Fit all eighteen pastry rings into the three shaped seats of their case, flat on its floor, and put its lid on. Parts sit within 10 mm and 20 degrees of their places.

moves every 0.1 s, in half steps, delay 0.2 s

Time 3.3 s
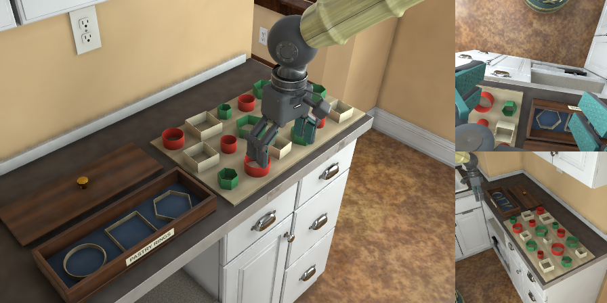C539 R526643427500600500420500440112e618517390

hold
B504500501
B515500505
B529500510
B542501515
B551501518
B556501518
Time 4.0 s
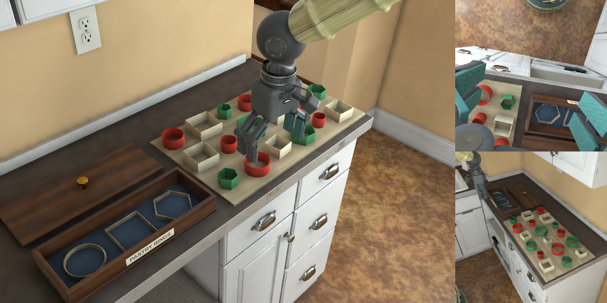C539 R516643433499600501422500438112e609517398

B556501518
B553501518
B544501515
B532500510
B517500505
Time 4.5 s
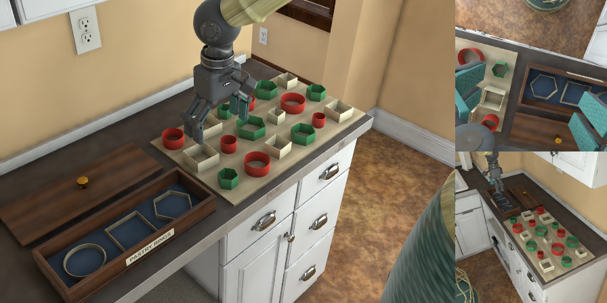C539 R492644447500600500426500433112e589517415

hold
hold
hold
hold
hold
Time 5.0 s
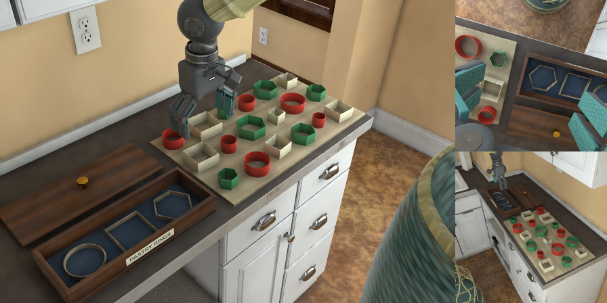C539 R486643449499600500427500432112e581517421

hold
R501500502500500500460
R503510516500496500460
R504522536500490500460
R508538559500482500500
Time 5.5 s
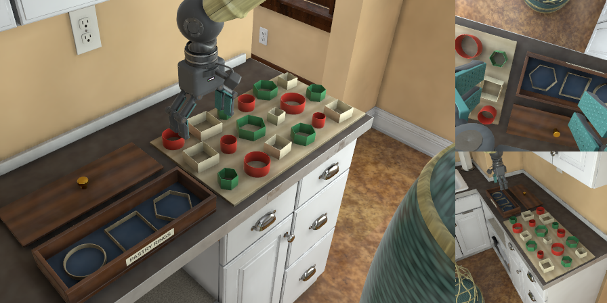C539 R486643450500600500427500432112e581517422

R511548575500476500500
R510552583500470500460
R509550582500466500467
R509546573500464500500
R510540565501464502500
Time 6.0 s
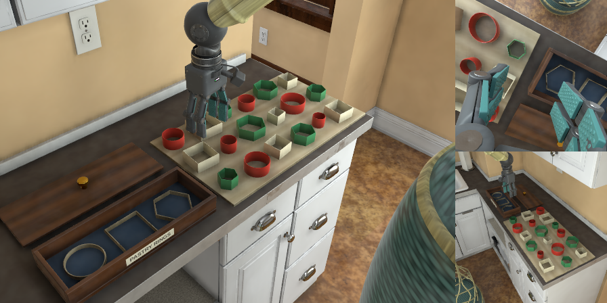C539 R488655468500600500443500418062e580523437

R509534560501462502500
R508530556501462502500
R507528552500464500500
R507526549502464499500
R507526549502464499500
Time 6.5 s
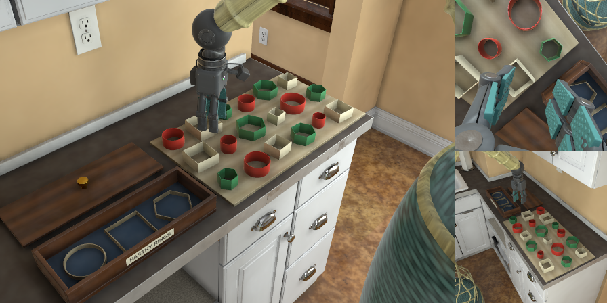C539 R491665485499600500474499403054e582533457

R504524549501464502500
R506522547501464502500e520536554
R507522549500464500500
R506520550500464500500
R506522550500464500500
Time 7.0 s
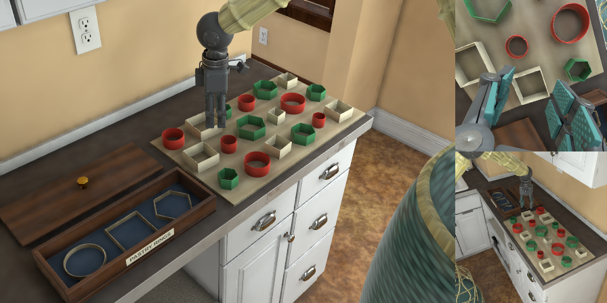C539 R493671498500600500508500400054e586542471

R505520553500464500500
R509520558501464502500
R509520563501464502500
R508518569500464500500
R509518576500464500500
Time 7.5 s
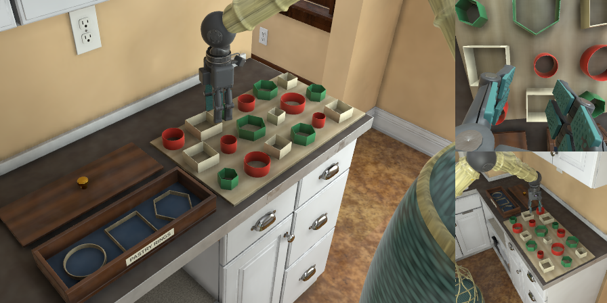C539 R495677513500600500541500409054e591553483

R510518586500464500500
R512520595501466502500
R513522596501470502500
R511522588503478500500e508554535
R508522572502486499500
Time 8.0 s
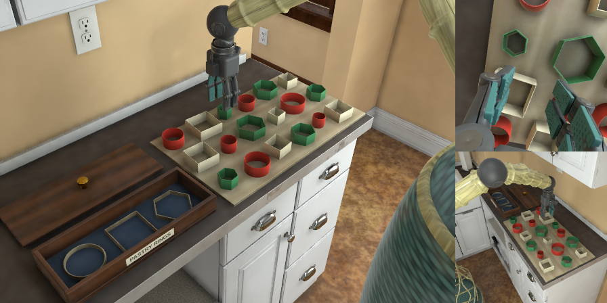C539 R498682537500600500569500427054e595567495

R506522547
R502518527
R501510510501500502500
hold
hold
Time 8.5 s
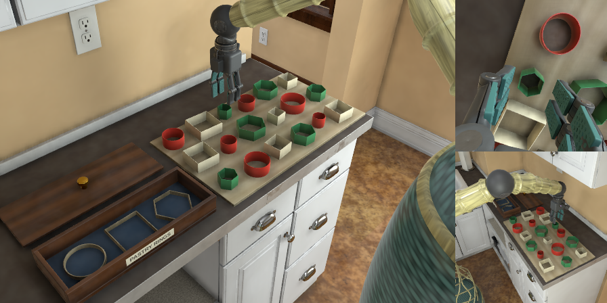C539 R500688551500600500575499434054e596578501

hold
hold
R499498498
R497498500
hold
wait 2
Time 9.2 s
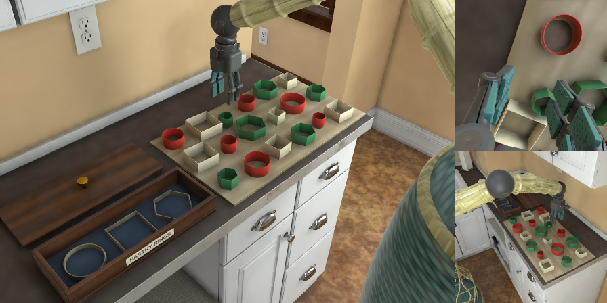C539 R499688551500600500575500434054e596578502

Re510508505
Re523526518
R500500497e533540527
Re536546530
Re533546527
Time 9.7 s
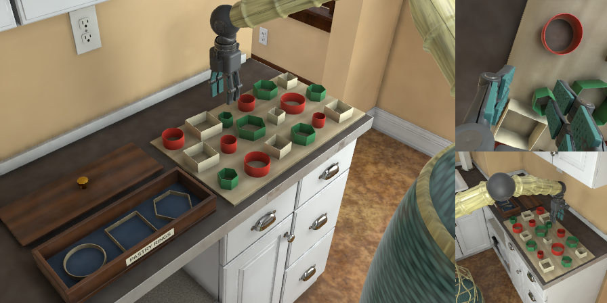C539 R499687551500600500575500434054e598580503

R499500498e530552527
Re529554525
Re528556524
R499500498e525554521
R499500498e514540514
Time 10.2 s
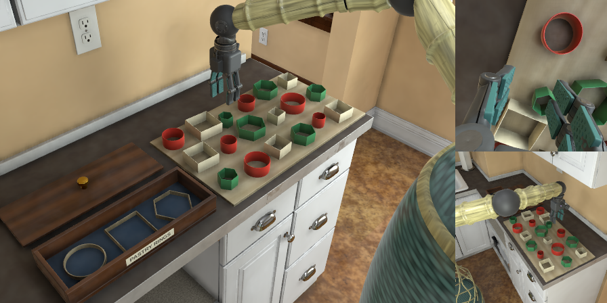C539 R499688551500600500575500434054e606593510

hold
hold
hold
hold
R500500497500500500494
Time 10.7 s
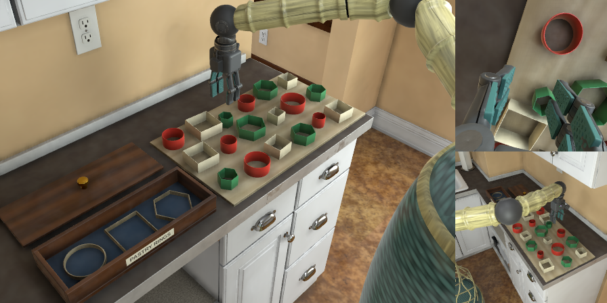C539 R499688551500600500575500433054e610601513

R500504484
R501508467
R503512453500498500500
R503512448
R502512456500498500500e510502502
R501508470
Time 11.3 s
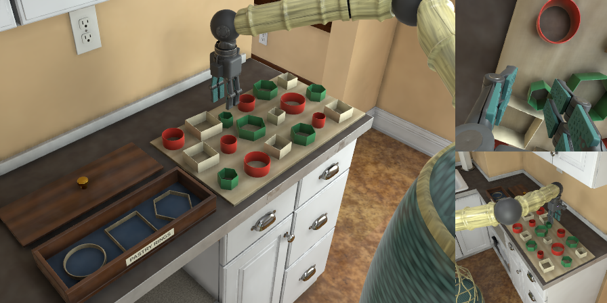C539 R500690545500600500575500434048e611600513

R501504483
R500500494
hold
hold
R501508504500498500503
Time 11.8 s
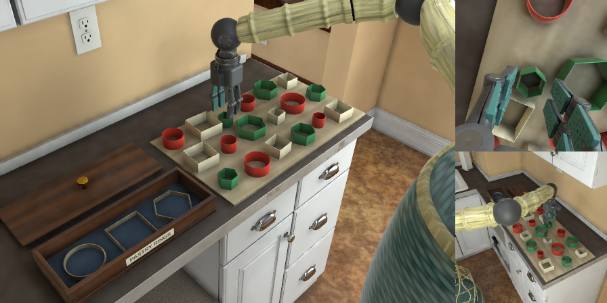C539 R500692538500600500575500434048e613600513

R502516509500496500503
R501524507
R500528503
R502528499
R502522499
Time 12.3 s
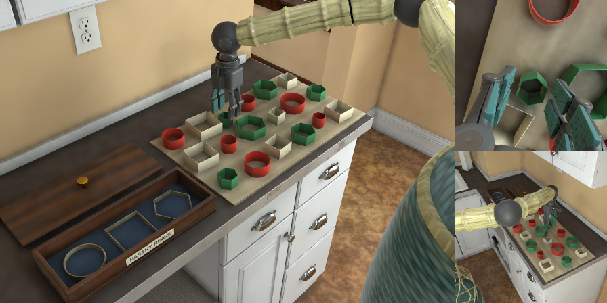C539 R500695540500600500577500436051e612602514

R499514498
R499506498500500500486
hold
R502496499
R502478499
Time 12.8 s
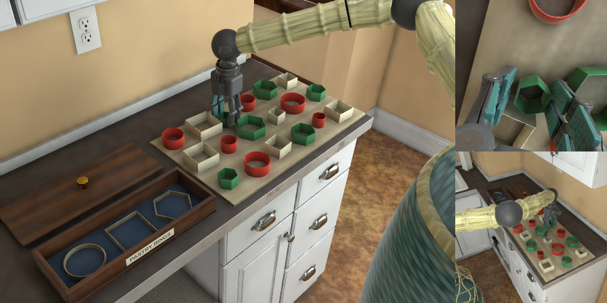C539 R500700540500600500577500436040e611604514

R500458497500500500496e509486498
R495438488e509478495
R492434475e506470492
R482440450e497466490
R474452425500502500500e485466489
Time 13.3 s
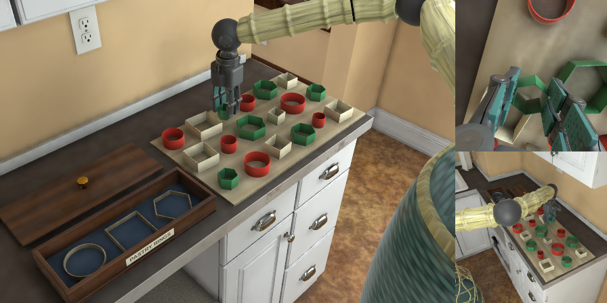C539 R500690538500600500577500436040e613600513

R467472408e477472488
R463484398500504500500e468476487
R464496395499506498500e463480487
R464498395499506498500e459480485
R462500393500506500500e455480483
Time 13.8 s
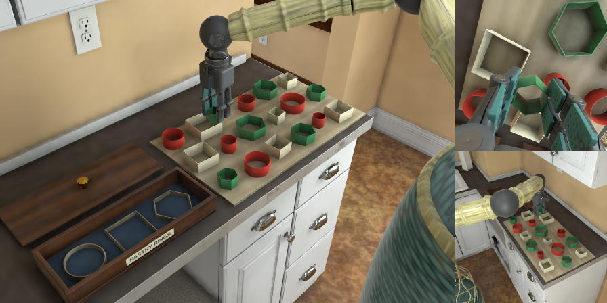C539 R492681516500600501575501434040e609592510

R464500392500506500500e453482482
R464498392498506501500e449484480
R462498393498506501500e447482477
R461498394e442482475
R462500393499504498500e440484472
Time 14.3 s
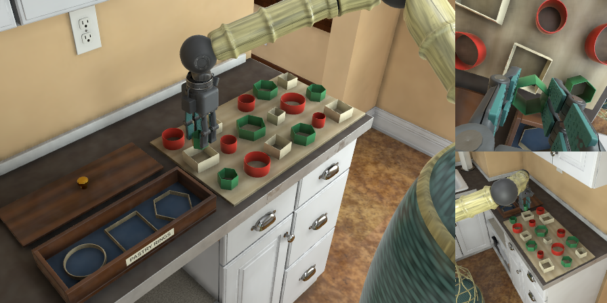C539 R482681487500600501571501430040e597587505

R462502393e437486469
R465502399500502500500e440488469
R469506408498502501500e444492471
R475512424e452496475
R483520449e465504483
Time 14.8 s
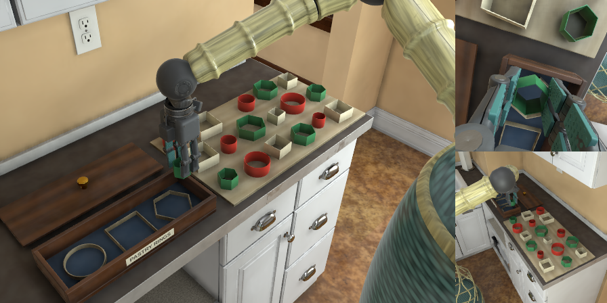C539 R472682460500600501569500428040e580582497

R490520472e475512492
R497514490
hold
hold
hold
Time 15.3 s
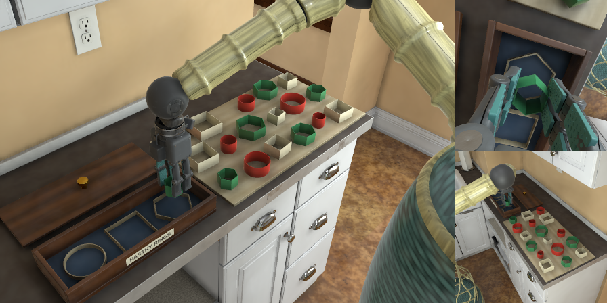C539 R469686450500600500569500427040e571583494

R497506500
R494512500
R492512499
R493510498
R497508500
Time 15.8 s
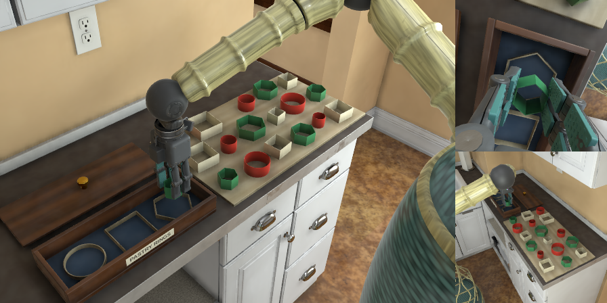C539 R468688450500600500569500427040e571584493

R500508500
R500512500
R500520500
R500530500
R500534500e490520503
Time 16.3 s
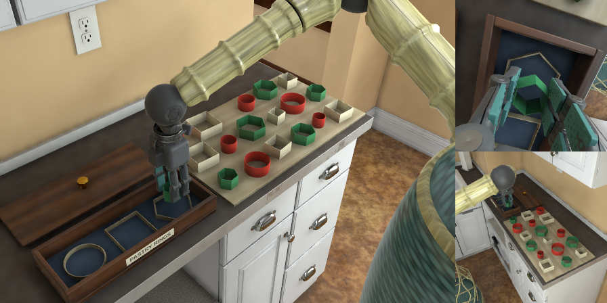C539 R468691450500600500569500427040e569585493

R502532499e493518504
R502528499e491516502
R499518498e496510501
R499508498e497504500
R500504500e500500500
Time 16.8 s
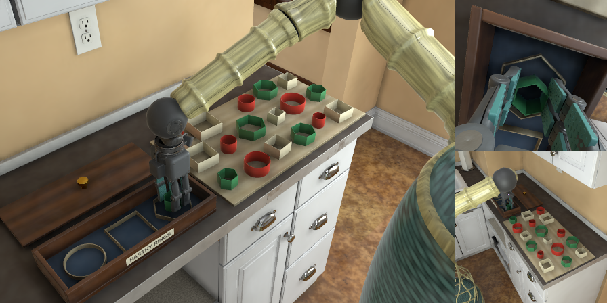C539 R468699450500600500569500427040e567589494

hold
hold
R500500500502500499510
hold
R500500500500500500500
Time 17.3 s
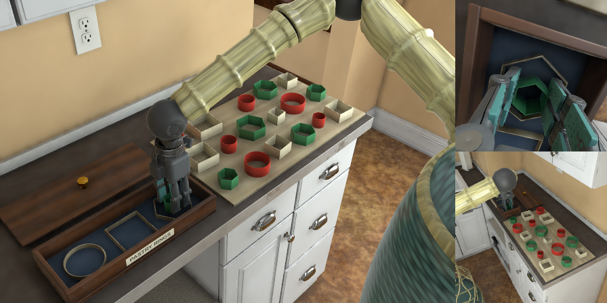C539 R468700450500600500569500427040e567590494

hold
R502496499
R500482497
R500466500e511486501
R507456505e519484504
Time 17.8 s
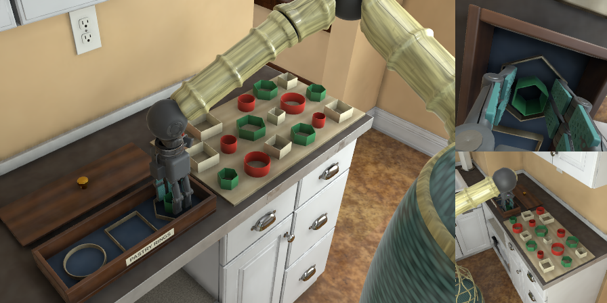C539 R468699450500600500569500427050e567589494

R519456510500498500512
R539462525500496500500
R559470536500492500500e569482526
R576482546500490500500e585492536
R584490552500486500500e591498536
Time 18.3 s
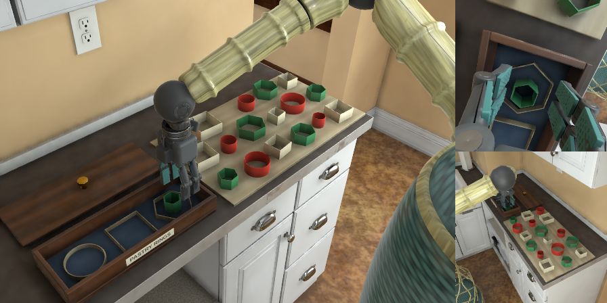C539 R474689453500600500570501429062e574584495

R585498554499486498500e592502535
R582504551499488498500e588506530
R567510543499490498500e572508523
R555514534502494499500e557510518
R535520523502498499500
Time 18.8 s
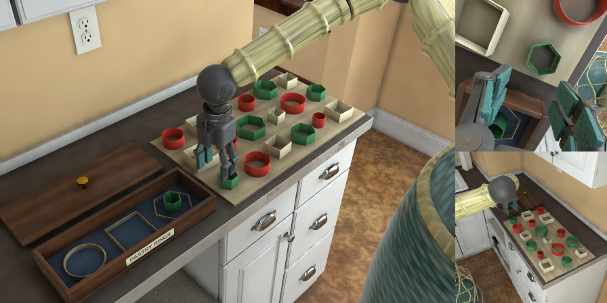C539 R495687467499600500578501437062e598583504

R517520511
R505514503
hold
hold
hold
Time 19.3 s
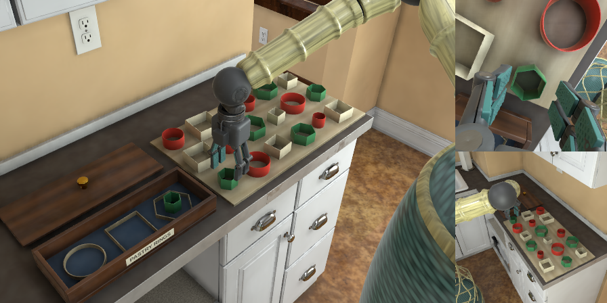C539 R502692472500600500579500439062e606586507

R494508500500504500500
R492518499500508500500
R493526501
R497530500
R502528499500502500500
R502524499e494516505
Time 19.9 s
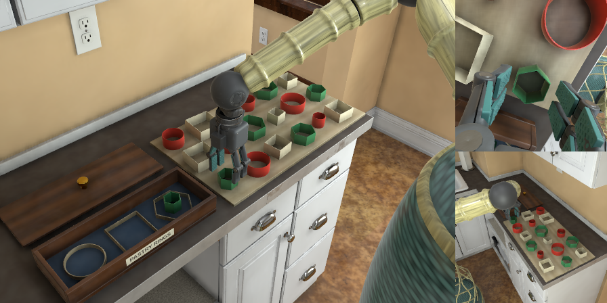C539 R501695472500600500577500436062e604587507

R500516500
R500510500
hold
hold
R499498498500500500483
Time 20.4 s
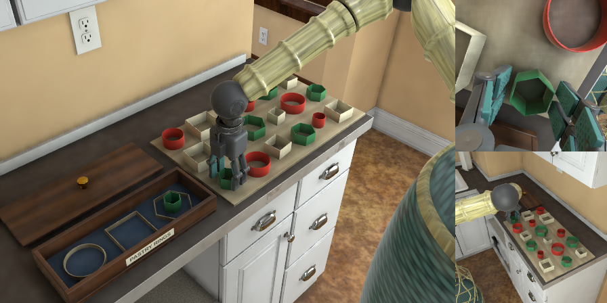C539 R501701472500600500576500435062e602590508

hold
R500500500
hold
R500498500
R500482500500500500495
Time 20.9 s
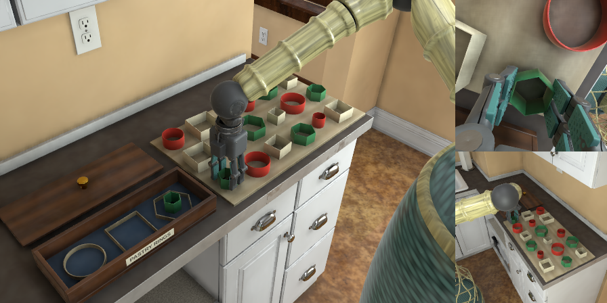C539 R501701472500600500576500435048e602590508

R499462498
R493444495e509476492
R484438487500502500500e499478490
R465444477500504500500
R446456464500506500500
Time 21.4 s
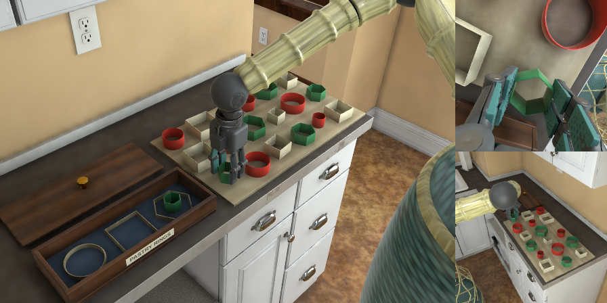C539 R500694471500600500576500435048e604586507

R427472451502508499500e427482473
R418486443502510499500e412494470
R414496442500510500500e408498465
R417502445498508501500e412500464
R427508451e425508469
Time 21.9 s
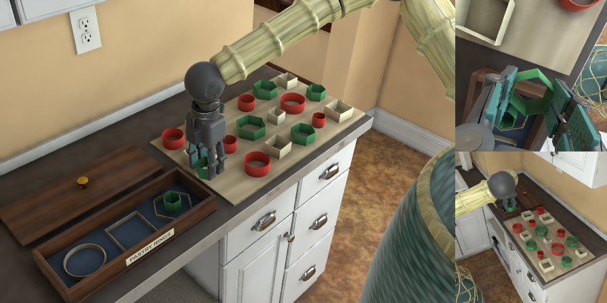C539 R485683461501600501572500431048e589581501

R442514460501502502500e436512473
R462520474
R480520486
R493512495
hold
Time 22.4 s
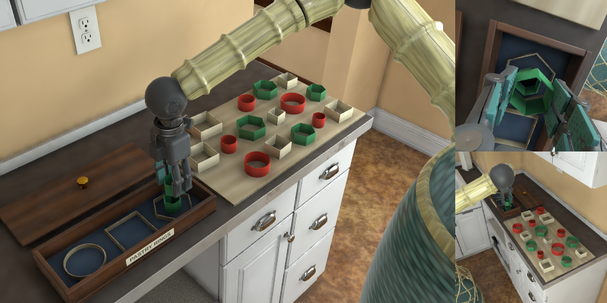C539 R468686449501600501569500428048e570583493

R500500500498500501500
hold
hold
R500502500
R497506500
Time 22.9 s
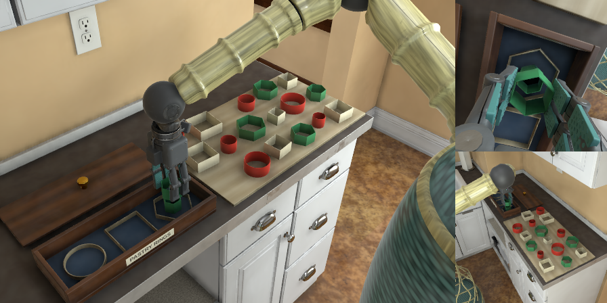C539 R467688449500600500569500428048e569584493

R497518500
R500528500
R502536499
R502536499e490522503
R499532498e490522503
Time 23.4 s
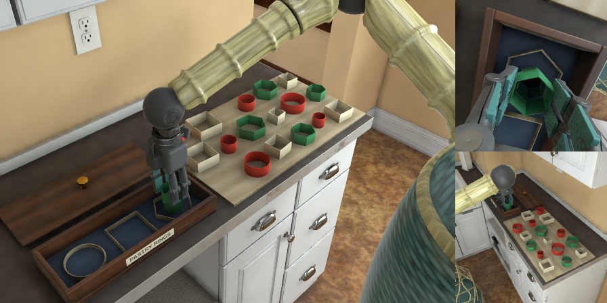C539 R467693449500600500569500428048e568585493

R500526500e491516502
R500518500e494508500
R502510499e497504500
Re497502500
R500500500
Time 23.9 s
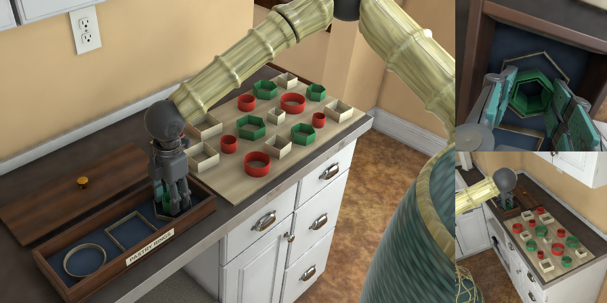C539 R467700449500600500569500428048e566590493

hold
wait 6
R500500500500500500510
R500500500500500500509
hold
hold
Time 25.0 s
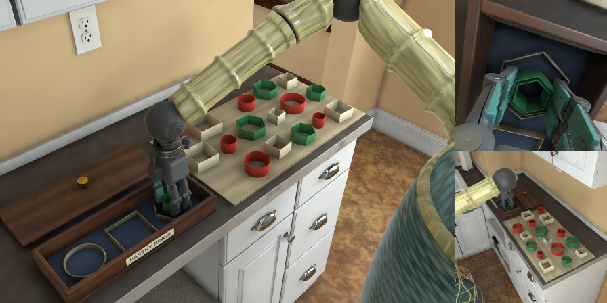C539 R467700449500600500569500428049e566590493

R502488499
R502470499
R505456506e517482501
R514452517e529480507
R530458535500500500513e548480517
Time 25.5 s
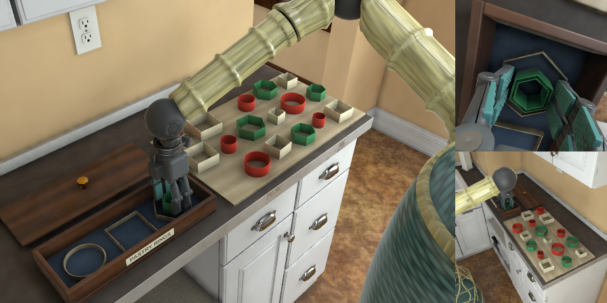C539 R467697449500600500569500428057e566588493

R547466559e569484529
R562478576e582492535
R571490584e590500539
R572496586e591504536
R572498586e590506532
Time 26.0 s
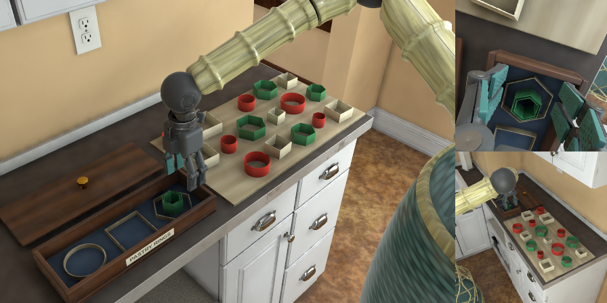C539 R477687461499600500569501428070e581584499

R571500587500498497500e587508529
R572500586e587510526
R571500587500498500500e589512522
R569500585500498500500e588512517
R572500586502498499500e585514514
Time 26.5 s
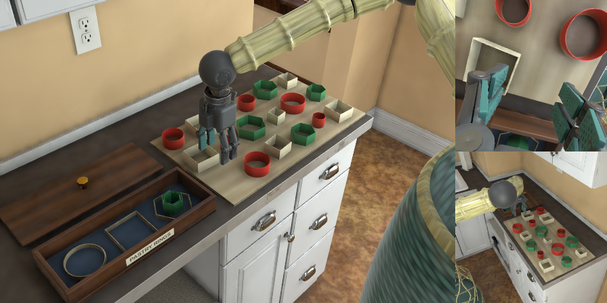C539 R496687484500600500570500429070e606586507

R571498584502498499500e583514511
R569500585500498500500e580516508
R569500585500496500500e576518506
R569500585502496499500e575520505
R569498585502498499500e572520502
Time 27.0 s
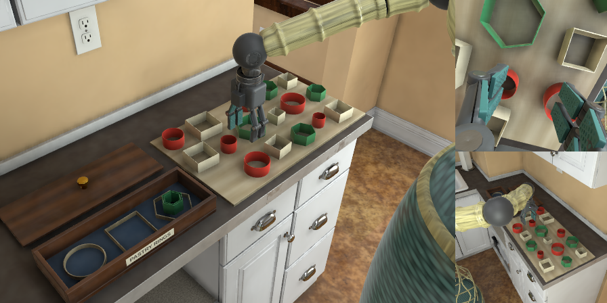C539 R515687508499600500571500430070e629590511

R571500584502498499500e567518499
R571500584502496499500e566518497
R569498585e560520497
R571498587500498500500e559520495
R571500587500498500500e553520495
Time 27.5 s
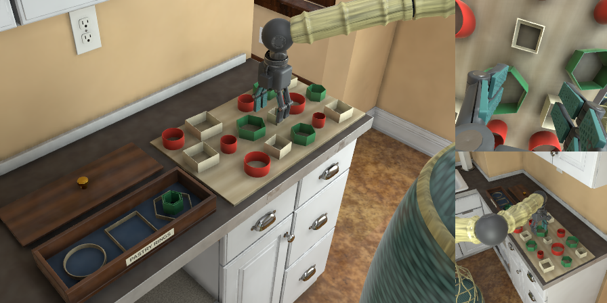C539 R535687531500600500574500432070e649596512

R572500586502498499500e547518494
R569500585502498499500e540518495
R569498585502498499500e537518495
R569500585e530516495
R568500584e527516495
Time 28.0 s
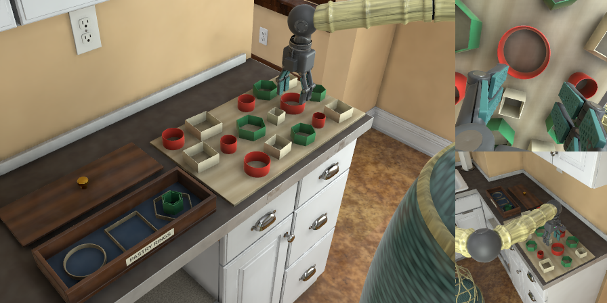C539 R554687555499600500575500434070e663601510

R563504578e521518498
R555512566
R541518549
R525520529
R510518512
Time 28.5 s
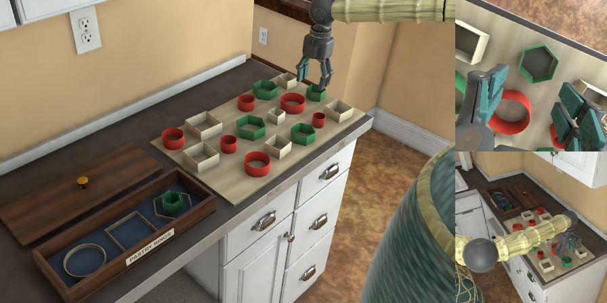C539 R572688576500600499575500434070e669606509

hold
hold
hold
R499498498
R499498498500498500500
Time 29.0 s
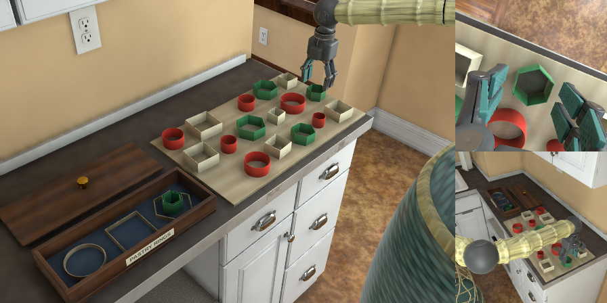C539 R576692580500600500575500434070e669607510

hold
hold
R498506494
R498516491
R500526494
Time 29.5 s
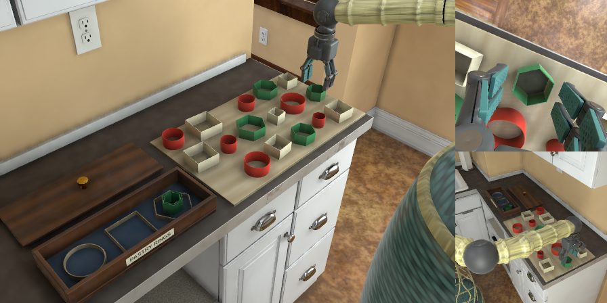C539 R576692580500600500576500435070e669607510

R500528497
R500526497
R499522498
R499514498
R499508498
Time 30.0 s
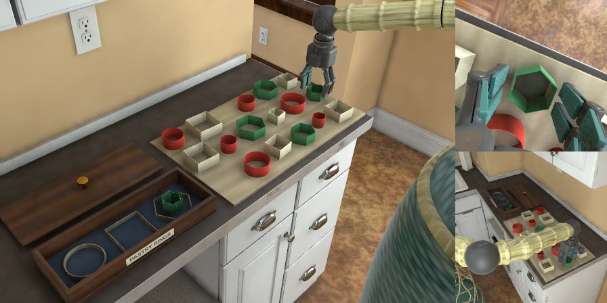C539 R575698579500600500576500435070e669609510

hold
hold
R500498497500500500483
hold
hold
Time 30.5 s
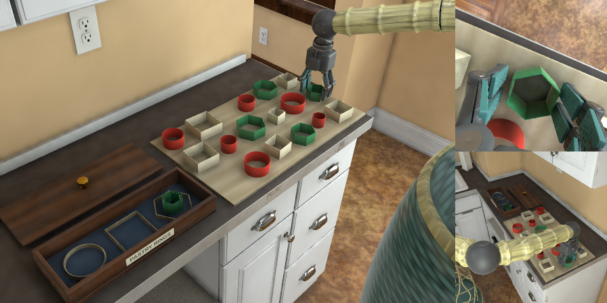C539 R575701579500600500576500435070e668609511

hold
R499494498
R499476498500500500496e506500498
R499456498
R492442491
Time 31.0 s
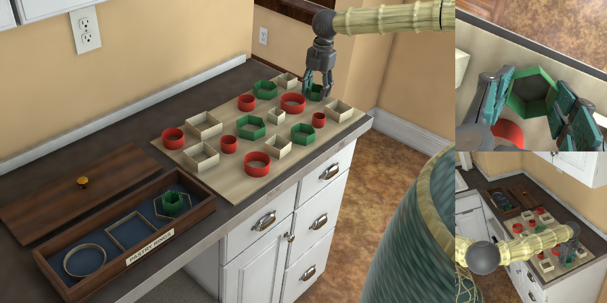C539 R576701579500600500576500435056e668609510

R482436479
R463444456
R446456436e495480497
R436474421500502500500e486486502
R431486415e479482502
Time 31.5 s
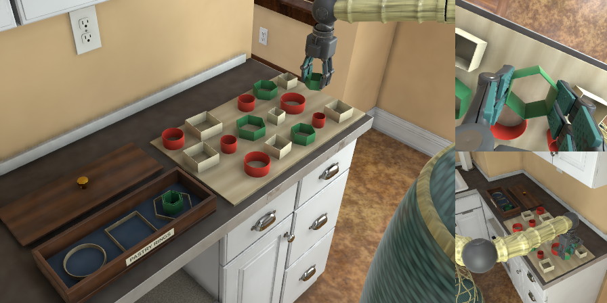C539 R572687575500600500576500435056e669604509

R428496412e467480504
R424498410e463480505
R425500411500502500500e458482506
R428498412e453480506
R428500412498502501500e447480505
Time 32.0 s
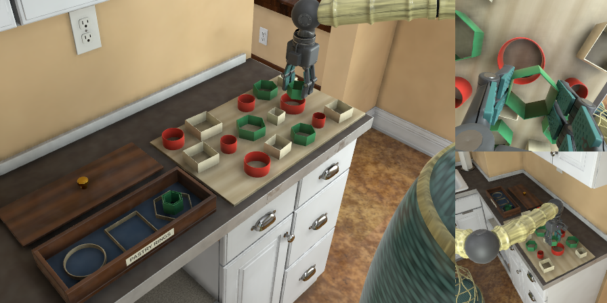C539 R553683553500600501575500434056e663599510

R429498413498502501500e444480505
R428498412498504501500e439480505
R427498410e434478503
R428500412500502500500e430480501
R426500413500504500500e426480499
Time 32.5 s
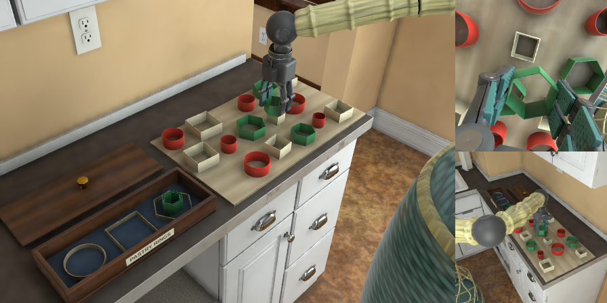C539 R534683529500600501574501432056e648593511

R428500412e424482496
R428500412498504501500e421480493
R428498412e420482492
R426498413498502501500e416484490
R428500414500502500500e415484486
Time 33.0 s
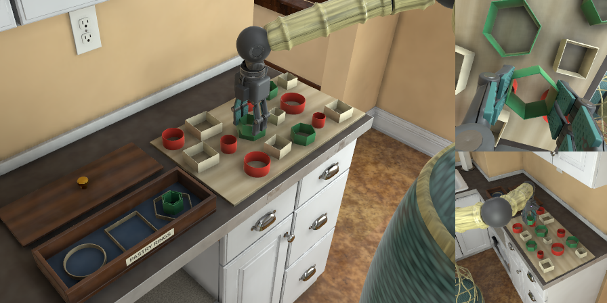C539 R514684506500600501571500430056e628588510

R428500414500502500500e412486483
R428498412e412488480
R429498413498502501500e411490475
R428500412e411492473
R426500413e410494468
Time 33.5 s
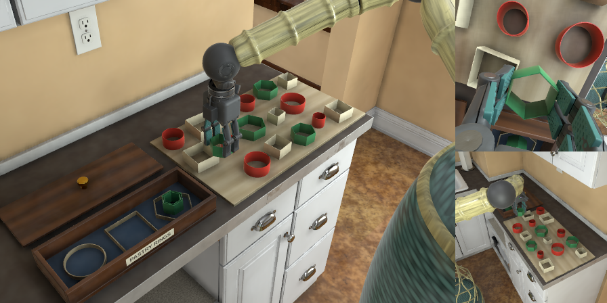C539 R493683480500600501570500429056e599583505

R426500413500502500500e411494465
R429500416e414496463
R440508425e425502467
R450514438e437508472
R466518460
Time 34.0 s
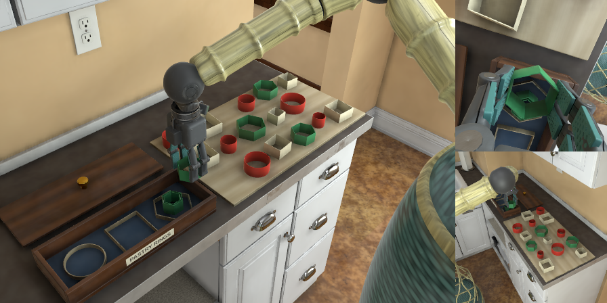C539 R475684459501600500569500428056e580581497

R481520477
R492514491
hold
hold
hold
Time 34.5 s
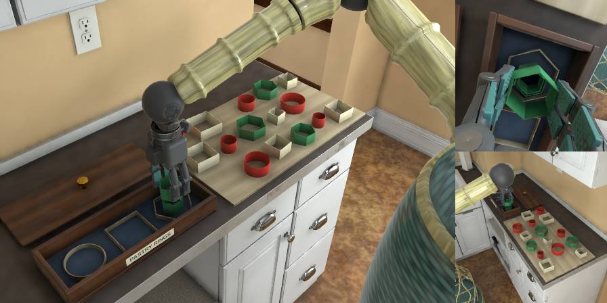C539 R467688449500600500569500428056e569583492

hold
hold
hold
R503500500
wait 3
R497502500
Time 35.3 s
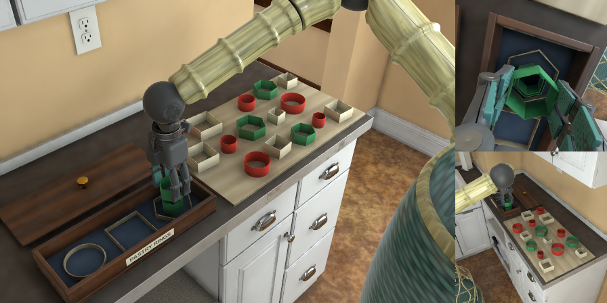C539 R467688449500600500569500428056e569583492

R497508500
R498518501
R500528500
R500534497e491520505
R500538497
R500534500
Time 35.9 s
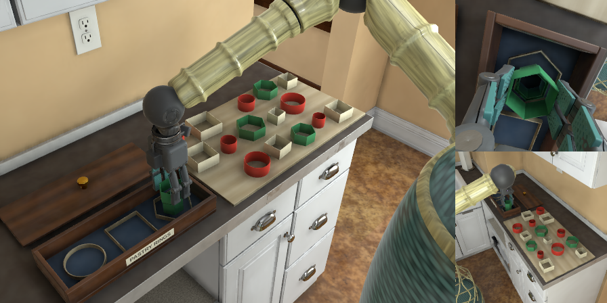C539 R467692449500600500569500428056e568585492

R500526500
R500516500
R500510500
hold
hold
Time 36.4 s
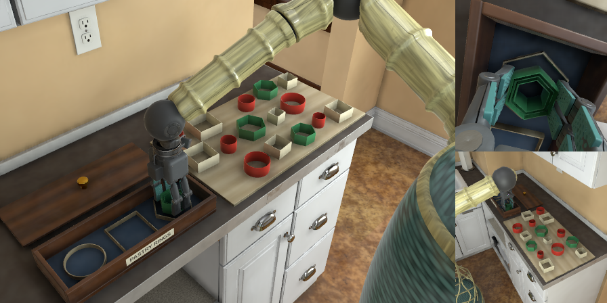C539 R467700449500600500569500428056e565589493

hold
R502498499500500500510
R502498499500500500509
R500500500
hold
R499490498
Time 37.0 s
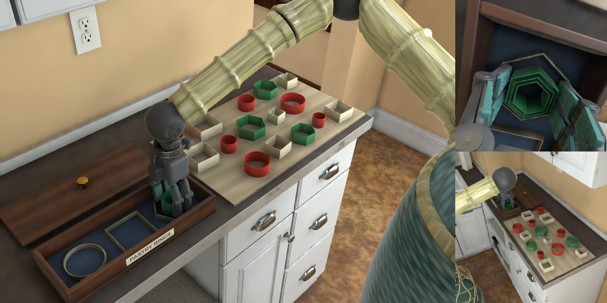C539 R467700449500600500569500428065e565589493

R499470498e510492502
R505456503
R516454513
R533460527500500500513
R555468543e569482528
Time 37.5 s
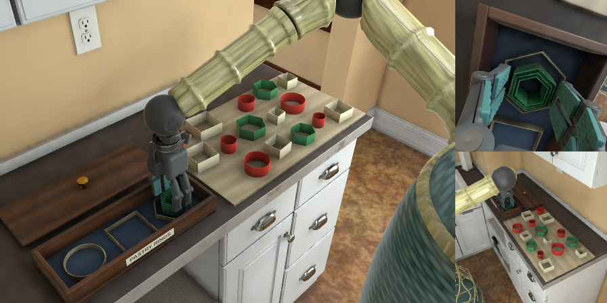C539 R468694450500600500569500428065e569585493

R572480557e585488536
R582490567e595494538
R584496568500502500500e596494534
R584498565e594500531
R584500565e597504528
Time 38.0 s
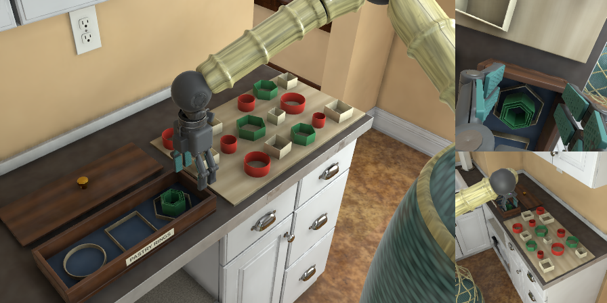C539 R483688462500600500569500428078e586582500

R585498567499502498500e596506524
R584498568499504498500e598506520
R585500567502504499500e598510517
R584500565502504499500e598512514
R582500567502504499500e597514510
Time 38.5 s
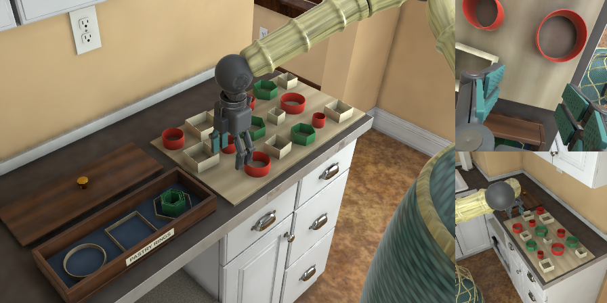C539 R505687480499600499567500426078e613583507

R582500567502504499500e596516505
R582500567499504498500e599518503
R582498567499504498500e594522499
R582500567e593520495
R581500565502502499500e593524492
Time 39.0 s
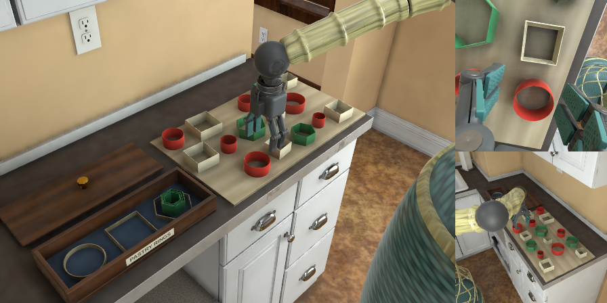C539 R528688498499600500565500424078e640588510

R584500565e590528489
R577504560502502499500e579528488
R564512551e562526490
R544518536e540524495
R524522522
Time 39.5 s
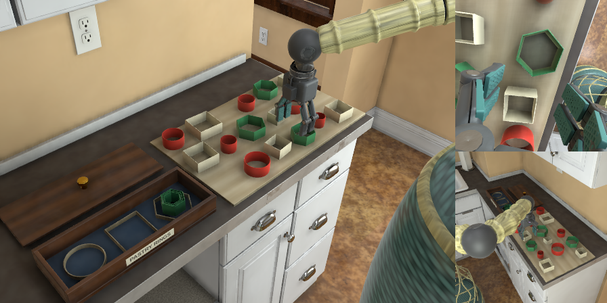C539 R550688516499600500563500422078e665595508

R511518509
R501510502
hold
R499498498
hold
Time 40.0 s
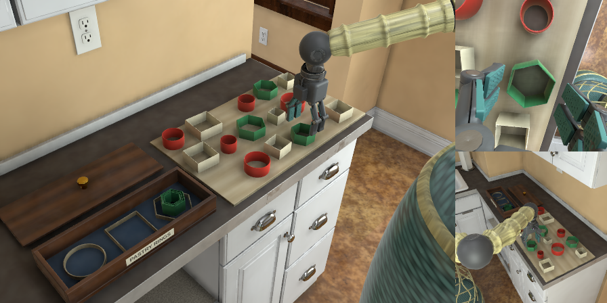C539 R557693522500600500563500422078e671599507

hold
hold
hold
R497498497
hold
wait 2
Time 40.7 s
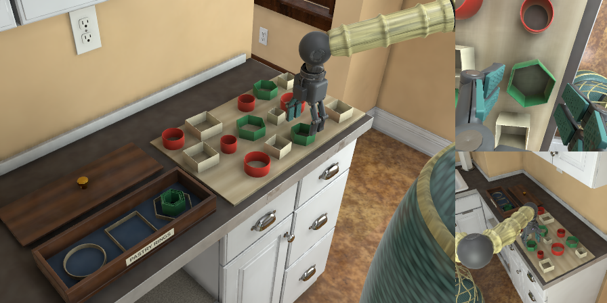C539 R557693522500600500563500422078e671599507

R500508500
R498518501500498500500
R497526500
R499528498
R499526498
R502522499
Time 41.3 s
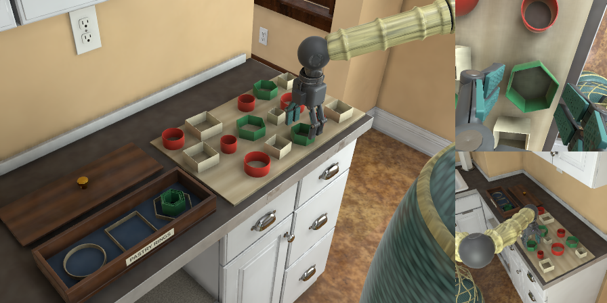C539 R557697522500600500564500423078e670600508

R502514499
R499508498
R499502498
hold
R500498500500500500483
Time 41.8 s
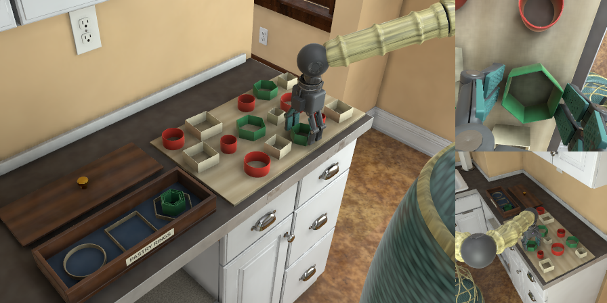C539 R557701522500600500563500423078e668601508

hold
R499500498
hold
R499496498
R499480498500500500495
R499460498e513494494
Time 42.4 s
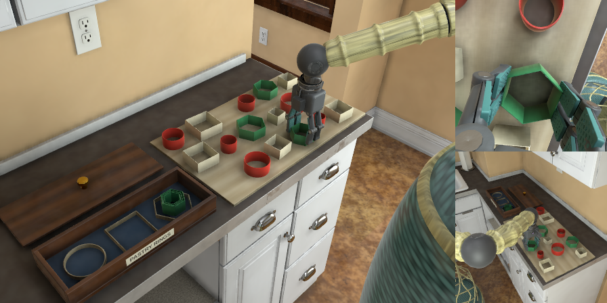C539 R557701522500600500563500423064e668601508

R494444492e508488494
R483438483e498476494
R460442468e469470500
R439458452
R424474441
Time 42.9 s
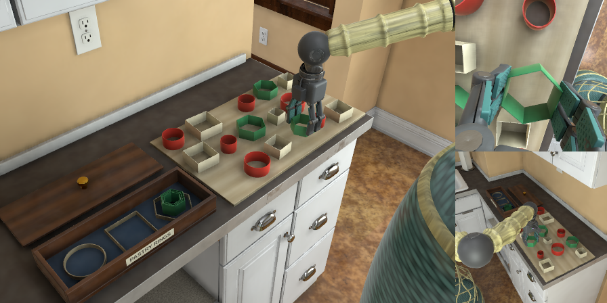C539 R555690520500600500563500423064e670598507

R418486433500498500500e416466508
R417494429e408476509
R417498429498496501500
R415500430
R412500430e402478499
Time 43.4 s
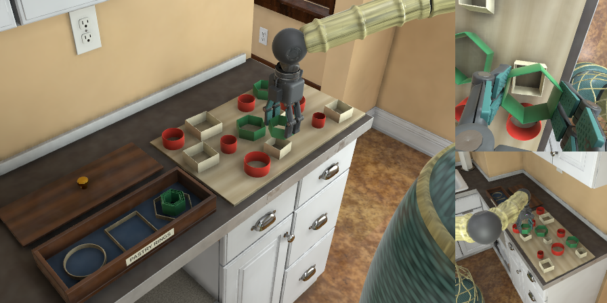C539 R536684505501600500564500423064e650588509

R414500429501496502500e404486498
R416500432e401486492
R416500432500496500500e400486487
R414500432498496501500e401490484
R412500430e401492482
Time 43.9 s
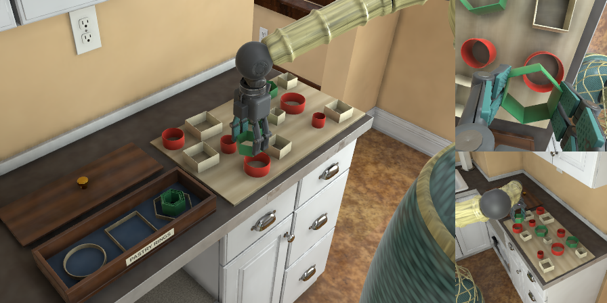C539 R513684486500600501566500425064e622582508

R414498432500498503500e403494478
R416500432500498500500e404496473
R416500432500498500500e406498469
R416500432e408502468
R419502432e411504465
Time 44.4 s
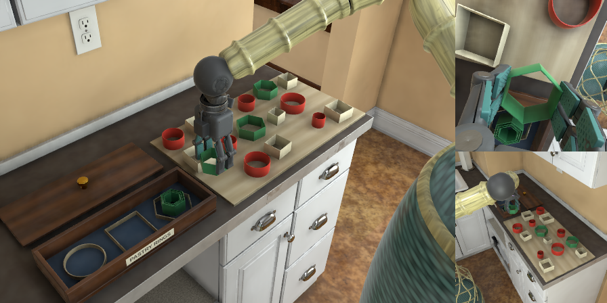C539 R488684466501600500569500427064e590580500

R430506442e423506468
R442514452e436512473
R461518470
R479520484
R492512494
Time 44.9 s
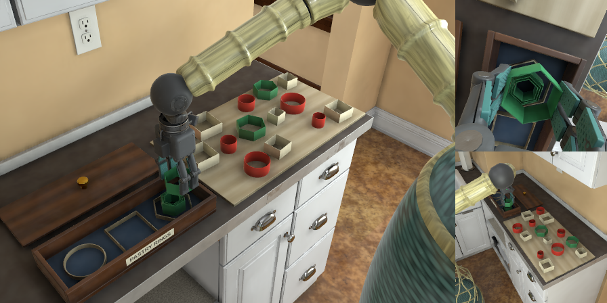C539 R469686450501600500569500427064e570582492

hold
R500500500
R500500500500498500500
hold
hold
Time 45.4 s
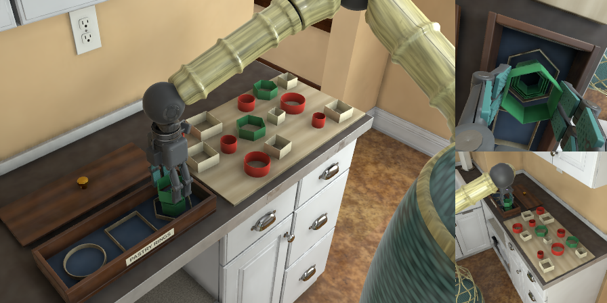C539 R467688449500600500569500427064e568583492

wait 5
R501502502
R503508503
R501518502500502500500
R500528500
R499536498
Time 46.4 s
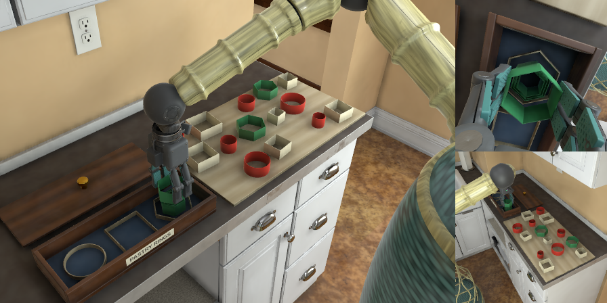C539 R467690449500600500569500428064e569583492

R499538498e491522505
R500534500
R500526500
R502516499
R500510497
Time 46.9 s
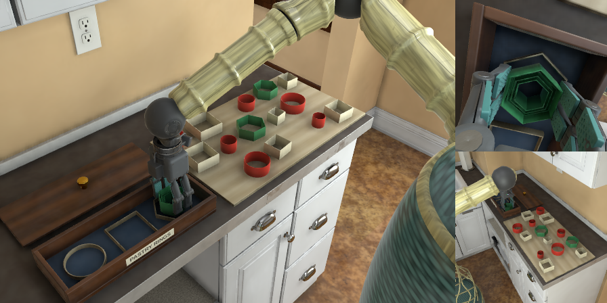C539 R467699449500600500569500427064e566588493

R500504500
hold
hold
R500502500500500500510
hold
hold
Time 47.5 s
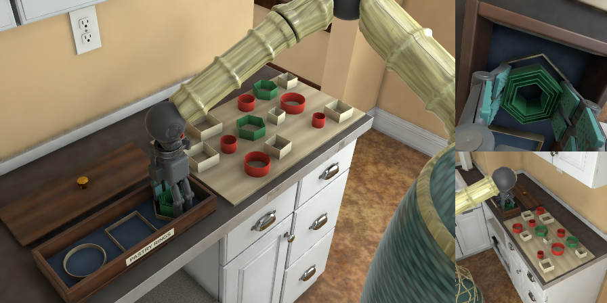C539 R467701449500600500569500427064e565589493

hold
R500488500
R500470500
R502456506e518482503
R507454515e528482508
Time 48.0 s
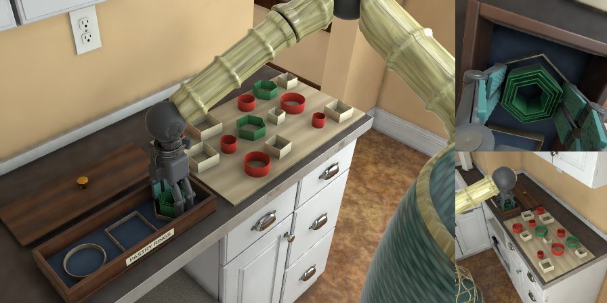C539 R467699449500600500569500427074e565588493

R518460537500500500512e540486516
R530468564e559488526
R540478581e567496533
R546488592500498500500e571504534
R546496595e570508533
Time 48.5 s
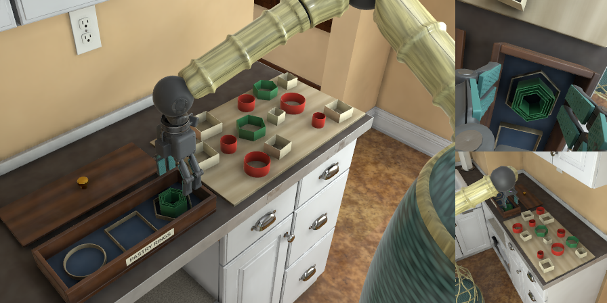C539 R472689460500600500569500427086e575584496

R547500596e570510530
R547500596e567510527
R547500596502498499500e563514525
R547498596e562516524
R547500596500498500500
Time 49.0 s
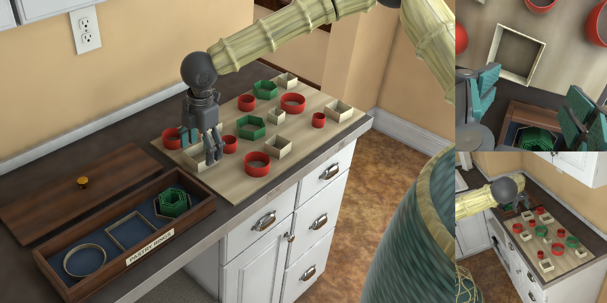C539 R485688485500600500570500428086e593586504

R547500596500498500500
R547500596502496499500e555516516
R546498595502496499500e553520516
R544500596e550518513
R546500598500498500500e545516509
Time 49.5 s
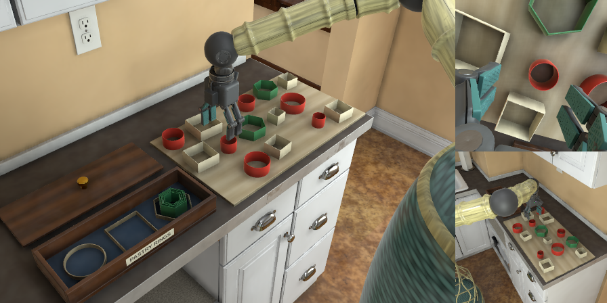C539 R498688511500600500572500430086e610590510

R547500596500496500500e542516509
R546498595e539518509
R546500595503498500500e535516507
R546500595502496499500e531516505
R546498595e525516505
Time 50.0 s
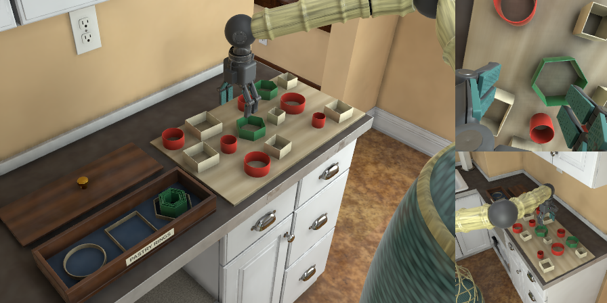C539 R510688538500600499573500432086e622596513

R547498596e522518505
R547500596503498500500e518518506
R546500595e512518505
R545502593e510520505
R541506586
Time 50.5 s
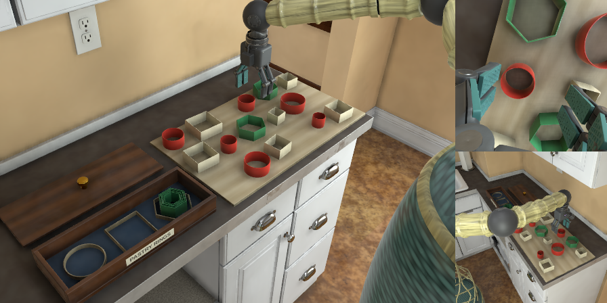C539 R524688566500600500575500434086e629601515

R535512575
R524520553
R513522528
R505518509
hold
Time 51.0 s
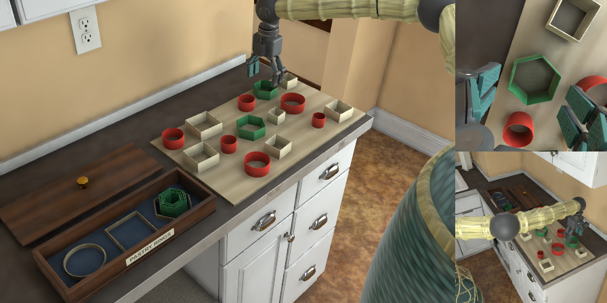C539 R533691583500600500575500434086e629606516

R499500498
R499498498500498500500
hold
R499498498500500500500
hold
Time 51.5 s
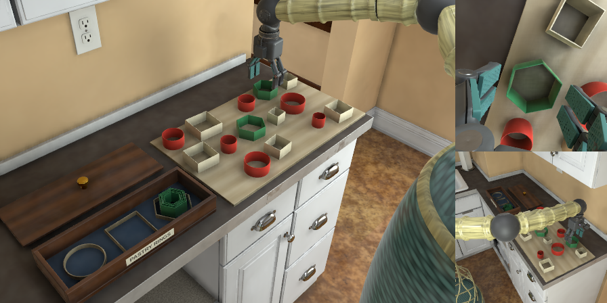C539 R533693584500600500576500435086e628607516

R499500498
R500508494
R502516490
R502522490
R500524494e503516503
R499524498
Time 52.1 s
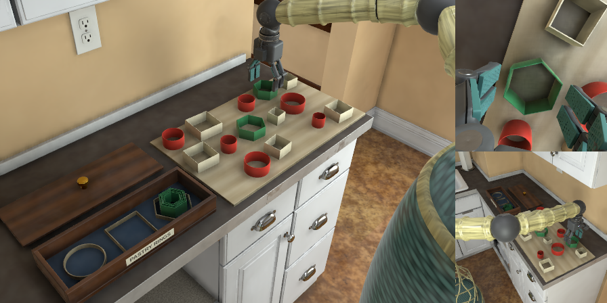C539 R533696583500600500576500435086e629607516

R499520498
R499512498
R499506498
hold
hold
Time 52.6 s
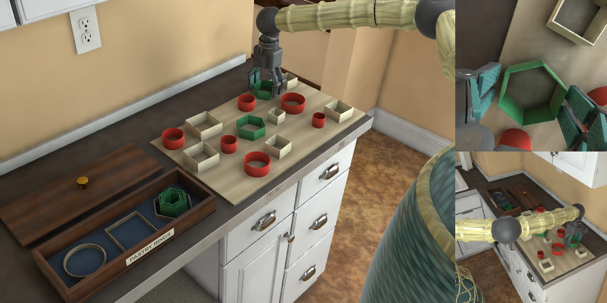C539 R533701583500600500576500434086e629610517

R500498500500500500483
hold
hold
hold
R499496498
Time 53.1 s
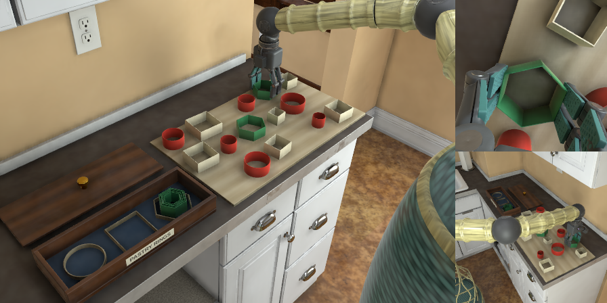C539 R533701583500600500576500434072e628610517

R499480498500500500495
R499460496
R495442488
R491438476e510472494
R478444456e509474495
R467458433e505472493
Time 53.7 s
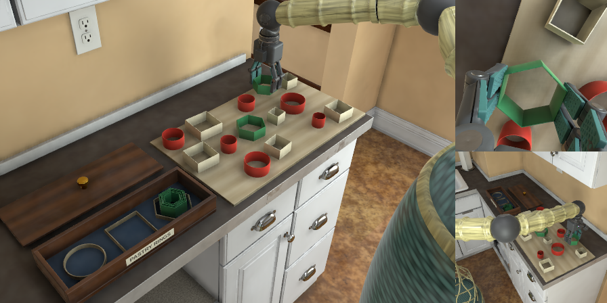C539 R533694582500600500576500434072e629607516

R459472417e499472493
R454486405e495478494
R452494402500502500500e488480495
R452498402e481482496
R450500401e478484495
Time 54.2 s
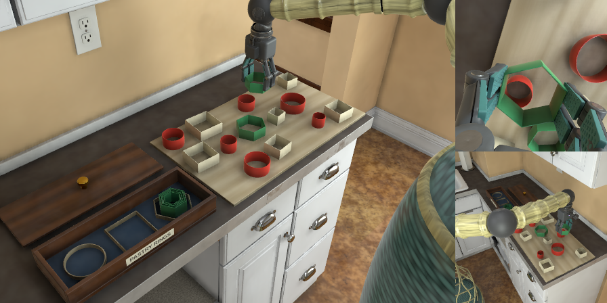C539 R524684564500600501576501434072e631599514

R452498402497502500500e474482494
R453500401497504500500e471482493
R453500401e468482493
R451500402500502500500e462482493
R450498401500504500500e458482491
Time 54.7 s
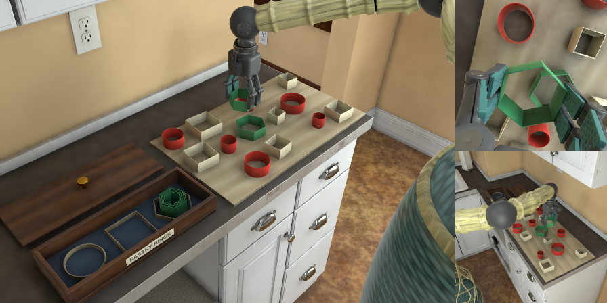C539 R511684538500600500574500433072e624594513

R450498401e454482489
R451498402498504501500e453482487
R452498402e449484486
R451498402500502500500e445484484
R452500402500502500500e440484482
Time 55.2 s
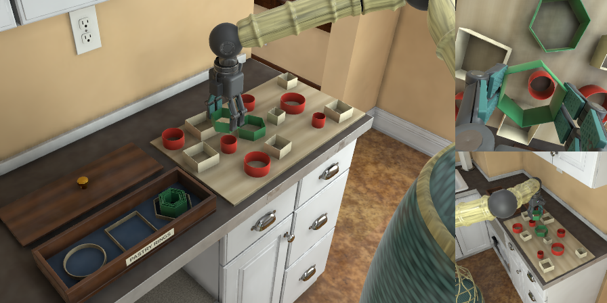C539 R498684512500600501572500430072e613589510

R452500402e439484481
R453500401498502501500e438486479
R453500401e435488476
R452500402499502498500e433488473
R452500402499502498500e430490470
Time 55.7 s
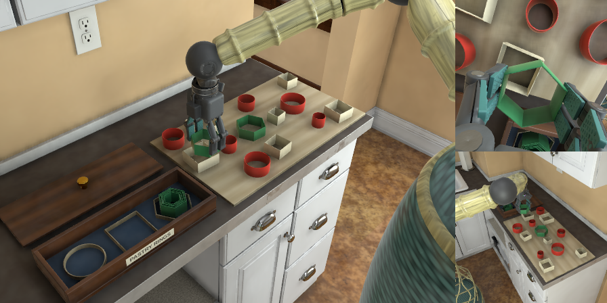C539 R485684486500600501570501429072e596585505

R452500402500502500500e430490467
R453502407e433494467
R460506419
R469514435
R479518457
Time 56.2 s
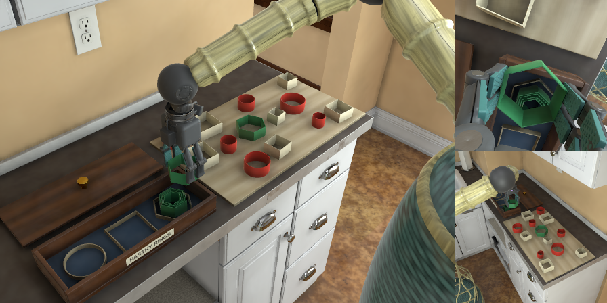C539 R472685459500600501569500428072e577582496

R488520476
R495512491
hold
hold
R500502500
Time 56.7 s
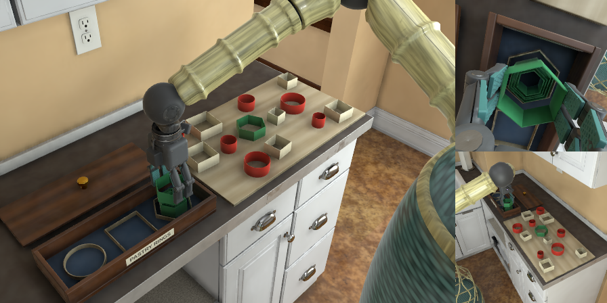C539 R467689449500600500569500428072e568582491

R500508500
R500520500500502500500e497516505
R500528500
R500536500
R499536498
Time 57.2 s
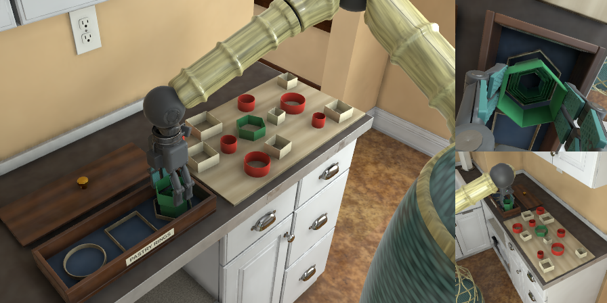C539 R467692449500600500569500427072e568584492

R500532497
R502526499
R500518500
R500510500e500512506
R500504500
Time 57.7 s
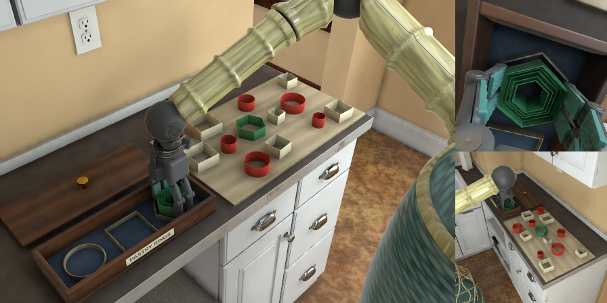C539 R467701449500600500569500427072e565588492

hold
R500502500500498500500
hold
hold
R500502500500500500510
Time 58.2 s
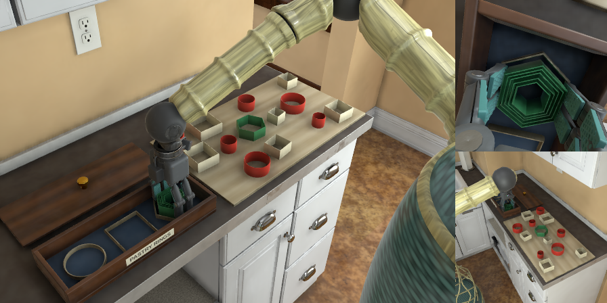C539 R467701449500600500569500428072e565589493

R500502500500500500509
hold
hold
R502496499
R502480499
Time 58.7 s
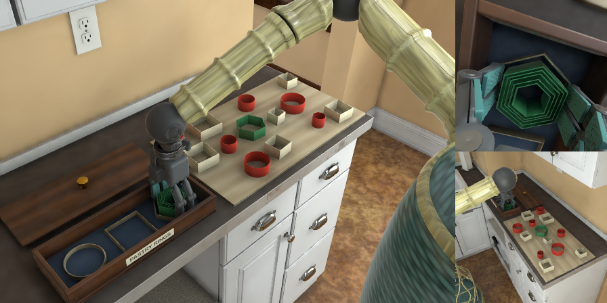C539 R467701449500600500569500428081e565589493

R501462502
R506452510
R518454524500500500513e535480510
R533464551e555488524
R548474575500502500500e570492533
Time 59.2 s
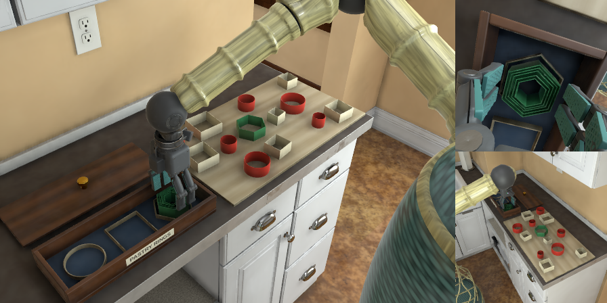C539 R468693451500600500569500428081e568585493

R558486587e578498536
R561494590500502500500e582504535
R561498590e580506532
R559498592502504499500e577508529
R560498593e577508526
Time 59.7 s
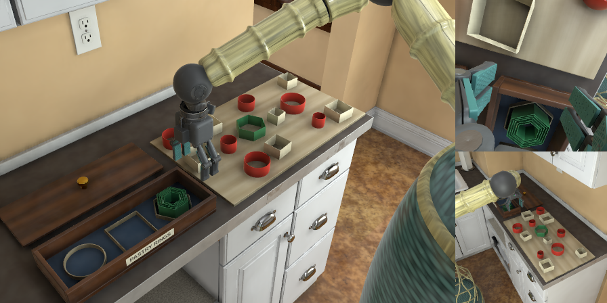C539 R482689471499600500568500427094e587584501

R560500590499504498500e576510522
R562500592499506498500e575512521
R562500592502506499500e574514519
R560500593e571512516
R559500592500504500500e568514513
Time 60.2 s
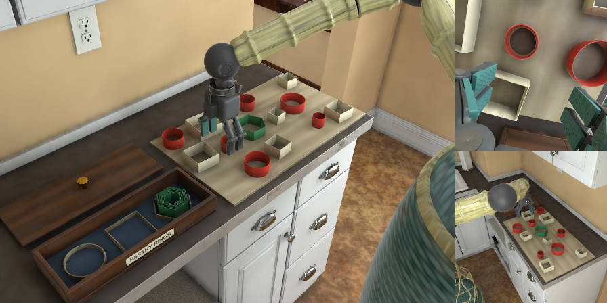C539 R498688497500600499565500424094e608587508

R558500590e566514510
R558502587502502499500e559516508
R552510577e548518507
R540516563e535518507
R525522539
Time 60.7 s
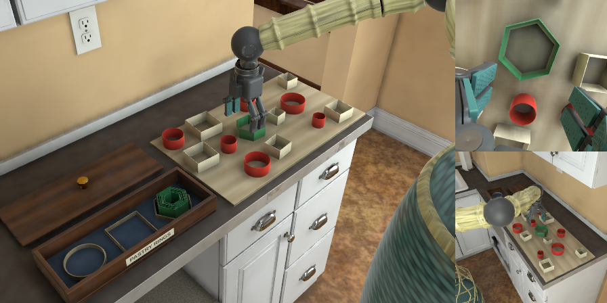C539 R514689521500600500563500423094e626591511

R511524517
R504516505
hold
hold
R499500498500502500500
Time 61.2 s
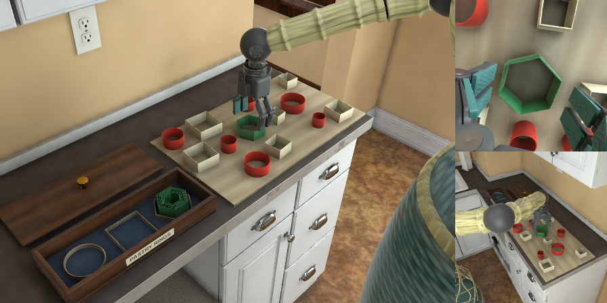C539 R519694529500600500563500423094e631594513

hold
R497504500
R496512501
R496520501
R497524500
R499524498
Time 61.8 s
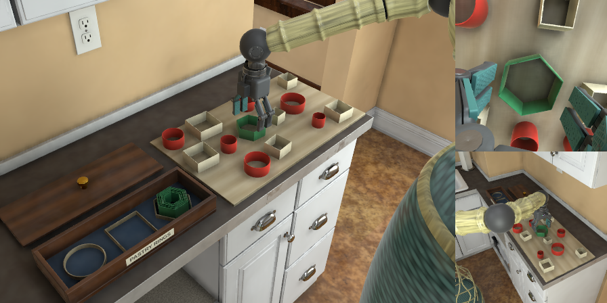C539 R519696529500600500563500422094e630595513

R499522498
R500516500
R500510500
R500504497
hold
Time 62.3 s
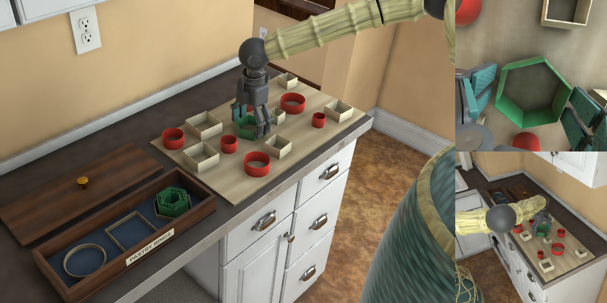C539 R519701529500600500563500422094e628597514

hold
R500500500500500500483
Re504508502
hold
hold
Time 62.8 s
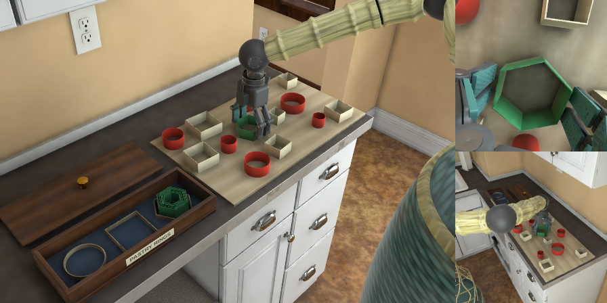C539 R519702529500600500563500422090e628597514

R499496498
R499478498500500500495
R497458497
R494442490
R486438478e501474492
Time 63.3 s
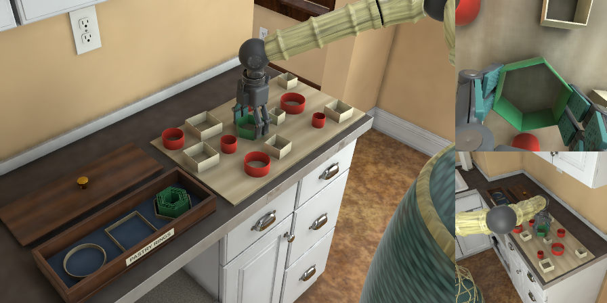C539 R519700529500600500563500422080e629597514

R471446456500498500500e485474492
R457460434e467476492
R446474417e448474489
R440488407500498500500e440478488
R439496403500496500500e432482487
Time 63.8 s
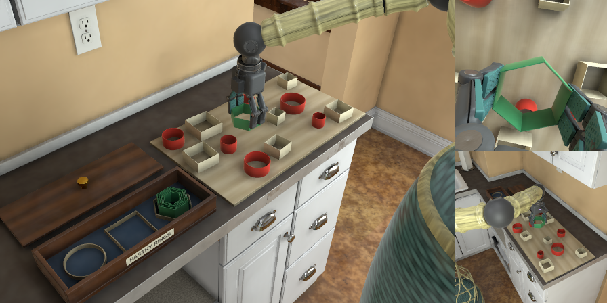C539 R513686520500600500563500423080e627590511

R440498404500496500500e432486487
R440500407500496500500e430488486
R438500405498494501500e426488481
R438500405498494501500e424488478
R438498405e425490477
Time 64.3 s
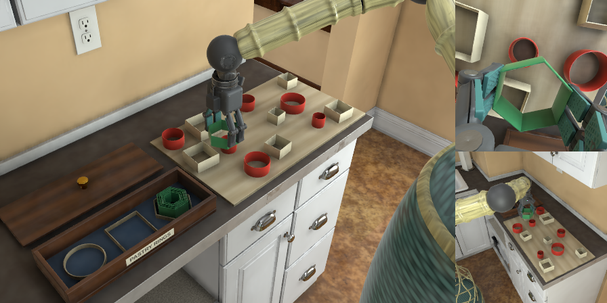C539 R497685495500600501565501424080e608585507

R440498407500496500500e423492474
R440500407e422492469
R440500407e419494466
R443502407498498501500e423496465
R449506418e430500467
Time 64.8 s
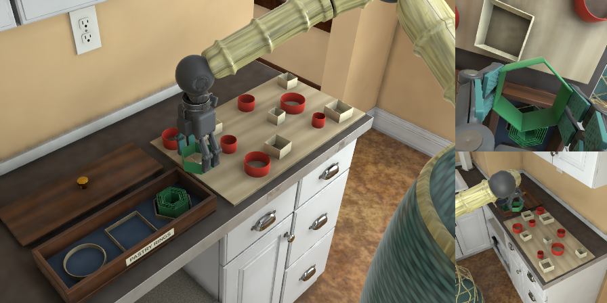C539 R480685470500600501568500427080e587582500

R457514434e440504472
R471520456e456510482
R484520474e474510491
R494512490e489508496
R500504497
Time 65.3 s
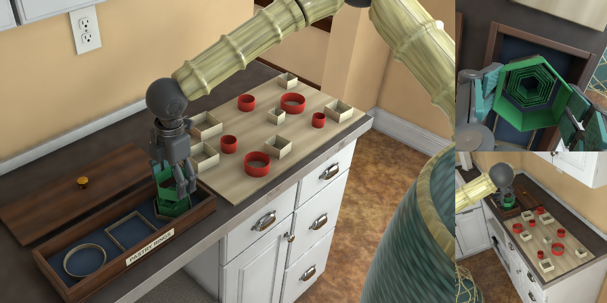C539 R468688450500600500569500428080e570582492

hold
hold
R498502501
R498506501
R499518498
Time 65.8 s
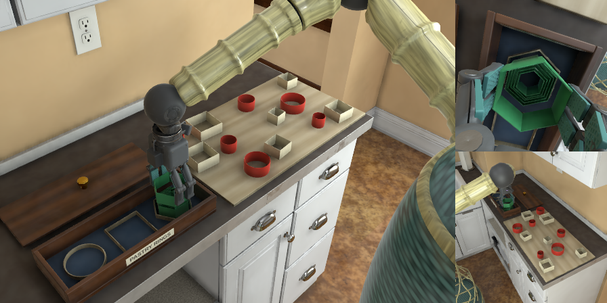C539 R467689449500600500569500428080e568583492

R499530498
R500538500
R500538500e490520503
R502532499e491522505
R502524499
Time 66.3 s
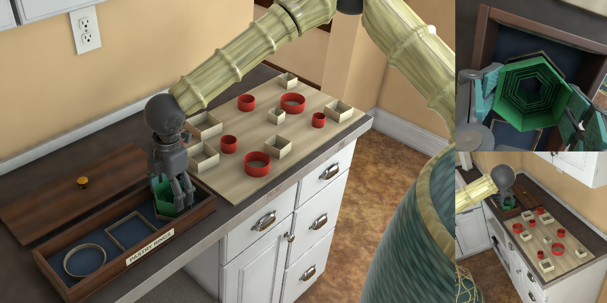C539 R467697449500600500569500428080e566585492

R500516500
R500510500
hold
hold
R500502500500498500510
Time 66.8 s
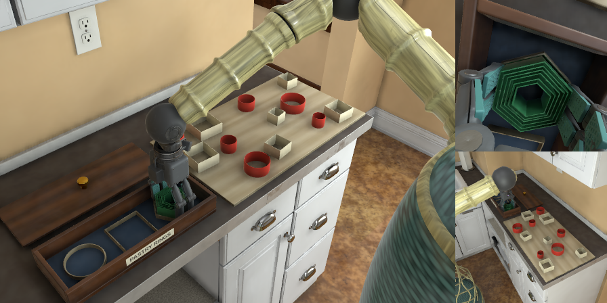C539 R467701449500600500569500428080e565589492

R500502500500498500509
hold
hold
R502496499
R502478499
R501460502
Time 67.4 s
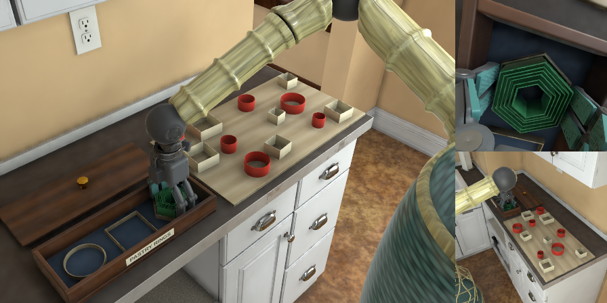C539 R467702449500600500570500428089e565589492

R506450510e524476503
R517450523500500500465e536480512
R536456546e555482522
R552466568e574486532
R563482581e582494535
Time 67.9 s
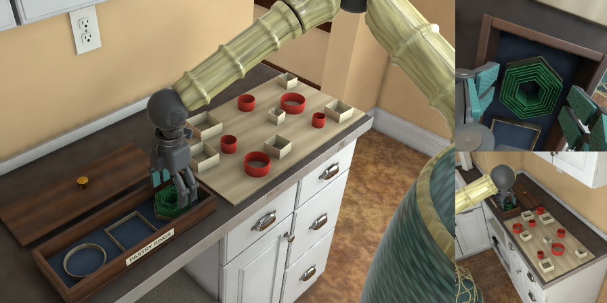C539 R469692451500600500570500428088e570584493

R565490586e585502536
R566498588502498499500e585508536
R567500585e584508531
R566500588500498500500e583508527
R566500588500498500500e583512524
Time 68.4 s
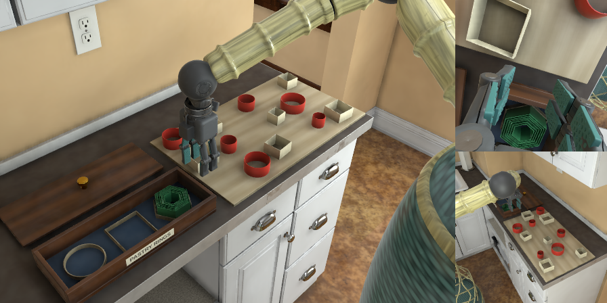C539 R485687473499600500570500429054e592583503

R566500588502496499500e582514523
R568498587502496499500e581514518
R566498588500496500500e580512514
R566500588e576516512
R566500588502496499500e572518510
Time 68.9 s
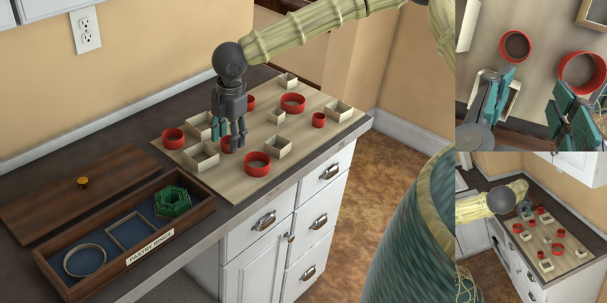C539 R503687496499600500572501431054e615586509

R566500588e569518507
R567500585502498499500e566518504
R564498585500498500500e564520504
R565498586500498500500e559520502
R564502585e552518500
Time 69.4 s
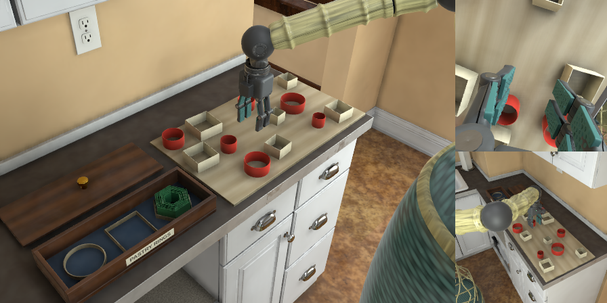C539 R521687520500600500574500433054e635591512

R556508573502498499500e543520501
R546512561
R531518540
R517520523
R505514506
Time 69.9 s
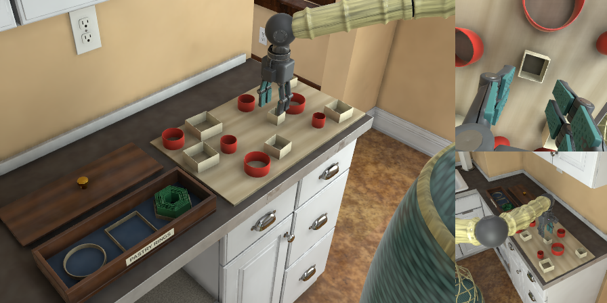C539 R537689541500600500575500434054e649597512

R500504500
hold
hold
hold
hold
R497500497
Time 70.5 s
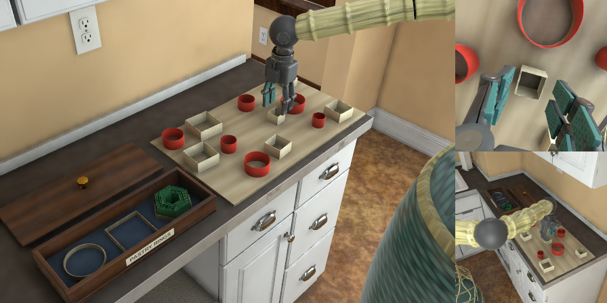C539 R539692544500600500575500434054e650598512

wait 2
R499498498
hold
R499500498
R500508500500496500500
R500516500500494500500
R500524500500496500500
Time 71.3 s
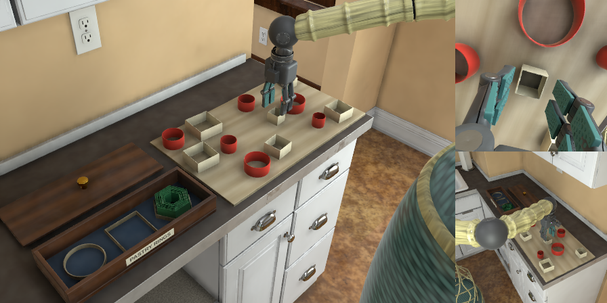C539 R539692544500600500575500434054e649598512

R500528500
R499526498e497516505
R499520498
R500514500
R500508500
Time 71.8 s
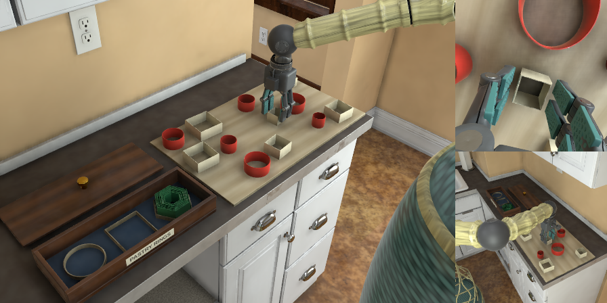C539 R539699544500600500577500436054e648600513

R499502498
hold
R499498498500500500483
hold
hold
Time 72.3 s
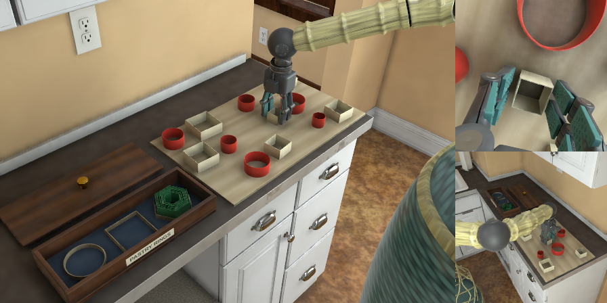C539 R539700544500600500577500436054e648601513

hold
R499496498
R499480498500500500496
R499460498
R495444491
R486440480e502478493
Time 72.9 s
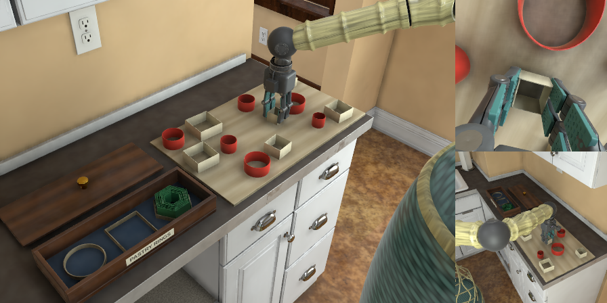C539 R539699544500600500577500436040e648601513

R469444460e488478495
R454458442e471474496
R438472427e453474497
R433486418e443476498
R432496413500502500500e438480498
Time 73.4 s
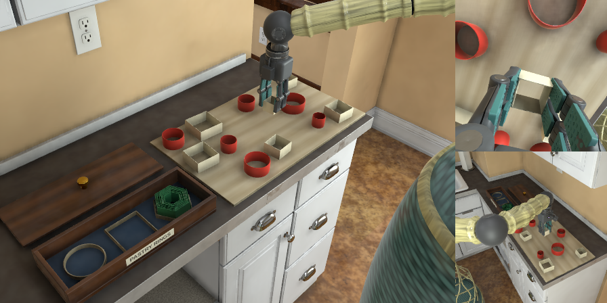C539 R533685537500600500577500436040e646594512

R433498415e436480496
R433500415500502500500e432482494
R431498415498504501500e428482493
R429500413498504501500e424484491
R432498416500504500500e426486489
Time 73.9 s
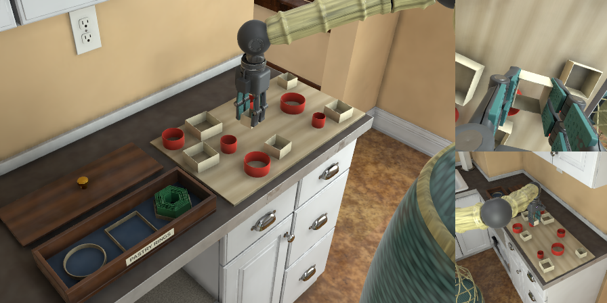C539 R515683514500600501576500435040e629588510

R433500415500504500500e423486486
R432500416498504501500e422486482
R431500415498504501500e419488479
R431498415500504500500e417488476
R432498413500504500500e417490473
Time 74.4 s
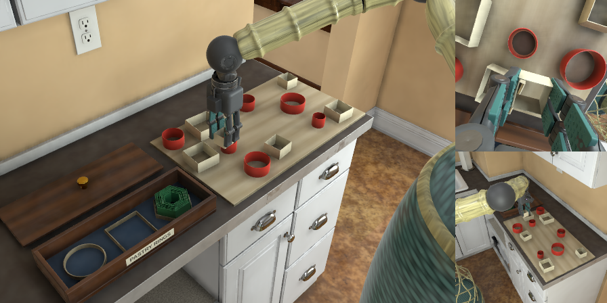C539 R497683492500600500574500432040e608584507

R433500415e419492472
R432500416498504501500e418494467
R431500415e418494465
R431500415501502502500e418498462
R431498415501502502500e420498458
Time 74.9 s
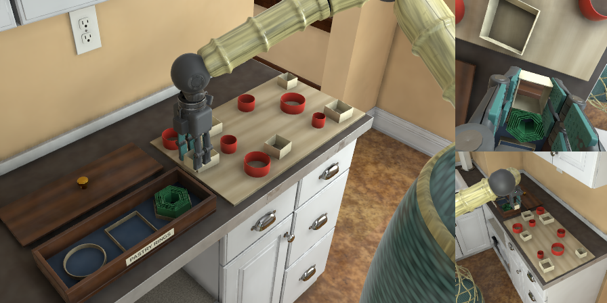C539 R478683469500600500571500430040e585581499

R433500415e420500455
R432500416500502500500e420502452
R432500416e422506451
R434504419498502501500e426508450
R442508428e437510454
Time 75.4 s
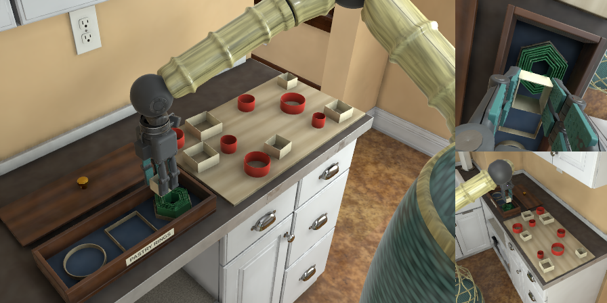C539 R460683446501600500570500428040e563581487

R453514441e446514461
R469520461e464516476
R485520482e480512488
R495512494e492508496
Re497502500
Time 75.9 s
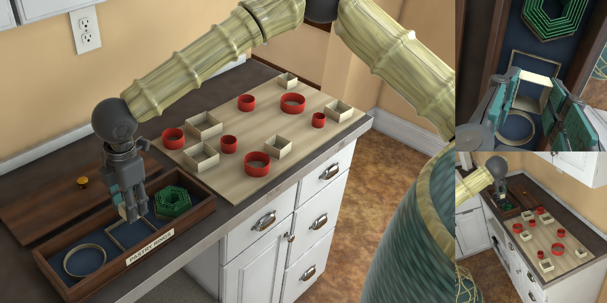C539 R446686428500600500569500428040e547584476

R502500499
hold
hold
hold
hold
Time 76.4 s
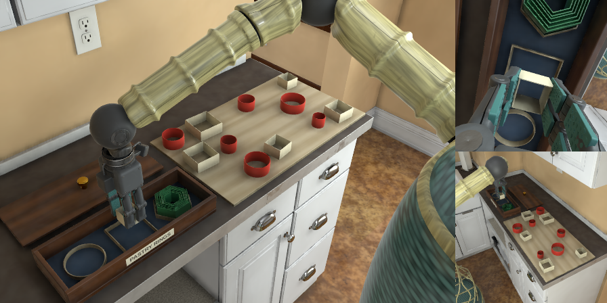C539 R445688428500600500569500428040e545585475

R501498502
hold
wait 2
R499504498
R499508498
R499518498
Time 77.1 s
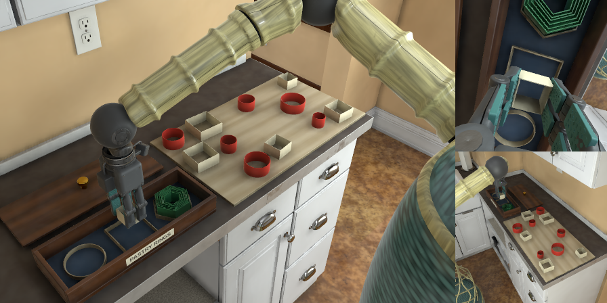C539 R445688428500600500569500428040e546585476

R499528498
R500536500e491520502
R500538500e491522502
R500532500e494518502
R502524499e493514501
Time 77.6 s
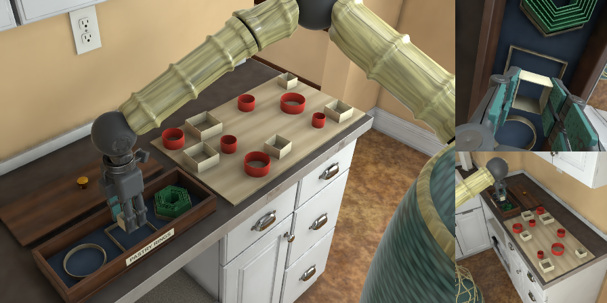C539 R445694428500600500569500428040e544587476

R502518499e496510501
R500512500e497506500
Re499502498
R500502500501500502505
hold
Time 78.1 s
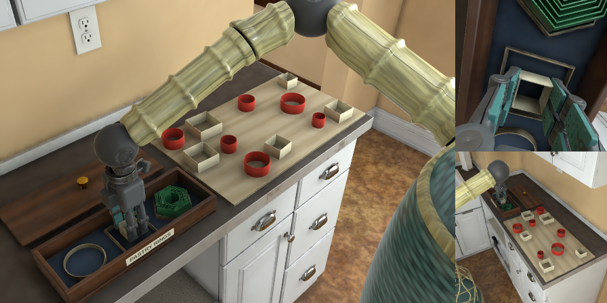C539 R445700428500600500569500428040e543591476

hold
hold
hold
R500502500500500500510
hold
hold
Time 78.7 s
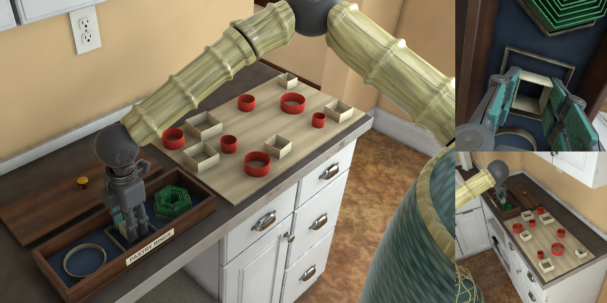C539 R445700428500600500569500428040e543591476

hold
R500488500
R500470500
R504456505e515480506
R511452517e523478512
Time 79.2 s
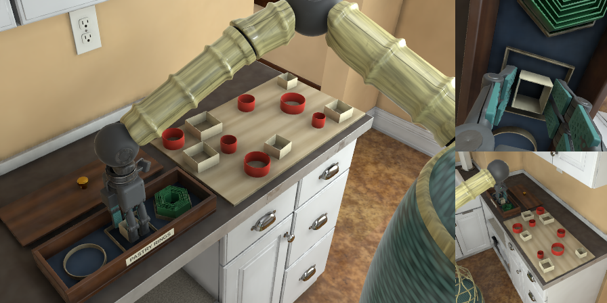C539 R445699428500600500569500428050e543590476

R524458537500500500512e538478523
R540468563e552482537
R553478581e567486548
R556488591e572492552
R559496594e574496550
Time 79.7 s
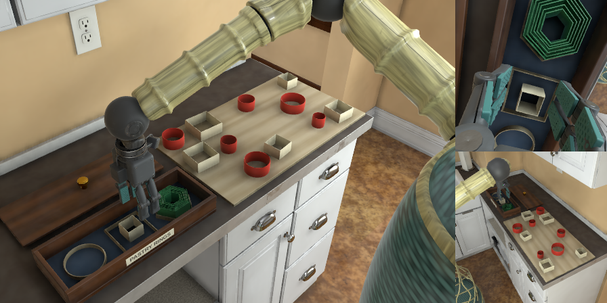C539 R451688438499600500569501428062e552584481

R557500593e573502549
R559500592e573504546
R560500593e575504542
R559498592500502497500e573504537
R557498593e574506535
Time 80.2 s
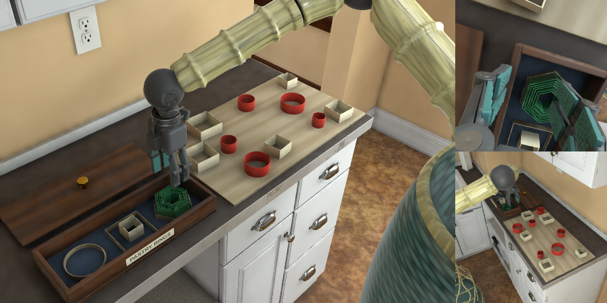C539 R467687463499600500569501428062e572584494

R557500593500502500500e574506532
R559500594e575508531
R559498594e573508527
R560500593502502499500e569508523
R558500590e568512521
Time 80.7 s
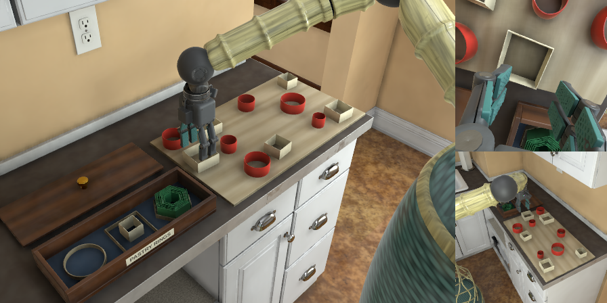C539 R483687489499600500568500427062e592585504

R557498593502502499500e566514520
R557500593500502500500e561514517
R557500593500504500500e561514514
R557500593e557514512
R557498593502502499500e553514510
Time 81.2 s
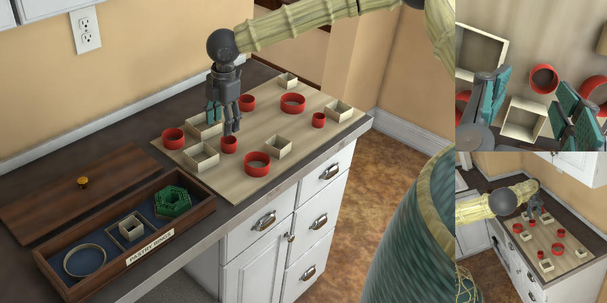C539 R499687514500600500567500426062e611589509

R559500592502502499500e550516510
R559500592e549516508
R557500593500502500500e545516507
R557500593e541516505
R557500593502502499500e535518504
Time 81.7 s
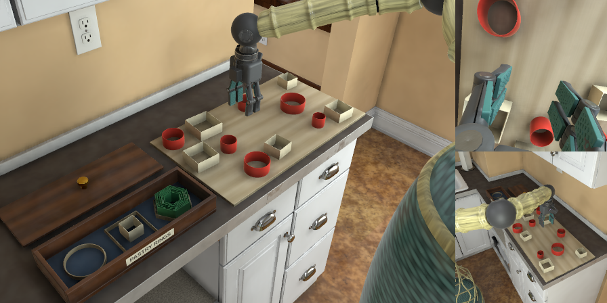C539 R517687542500600499565500424062e628594513

R556498591e532518504
R556498591503502500500e527514504
R557498593e524516503
R560500593502502499500e519520504
R559500592e512520505
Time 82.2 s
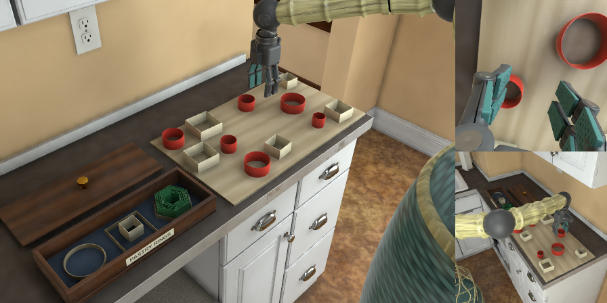C539 R531687564500600500564500423062e635598514

R557500593e507518505
R556500591e501520504
R551504582501502502500e497520505
R543510573e494522505
R532516554e490518506
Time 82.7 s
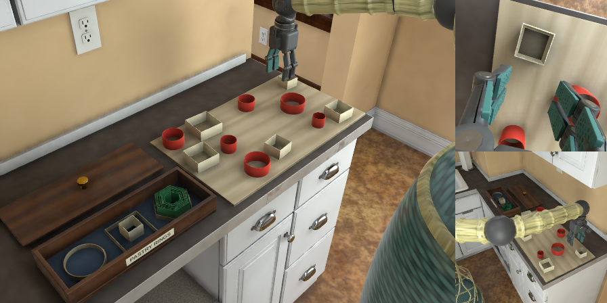C539 R547687589500600499564500423062e638604515

R519522531502500499500e491518505
R506516513
R503508503
hold
hold
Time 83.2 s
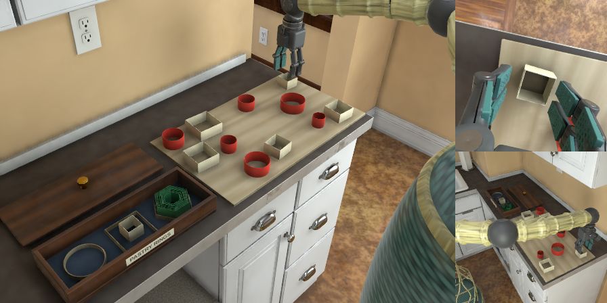C539 R553692600500600499563500422062e636609516

hold
hold
hold
R496498495
hold
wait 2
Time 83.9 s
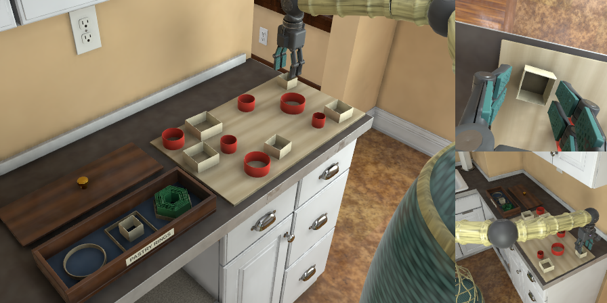C539 R553692600500600500563500422062e636609516

R505506493
R507516489500502500500
R505522490
R500526494
R499524498
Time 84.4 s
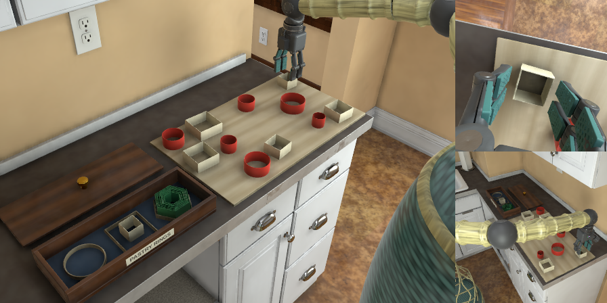C539 R554694598500600500562500422062e637609516

R499520498
R500512497
R500508497
R499502498
hold
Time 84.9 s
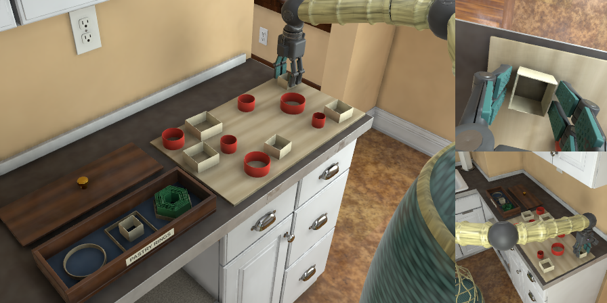C539 R554700598500600500562500422062e637611517

R499498498500500500483
hold
hold
hold
hold
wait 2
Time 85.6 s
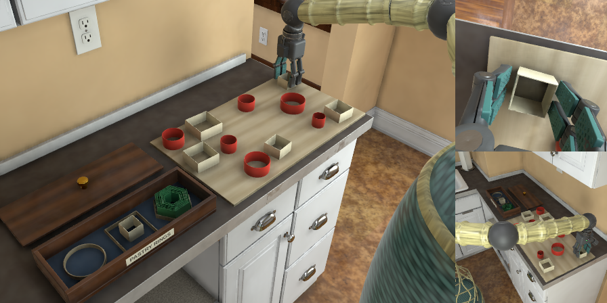C539 R554700598500600500562500422060e637611517

hold
R499494498
R499478498502500499496
R499458496e507484496
R494442490500500500500e513482494
R486436478
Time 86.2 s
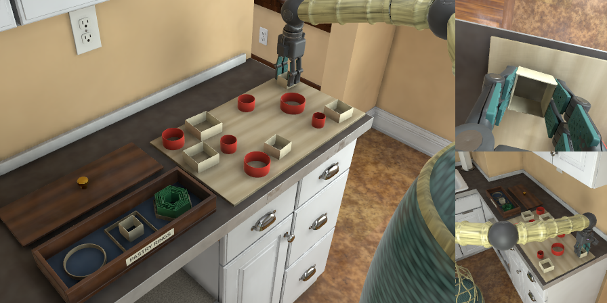C539 R554697598500600500562500422048e637609516

R473444455
R456456432
R446474417e502472493
R441486408e499482496
R440496404
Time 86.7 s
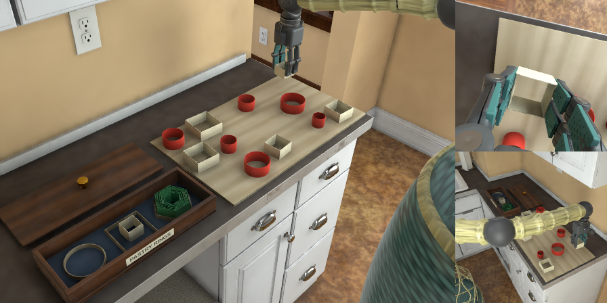C539 R548685589500600501562501422048e640602515

R439498403
R440498404498498501500e482482497
R440498404e479486497
R440500404e473484496
R438500405499498498500e465482496
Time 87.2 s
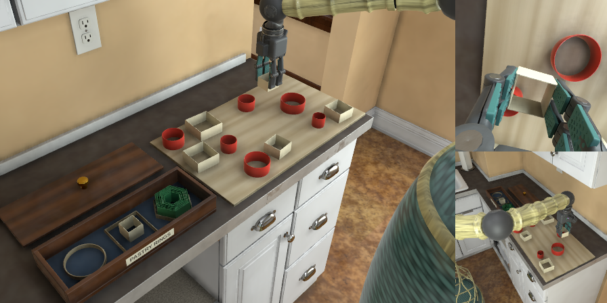C539 R531683562500600501563501422048e636596513

R440498407e462484495
R440500404500498500500e459484495
R440498404498498501500e458482494
R440498404498496501500e452484493
R438500405e448484491
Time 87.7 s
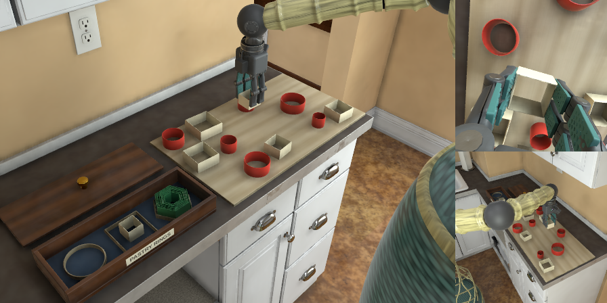C539 R516683539500600501564500423048e628592512

R440500407e444484490
R440498407500498500500e442482487
R441498406500496500500e440484485
R441498406e437486485
R440500404498498501500e435488482
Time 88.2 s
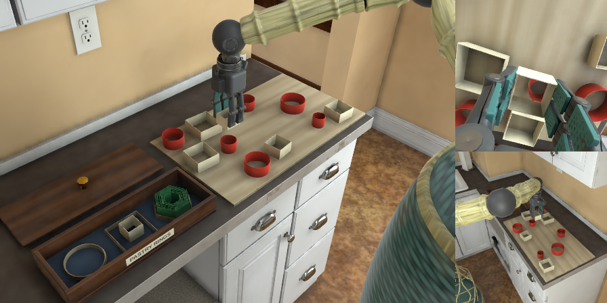C539 R500683514500600501566500425048e614587509

R440500407498498501500e434490480
R438498405498496501500e431490477
R440498404e428490474
R441500406500498500500e426492471
R441500406e426492468
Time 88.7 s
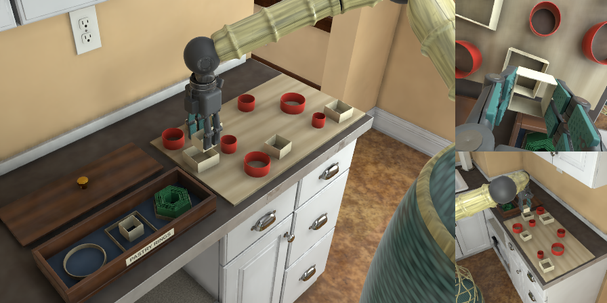C539 R484683488500600500568500426048e595583504

R441500406e425496467
R441500406500498500500e424496462
R440500407e424498460
R440500407e426498455
R440500407e426498453
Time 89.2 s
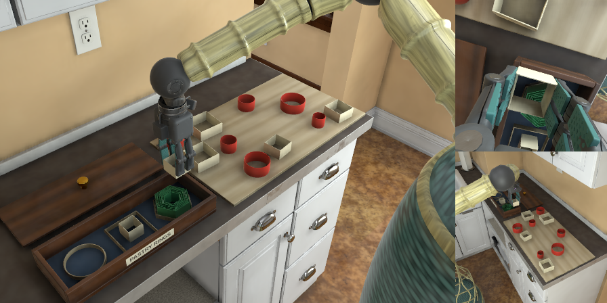C539 R468683463500600501569500427048e575581495

R438498405e426500450
R441502408e429506450
R450510419
R460516434
R472520458
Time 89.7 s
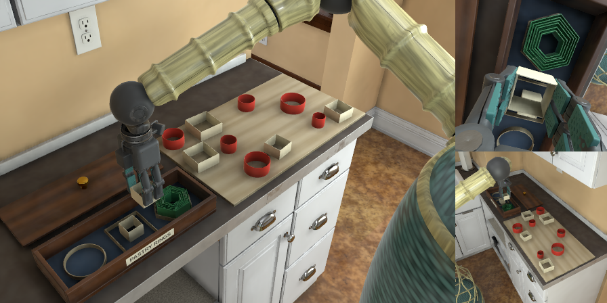C539 R451683438501600501569500428048e554582481

R485522476
R495514491
hold
hold
hold
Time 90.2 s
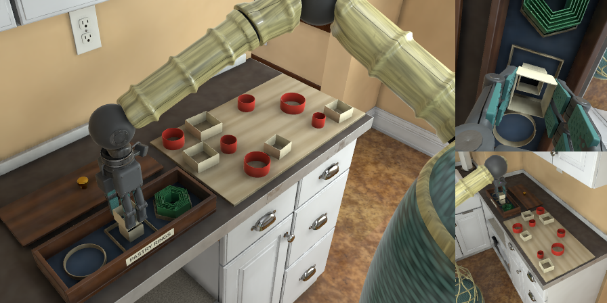C539 R445688427500600500569500427048e545584474

hold
R501500502
R501500502
hold
R500500500
hold
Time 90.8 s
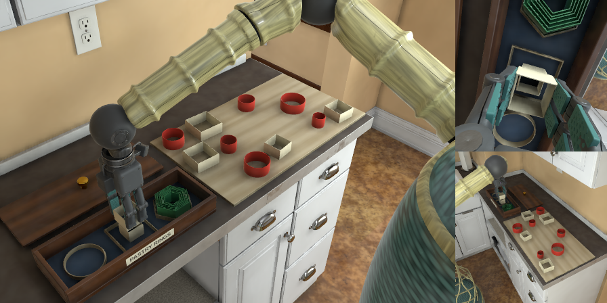C539 R445688428500600500569500428048e545584475

hold
R500502500500498500500
R500506500
R499516498e497516505
R499526498
R500536500
R500538500
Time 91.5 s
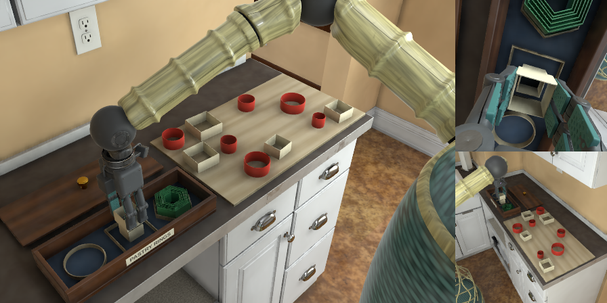C539 R445691428500600500570500428048e544586475

R502532499
R500524500
R500516500
R500510500
hold
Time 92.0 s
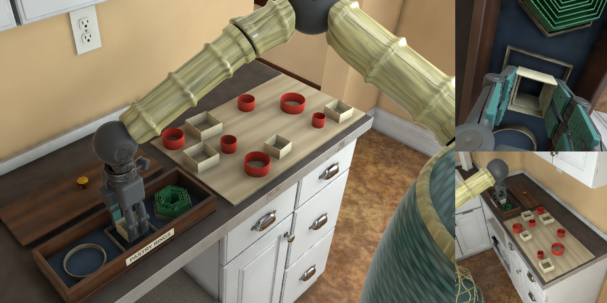C539 R445699428500600500570500428048e543589475

hold
R500502500500500500510
R500502500500500500509
hold
hold
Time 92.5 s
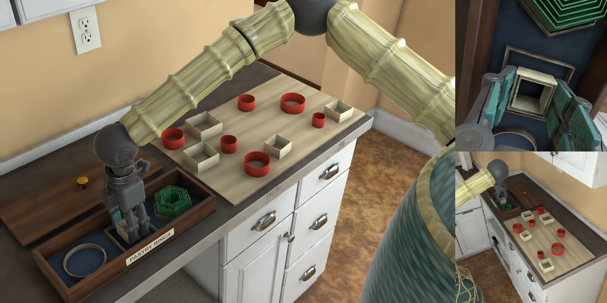C539 R445700428500600500570500428057e542590475

R502490499
R502470499e508490504
R507456505
R516454513
R536460530500500500513
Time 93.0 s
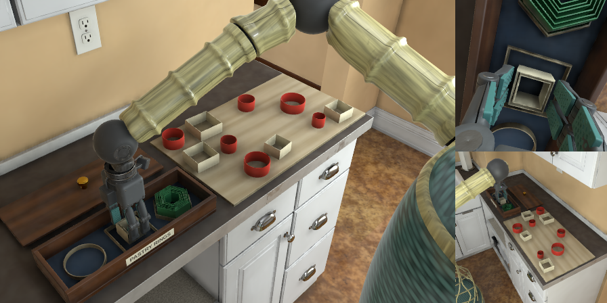C539 R445696428500600500570500428057e543589475

R558468550e565474542
R575478565500498500500e579480554
R583490571e583486555
R585496572e586488553
R583498571499498498500e588490549
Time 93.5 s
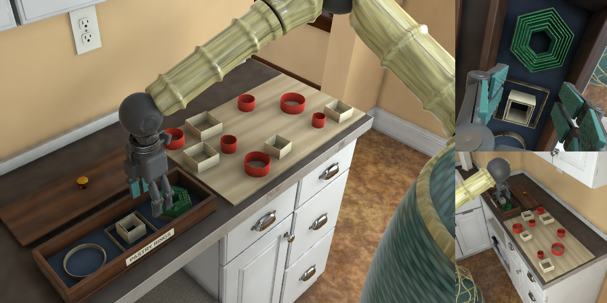C539 R459688440499600500570501429070e557582483

R586500571e591494546
R586500571499496498500e591498543
R585498572e594498541
R583500571502496499500e593500536
R585500572502496499500e596504534
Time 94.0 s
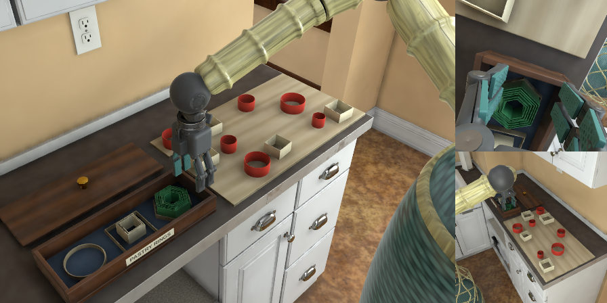C539 R482687459499600500572500430070e582579497

R583500571502496499500e598506530
R583500571499496498500e600508526
R583500571e599510521
R583500571502498499500e599512518
R583498571502496499500e601514514
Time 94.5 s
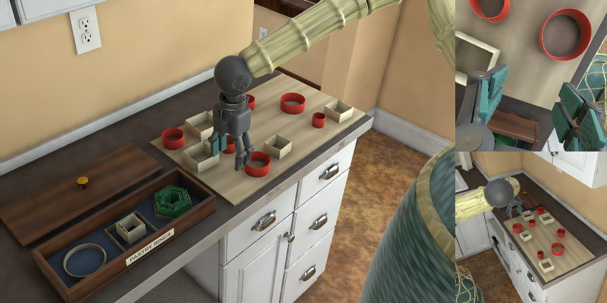C539 R505687479499600499574500433070e609581506

R583500571e600516510
R583500571e599520506
R578506565e589522503
R566510557502498499500e572524502
R548518541
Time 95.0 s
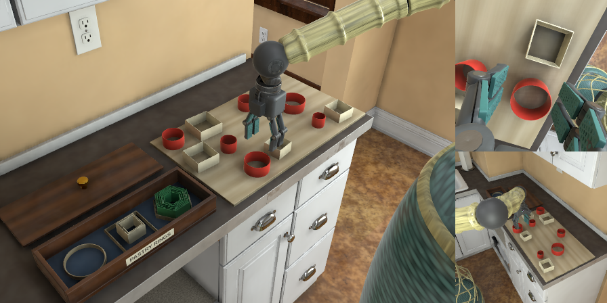C539 R529688500499600500575500434070e641587509

R528522524
R513520510
hold
hold
hold
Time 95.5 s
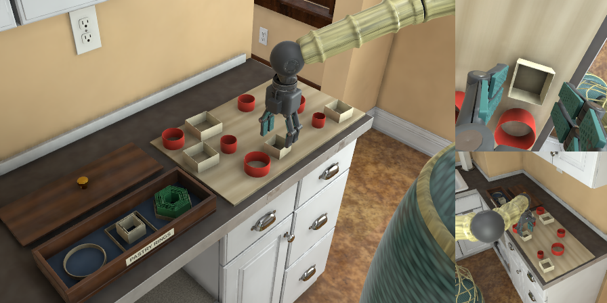C539 R537692506500600500576500435070e649590510

hold
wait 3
R497508500
R496518501
R496524501
R498526501
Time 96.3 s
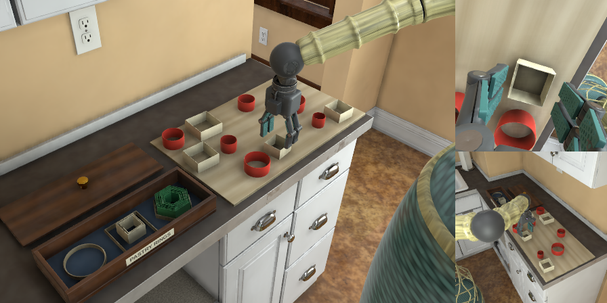C539 R537694506500600500576500435070e648591510

R502524499
R500522497
R499514498
R500508500
hold
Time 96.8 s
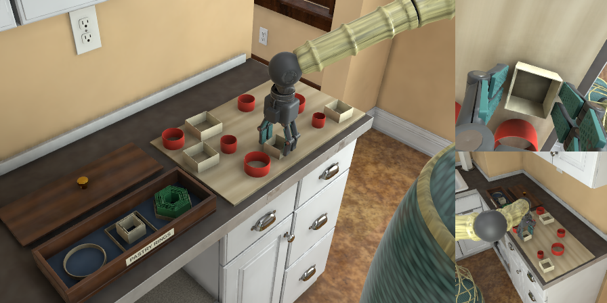C539 R536700506500600500576500435070e646592511

hold
R499498498500500500483
R499500498
hold
hold
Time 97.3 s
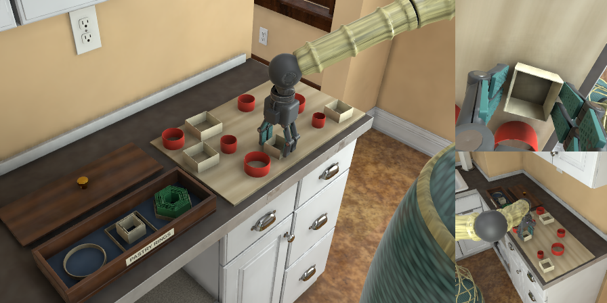C539 R536701506500600500576500435064e645592511

R500496500e507508502
R500478500500500500496
R499458498
R489442491
R479440481
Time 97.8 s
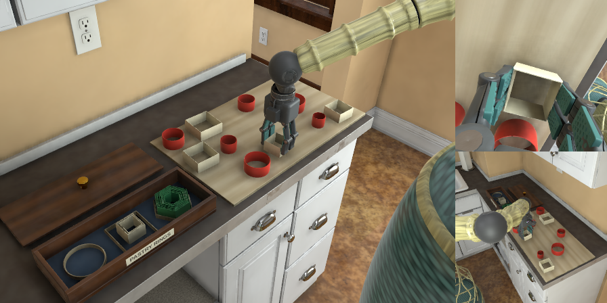C539 R536696507500600500576500435055e647591510

R458446462e465470493
R439460447499502498500e439472496
R425476435e417472494
R415488428500502500500e403476493
R414496426e400480490
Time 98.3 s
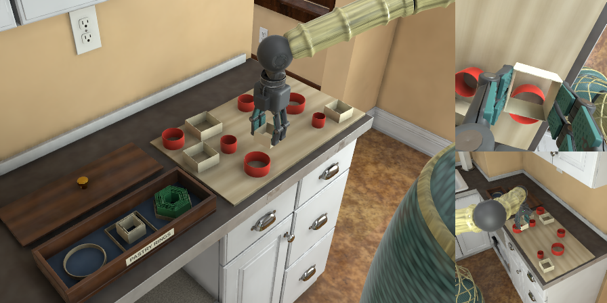C539 R526684498500600500575500434055e640585509

R414498426500504503500e400482487
R414500426e396486483
R415500428500504500500e399488480
R414500426500504500500e398492476
R414500426498504501500e400494472
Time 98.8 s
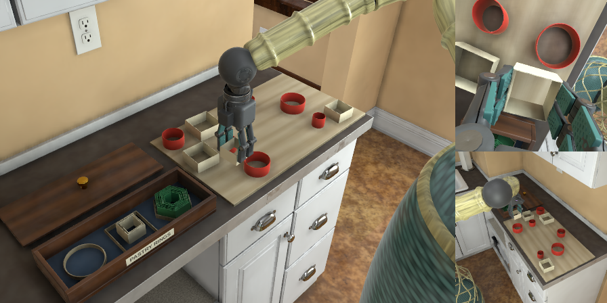C539 R503684478500600501574500433055e613579506

R413500425500504503500e402494468
R414500426500504503500e404498463
R414498426500504500500e404500461
R415498428500504500500e407504458
R414500426e409504454
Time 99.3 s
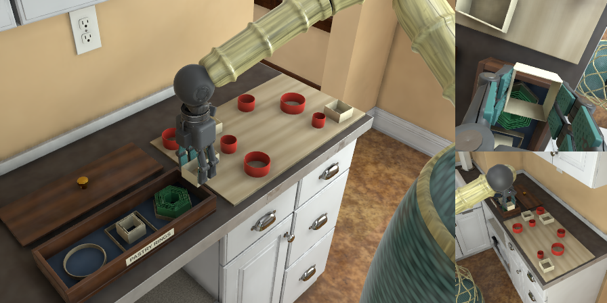C539 R480684458500600500571500430055e585577497

R414502426500502503500e409508451
R414500426e413512450
R418502428e416514448
R427508436e426516450
R438512448e438518458
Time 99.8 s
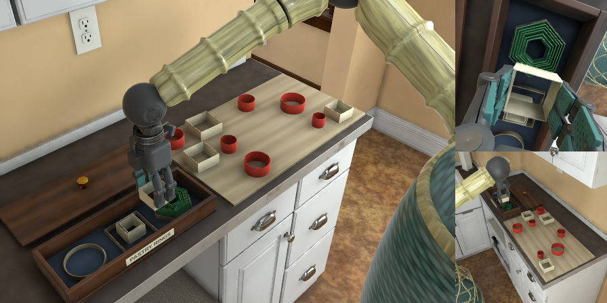C539 R457684438500600500570500428055e560579484

R459518467e458518472
R477522482e476516487
R492516494e489512496
R499504498500502500500
hold
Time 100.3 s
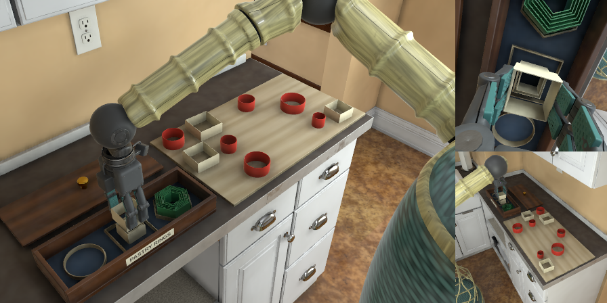C539 R445688427500600500570500428055e546584475

hold
hold
hold
R501498502
hold
R501500502
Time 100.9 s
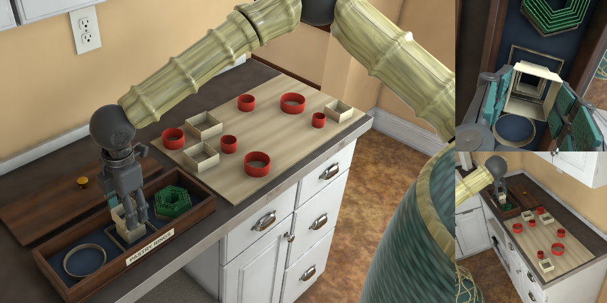C539 R445688427500600500569500428055e545584475

hold
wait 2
R499502498
R497506497
R499516498
R500526500
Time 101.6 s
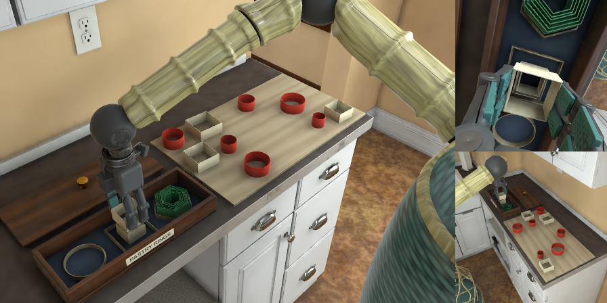C539 R445689428500600500569500428055e545584475

R500534500
R500538500e490524503
R500534500
R500526500
R502516499
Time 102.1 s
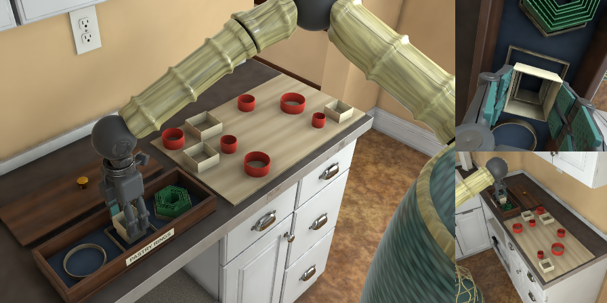C539 R445696428500600500569500428055e543588475

R502510499
hold
hold
R500500500500500500510
hold
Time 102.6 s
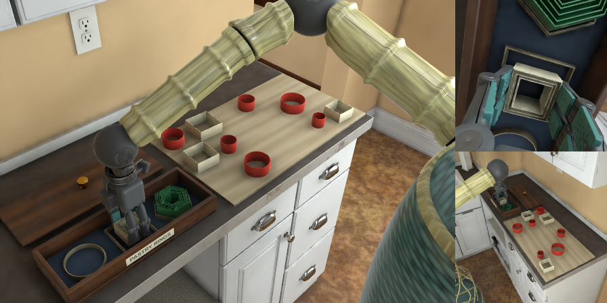C539 R445700428500600500569500428055e542590475

hold
R500500500
R500496500
R500480500
R501462502
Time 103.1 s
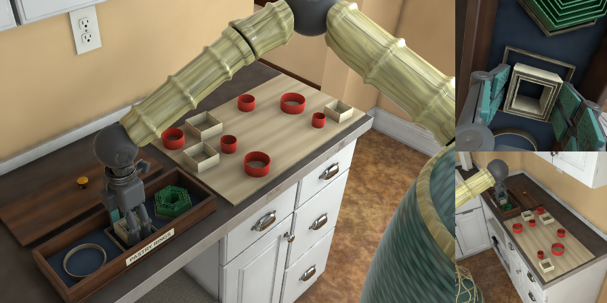C539 R445700428500600500569500428066e542590475

R509454508e521478509
R523456518500500500512e534476518
R545466538e551474533
R566476557e570474546
R578484568e581478552
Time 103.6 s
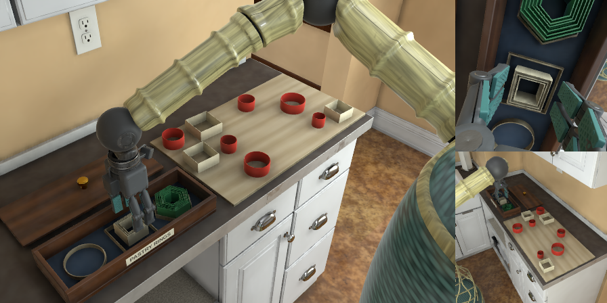C539 R450690432500600500569500428078e550583479

R583492571e585484554
R583496571e587488550
R583500574e591490549
R585502572e590494545
R585498572e590496542
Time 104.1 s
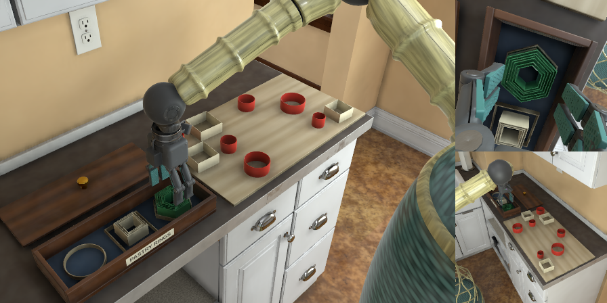C539 R469688449499600500569501428078e568579490

R583500571502502499500e592498538
R583500571e594498533
R583500571499502498500e594502531
R583498574499502498500e597504528
R583500574e596506524
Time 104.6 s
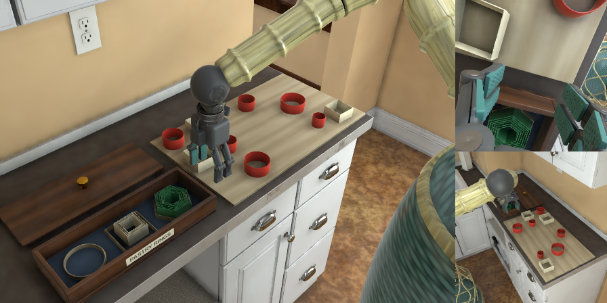C539 R492688469499600500568501427078e593579501

R583500571502502499500e598510520
R582498569e597512515
R582498572502502499500e598514514
R582500572499504498500e597516510
R582500572e596516505
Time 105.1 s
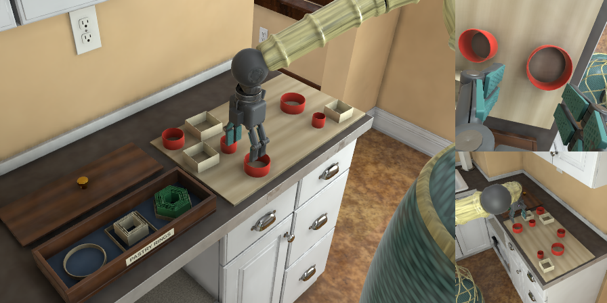C539 R515688488499600500567501426078e620581507

R582500572502502499500e596520502
R581498571502502499500e591522499
R582500569e590524495
R582498572502502499500e590526492
R582498572502502499500e586528490
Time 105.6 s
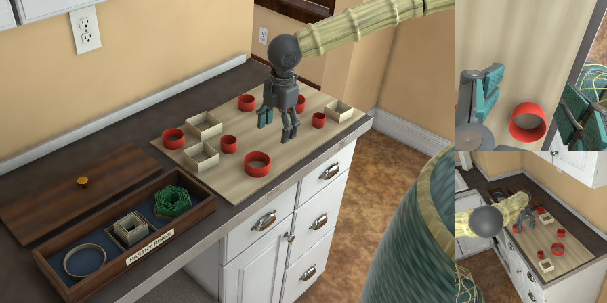C539 R537688508499600500565500424078e647586509

R582498572e582530488
R583500571502502499500e579532485
R582500572e575532484
R581500571e570534483
R579498572e564534483
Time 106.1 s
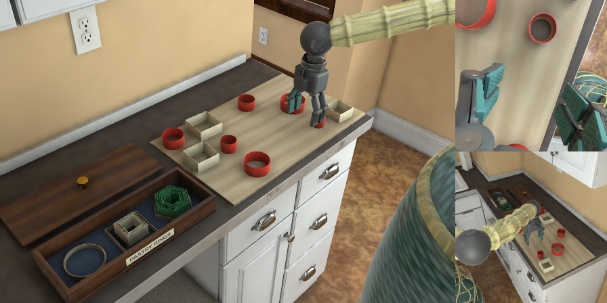C539 R560688528499600500564500423078e671595506

R579498572502502499500e558534482
R579502569e551532483
R570508561e542530485
R555514550
R536520533
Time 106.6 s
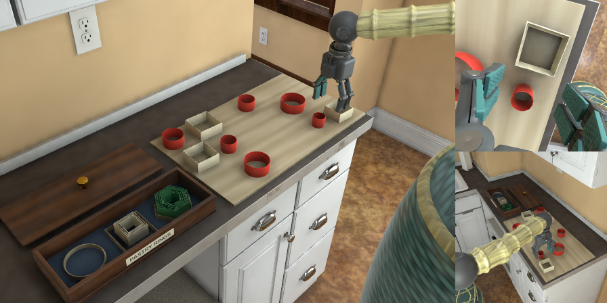C539 R582688547499600500563500423078e689604501

R517520517
R504512505
R500504500
R499498498500500500500
R499498498
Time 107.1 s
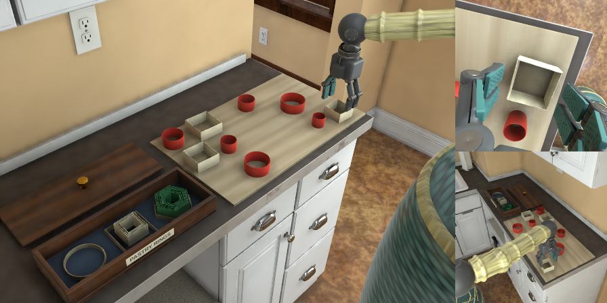C539 R589693553500600500563500423078e693608499

hold
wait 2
R497498497
hold
R497498497
hold
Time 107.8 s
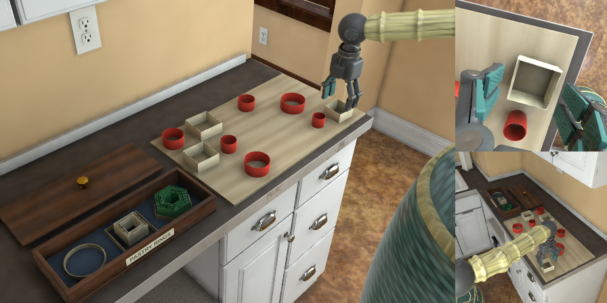C539 R589693553500600500563500423078e693608499

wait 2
R502508499
R504516499
R504524499
R502526499
R500524497
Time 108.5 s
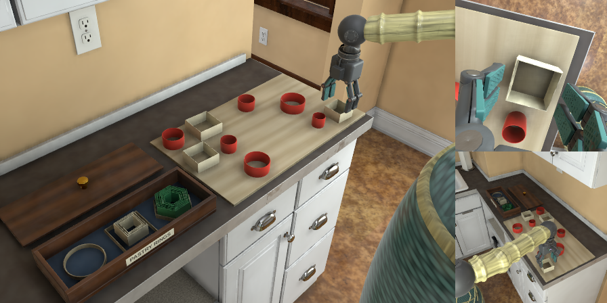C539 R589695553500600500563500423078e693609499

R499520498
R499514498
hold
R499502498
R499500498500500500483
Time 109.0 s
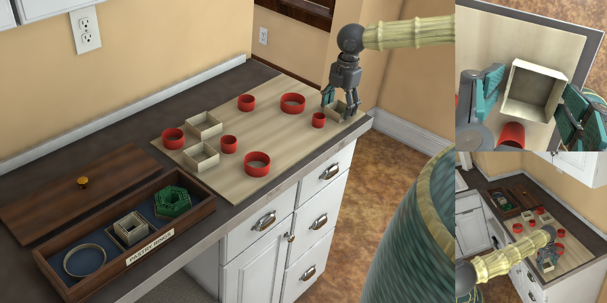C539 R589701553500600500563500423078e692610500

hold
hold
hold
R502494499
R502478499500500500496
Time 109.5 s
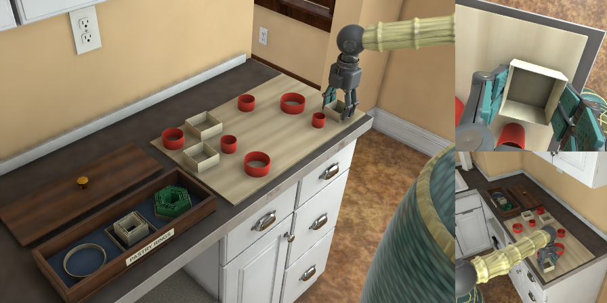C539 R589701553500600500563500423063e692610500

R497458497e509498495
R489442491e505492496
R480438483e496482498
R460446465e484474503
R441460448e467468510
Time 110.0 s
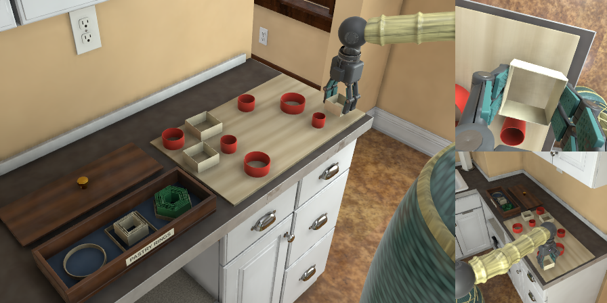C539 R589694552500600500563500423064e694609499

R425474435e455464515
R417486426e443458516
R416494425e439460518
R416498425e432464518
R416500425e426466518
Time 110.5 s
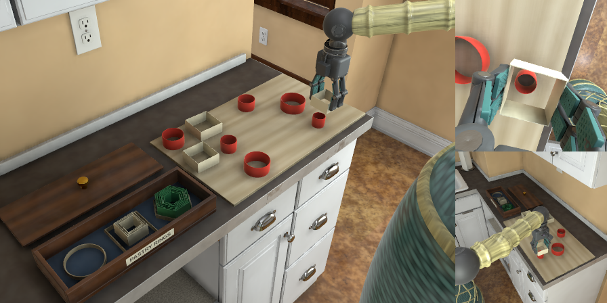C539 R573684538500600500563500423064e684600502

R414500426500498500500e423468518
R416500425
R416500425498498501500
R417500426e416470508
R415500428498498501500e410476508
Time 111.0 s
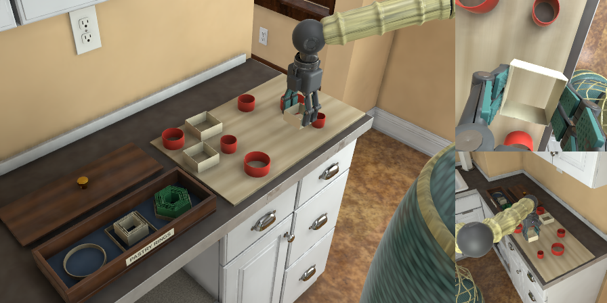C539 R550684519501600501564500423064e663590506

R415498428e409476504
R414500426500498503500e406476501
R414498426501496502500e404478498
R416498425e401480494
R415500428498498501500e400484490
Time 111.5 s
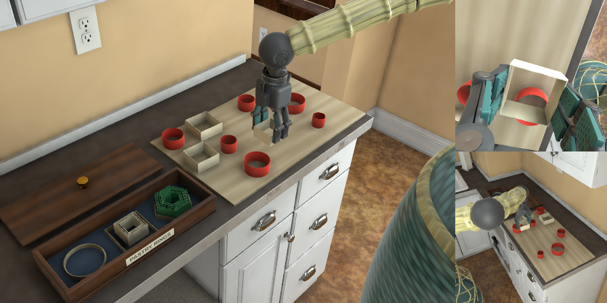C539 R527684499500600500565500424064e638582508

R415500428498498501500e402486486
R415500428e399490483
R414500426500498500500e399492480
R414498426e401492476
R416500425500496503500e403496472
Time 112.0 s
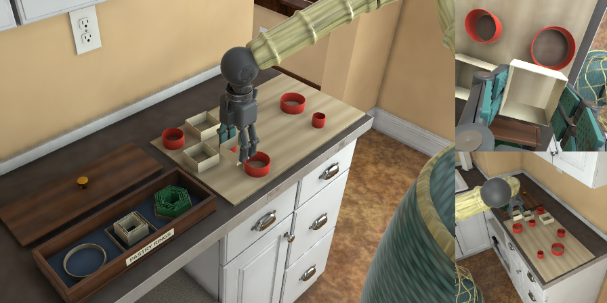C539 R505684479501600500567500426064e611577504

R415500428e408498468
R415500428e407500464
R415500428e407502461
R415498428500498500500e408504460
R418498428e411508457
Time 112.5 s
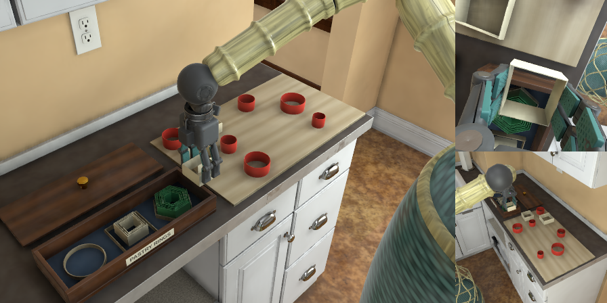C539 R482684459500600500569500427064e584576496

R417500426e413512453
R415502428e416512450
R418502431e419514448
R427506436e429516453
R441514448e441520461
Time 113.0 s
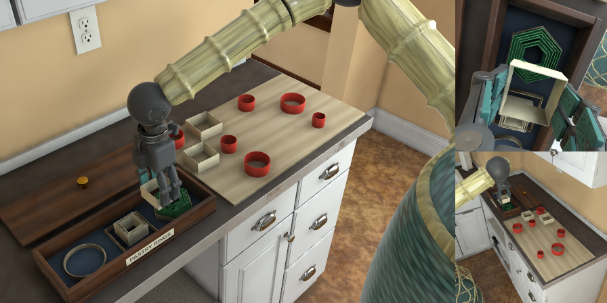C539 R459684440501600500569500428064e560579484

R460518468
R480520483
R494514492
hold
hold
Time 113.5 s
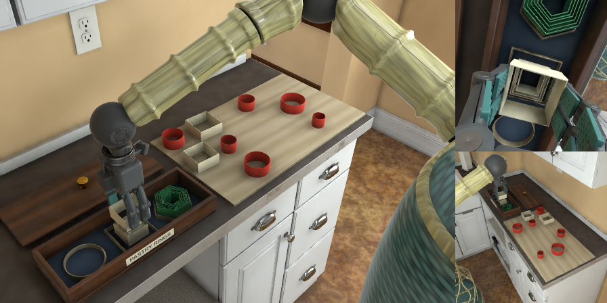C539 R445688428501600500569500428064e545583474

hold
hold
hold
R501500502
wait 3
R499502498
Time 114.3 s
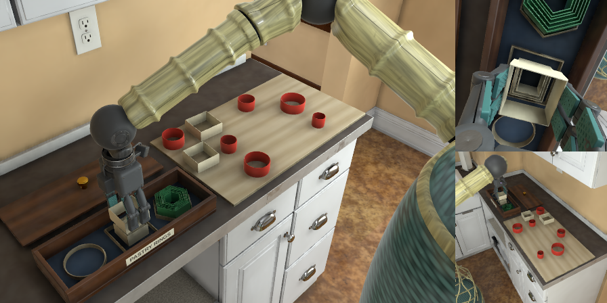C539 R445689428500600500569500428064e545583474

R497508500
R497518500
R500530500
R502536499e491520502
R500538497e491526505
R499534498e491520502
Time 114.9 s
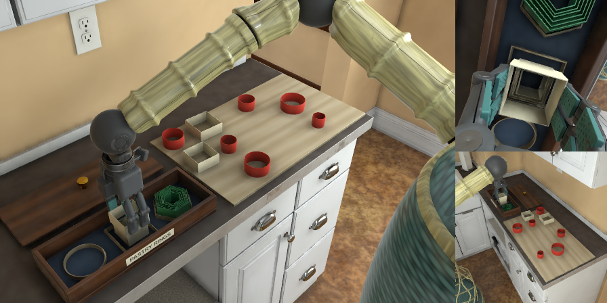C539 R445694428500600500569500428064e543586474

R500524500
R500516500
R500510500
hold
R500502500
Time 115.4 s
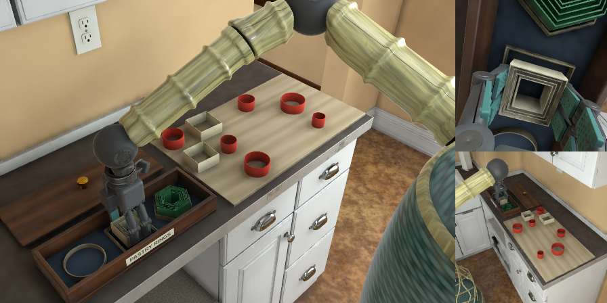C539 R445700427500600500569500428064e542589474

hold
hold
R500502500500500500510
hold
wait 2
R500490500
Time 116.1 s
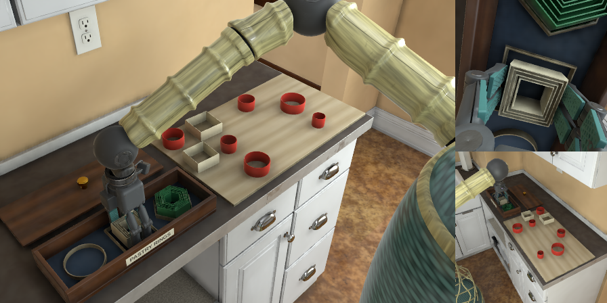C539 R445701428500600500569500428074e542590474

R500472500
R504458505
R509454514e523480512
R520458533500500500512e536482524
R533466558e551482536
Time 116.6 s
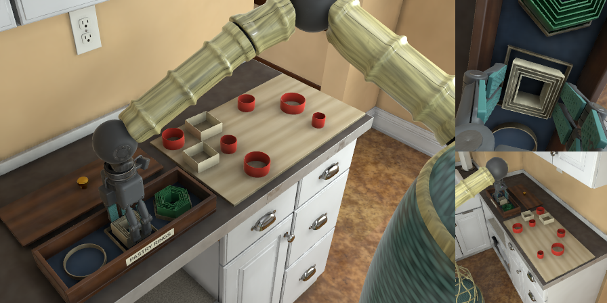C539 R445696428500600500569500428074e543587474

R545476578500502500500e561484545
R551486585e567490548
R554496588500504500500e567496548
R553500591e568500547
R553500591499504498500e567500543
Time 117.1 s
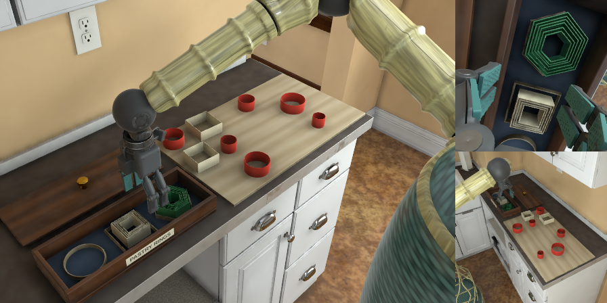C539 R454688444499600500569501427086e557582484

R553498591499506498500e568500540
R552498590e566502538
R552500590502504499500e567504535
R554502588502504499500e564506532
R552502590e564508530
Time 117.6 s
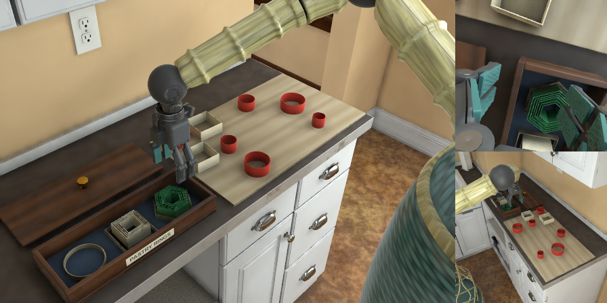C539 R469688468499600499566500424086e576582496

R547506581500502500500e556510526
R538512567e545514522
R527520548502502499500e529514515
R516524526
R506518510
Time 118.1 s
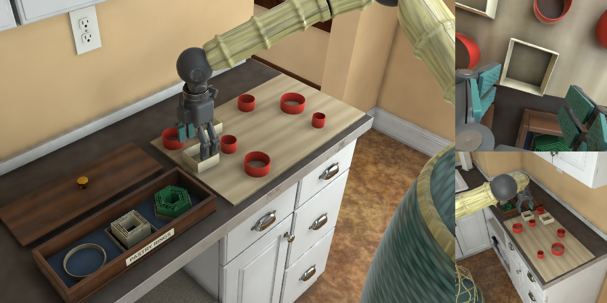C539 R482689491499600499564500423086e592585504

R500508503
R500502500
hold
hold
R495508497
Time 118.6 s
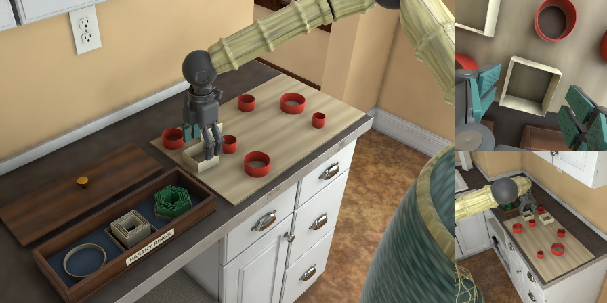C539 R484693495500600500563500423086e593587505

R490516495
R492524496
R497526500
R502524499
R502518499
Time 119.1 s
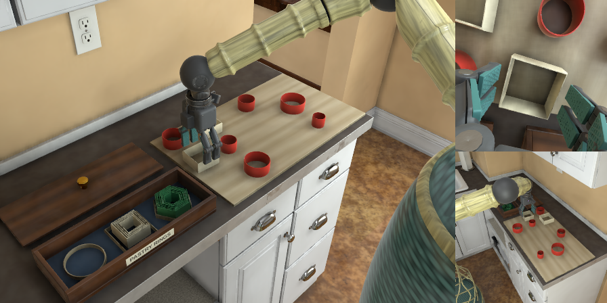C539 R482697494500600500563500423086e591588504

R499512498
R499508498
hold
R500500500
R500498500500500500483e504508505
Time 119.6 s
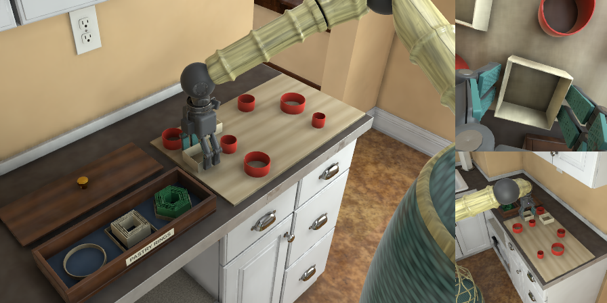C539 R482701494500600500563500423086e590590505

Re503506503
hold
hold
R500498500
R500482500500500500495
R499462498
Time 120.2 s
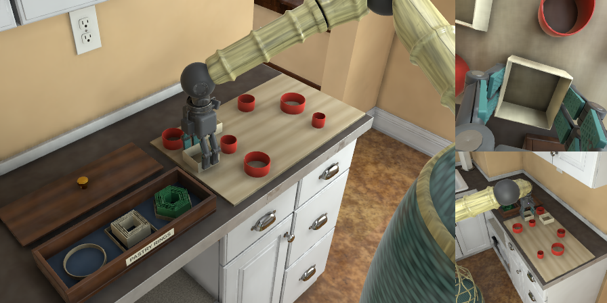C539 R482701494500600500563500422072e590591505

R495446491
R490440482e505472490
R478446461e488476486
R467458442e470478480
R455474422500498500500e451480473
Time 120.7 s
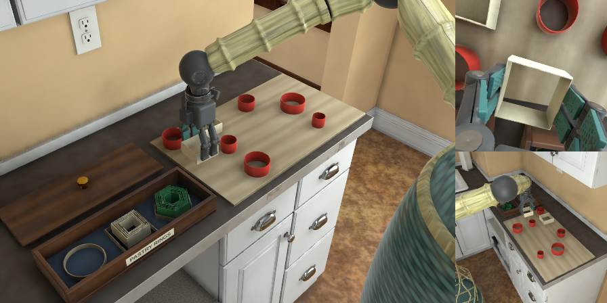C539 R482691492500600500563500422071e591586503

R451484411500496500500e443486470
R450492406500494500500e436490468
R448498408500494500500e435494466
R448500408498496501500e432496463
R448502408498496501500e434498462
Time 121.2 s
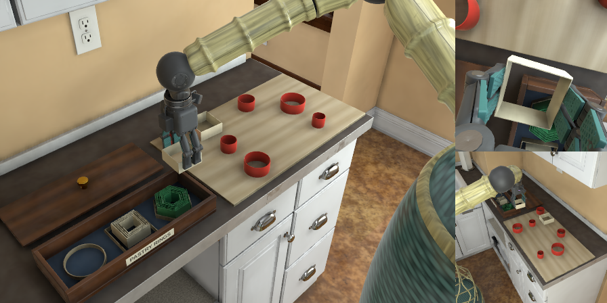C539 R470684472500600501565500424071e579581496

R448500408500494500500e434500459
R448500408e434502456
R448500408500496500500e434502453
R449502412e437504454
R457508424e447506459
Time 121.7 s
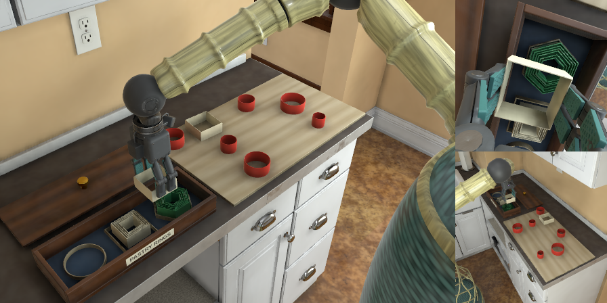C539 R456684447501600500568500427071e560580485

R467514439e456510466
R479518460
R489520478
R495514491
hold
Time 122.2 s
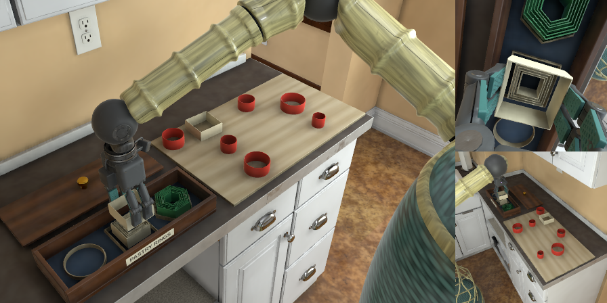C539 R446688428501600501569500428071e545583474

hold
hold
R497502500500498500500
R496506498
R497516500
R500526500
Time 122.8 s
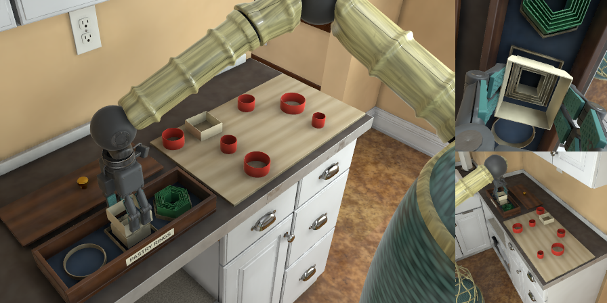C539 R445689428500600500570500428071e545584474

R502534499
R500536500
R500534500e494522505
R500526500
R500516500
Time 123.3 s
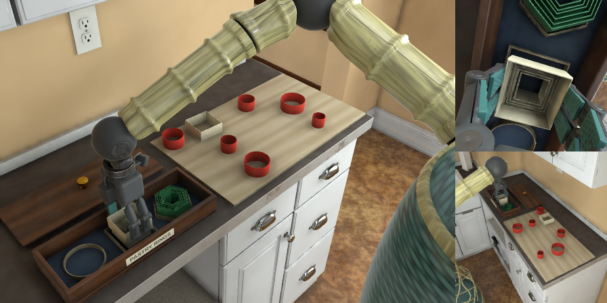C539 R445696428500600500570500428071e543587474

R500510500
hold
hold
R502502499500500500510
hold
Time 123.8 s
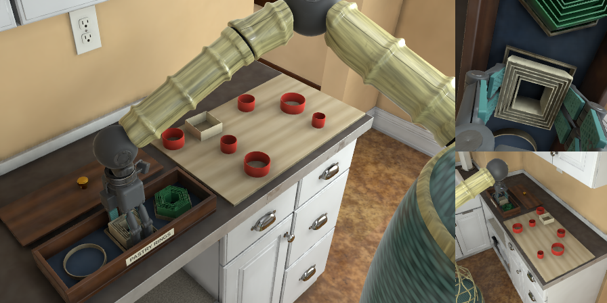C539 R445701428500600500570500428072e542590474

R500500500
hold
R500496500
R499480498
R501462502
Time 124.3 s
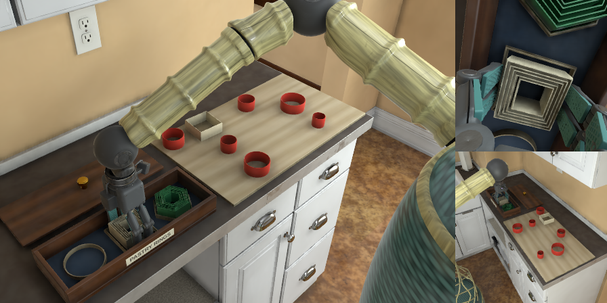C539 R445701428500600500570500428082e542589474

R506452513e522478510
R513456531500500500512
R522466560
R530476585e556490544
R537484600500502500500e562500552
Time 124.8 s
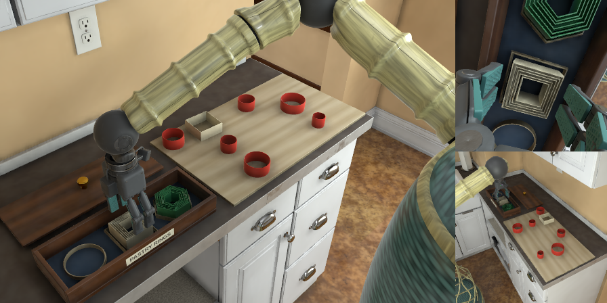C539 R446692431500600500570500428087e546585476

R541494604e564504551
R539500606500502500500e563504546
R539500606500504500500e560506543
R540500603e559506539
R539500606502504499500e557508536
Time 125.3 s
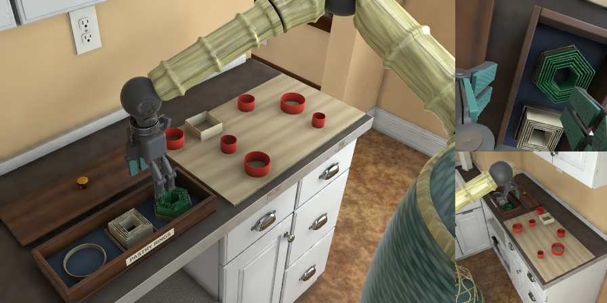C539 R456688457500600500569500428094e562584489

R541500607502504499500e555510534
R539500606500504500500e557512533
R539498606500504500500e554512530
R539498606502506499500e549514527
R539500606e548514525
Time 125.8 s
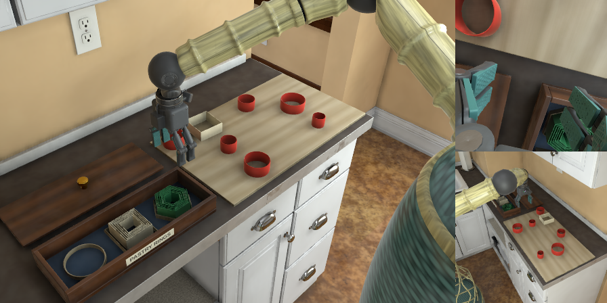C539 R466689485500600500566500425094e578587499

R538502604500504500500e545516522
R538502604e541516520
R538504601e537518519
R534508589503502500500e530520517
R527516572
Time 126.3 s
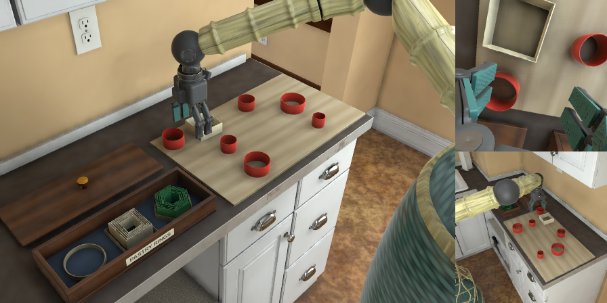C539 R478689517500600499563500423094e593593507

R517522545
R508524522
R502516506
hold
R499498498500500500500
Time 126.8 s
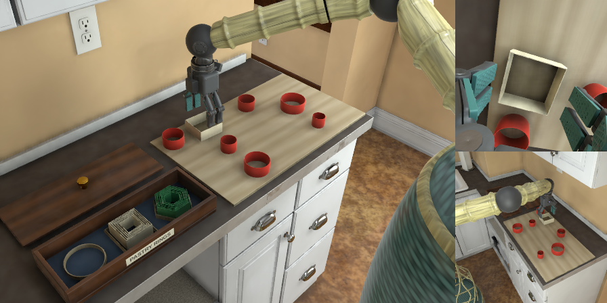C539 R484693531500600500563500422094e595596509

hold
R499502498
R497508497
R497516497
R497522497
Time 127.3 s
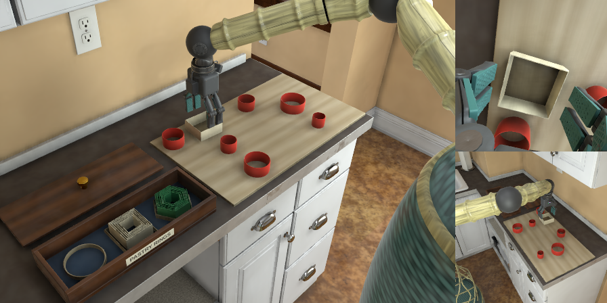C539 R484694531500600500563500422094e595597509

R500524497
R502522499
R500518500
R500512500e500510503
R500508500e503510503
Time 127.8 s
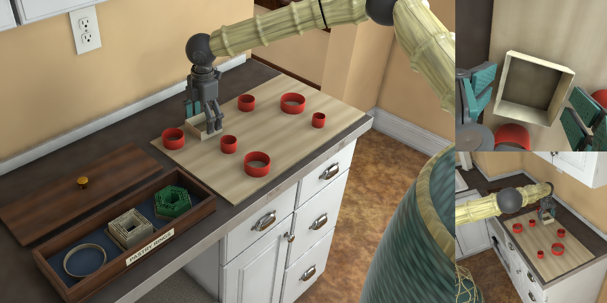C539 R483699530500600500563500422094e594599509

hold
hold
R499498498500500500483
hold
hold
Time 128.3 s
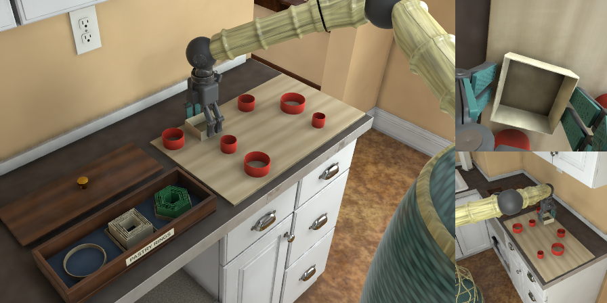C539 R483702531500600500563500422094e594601509

hold
R500496497
R500480497500500500496
R499460498
R496446493
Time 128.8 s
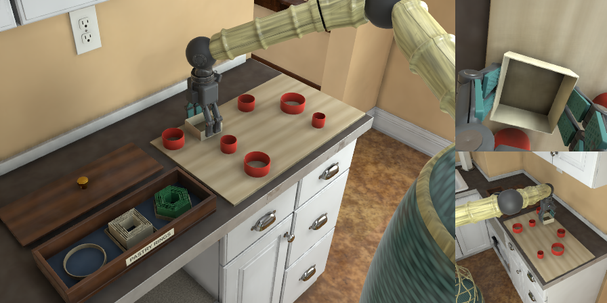C539 R483701530500600500563500422080e594601509

R495442481e505472493
R485446458e498472491
R477456436500498500500e488470486
R469472416e475472482
R464482405e469476482
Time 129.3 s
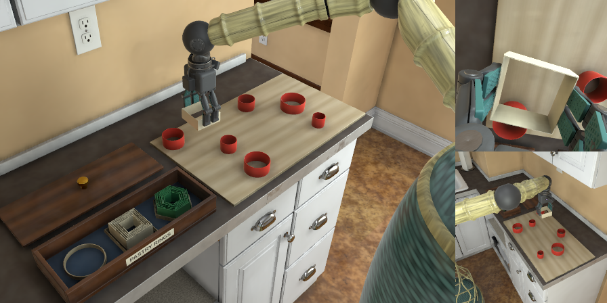C539 R481688524500600500563500422080e595594508

R463494400500498500500e463482481
R464498402500496500500e459484480
R463500400e457486476
R463498400499496498500e455486475
R463500400499496498500e452490475
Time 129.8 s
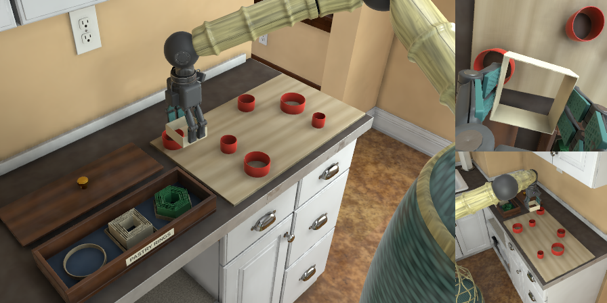C539 R472685499500600501565501424080e586587502

R463498400498496501500e451488473
R463500400498496501500e451490470
R464498402500496500500e449490467
R463500400e446490464
R463500400500496500500e445492463
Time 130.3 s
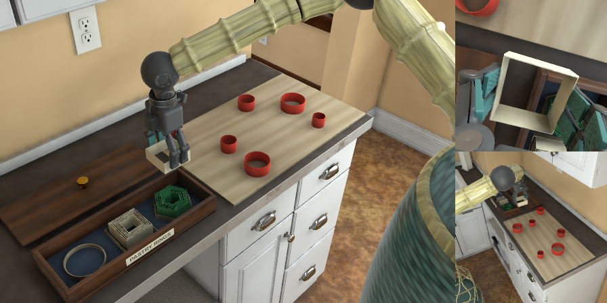C539 R461685470500600500567500426080e570583493

R463500400e446494461
R464500402e448494460
R464500402e445496457
R465504406498498501500
R470508418
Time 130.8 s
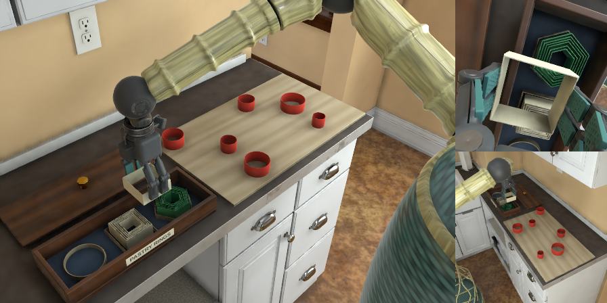C539 R452685446500600501569500427080e558582484

R477514436
R485518458
R492522478500500500500e482516491
R496514493
hold
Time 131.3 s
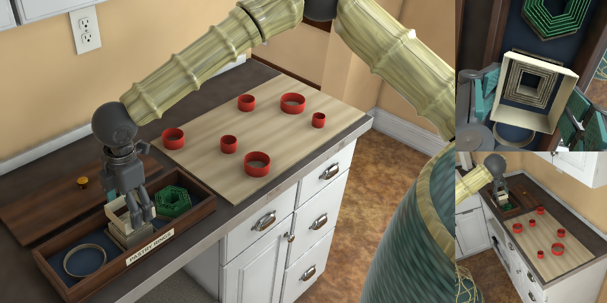C539 R445688428500600500569500428080e546582474

hold
hold
R499502498
R497508500
R499518498
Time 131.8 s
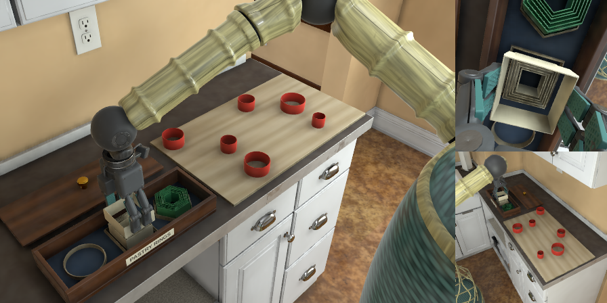C539 R445689428500600500569500428080e545583474

R499526498
R499534498
R500536500
R502534499e494520505
R502526499
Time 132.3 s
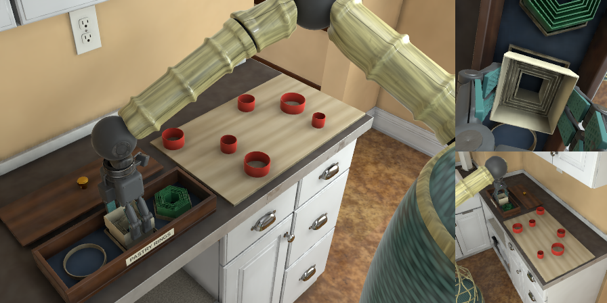C539 R445696427500600500569500428080e543586473

R500518500
R500510500
hold
hold
R500502500500500500510
hold
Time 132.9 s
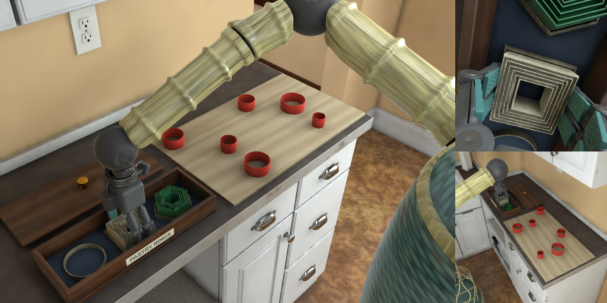C539 R445701428500600500569500428080e542589474

hold
hold
R502488499
R502468499
R505454503
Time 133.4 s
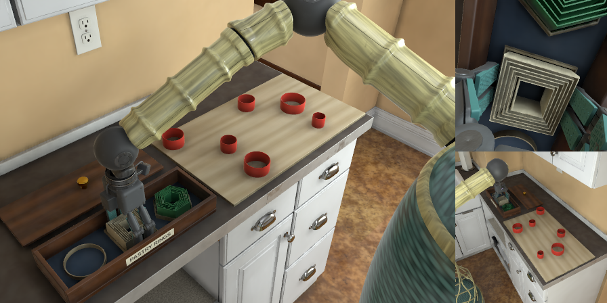C539 R445702428500600500569500428090e542590474

R514448514e527474514
R534452531500500500464e544474528
R555464550e563472541
R573474564e578472549
R581486571e584480552
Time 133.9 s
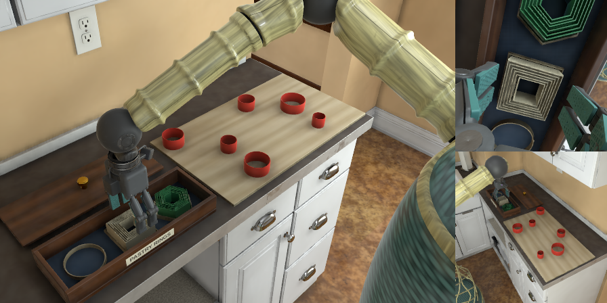C539 R448691431500600500569500428089e548583477

R583494574e585486551
R583500574e587490550
R583500574e588492546
R584500575e590496545
R585500572e592498540
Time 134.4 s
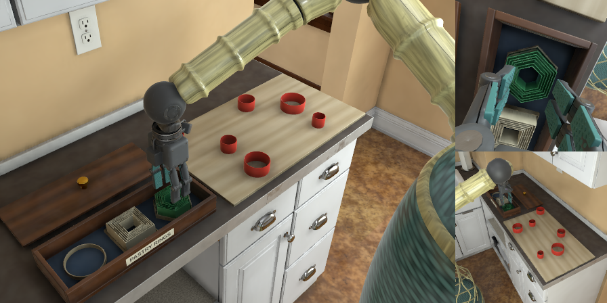C539 R469687449499600500569501428054e570578490

R583500574e593498536
R583500574e594502533
R583498574e597504531
R585500572e594506525
R583500574e597510522
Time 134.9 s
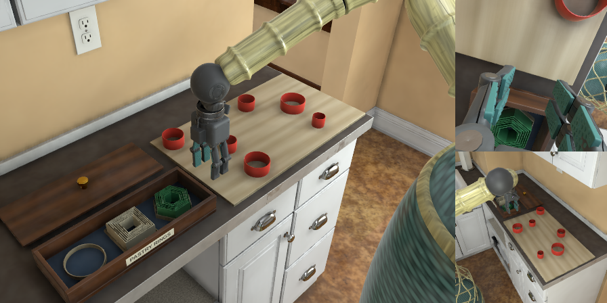C539 R492687470499600500569501428054e596577501

R583500574e598512520
R582500572e597514515
R582500572e596516511
R582498572e597518507
R582498572e595520504
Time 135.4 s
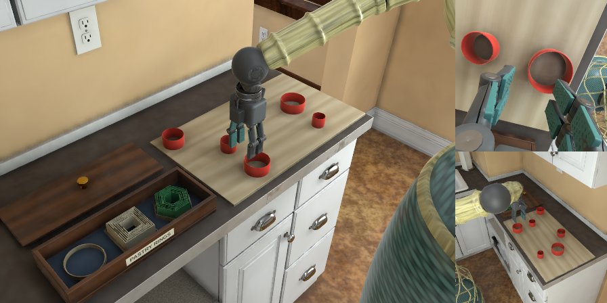C539 R515687490499600500569500428054e623580507

R582498575e595522501
R582500575e594526499
R583500574
R583500574
R582498572e585528489
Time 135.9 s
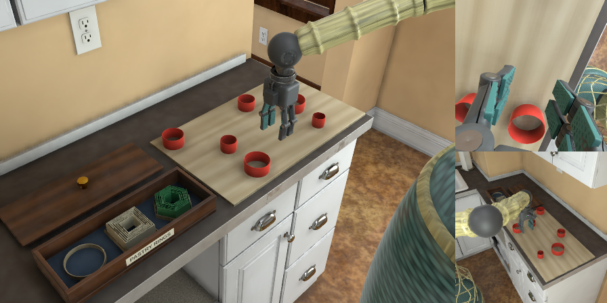C539 R540687512499600500569500428054e655588508

R579500572e579532488
R580500574e575534486
R575504567e565532487
R565508558
R547514544
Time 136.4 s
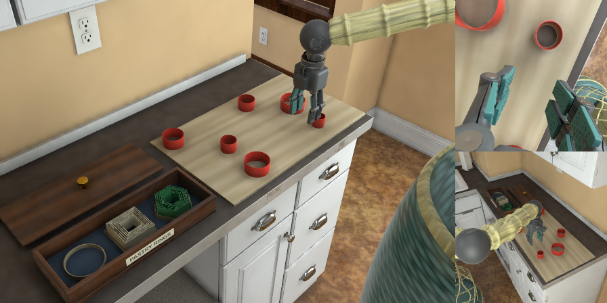C539 R560688530499600500569500428054e673595505

R528520526
R513518512
hold
hold
R497498497500500500500
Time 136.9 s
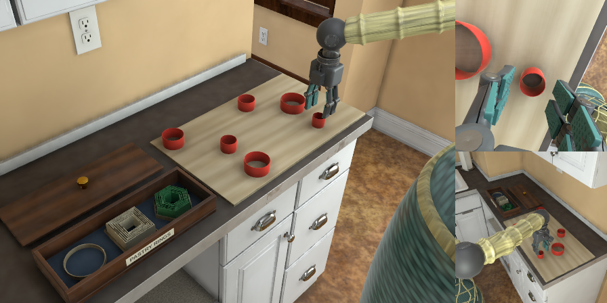C539 R571692540500600500569500428054e681600503

hold
hold
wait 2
R497498497
hold
hold
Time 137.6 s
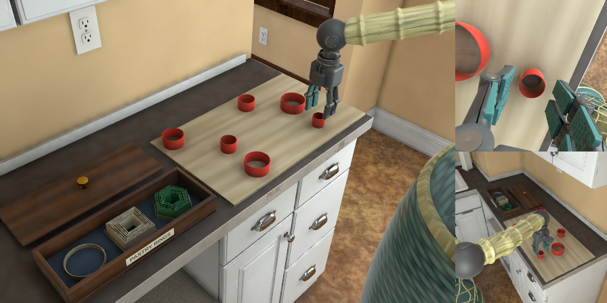C539 R571692540500600500569500428054e681600503

hold
R500508497
R500516497
R502524499
R500528500
R499528498
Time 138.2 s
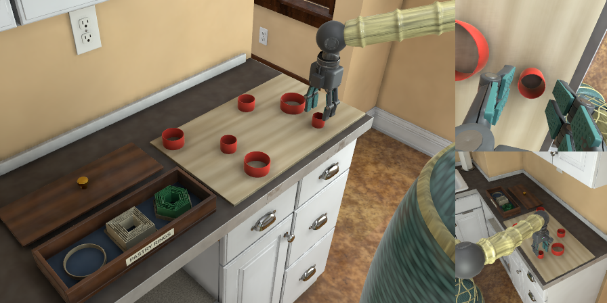C539 R571694540500600500569500428054e680600504

R499524498e498512504
R499516498
hold
R499500498
R500500497500500500482
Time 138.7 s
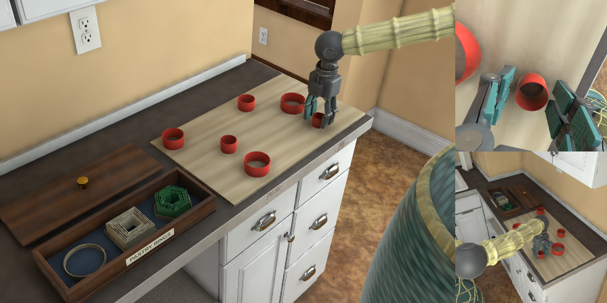C539 R571701540500600500569500428054e679602505

hold
hold
hold
R499496498500500500496
R499478498
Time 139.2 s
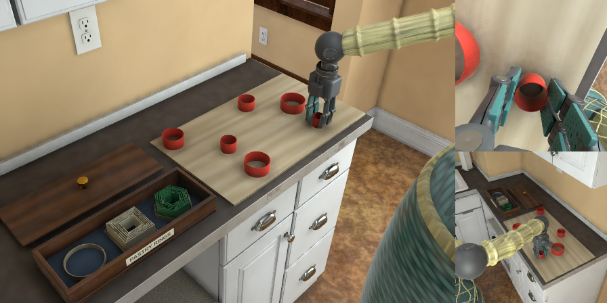C539 R571701540500600500569500428038e679603505

R497458497
R491444492
R481440484
R462446467e480476501
R443458448e464474507
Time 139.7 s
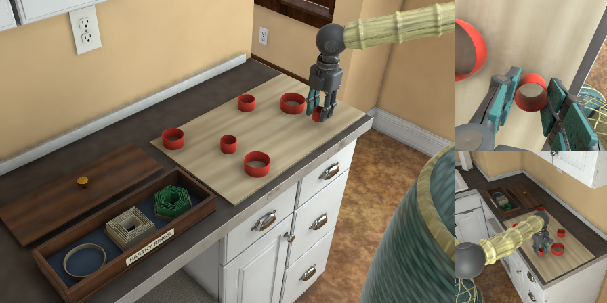C539 R571693539500600500569500428038e680600504

R429472434
R421486428
R417494426e424464512
R418498425e421470512
R420500426e420472510
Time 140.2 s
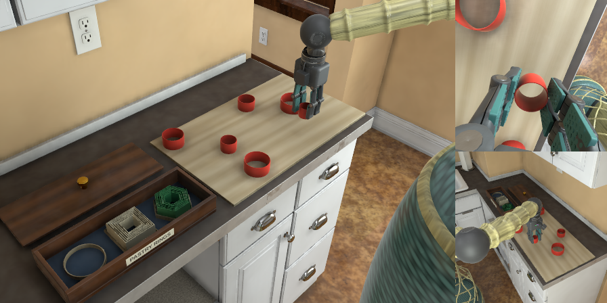C539 R556684526500600500569500428038e669591505

R418500425e414472507
R418500425e412474504
R417498426e409476501
R420500427e407478498
R417500426e407480495
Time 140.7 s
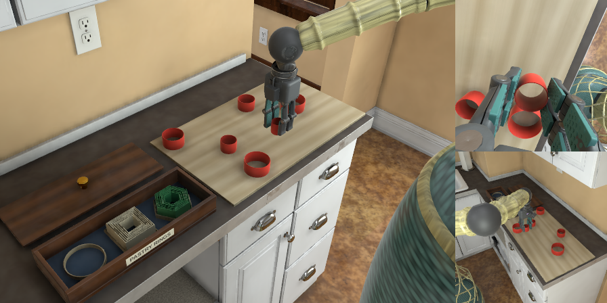C539 R533684506500600500569500428038e646583507

R417498426e404482492
R417498426e404484489
R420498427e402486483
R418500425e402490480
R418500428e401492476
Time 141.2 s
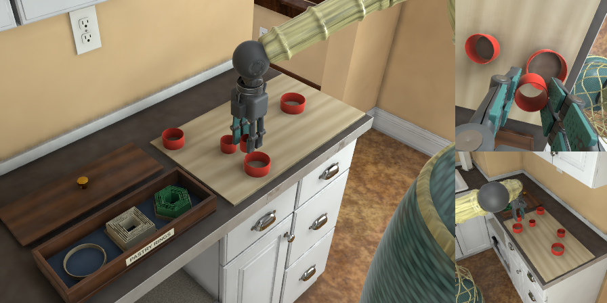C539 R511683486500600500569500428038e619577505

R418498428e404494473
R420500426e407496471
R420500426501500502500e408500468
R418500428e408502465
R417498426e408502460
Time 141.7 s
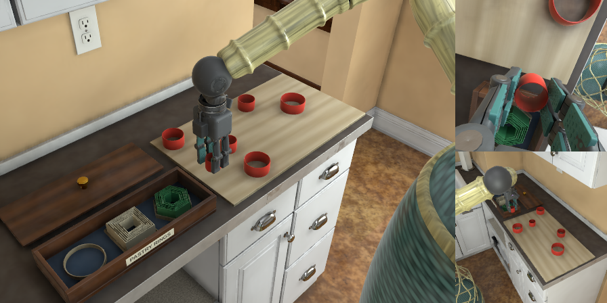C539 R489683466500600500569500428038e593575499

R420500426e411504457
R418500425e413508456
R418500428e416510453
R417500426e416512450
R420500426e418514446
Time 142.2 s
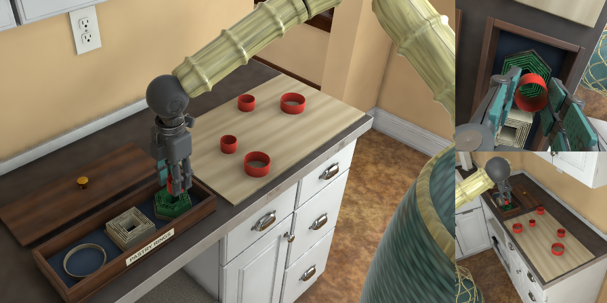C539 R467684446500600501569500428038e568576488

R420500426e421516444
R417500426e423518440
R418500428e427520438
R420500426e429524437
R422502430e432524435
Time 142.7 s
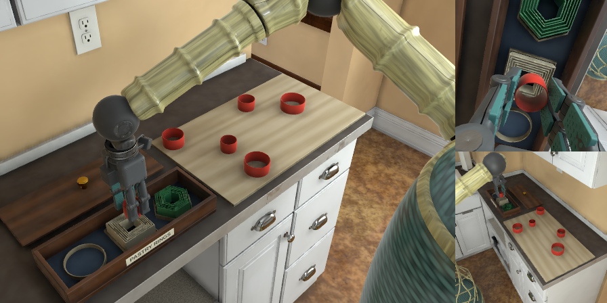C539 R445684426500600500569500428038e546580472

R433508439e441526442
R443514448e452528452
R462518467
R480520483
R492512494
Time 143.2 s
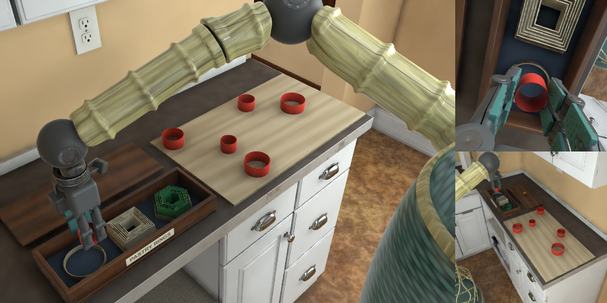C539 R426685409500600500569500428038e528587456

hold
hold
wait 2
R501500502
hold
R503500500
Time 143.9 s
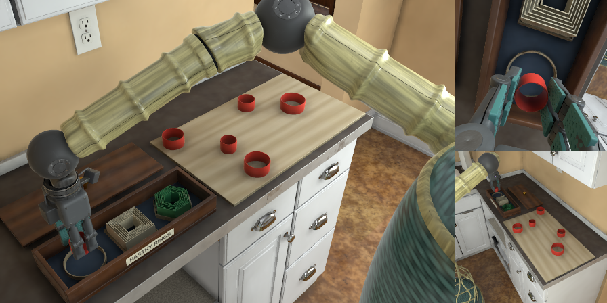C539 R423688406500600500569500428038e526589454

hold
hold
hold
R498502501
R497508500
R499518498
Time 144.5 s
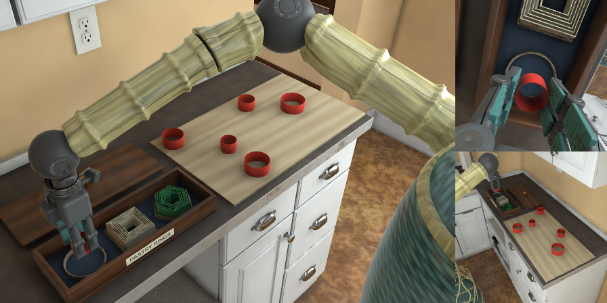C539 R423688406500600500569500428038e526589454

R499528498
R500536500
R502540499e491524502
R502534499e493520501
R500526500e496516501
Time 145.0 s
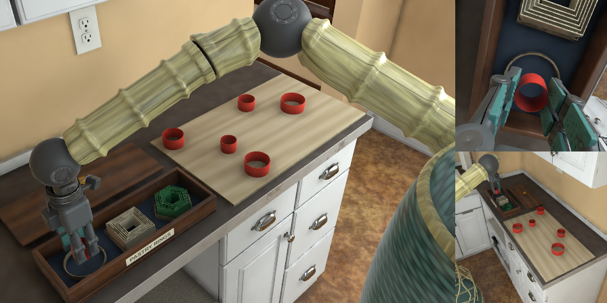C539 R423694406500600500569500428038e524592453

R500516500
R500510500
hold
hold
R500502500500500500511
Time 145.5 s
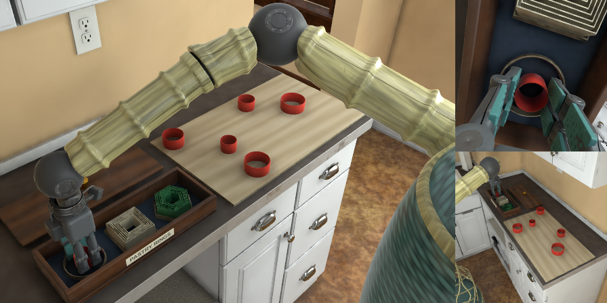C539 R423700406500600500569500428038e523596454

hold
hold
hold
R500490500
R500470500
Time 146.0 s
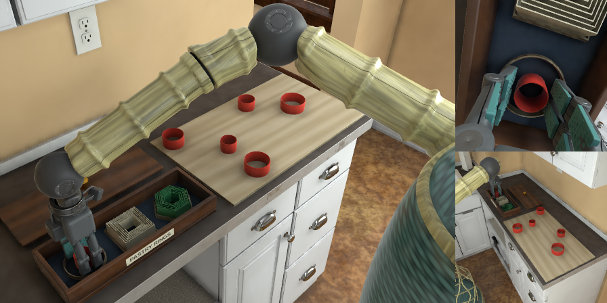C539 R423700406500600500569500428049e523596454

R505456506
R513452515e520472514
R528456534500500500513e533472533
R545468556e547470549
R559478576e556472560
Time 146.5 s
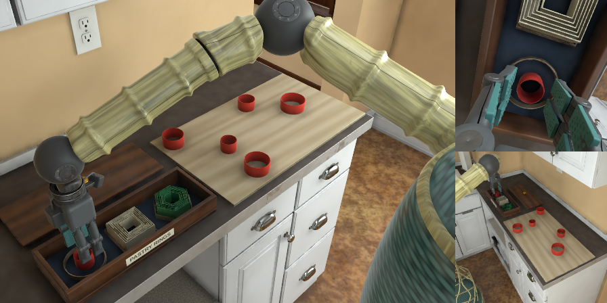C539 R425691408500600500569500428049e526591455

R565488584e564478566
R567494585e567482567
R568498587e569484563
R568500587e570486558
R567500585e571490556
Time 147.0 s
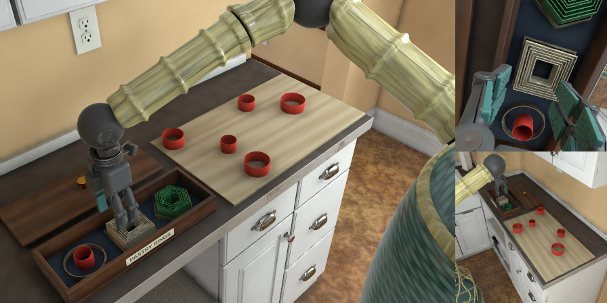C539 R441687429499600500569501428062e542584471

R567498585e572492554
R568500587e574494553
R568500587e575494549
R567498585e576498546
R567500585e576500543
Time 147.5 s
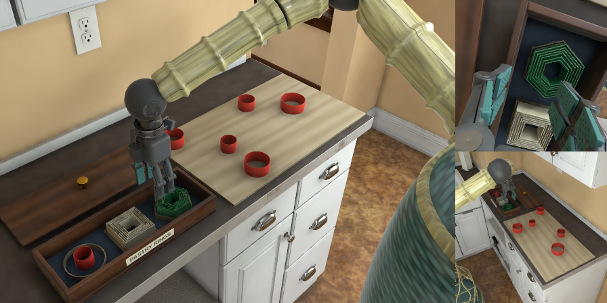C539 R459687453499600500569501428062e562581486

R568500587e579500541
R567500585e579502538
R568500584e577506535
R567498585e580506532
R567498585e579506528
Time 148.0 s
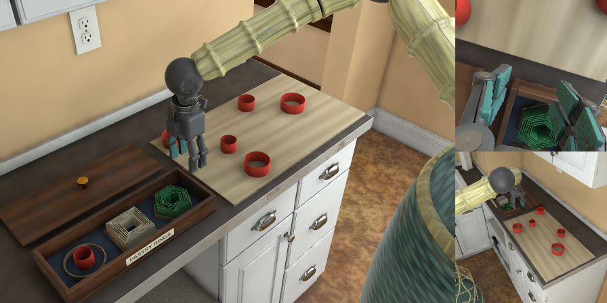C539 R477687476499600500569501428062e583581498

R567500585e576508525
R565502584e575510523
R560506577e566512520
R553512565e553514516
R537518547e536514512
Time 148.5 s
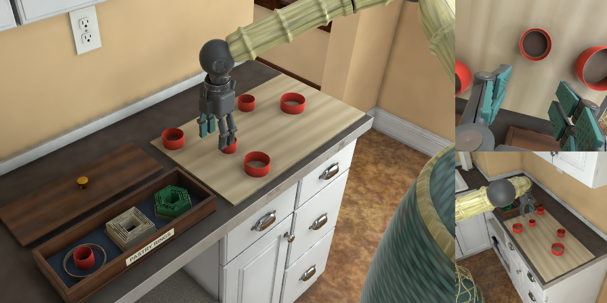C539 R495687499499600500569501428062e604583506

R522522529e518514509
R509518514
R503508503
hold
hold
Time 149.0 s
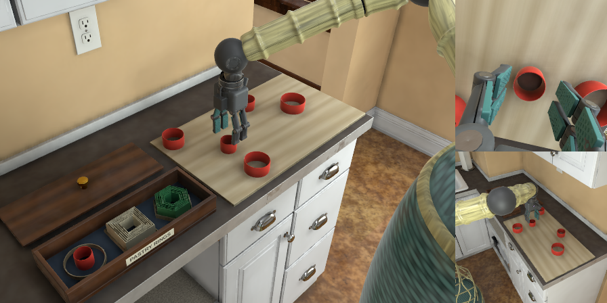C539 R503692509500600500569500428062e613587509

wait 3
R499498498
hold
hold
R499500498
hold
R499502498
R497508500
R496516501
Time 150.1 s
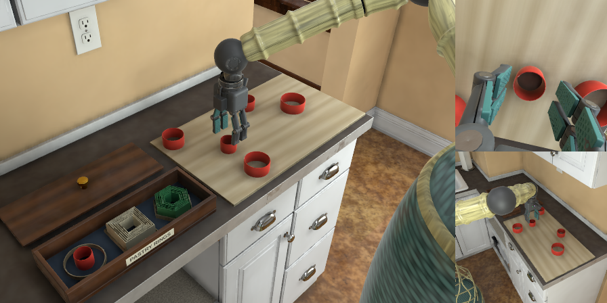C539 R502692508500600500569500428062e613587509

R496524501
R497526500
R499524498
R500522500
R500514500
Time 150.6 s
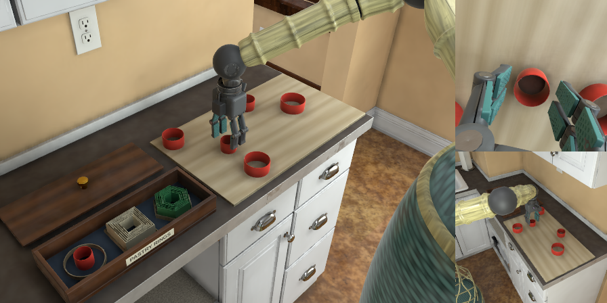C539 R502697509500600500569500428062e611588509

R500508500
hold
hold
R500498497500500500482
hold
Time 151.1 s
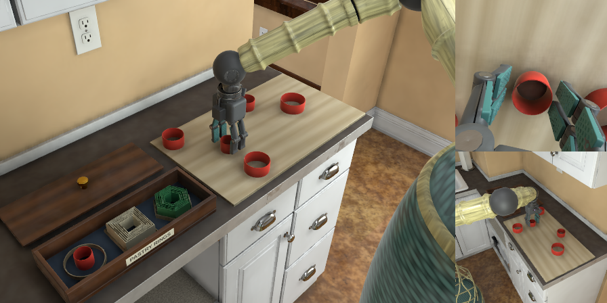C539 R502700509500600500569500428062e610590510

hold
R500500500
R500500500500500500496
hold
R500496500
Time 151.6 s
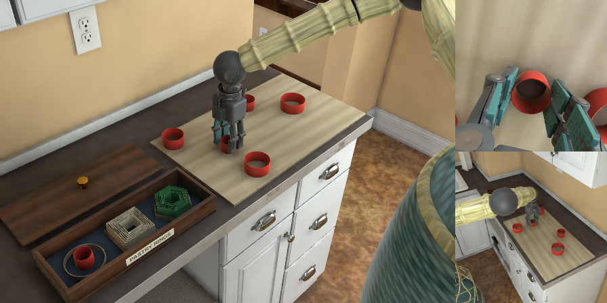C539 R502700508500600500569500428046e610590510

R500480500e507496499
R497460497e510488497
R492444491e508480494
R485438479
R468446459
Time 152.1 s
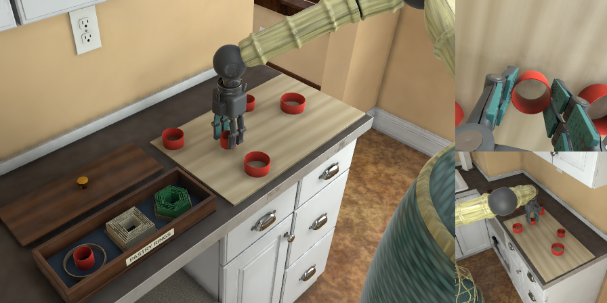C539 R501695508500600500569501428046e611589509

R454460439e456474482
R440476423e438480479
R433486415e428486477
R434496412e423490474
R434498412e421492472
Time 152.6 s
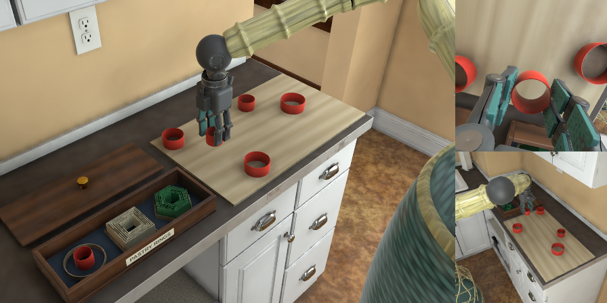C539 R490684494500600501569500428046e603581505

R434500412e422494469
R432500413e421494465
R431500412e419498463
R432500411e420500461
R434500412e423500458
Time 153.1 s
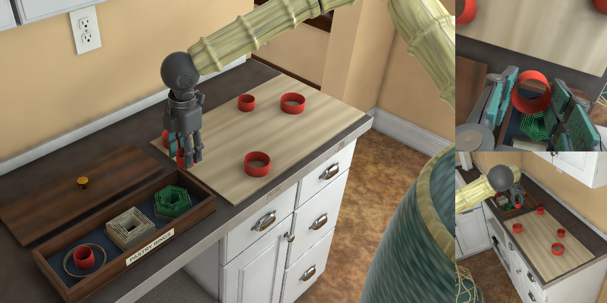C539 R470683468500600500569500428046e577579495

R434498412e424500454
R432498413e425502451
R434500412e426506450
R434500412e426510447
R434500412e425512443
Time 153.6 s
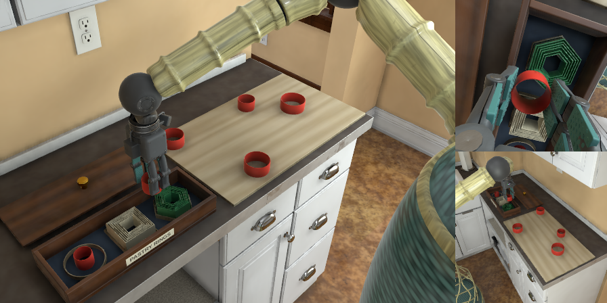C539 R454683447500600500569500428046e561579485

R432500413e428512440
R432500413e430514439
R434502412e432516435
R436502415e435520435
R444508424e444524443
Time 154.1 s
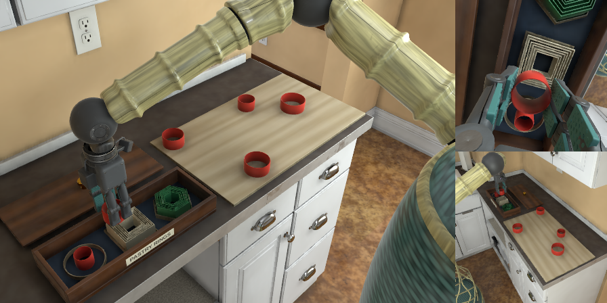C539 R436683423500600500569500428046e541582469

R454514439e453522451
R469520461e469520466
R483522480e482516481
R495514494e492508494
Re497502500
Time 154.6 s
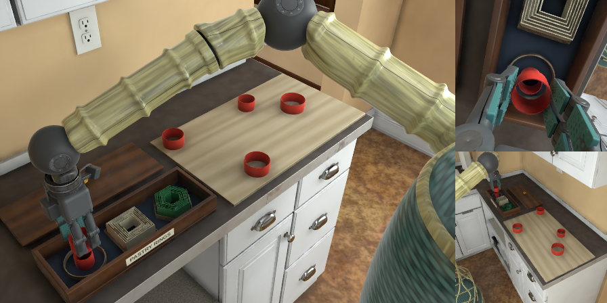C539 R423687407500600500569500428046e527588454

R502500499
hold
hold
hold
R501498502
hold
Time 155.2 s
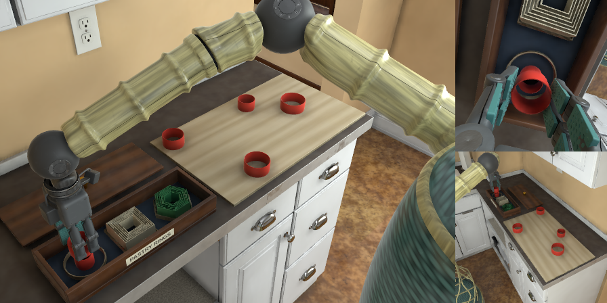C539 R423688406500600500569500428046e526589453

hold
hold
R500504500
R499508498
R499518498
R499526498
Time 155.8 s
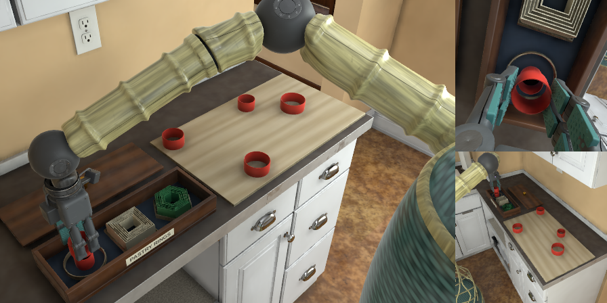C539 R423689406500600500569500428046e526589454

R500534500
R500538500e491524502
R502534499e493522504
R500526500500502500500e494514500
R500516500e497508500
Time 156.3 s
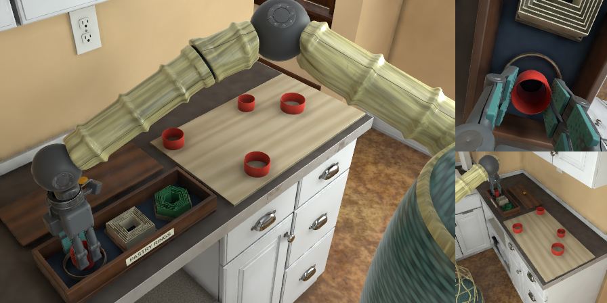C539 R423697406500600500569500428046e524593453

R502510499
R501504502
hold
hold
R501504502500500500511
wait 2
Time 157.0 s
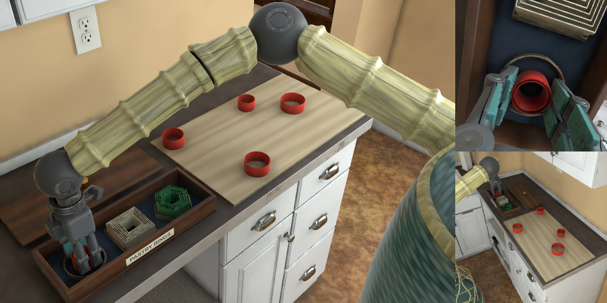C539 R423700406500600500569500427046e523595453

hold
R500488500
R500470500
R505456506
R511452517
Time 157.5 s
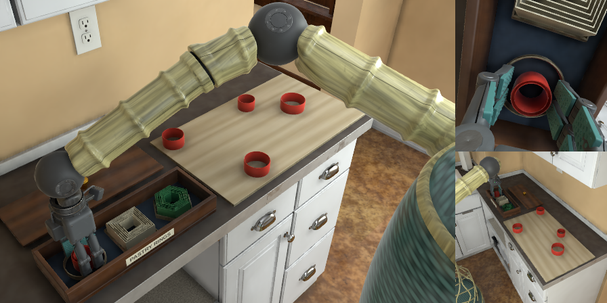C539 R423700406500600500569500427057e523595454

R524456540500500500513e531474531
R540468566e547476552
R552478587e557478564
R557488596e562482568
R557496596e563488565
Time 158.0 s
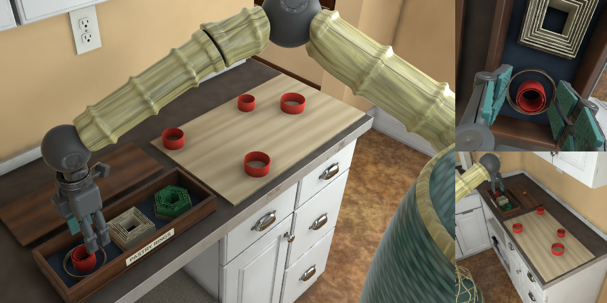C539 R428689415500600500569500427068e531588460

R557500596e564492564
R557500596e566492560
R558500597e566494557
R557498596e566496554
R558500597e571498553
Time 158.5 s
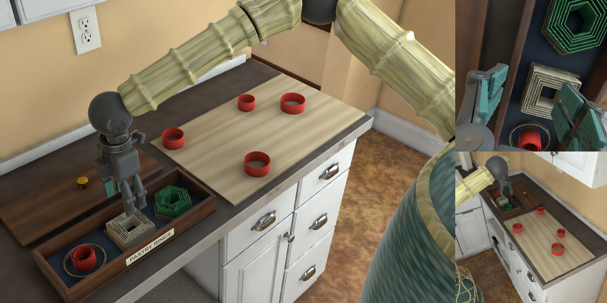C539 R443688440499600500569500427070e548584478

R557500596e570500548
R557500596e567504545
R557500596e567504543
R557500596e568504540
R558500597e568506537
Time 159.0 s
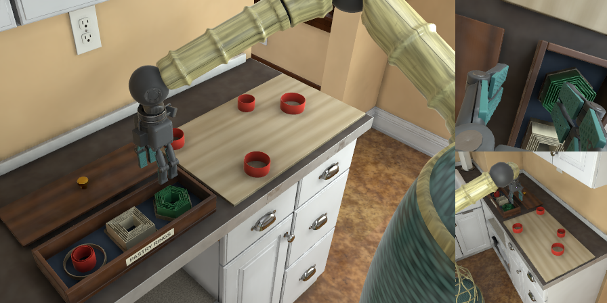C539 R460687469499600500569500427070e571584494

R558500597e568508534
R558500597e565510531
R557498596e564512530
R557498596e563508525
R556500594e559512523
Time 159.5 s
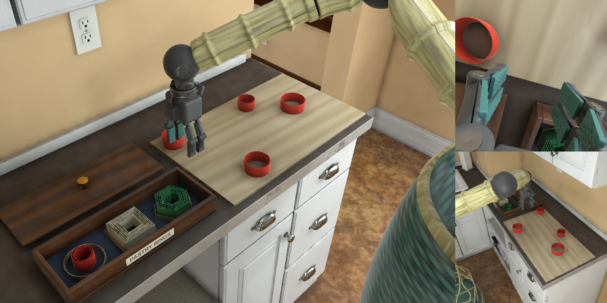C539 R474688493499600500569500427070e586586502

R556500594e558514522
R556500597502498499500e555514519
R557498596e554514517
R557500596e553516516
R557500596e548516514
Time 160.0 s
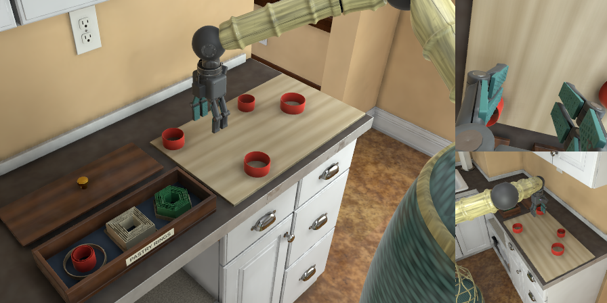C539 R490687519500600500569500428070e603589508

R557500596e544518512
R556500594e540518511
R555500593e536518509
R551504588e531518508
R545510575e522518508
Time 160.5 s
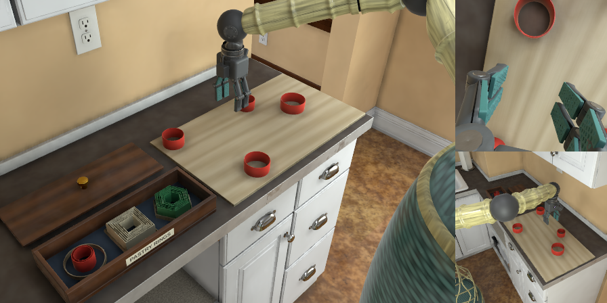C539 R506688545500600500570500428070e616594512

R532518554
R519522531
R507518515
R502508506
R500500500
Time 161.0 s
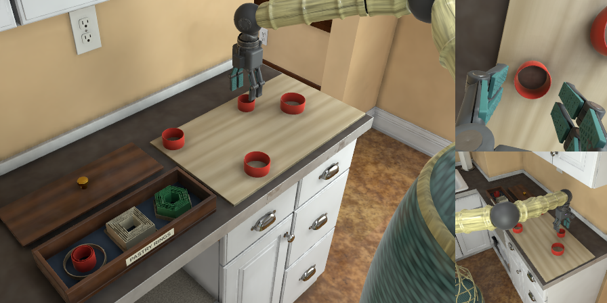C539 R516691563500600500569500428070e620599514

hold
hold
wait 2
R497498497
hold
hold
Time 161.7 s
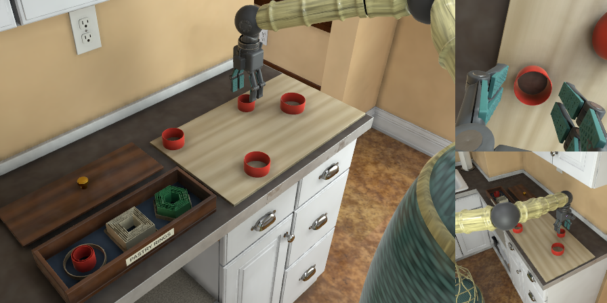C539 R517692564500600500569500428070e620599514

hold
R502508496
R502516493
R500524494
R499526496
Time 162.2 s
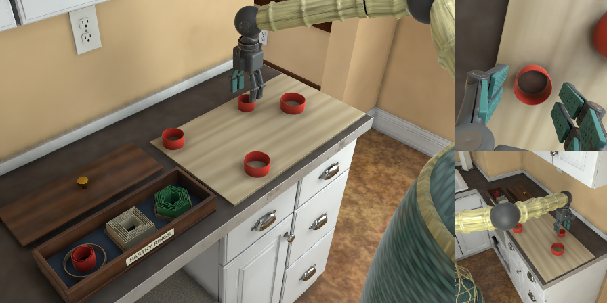C539 R517694563500600500569500428070e620600514

R500524497
R499520498
R499514498
R499508498
hold
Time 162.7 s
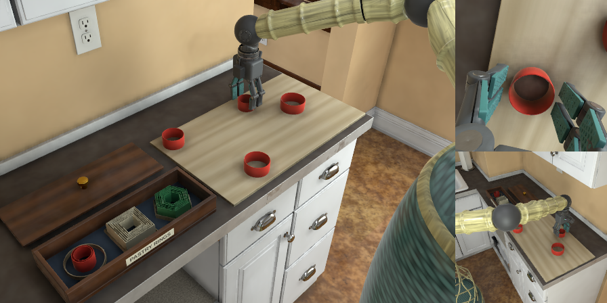C539 R516700562500600500569500428070e619602514

hold
R500498500500500500482
hold
hold
hold
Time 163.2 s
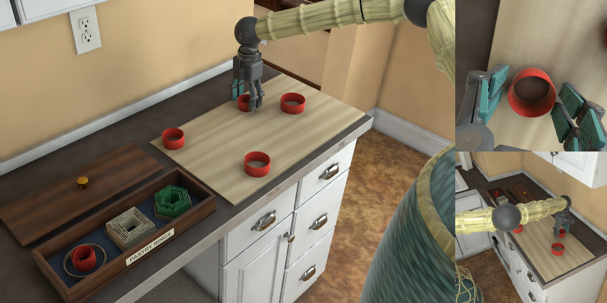C539 R517700563500600500569500428064e619602515

R500496497500500500496e507506502
R500478497
R499458498
R494440490
R487438475
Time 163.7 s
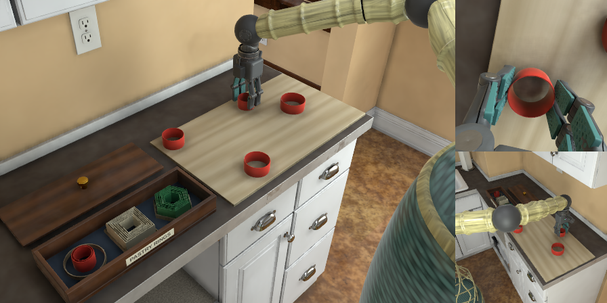C539 R517698563500600500569500428054e620602515

R472446451e495470491
R456458430e487474490
R448474413e475476489
R443488404e466474487
R440496401e461480488
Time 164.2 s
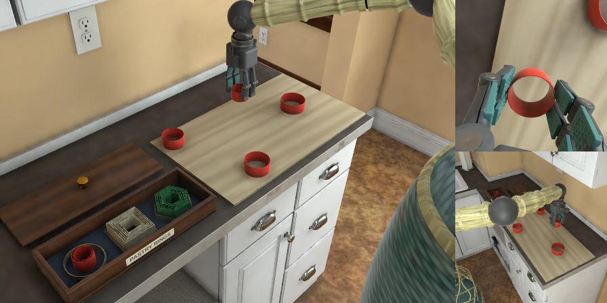C539 R510684551500600501569500428054e619594512

R440498401e456482488
R443500402e454484486
R442498403e450484484
R440498401e446484483
R442500403e445484481
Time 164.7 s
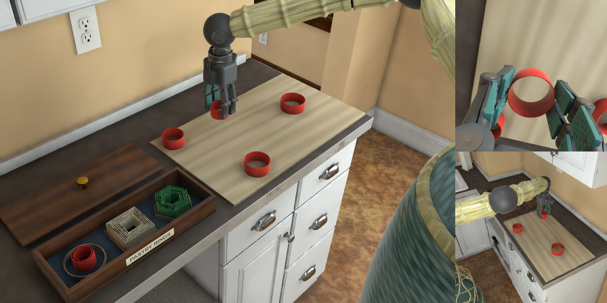C539 R494683525500600501569500428054e608588509

R443500402e444486480
R443500402e439488478
R442500403e437490475
R442500403e437490472
R442500403e435490469
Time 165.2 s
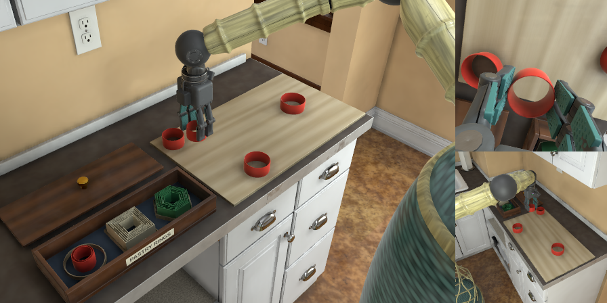C539 R478683498500600501569500428054e592584503

R442498403e432490466
R442498403e432492463
R442500403e431496462
R442500403e431498459
R442498400e430498454
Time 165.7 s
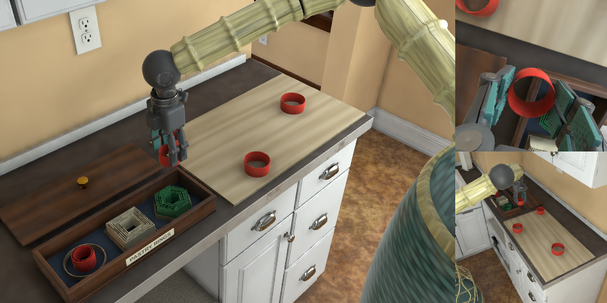C539 R462683472500600500569500428054e574582494

R443498402e434498453
R442498403e432500450
R443500404e432504447
R442502403e434506443
R442500400e433508439
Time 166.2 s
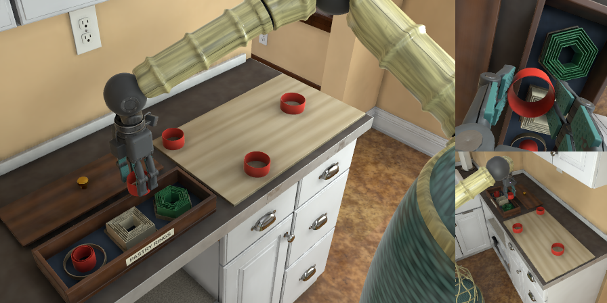C539 R447683446500600500569500428054e555581482

R440498401e434508438
R443502404e437512438
R444504406e440514435
R452508418e447516440
R460512431e456518451
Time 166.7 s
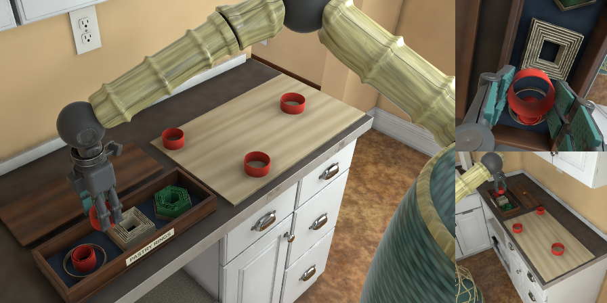C539 R431684420501600500569500428054e536584465

R473520455e470518468
R485522476e482516481
R495516491e493510495
hold
hold
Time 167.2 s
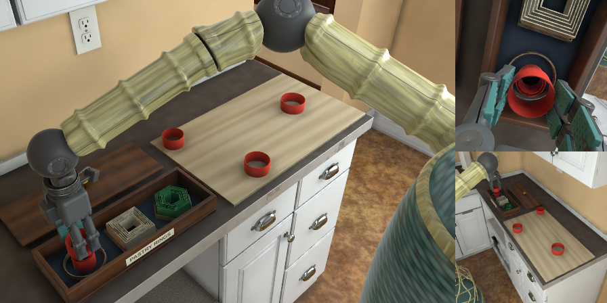C539 R423688406500600500569500428054e526588453

hold
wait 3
R501500502
hold
hold
hold
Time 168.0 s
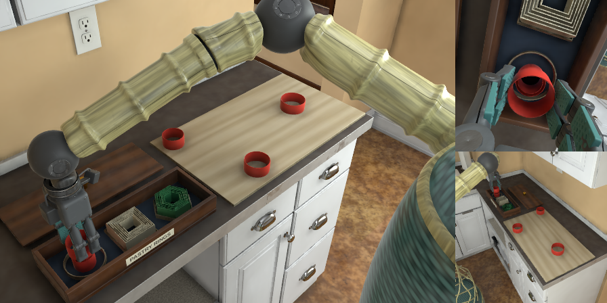C539 R423688406500600500569500428054e526589453

R499502498
R499506498500502500500
R499518498
R499528498
R500534500
R500536500
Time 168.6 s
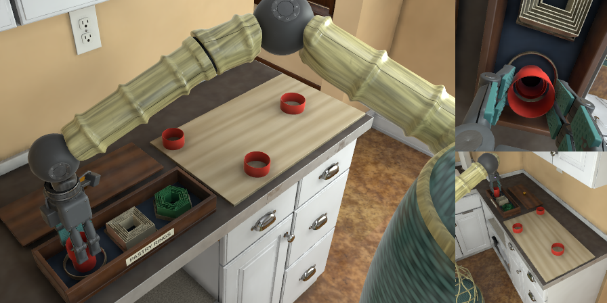C539 R423691406500600500569500427054e525590453

R501534502e494520502
R500526500e495518504
R500516500e497512503
R500510500
hold
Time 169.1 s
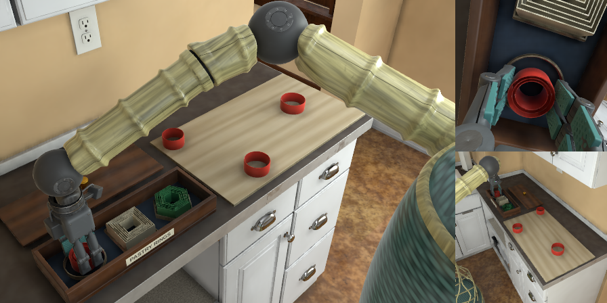C539 R423699406500600500569500427054e523594453

hold
R500504500500500500511
hold
hold
hold
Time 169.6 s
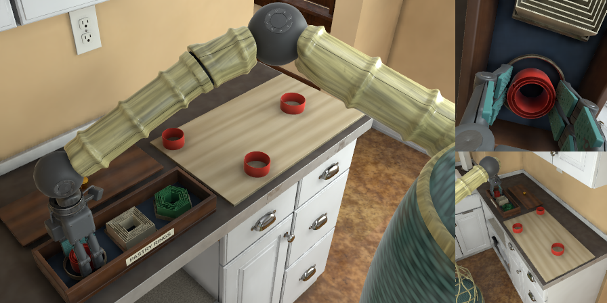C539 R423701406500600500569500427065e523595453

R502488499
R502470499
R502456506
R507454518
R515460540500500500513e527478529
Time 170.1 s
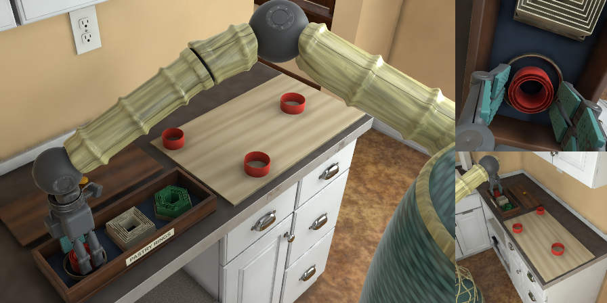C539 R423697406500600500569500427065e524594453

R524468566e539482546
R532478588e546484555
R537488597e550490560
R537496600e550496560
R535498601e551500557
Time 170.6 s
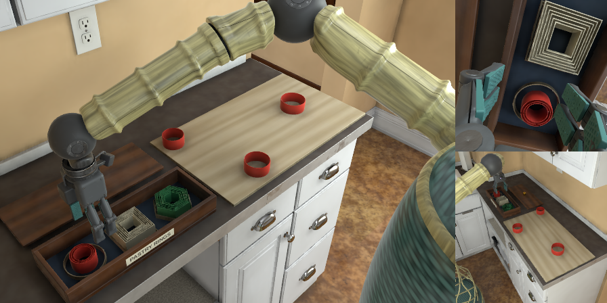C539 R429688422500600500569500427078e532587462

R537500600e551500554
R538500601e552502553
R537498600e553502550
R537500600e550506547
R535500601e550506544
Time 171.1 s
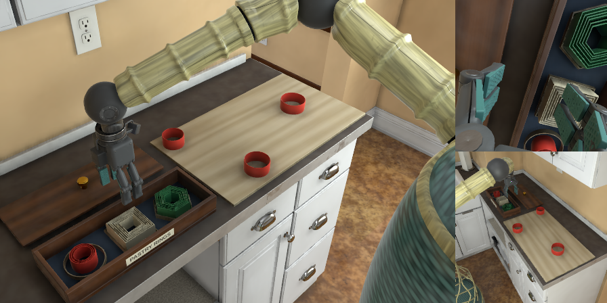C539 R439688450500600500569500427078e546587477

R537500600e550506541
R536498598e548506538
R537498600e547508537
R538500601e547508534
R537500602e546512532
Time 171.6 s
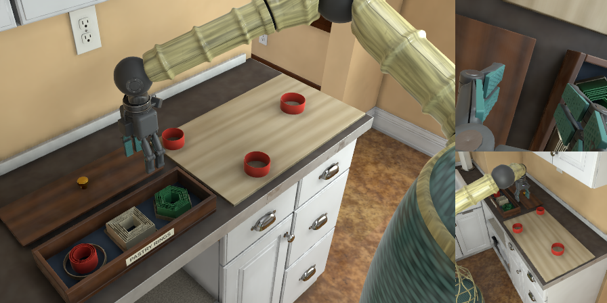C539 R450687479500600500569500428078e562589491

R537500600e544514531
R536502598e540516529
R532508591e533518524
R529514578e527518519
R520518554e517518514
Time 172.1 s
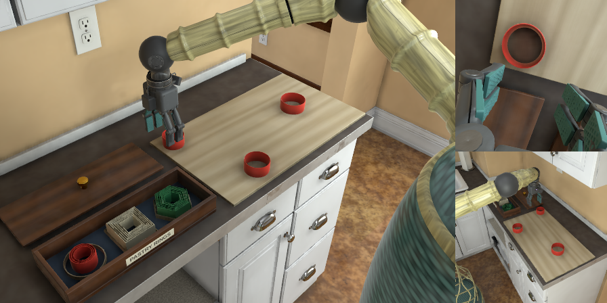C539 R459688506500600500569500427078e574594499

R511520532
R503518513
R501512502
R500502500500498500500
hold
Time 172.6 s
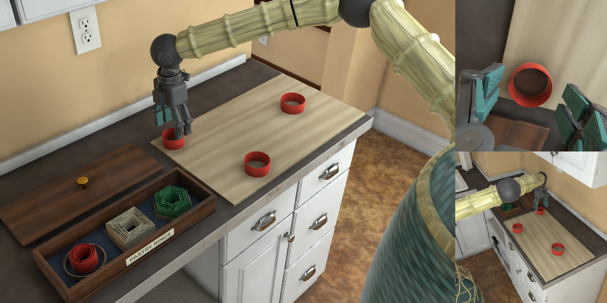C539 R462693515500600500569500427078e576597502

hold
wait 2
R500498497
R499498496
hold
hold
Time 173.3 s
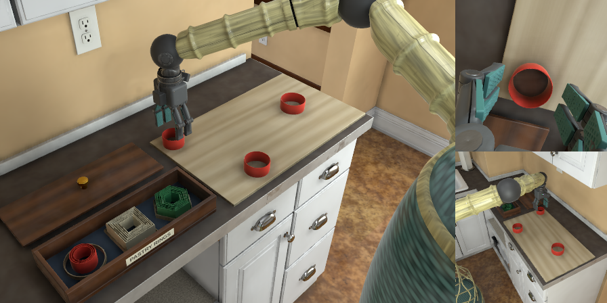C539 R463693515500600500569500428078e576597502

hold
R499508498
R497518497
R497526497
R497526500
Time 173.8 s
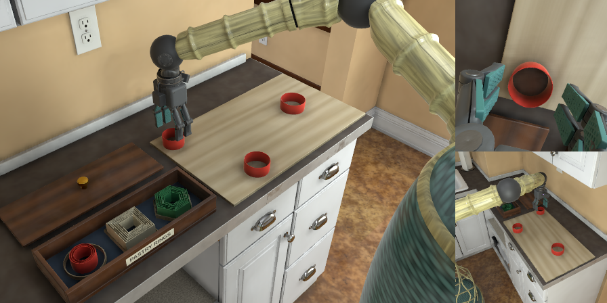C539 R462694514500600500569500428078e576597501

R499524498
R500520500
R500514500
R500508500
hold
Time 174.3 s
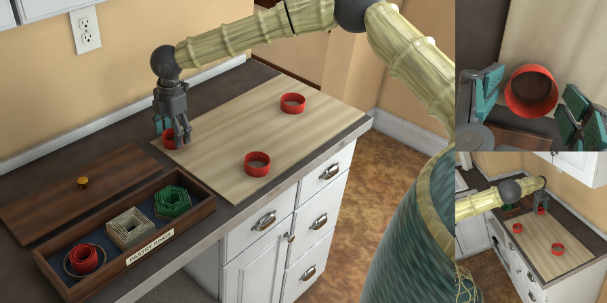C539 R462700514500600500569500428078e574600501

hold
R500500500501500502482
hold
hold
R502500499500500500496
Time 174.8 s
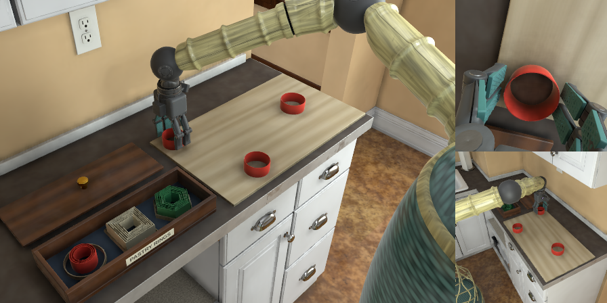C539 R462701514500600500569500428065e574600502

R502496499
R500480500
R499460498e504486499
R497444490e507476496
R493438477e501470492
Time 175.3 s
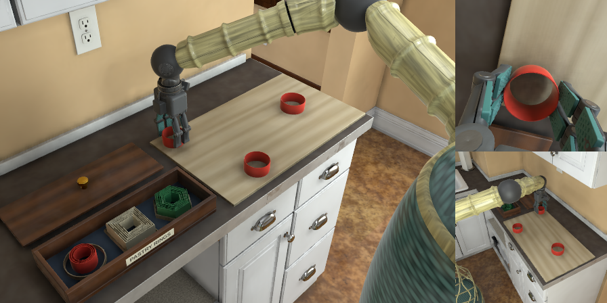C539 R462698514499600500569501428062e574599502

R483444455e490468485
R475460430e478472480
R466474411e468474475
R466486401e463478471
R465494399e456484469
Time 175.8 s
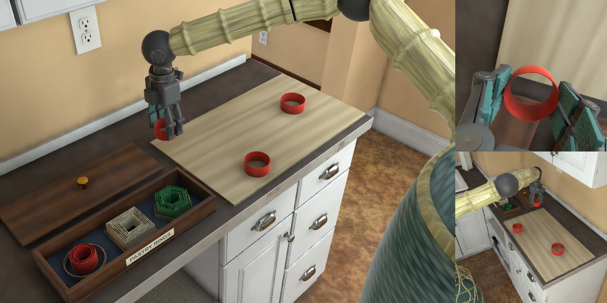C539 R458685502499600500569501428062e574592499

R463498398e454488468
R462500396e452490465
R463500398e452492465
R463500398e449492462
R463498398e450492459
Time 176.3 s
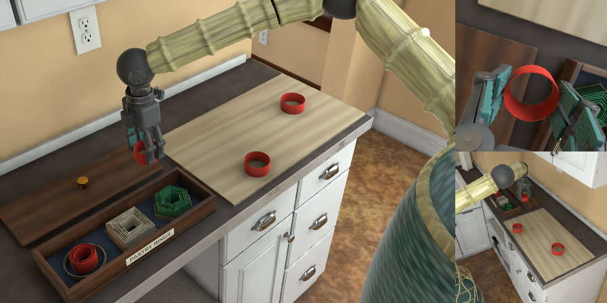C539 R448684475500600501569501428062e562587490

R465500396e448496457
R465500396e447496453
R463500398e447496450
R463498398500500500500e446500449
R463498398e448500447
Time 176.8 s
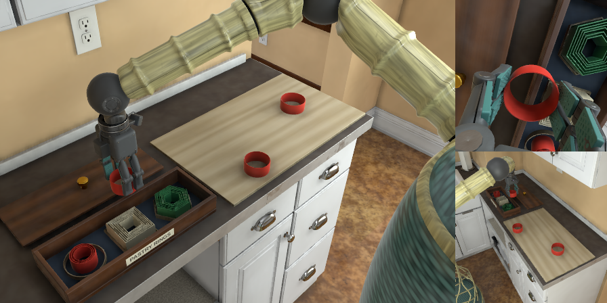C539 R438684447500600500569500428062e549585478

R463500398e448502445
R463502400e451504442
R466504403e453504441
R470506415e459506448
R475512430e465512459
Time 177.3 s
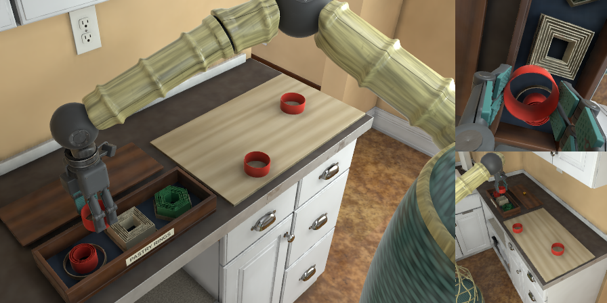C539 R428685420500600500569500428062e534585463

R484520453
R491522474
hold
R500504497
hold
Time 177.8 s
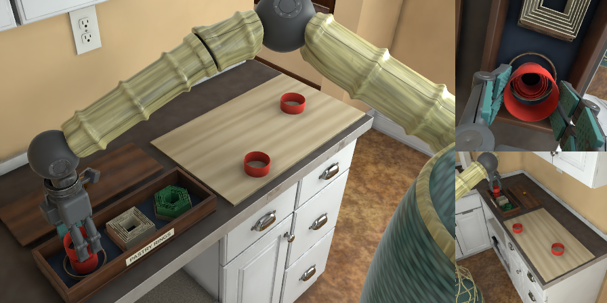C539 R423689406500600500569500428062e526588453

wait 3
R501498502
hold
R501500502
hold
hold
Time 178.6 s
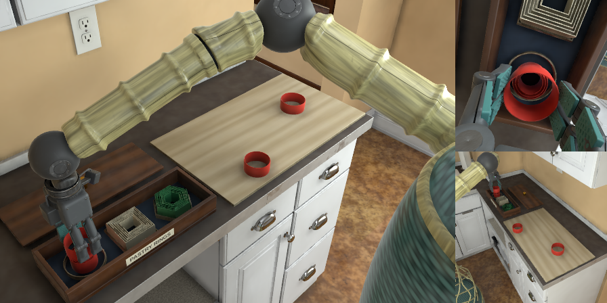C539 R423689406500600500569500428062e526588453

hold
R499502498
R496506498500502500500
R496518498
R499528498
R500536500
R501538502e493524504
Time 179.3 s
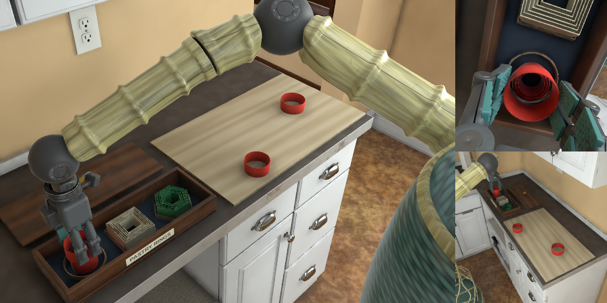C539 R423692406500600500569500427062e525589453

R500534500
R500526500
R500516500
R502510499
hold
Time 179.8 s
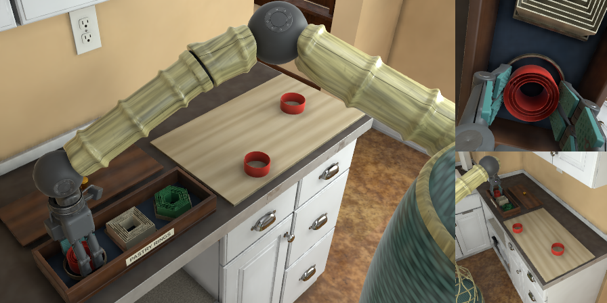C539 R423700406500600500569500427062e523595453

hold
R500502500500500500511
hold
hold
R502500499
R502490499
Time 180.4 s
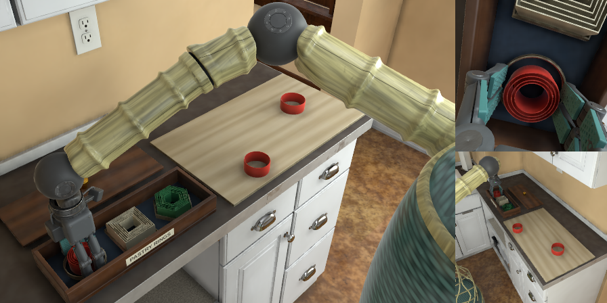C539 R423701406500600500569500427074e523595453

R500470500
R505456503
R515452511e521472516
R533458527500500500513e534472534
R554468546e550464550
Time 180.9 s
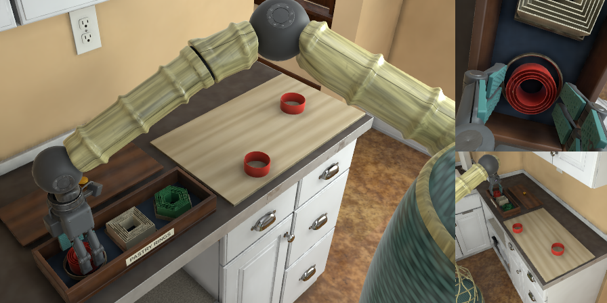C539 R423696406500600500569500427073e524591453

R574478560e563460559
R582488567e567466564
R584494568e570472564
R585498570e574476563
R585502567e573482559
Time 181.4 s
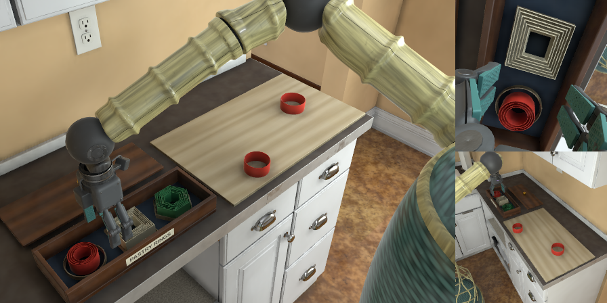C539 R438688419499600500569501427086e538582466

R584500568e576482556
R584500568e578482552
R584500568e579486551
R586500568e584488550
R585500570e584490547
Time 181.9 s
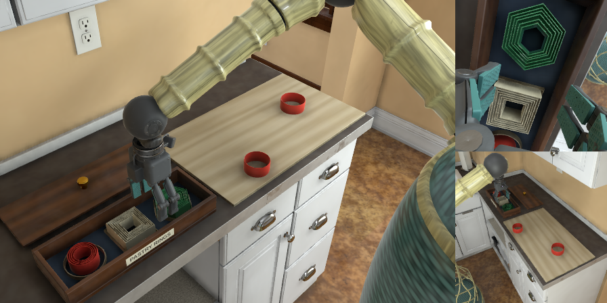C539 R461688437499600500569501427086e559576482

R584498568e586492543
R584498568e589494540
R582500567e589498537
R584500568e595498535
R584500568500498497500e593500529
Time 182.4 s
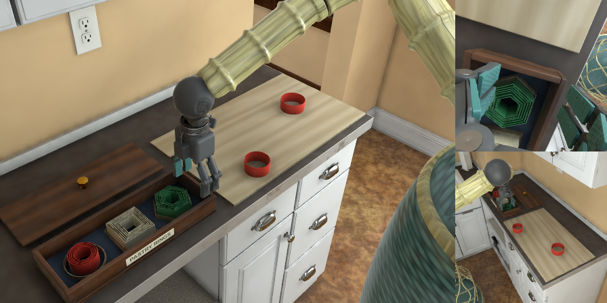C539 R484688456499600500569501427086e583573494

R584500568e594504528
R582500567e597506525
R581502565e596508521
R574506560e589512519
R564512551
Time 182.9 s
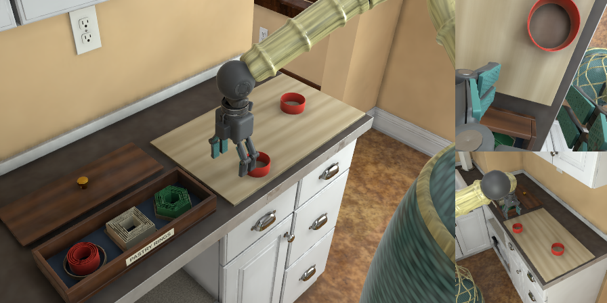C539 R506688474500600500569500428086e609574503

R545518538
R525524521
R511520509500500500500
hold
hold
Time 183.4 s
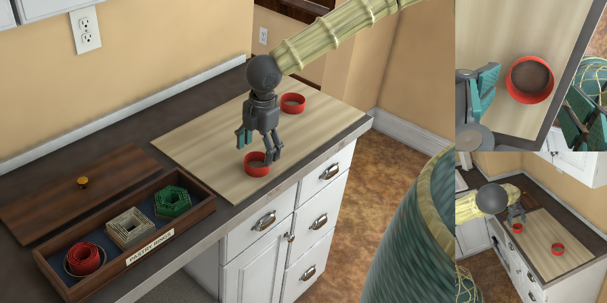C539 R521692486500600500569500428086e625578506

hold
hold
R499500498
R497500497
hold
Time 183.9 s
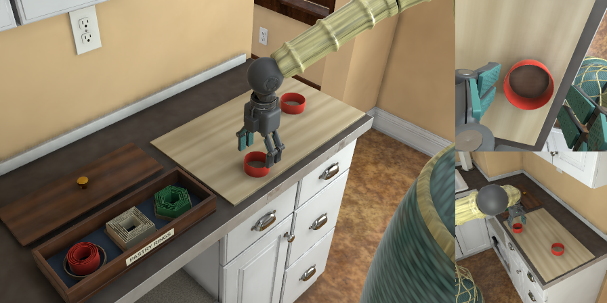C539 R522693487500600500569500428086e626578506

hold
hold
hold
R497508503
R494518502
R496524501
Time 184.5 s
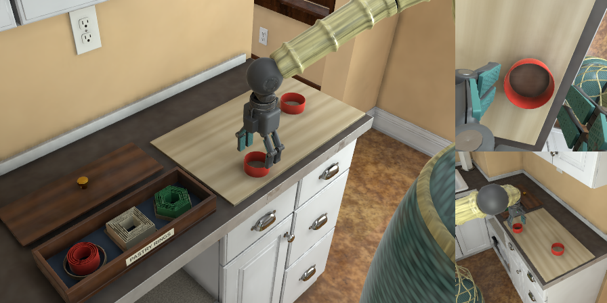C539 R521693487500600500569500428086e625578506

R499524498e492514506
R502522499e492516506
R500520500
R498514501
R499508498
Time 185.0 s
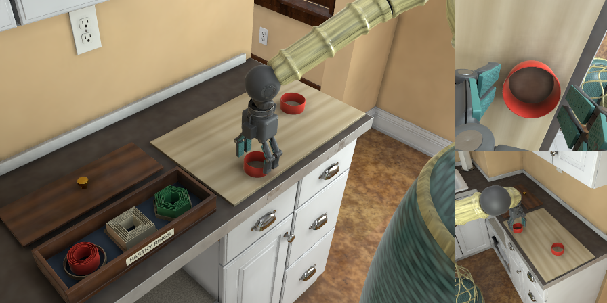C539 R521699487500600500569500428086e623581508

hold
hold
R500500500500500500482
hold
hold
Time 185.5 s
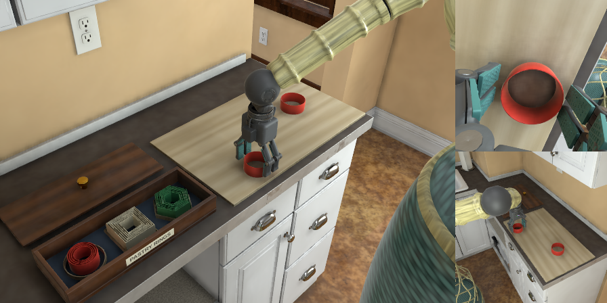C539 R521701487500600500569500428086e622582508

R500500497500500500496
R500496497
R500480500
R499460498
R492446494e509478489
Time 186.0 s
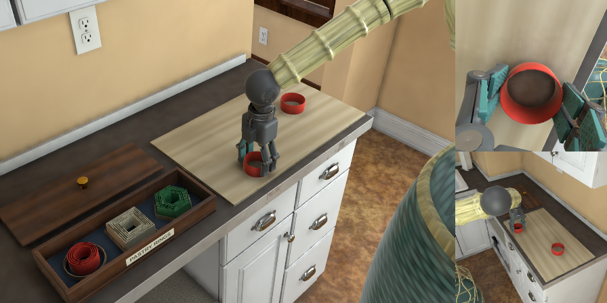C539 R521701487500600500569500428070e622582508

R481440484e501476489
R463446468e474474485
R443458454e443474482
R426474440e418480480
R416488432e405486478
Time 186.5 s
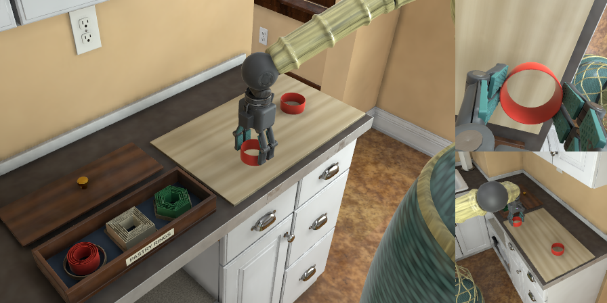C539 R517688484499600500569500428070e622576505

R417496429e403490475
R415498430e403494472
R416500432e405498471
R415500430e403502466
R418500431e409502464
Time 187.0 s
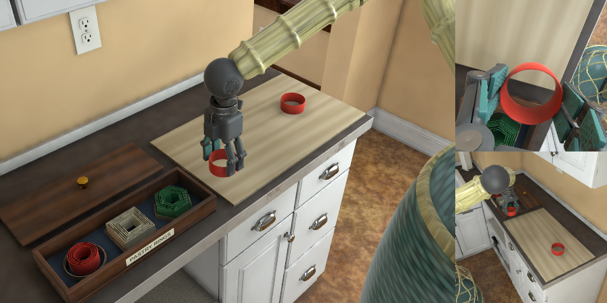C539 R495684466500600500569500428070e597571498

R417500429e410506461
R417500429e410508458
R415498430e412510454
R415500430e415512452
R416500432e419514451
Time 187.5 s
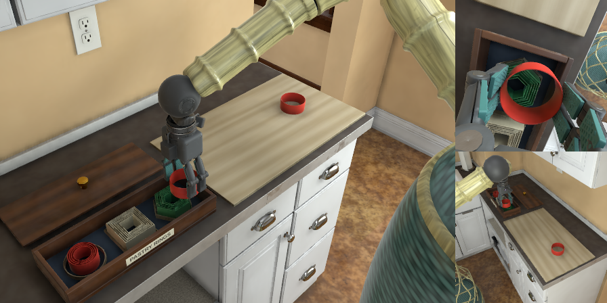C539 R473684447500600500569500428070e572572488

R416498432501500502500e419518448
R418498431e422520445
R418502431e424520441
R415500430e426524440
R416500432e429526437
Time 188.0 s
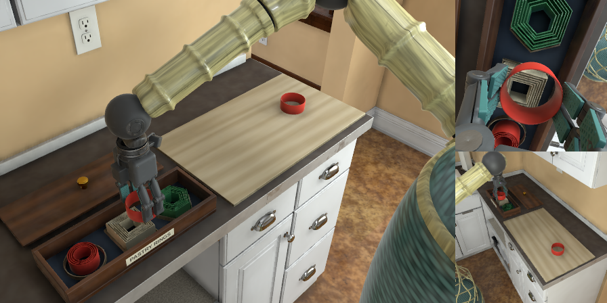C539 R450684429501600500569500428070e549577474

R420504434e433528436
R430508442e441530442
R442514452e452530452
R461518470
R479520484
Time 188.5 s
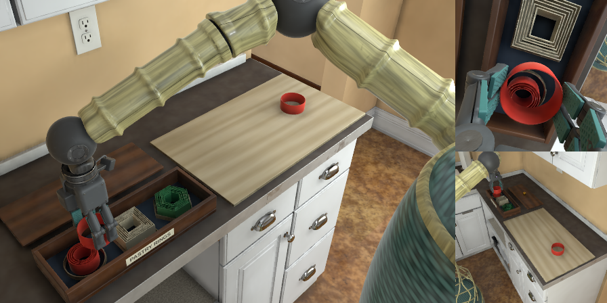C539 R429685411501600500569500428070e531584457

R492514494
hold
hold
R501498502
hold
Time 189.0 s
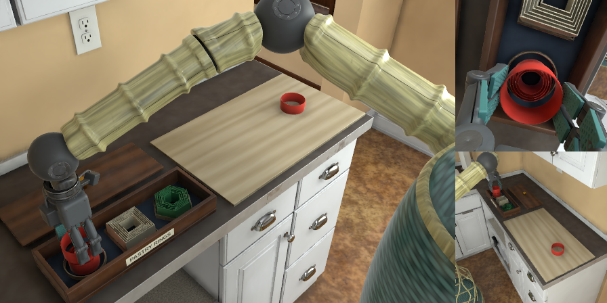C539 R423689406500600500569500428070e525588452

hold
R503500500
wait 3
R500502500
R497506500500502500500
R497518500
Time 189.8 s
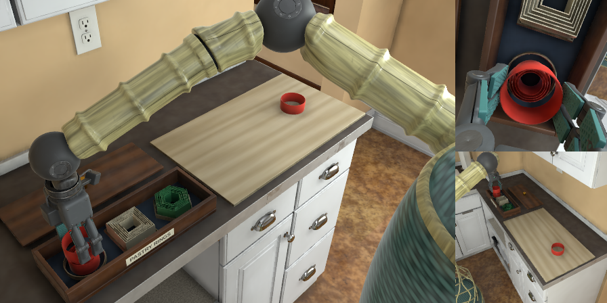C539 R423689406500600500569500428070e526588453

R500528500
R501534502
R501536502e493522504
R500532500e493522504
R500526500
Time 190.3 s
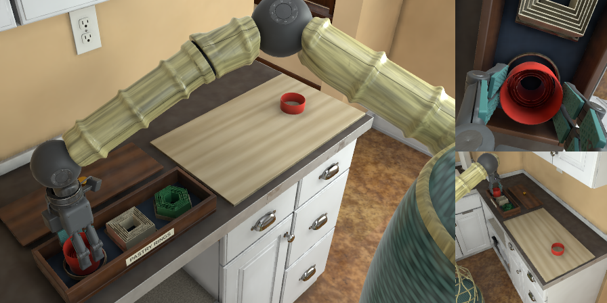C539 R423695406500600500569500427070e524591452

R500516500
R502510499
hold
hold
R500504500500500500510
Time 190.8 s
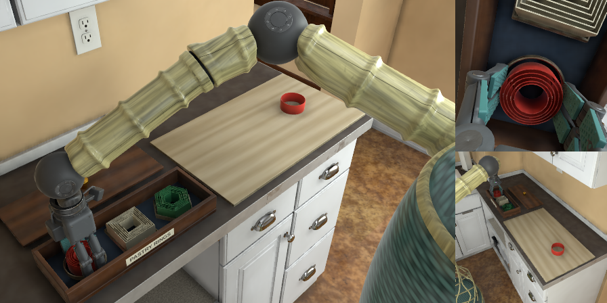C539 R423701407500600500569500427070e523594453

hold
hold
hold
R502488499
R502468499
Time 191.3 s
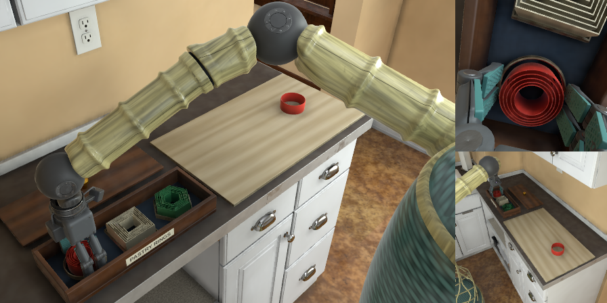C539 R423701407500600500569500427081e523595453

R505456506
R513454515e520476517
R530460535500500500513e534472534
R549468561e549468552
R563480578e561470563
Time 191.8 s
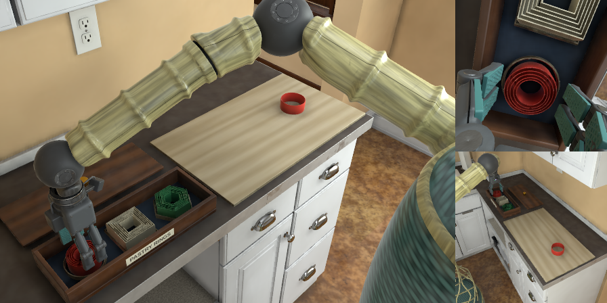C539 R424693408500600500569500427081e526590454

R570490583e567476567
R572496586e568480565
R572498586e571482566
R572500586e571486563
R574500587e573488559
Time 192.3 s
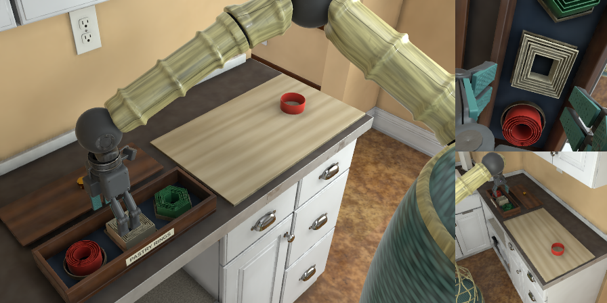C539 R440689427499600500569501427094e542582470

R572500586e575490555
R571498584e577492550
R572500586e578494549
R572500586e578496546
R572498586e579498544
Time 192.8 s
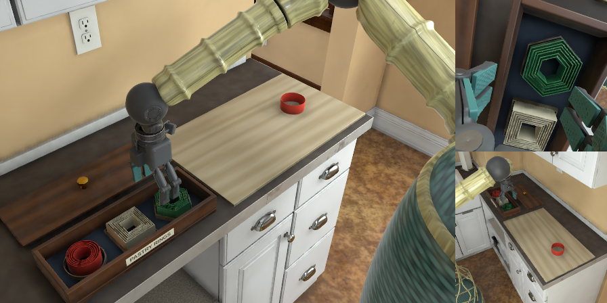C539 R460689451499600500569501427094e563579486

R571498584e582500541
R571500584e581502537
R571502584e582506535
R571500587e582506533
R571498587e581506528
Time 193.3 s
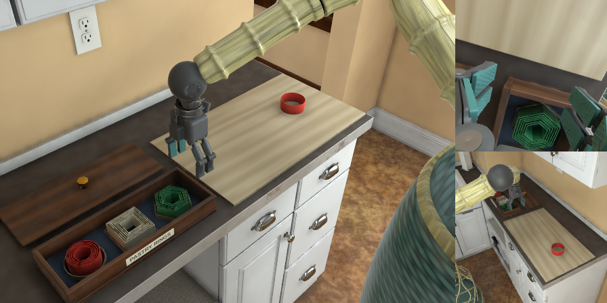C539 R479689474499600500569501427094e585578498

R571498584e580508524
R571498584e582512523
R571500584e579512519
R569500585e577512516
R572500586e575514515
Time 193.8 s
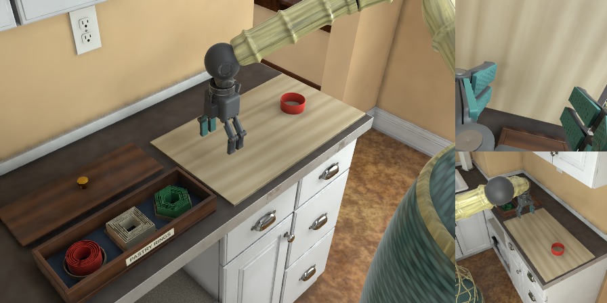C539 R500688499499600500569501427094e612581507

R571498584e574518513
R571498584e572518510
R569500585500498500500e566518507
R569500585e564516504
R571500584e561520504
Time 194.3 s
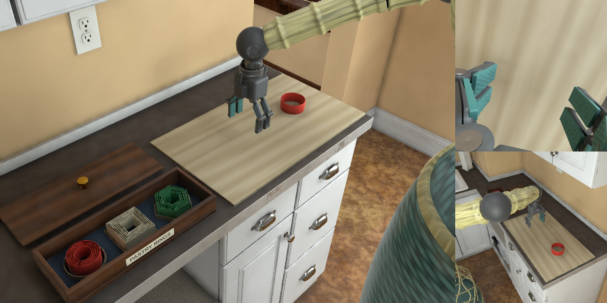C539 R518688520499600500569500427094e629585510

R572500586e559520502
R569498585502500499500e554520502
R569500585e548522501
R570502583e545524501
R564506576
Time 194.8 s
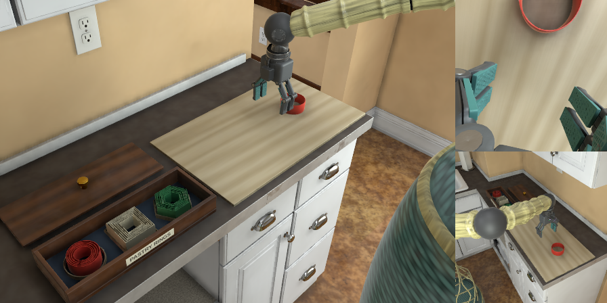C539 R539688546499600500570500428094e649592510

R555512566
R539520546
R521524524
R506520508
hold
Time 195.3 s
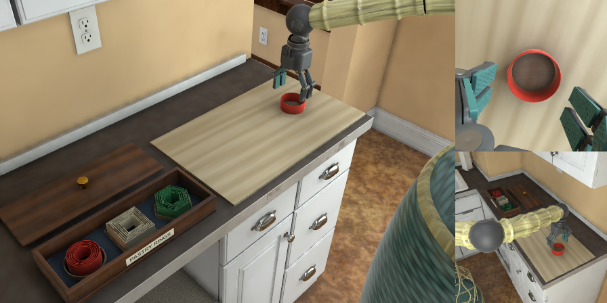C539 R553691562499600500569500428094e655596511

R499500498
hold
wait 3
R497498497
hold
R497498497
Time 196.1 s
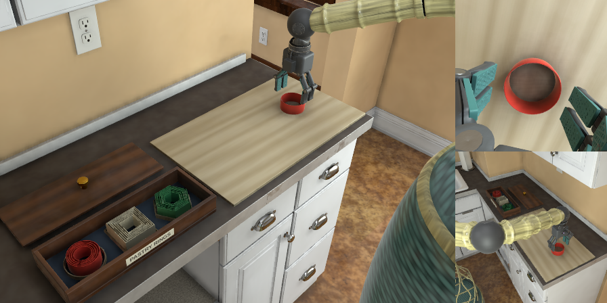C539 R554694564500600500569500428094e655597511

hold
hold
R500508497
R502516496
R502522496e501514504
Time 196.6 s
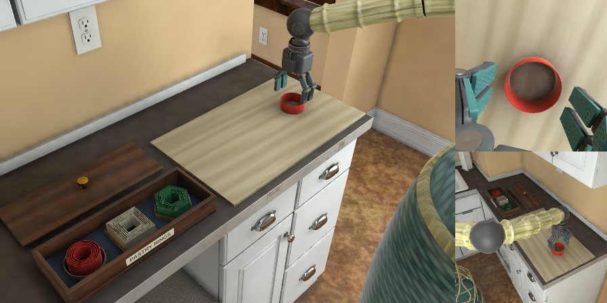C539 R554694563500600500569500428094e655597511

R500524497
R500524497
R499520498
R499512498
R499506498
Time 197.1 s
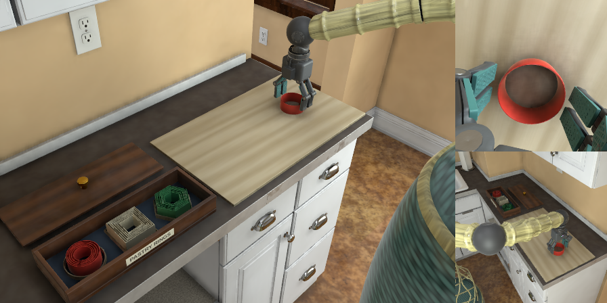C539 R554700563500600500569500428094e654599512

hold
hold
R499498498500500500482
hold
hold
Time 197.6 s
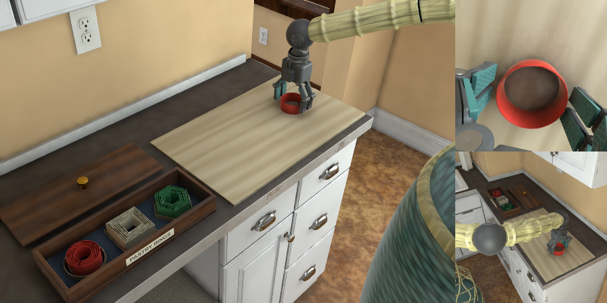C539 R554702563500600500569500428093e654600512

hold
R500496500
R502478499500500500496
R499458496
R491442489e508484494
R483438480
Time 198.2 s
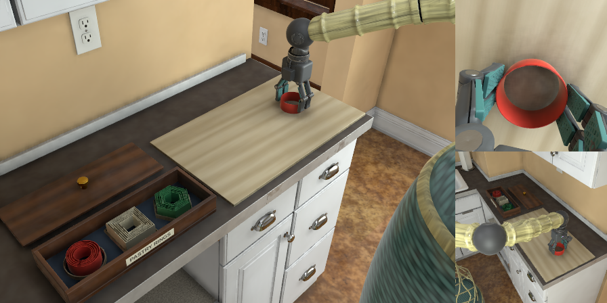C539 R554700563500600500569500428079e654599512

R466446460
R448458439
R433474421e463472497
R429486416e457478499
R428496412e450480500
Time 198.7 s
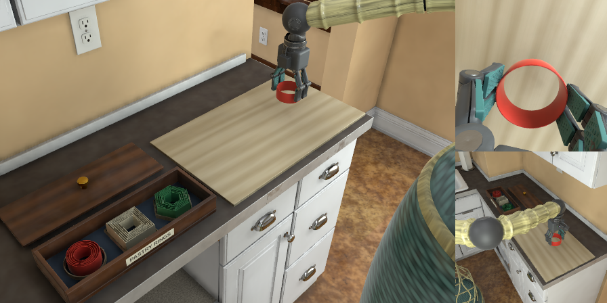C539 R547686555500600500569500428079e653592510

R428500412e445480500
R428500412e441478498
R428498414e438480498
R428498412e434482496
R429500413e431482493
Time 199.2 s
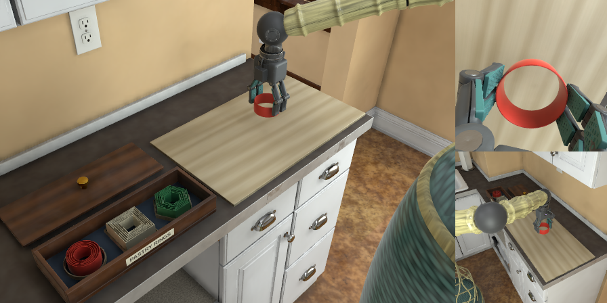C539 R528685532500600500569500428079e639586509

R428498414e428480490
R428498414e426484489
R428498412500500500500e423486486
R429500413e422488485
R428500414e419488482
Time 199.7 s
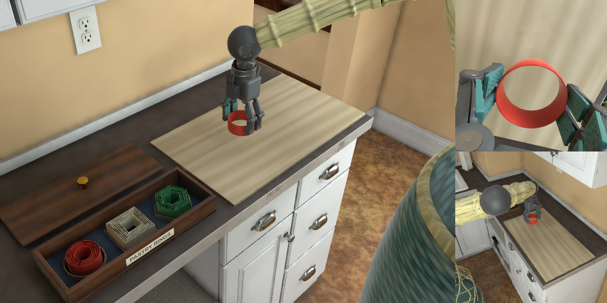C539 R509685509500600500569500428079e620581507

R428500414e418488477
R428498414e418490475
R429498413e419492472
R428498412e417494470
R428500412e416496466
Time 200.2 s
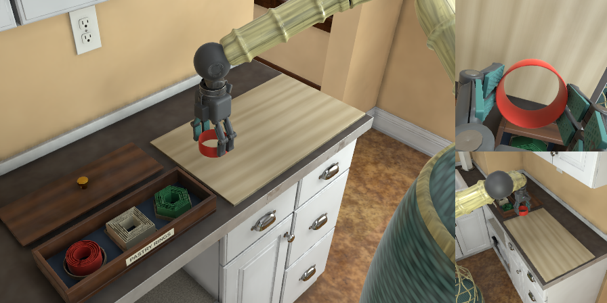C539 R489685486500600500569500428079e597577501

R428500414e417498463
R428500414e418500459
R428500414e419502456
R428500414e420504455
R428500414e420506452
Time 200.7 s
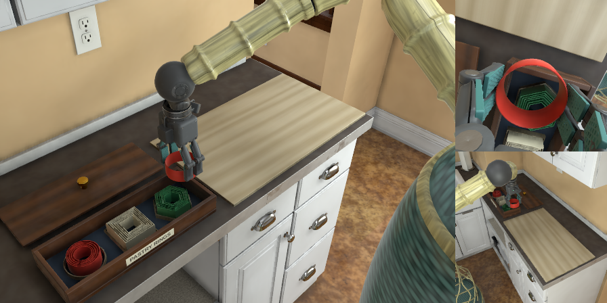C539 R470685462500600500569500428079e574576492

R429500413e423508450
R429498413e425510445
R429498416e425512443
R428500414e427514441
R428502414e429516437
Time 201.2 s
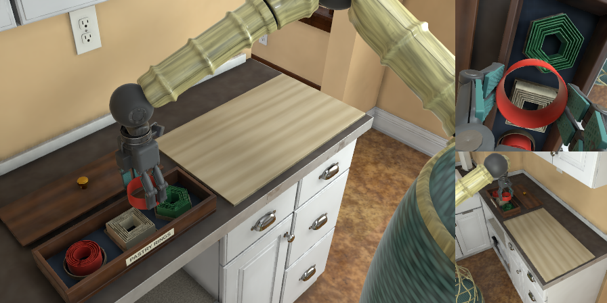C539 R451685439500600500569500428079e553578478

R429502413e432518435
R432502416e435522435
R438506427e443524441
R448514439e452526449
R466518460e469520466
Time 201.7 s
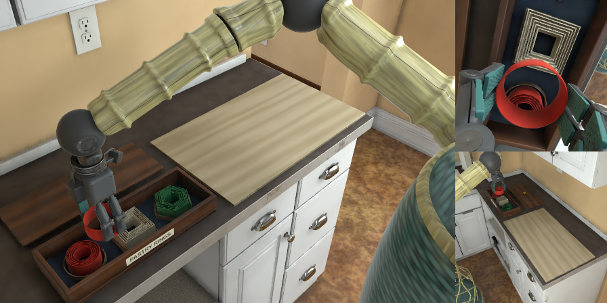C539 R431685416501600500569500428079e534583461

R482520479e482516481
R494512492e492510494
Re497504500
hold
R502500499
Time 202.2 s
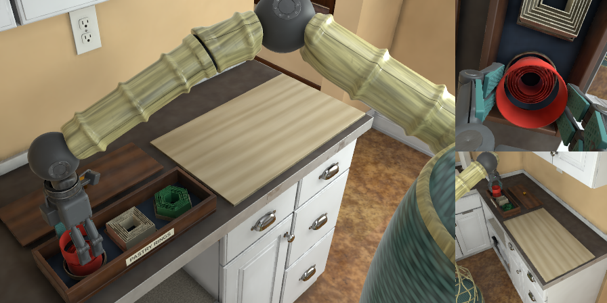C539 R423690406500600500569500428079e525588452

hold
hold
R501500502
hold
R503500500
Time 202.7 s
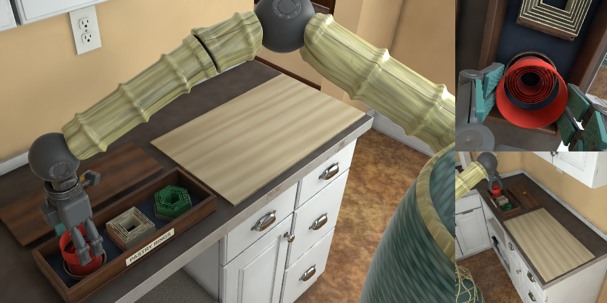C539 R423690406500600500569500428079e525588452

hold
hold
hold
R497502500
R494506500
R496518498
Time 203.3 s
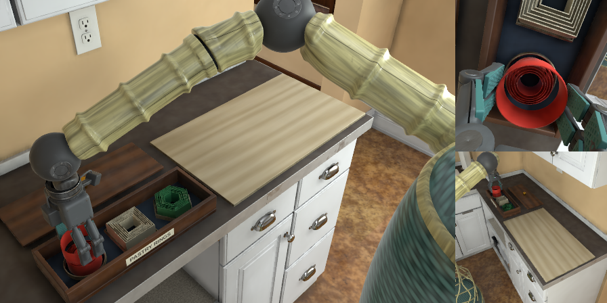C539 R423690406500600500569500428079e526588453

R499528498
R500536500
R501536502
R500532500e494520502
R500526500e494518502
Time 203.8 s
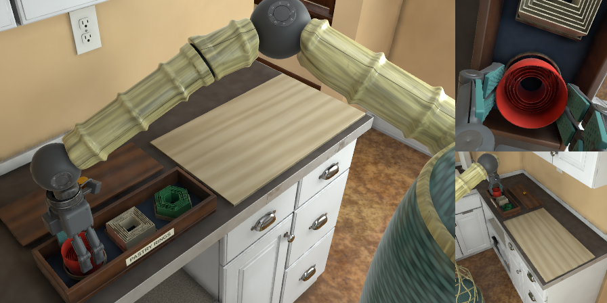C539 R423696406500600500569500428079e524591452

R500518500e496512501
R500510500e497506500
Re500502500
hold
hold
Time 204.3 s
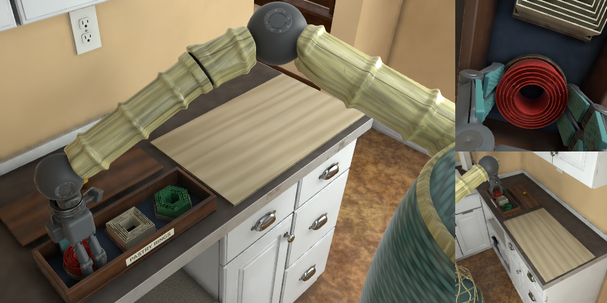C539 R423701406500600500569500428079e523594452

R500504500500500500510
hold
hold
hold
R502488499
R502472499
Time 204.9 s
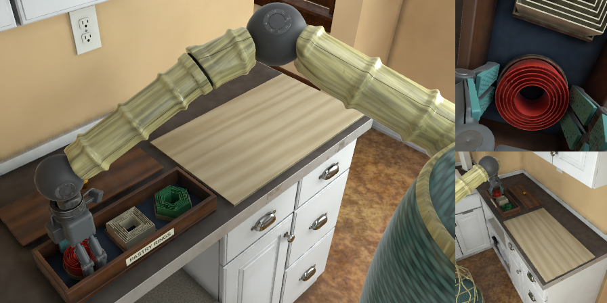C539 R423702406500600500569500428089e522595452

R498458504
R498450513e511480507
R493452532500500500460e514486514
R488460557500500500460e515494521
R482472578500500500460e515506527
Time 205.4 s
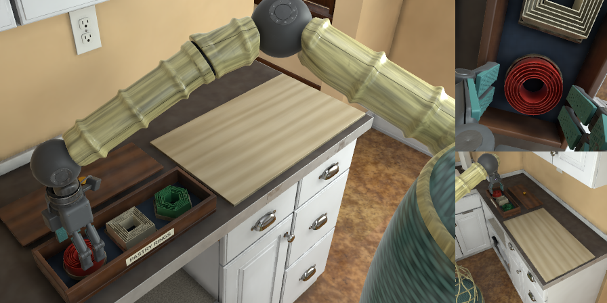C539 R422692409500600500569500428088e525590453

R478484589500498500474e512516529
R478492597e509524529
R478498597500498500500
R479500599
R478500597500498500500
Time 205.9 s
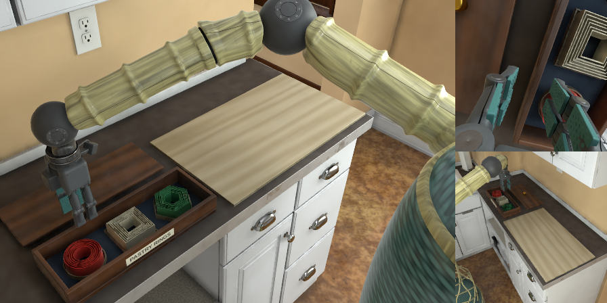C539 R417687430500600500570500429046e528593459

R476500596e500534516
R476502593503498500500e498538513
R482510584503498500500
R484516568
R487520547
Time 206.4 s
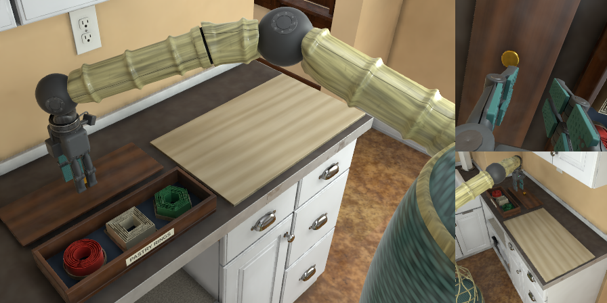C539 R411688457500600500571500430046e528602464

R494522526
R498520510
hold
hold
hold
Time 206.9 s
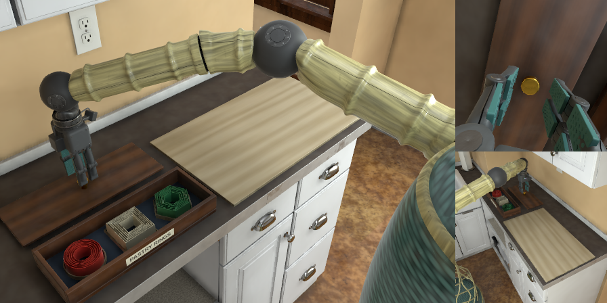C539 R409693466500600500571500430046e526608464

hold
R497508500500502500500
R496518498500506500500
R497526497
R499530498
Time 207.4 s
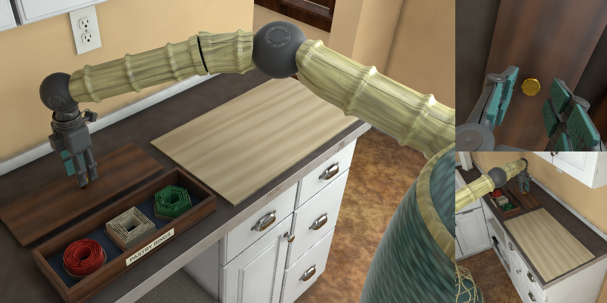C539 R409694466500600500571500429046e526609464

R500528500
R502524499
R502516499
R500510500
hold
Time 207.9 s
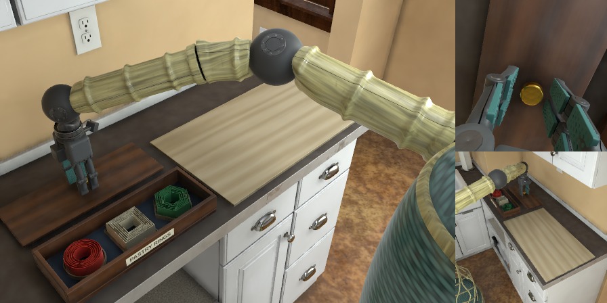C539 R409701465500600500570500428046e525612463

hold
R502498499500500500470
hold
hold
hold
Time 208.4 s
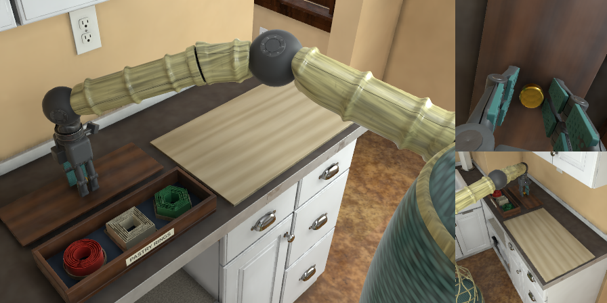C539 R409702465500600500570500428036e525613463

R500498500
R500484500e504498505
R500464500
R500442500
R500428500
R502434499
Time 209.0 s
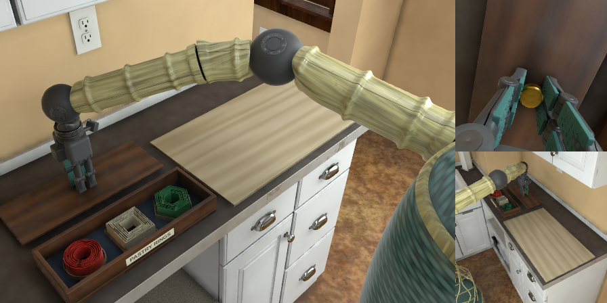C539 R409699466500600500570500428025e525612464

R506448495
R517464483e517470511
R530474470e525468521
R544486453
R556492442
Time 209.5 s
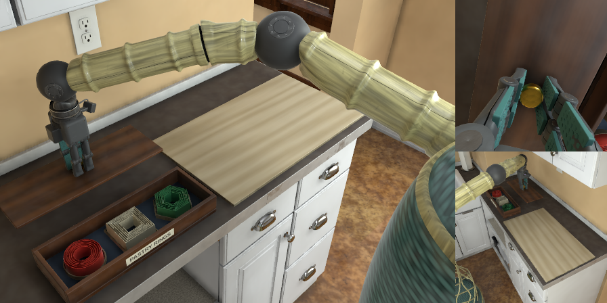C539 R411684463500600501570500428025e530601466

R564494436
R567494433e538454520
R565496432e535460517
R565498432e530460511
R564496436e528460505
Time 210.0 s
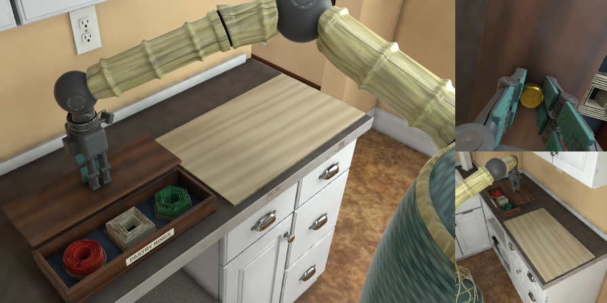C539 R425683449500600501570501428025e538590470

R562496437499500498500e524464503
R553498445e518472500
R544502455e513478500
R528506468
R519506479
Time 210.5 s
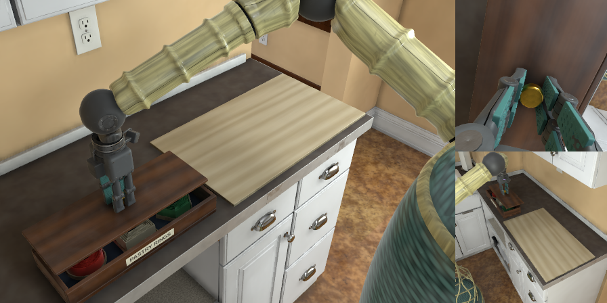C539 R441684432500600501569501428025e545580472

R511504488
hold
hold
R500498500
hold
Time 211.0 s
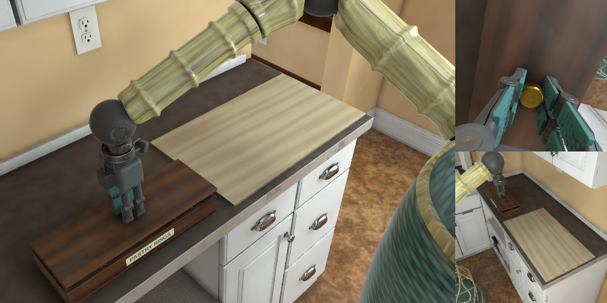C539 R445685427500600500570500428025e546578471

R497502500
R497506500
R497510500
R499510498
R500508500
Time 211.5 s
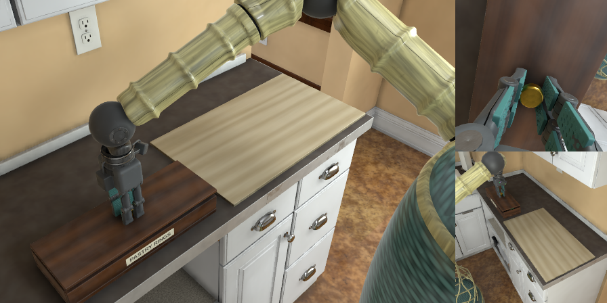C539 R445687427500600500570500428025e545579471

R500506500
R500506500
R502504499
R502504499
hold
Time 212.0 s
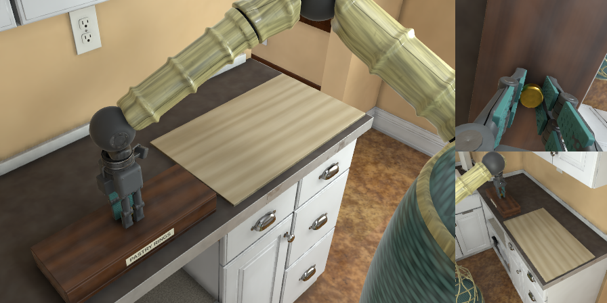C539 R445690427500600500570500428025e544580471

hold
R502506499500500500535
hold
R500504500
hold
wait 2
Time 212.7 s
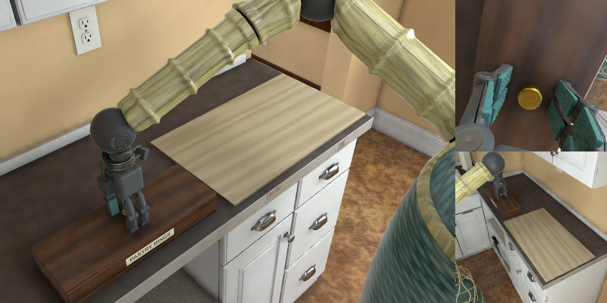C539 R445690427500600500570500428060e544580471

R502490499
R500474500e508492504
R503454500e515482503
R508440501e523470502
R521432500e534462506
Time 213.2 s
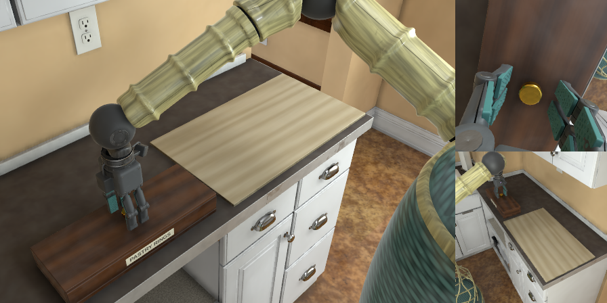C539 R445687427500600500570500428060e545579471

R541434502e548456514
R559446505e556458520
R570456509e563458522
R572468507e562464524
R565476505e556472520
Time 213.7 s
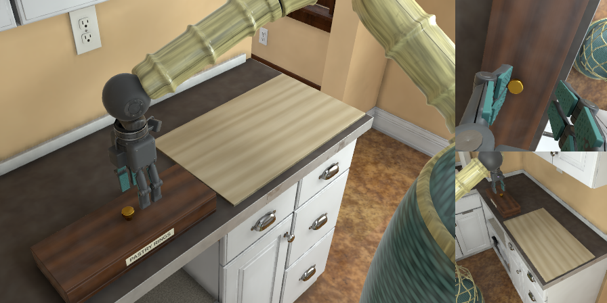C539 R457670429499600500570501428060e559567475

R552482503e544480515
R539490503
R523494502
R508498501
hold
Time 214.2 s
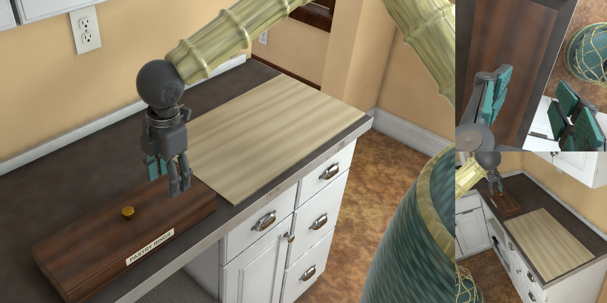C539 R469666430499600500570501428060e569562479

hold
hold
hold
hold
hold
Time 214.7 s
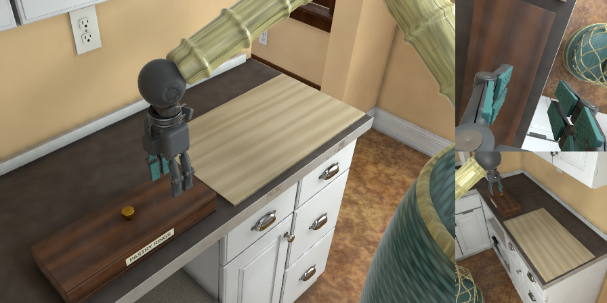C539 R470665430500600500570500428060e569562479

hold
hold
hold
hold
hold
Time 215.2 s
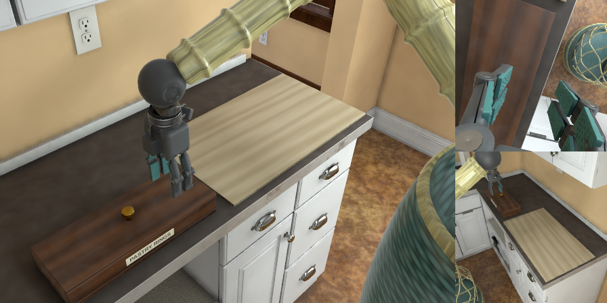C539 R470665430500600500570500428060e569562479

done
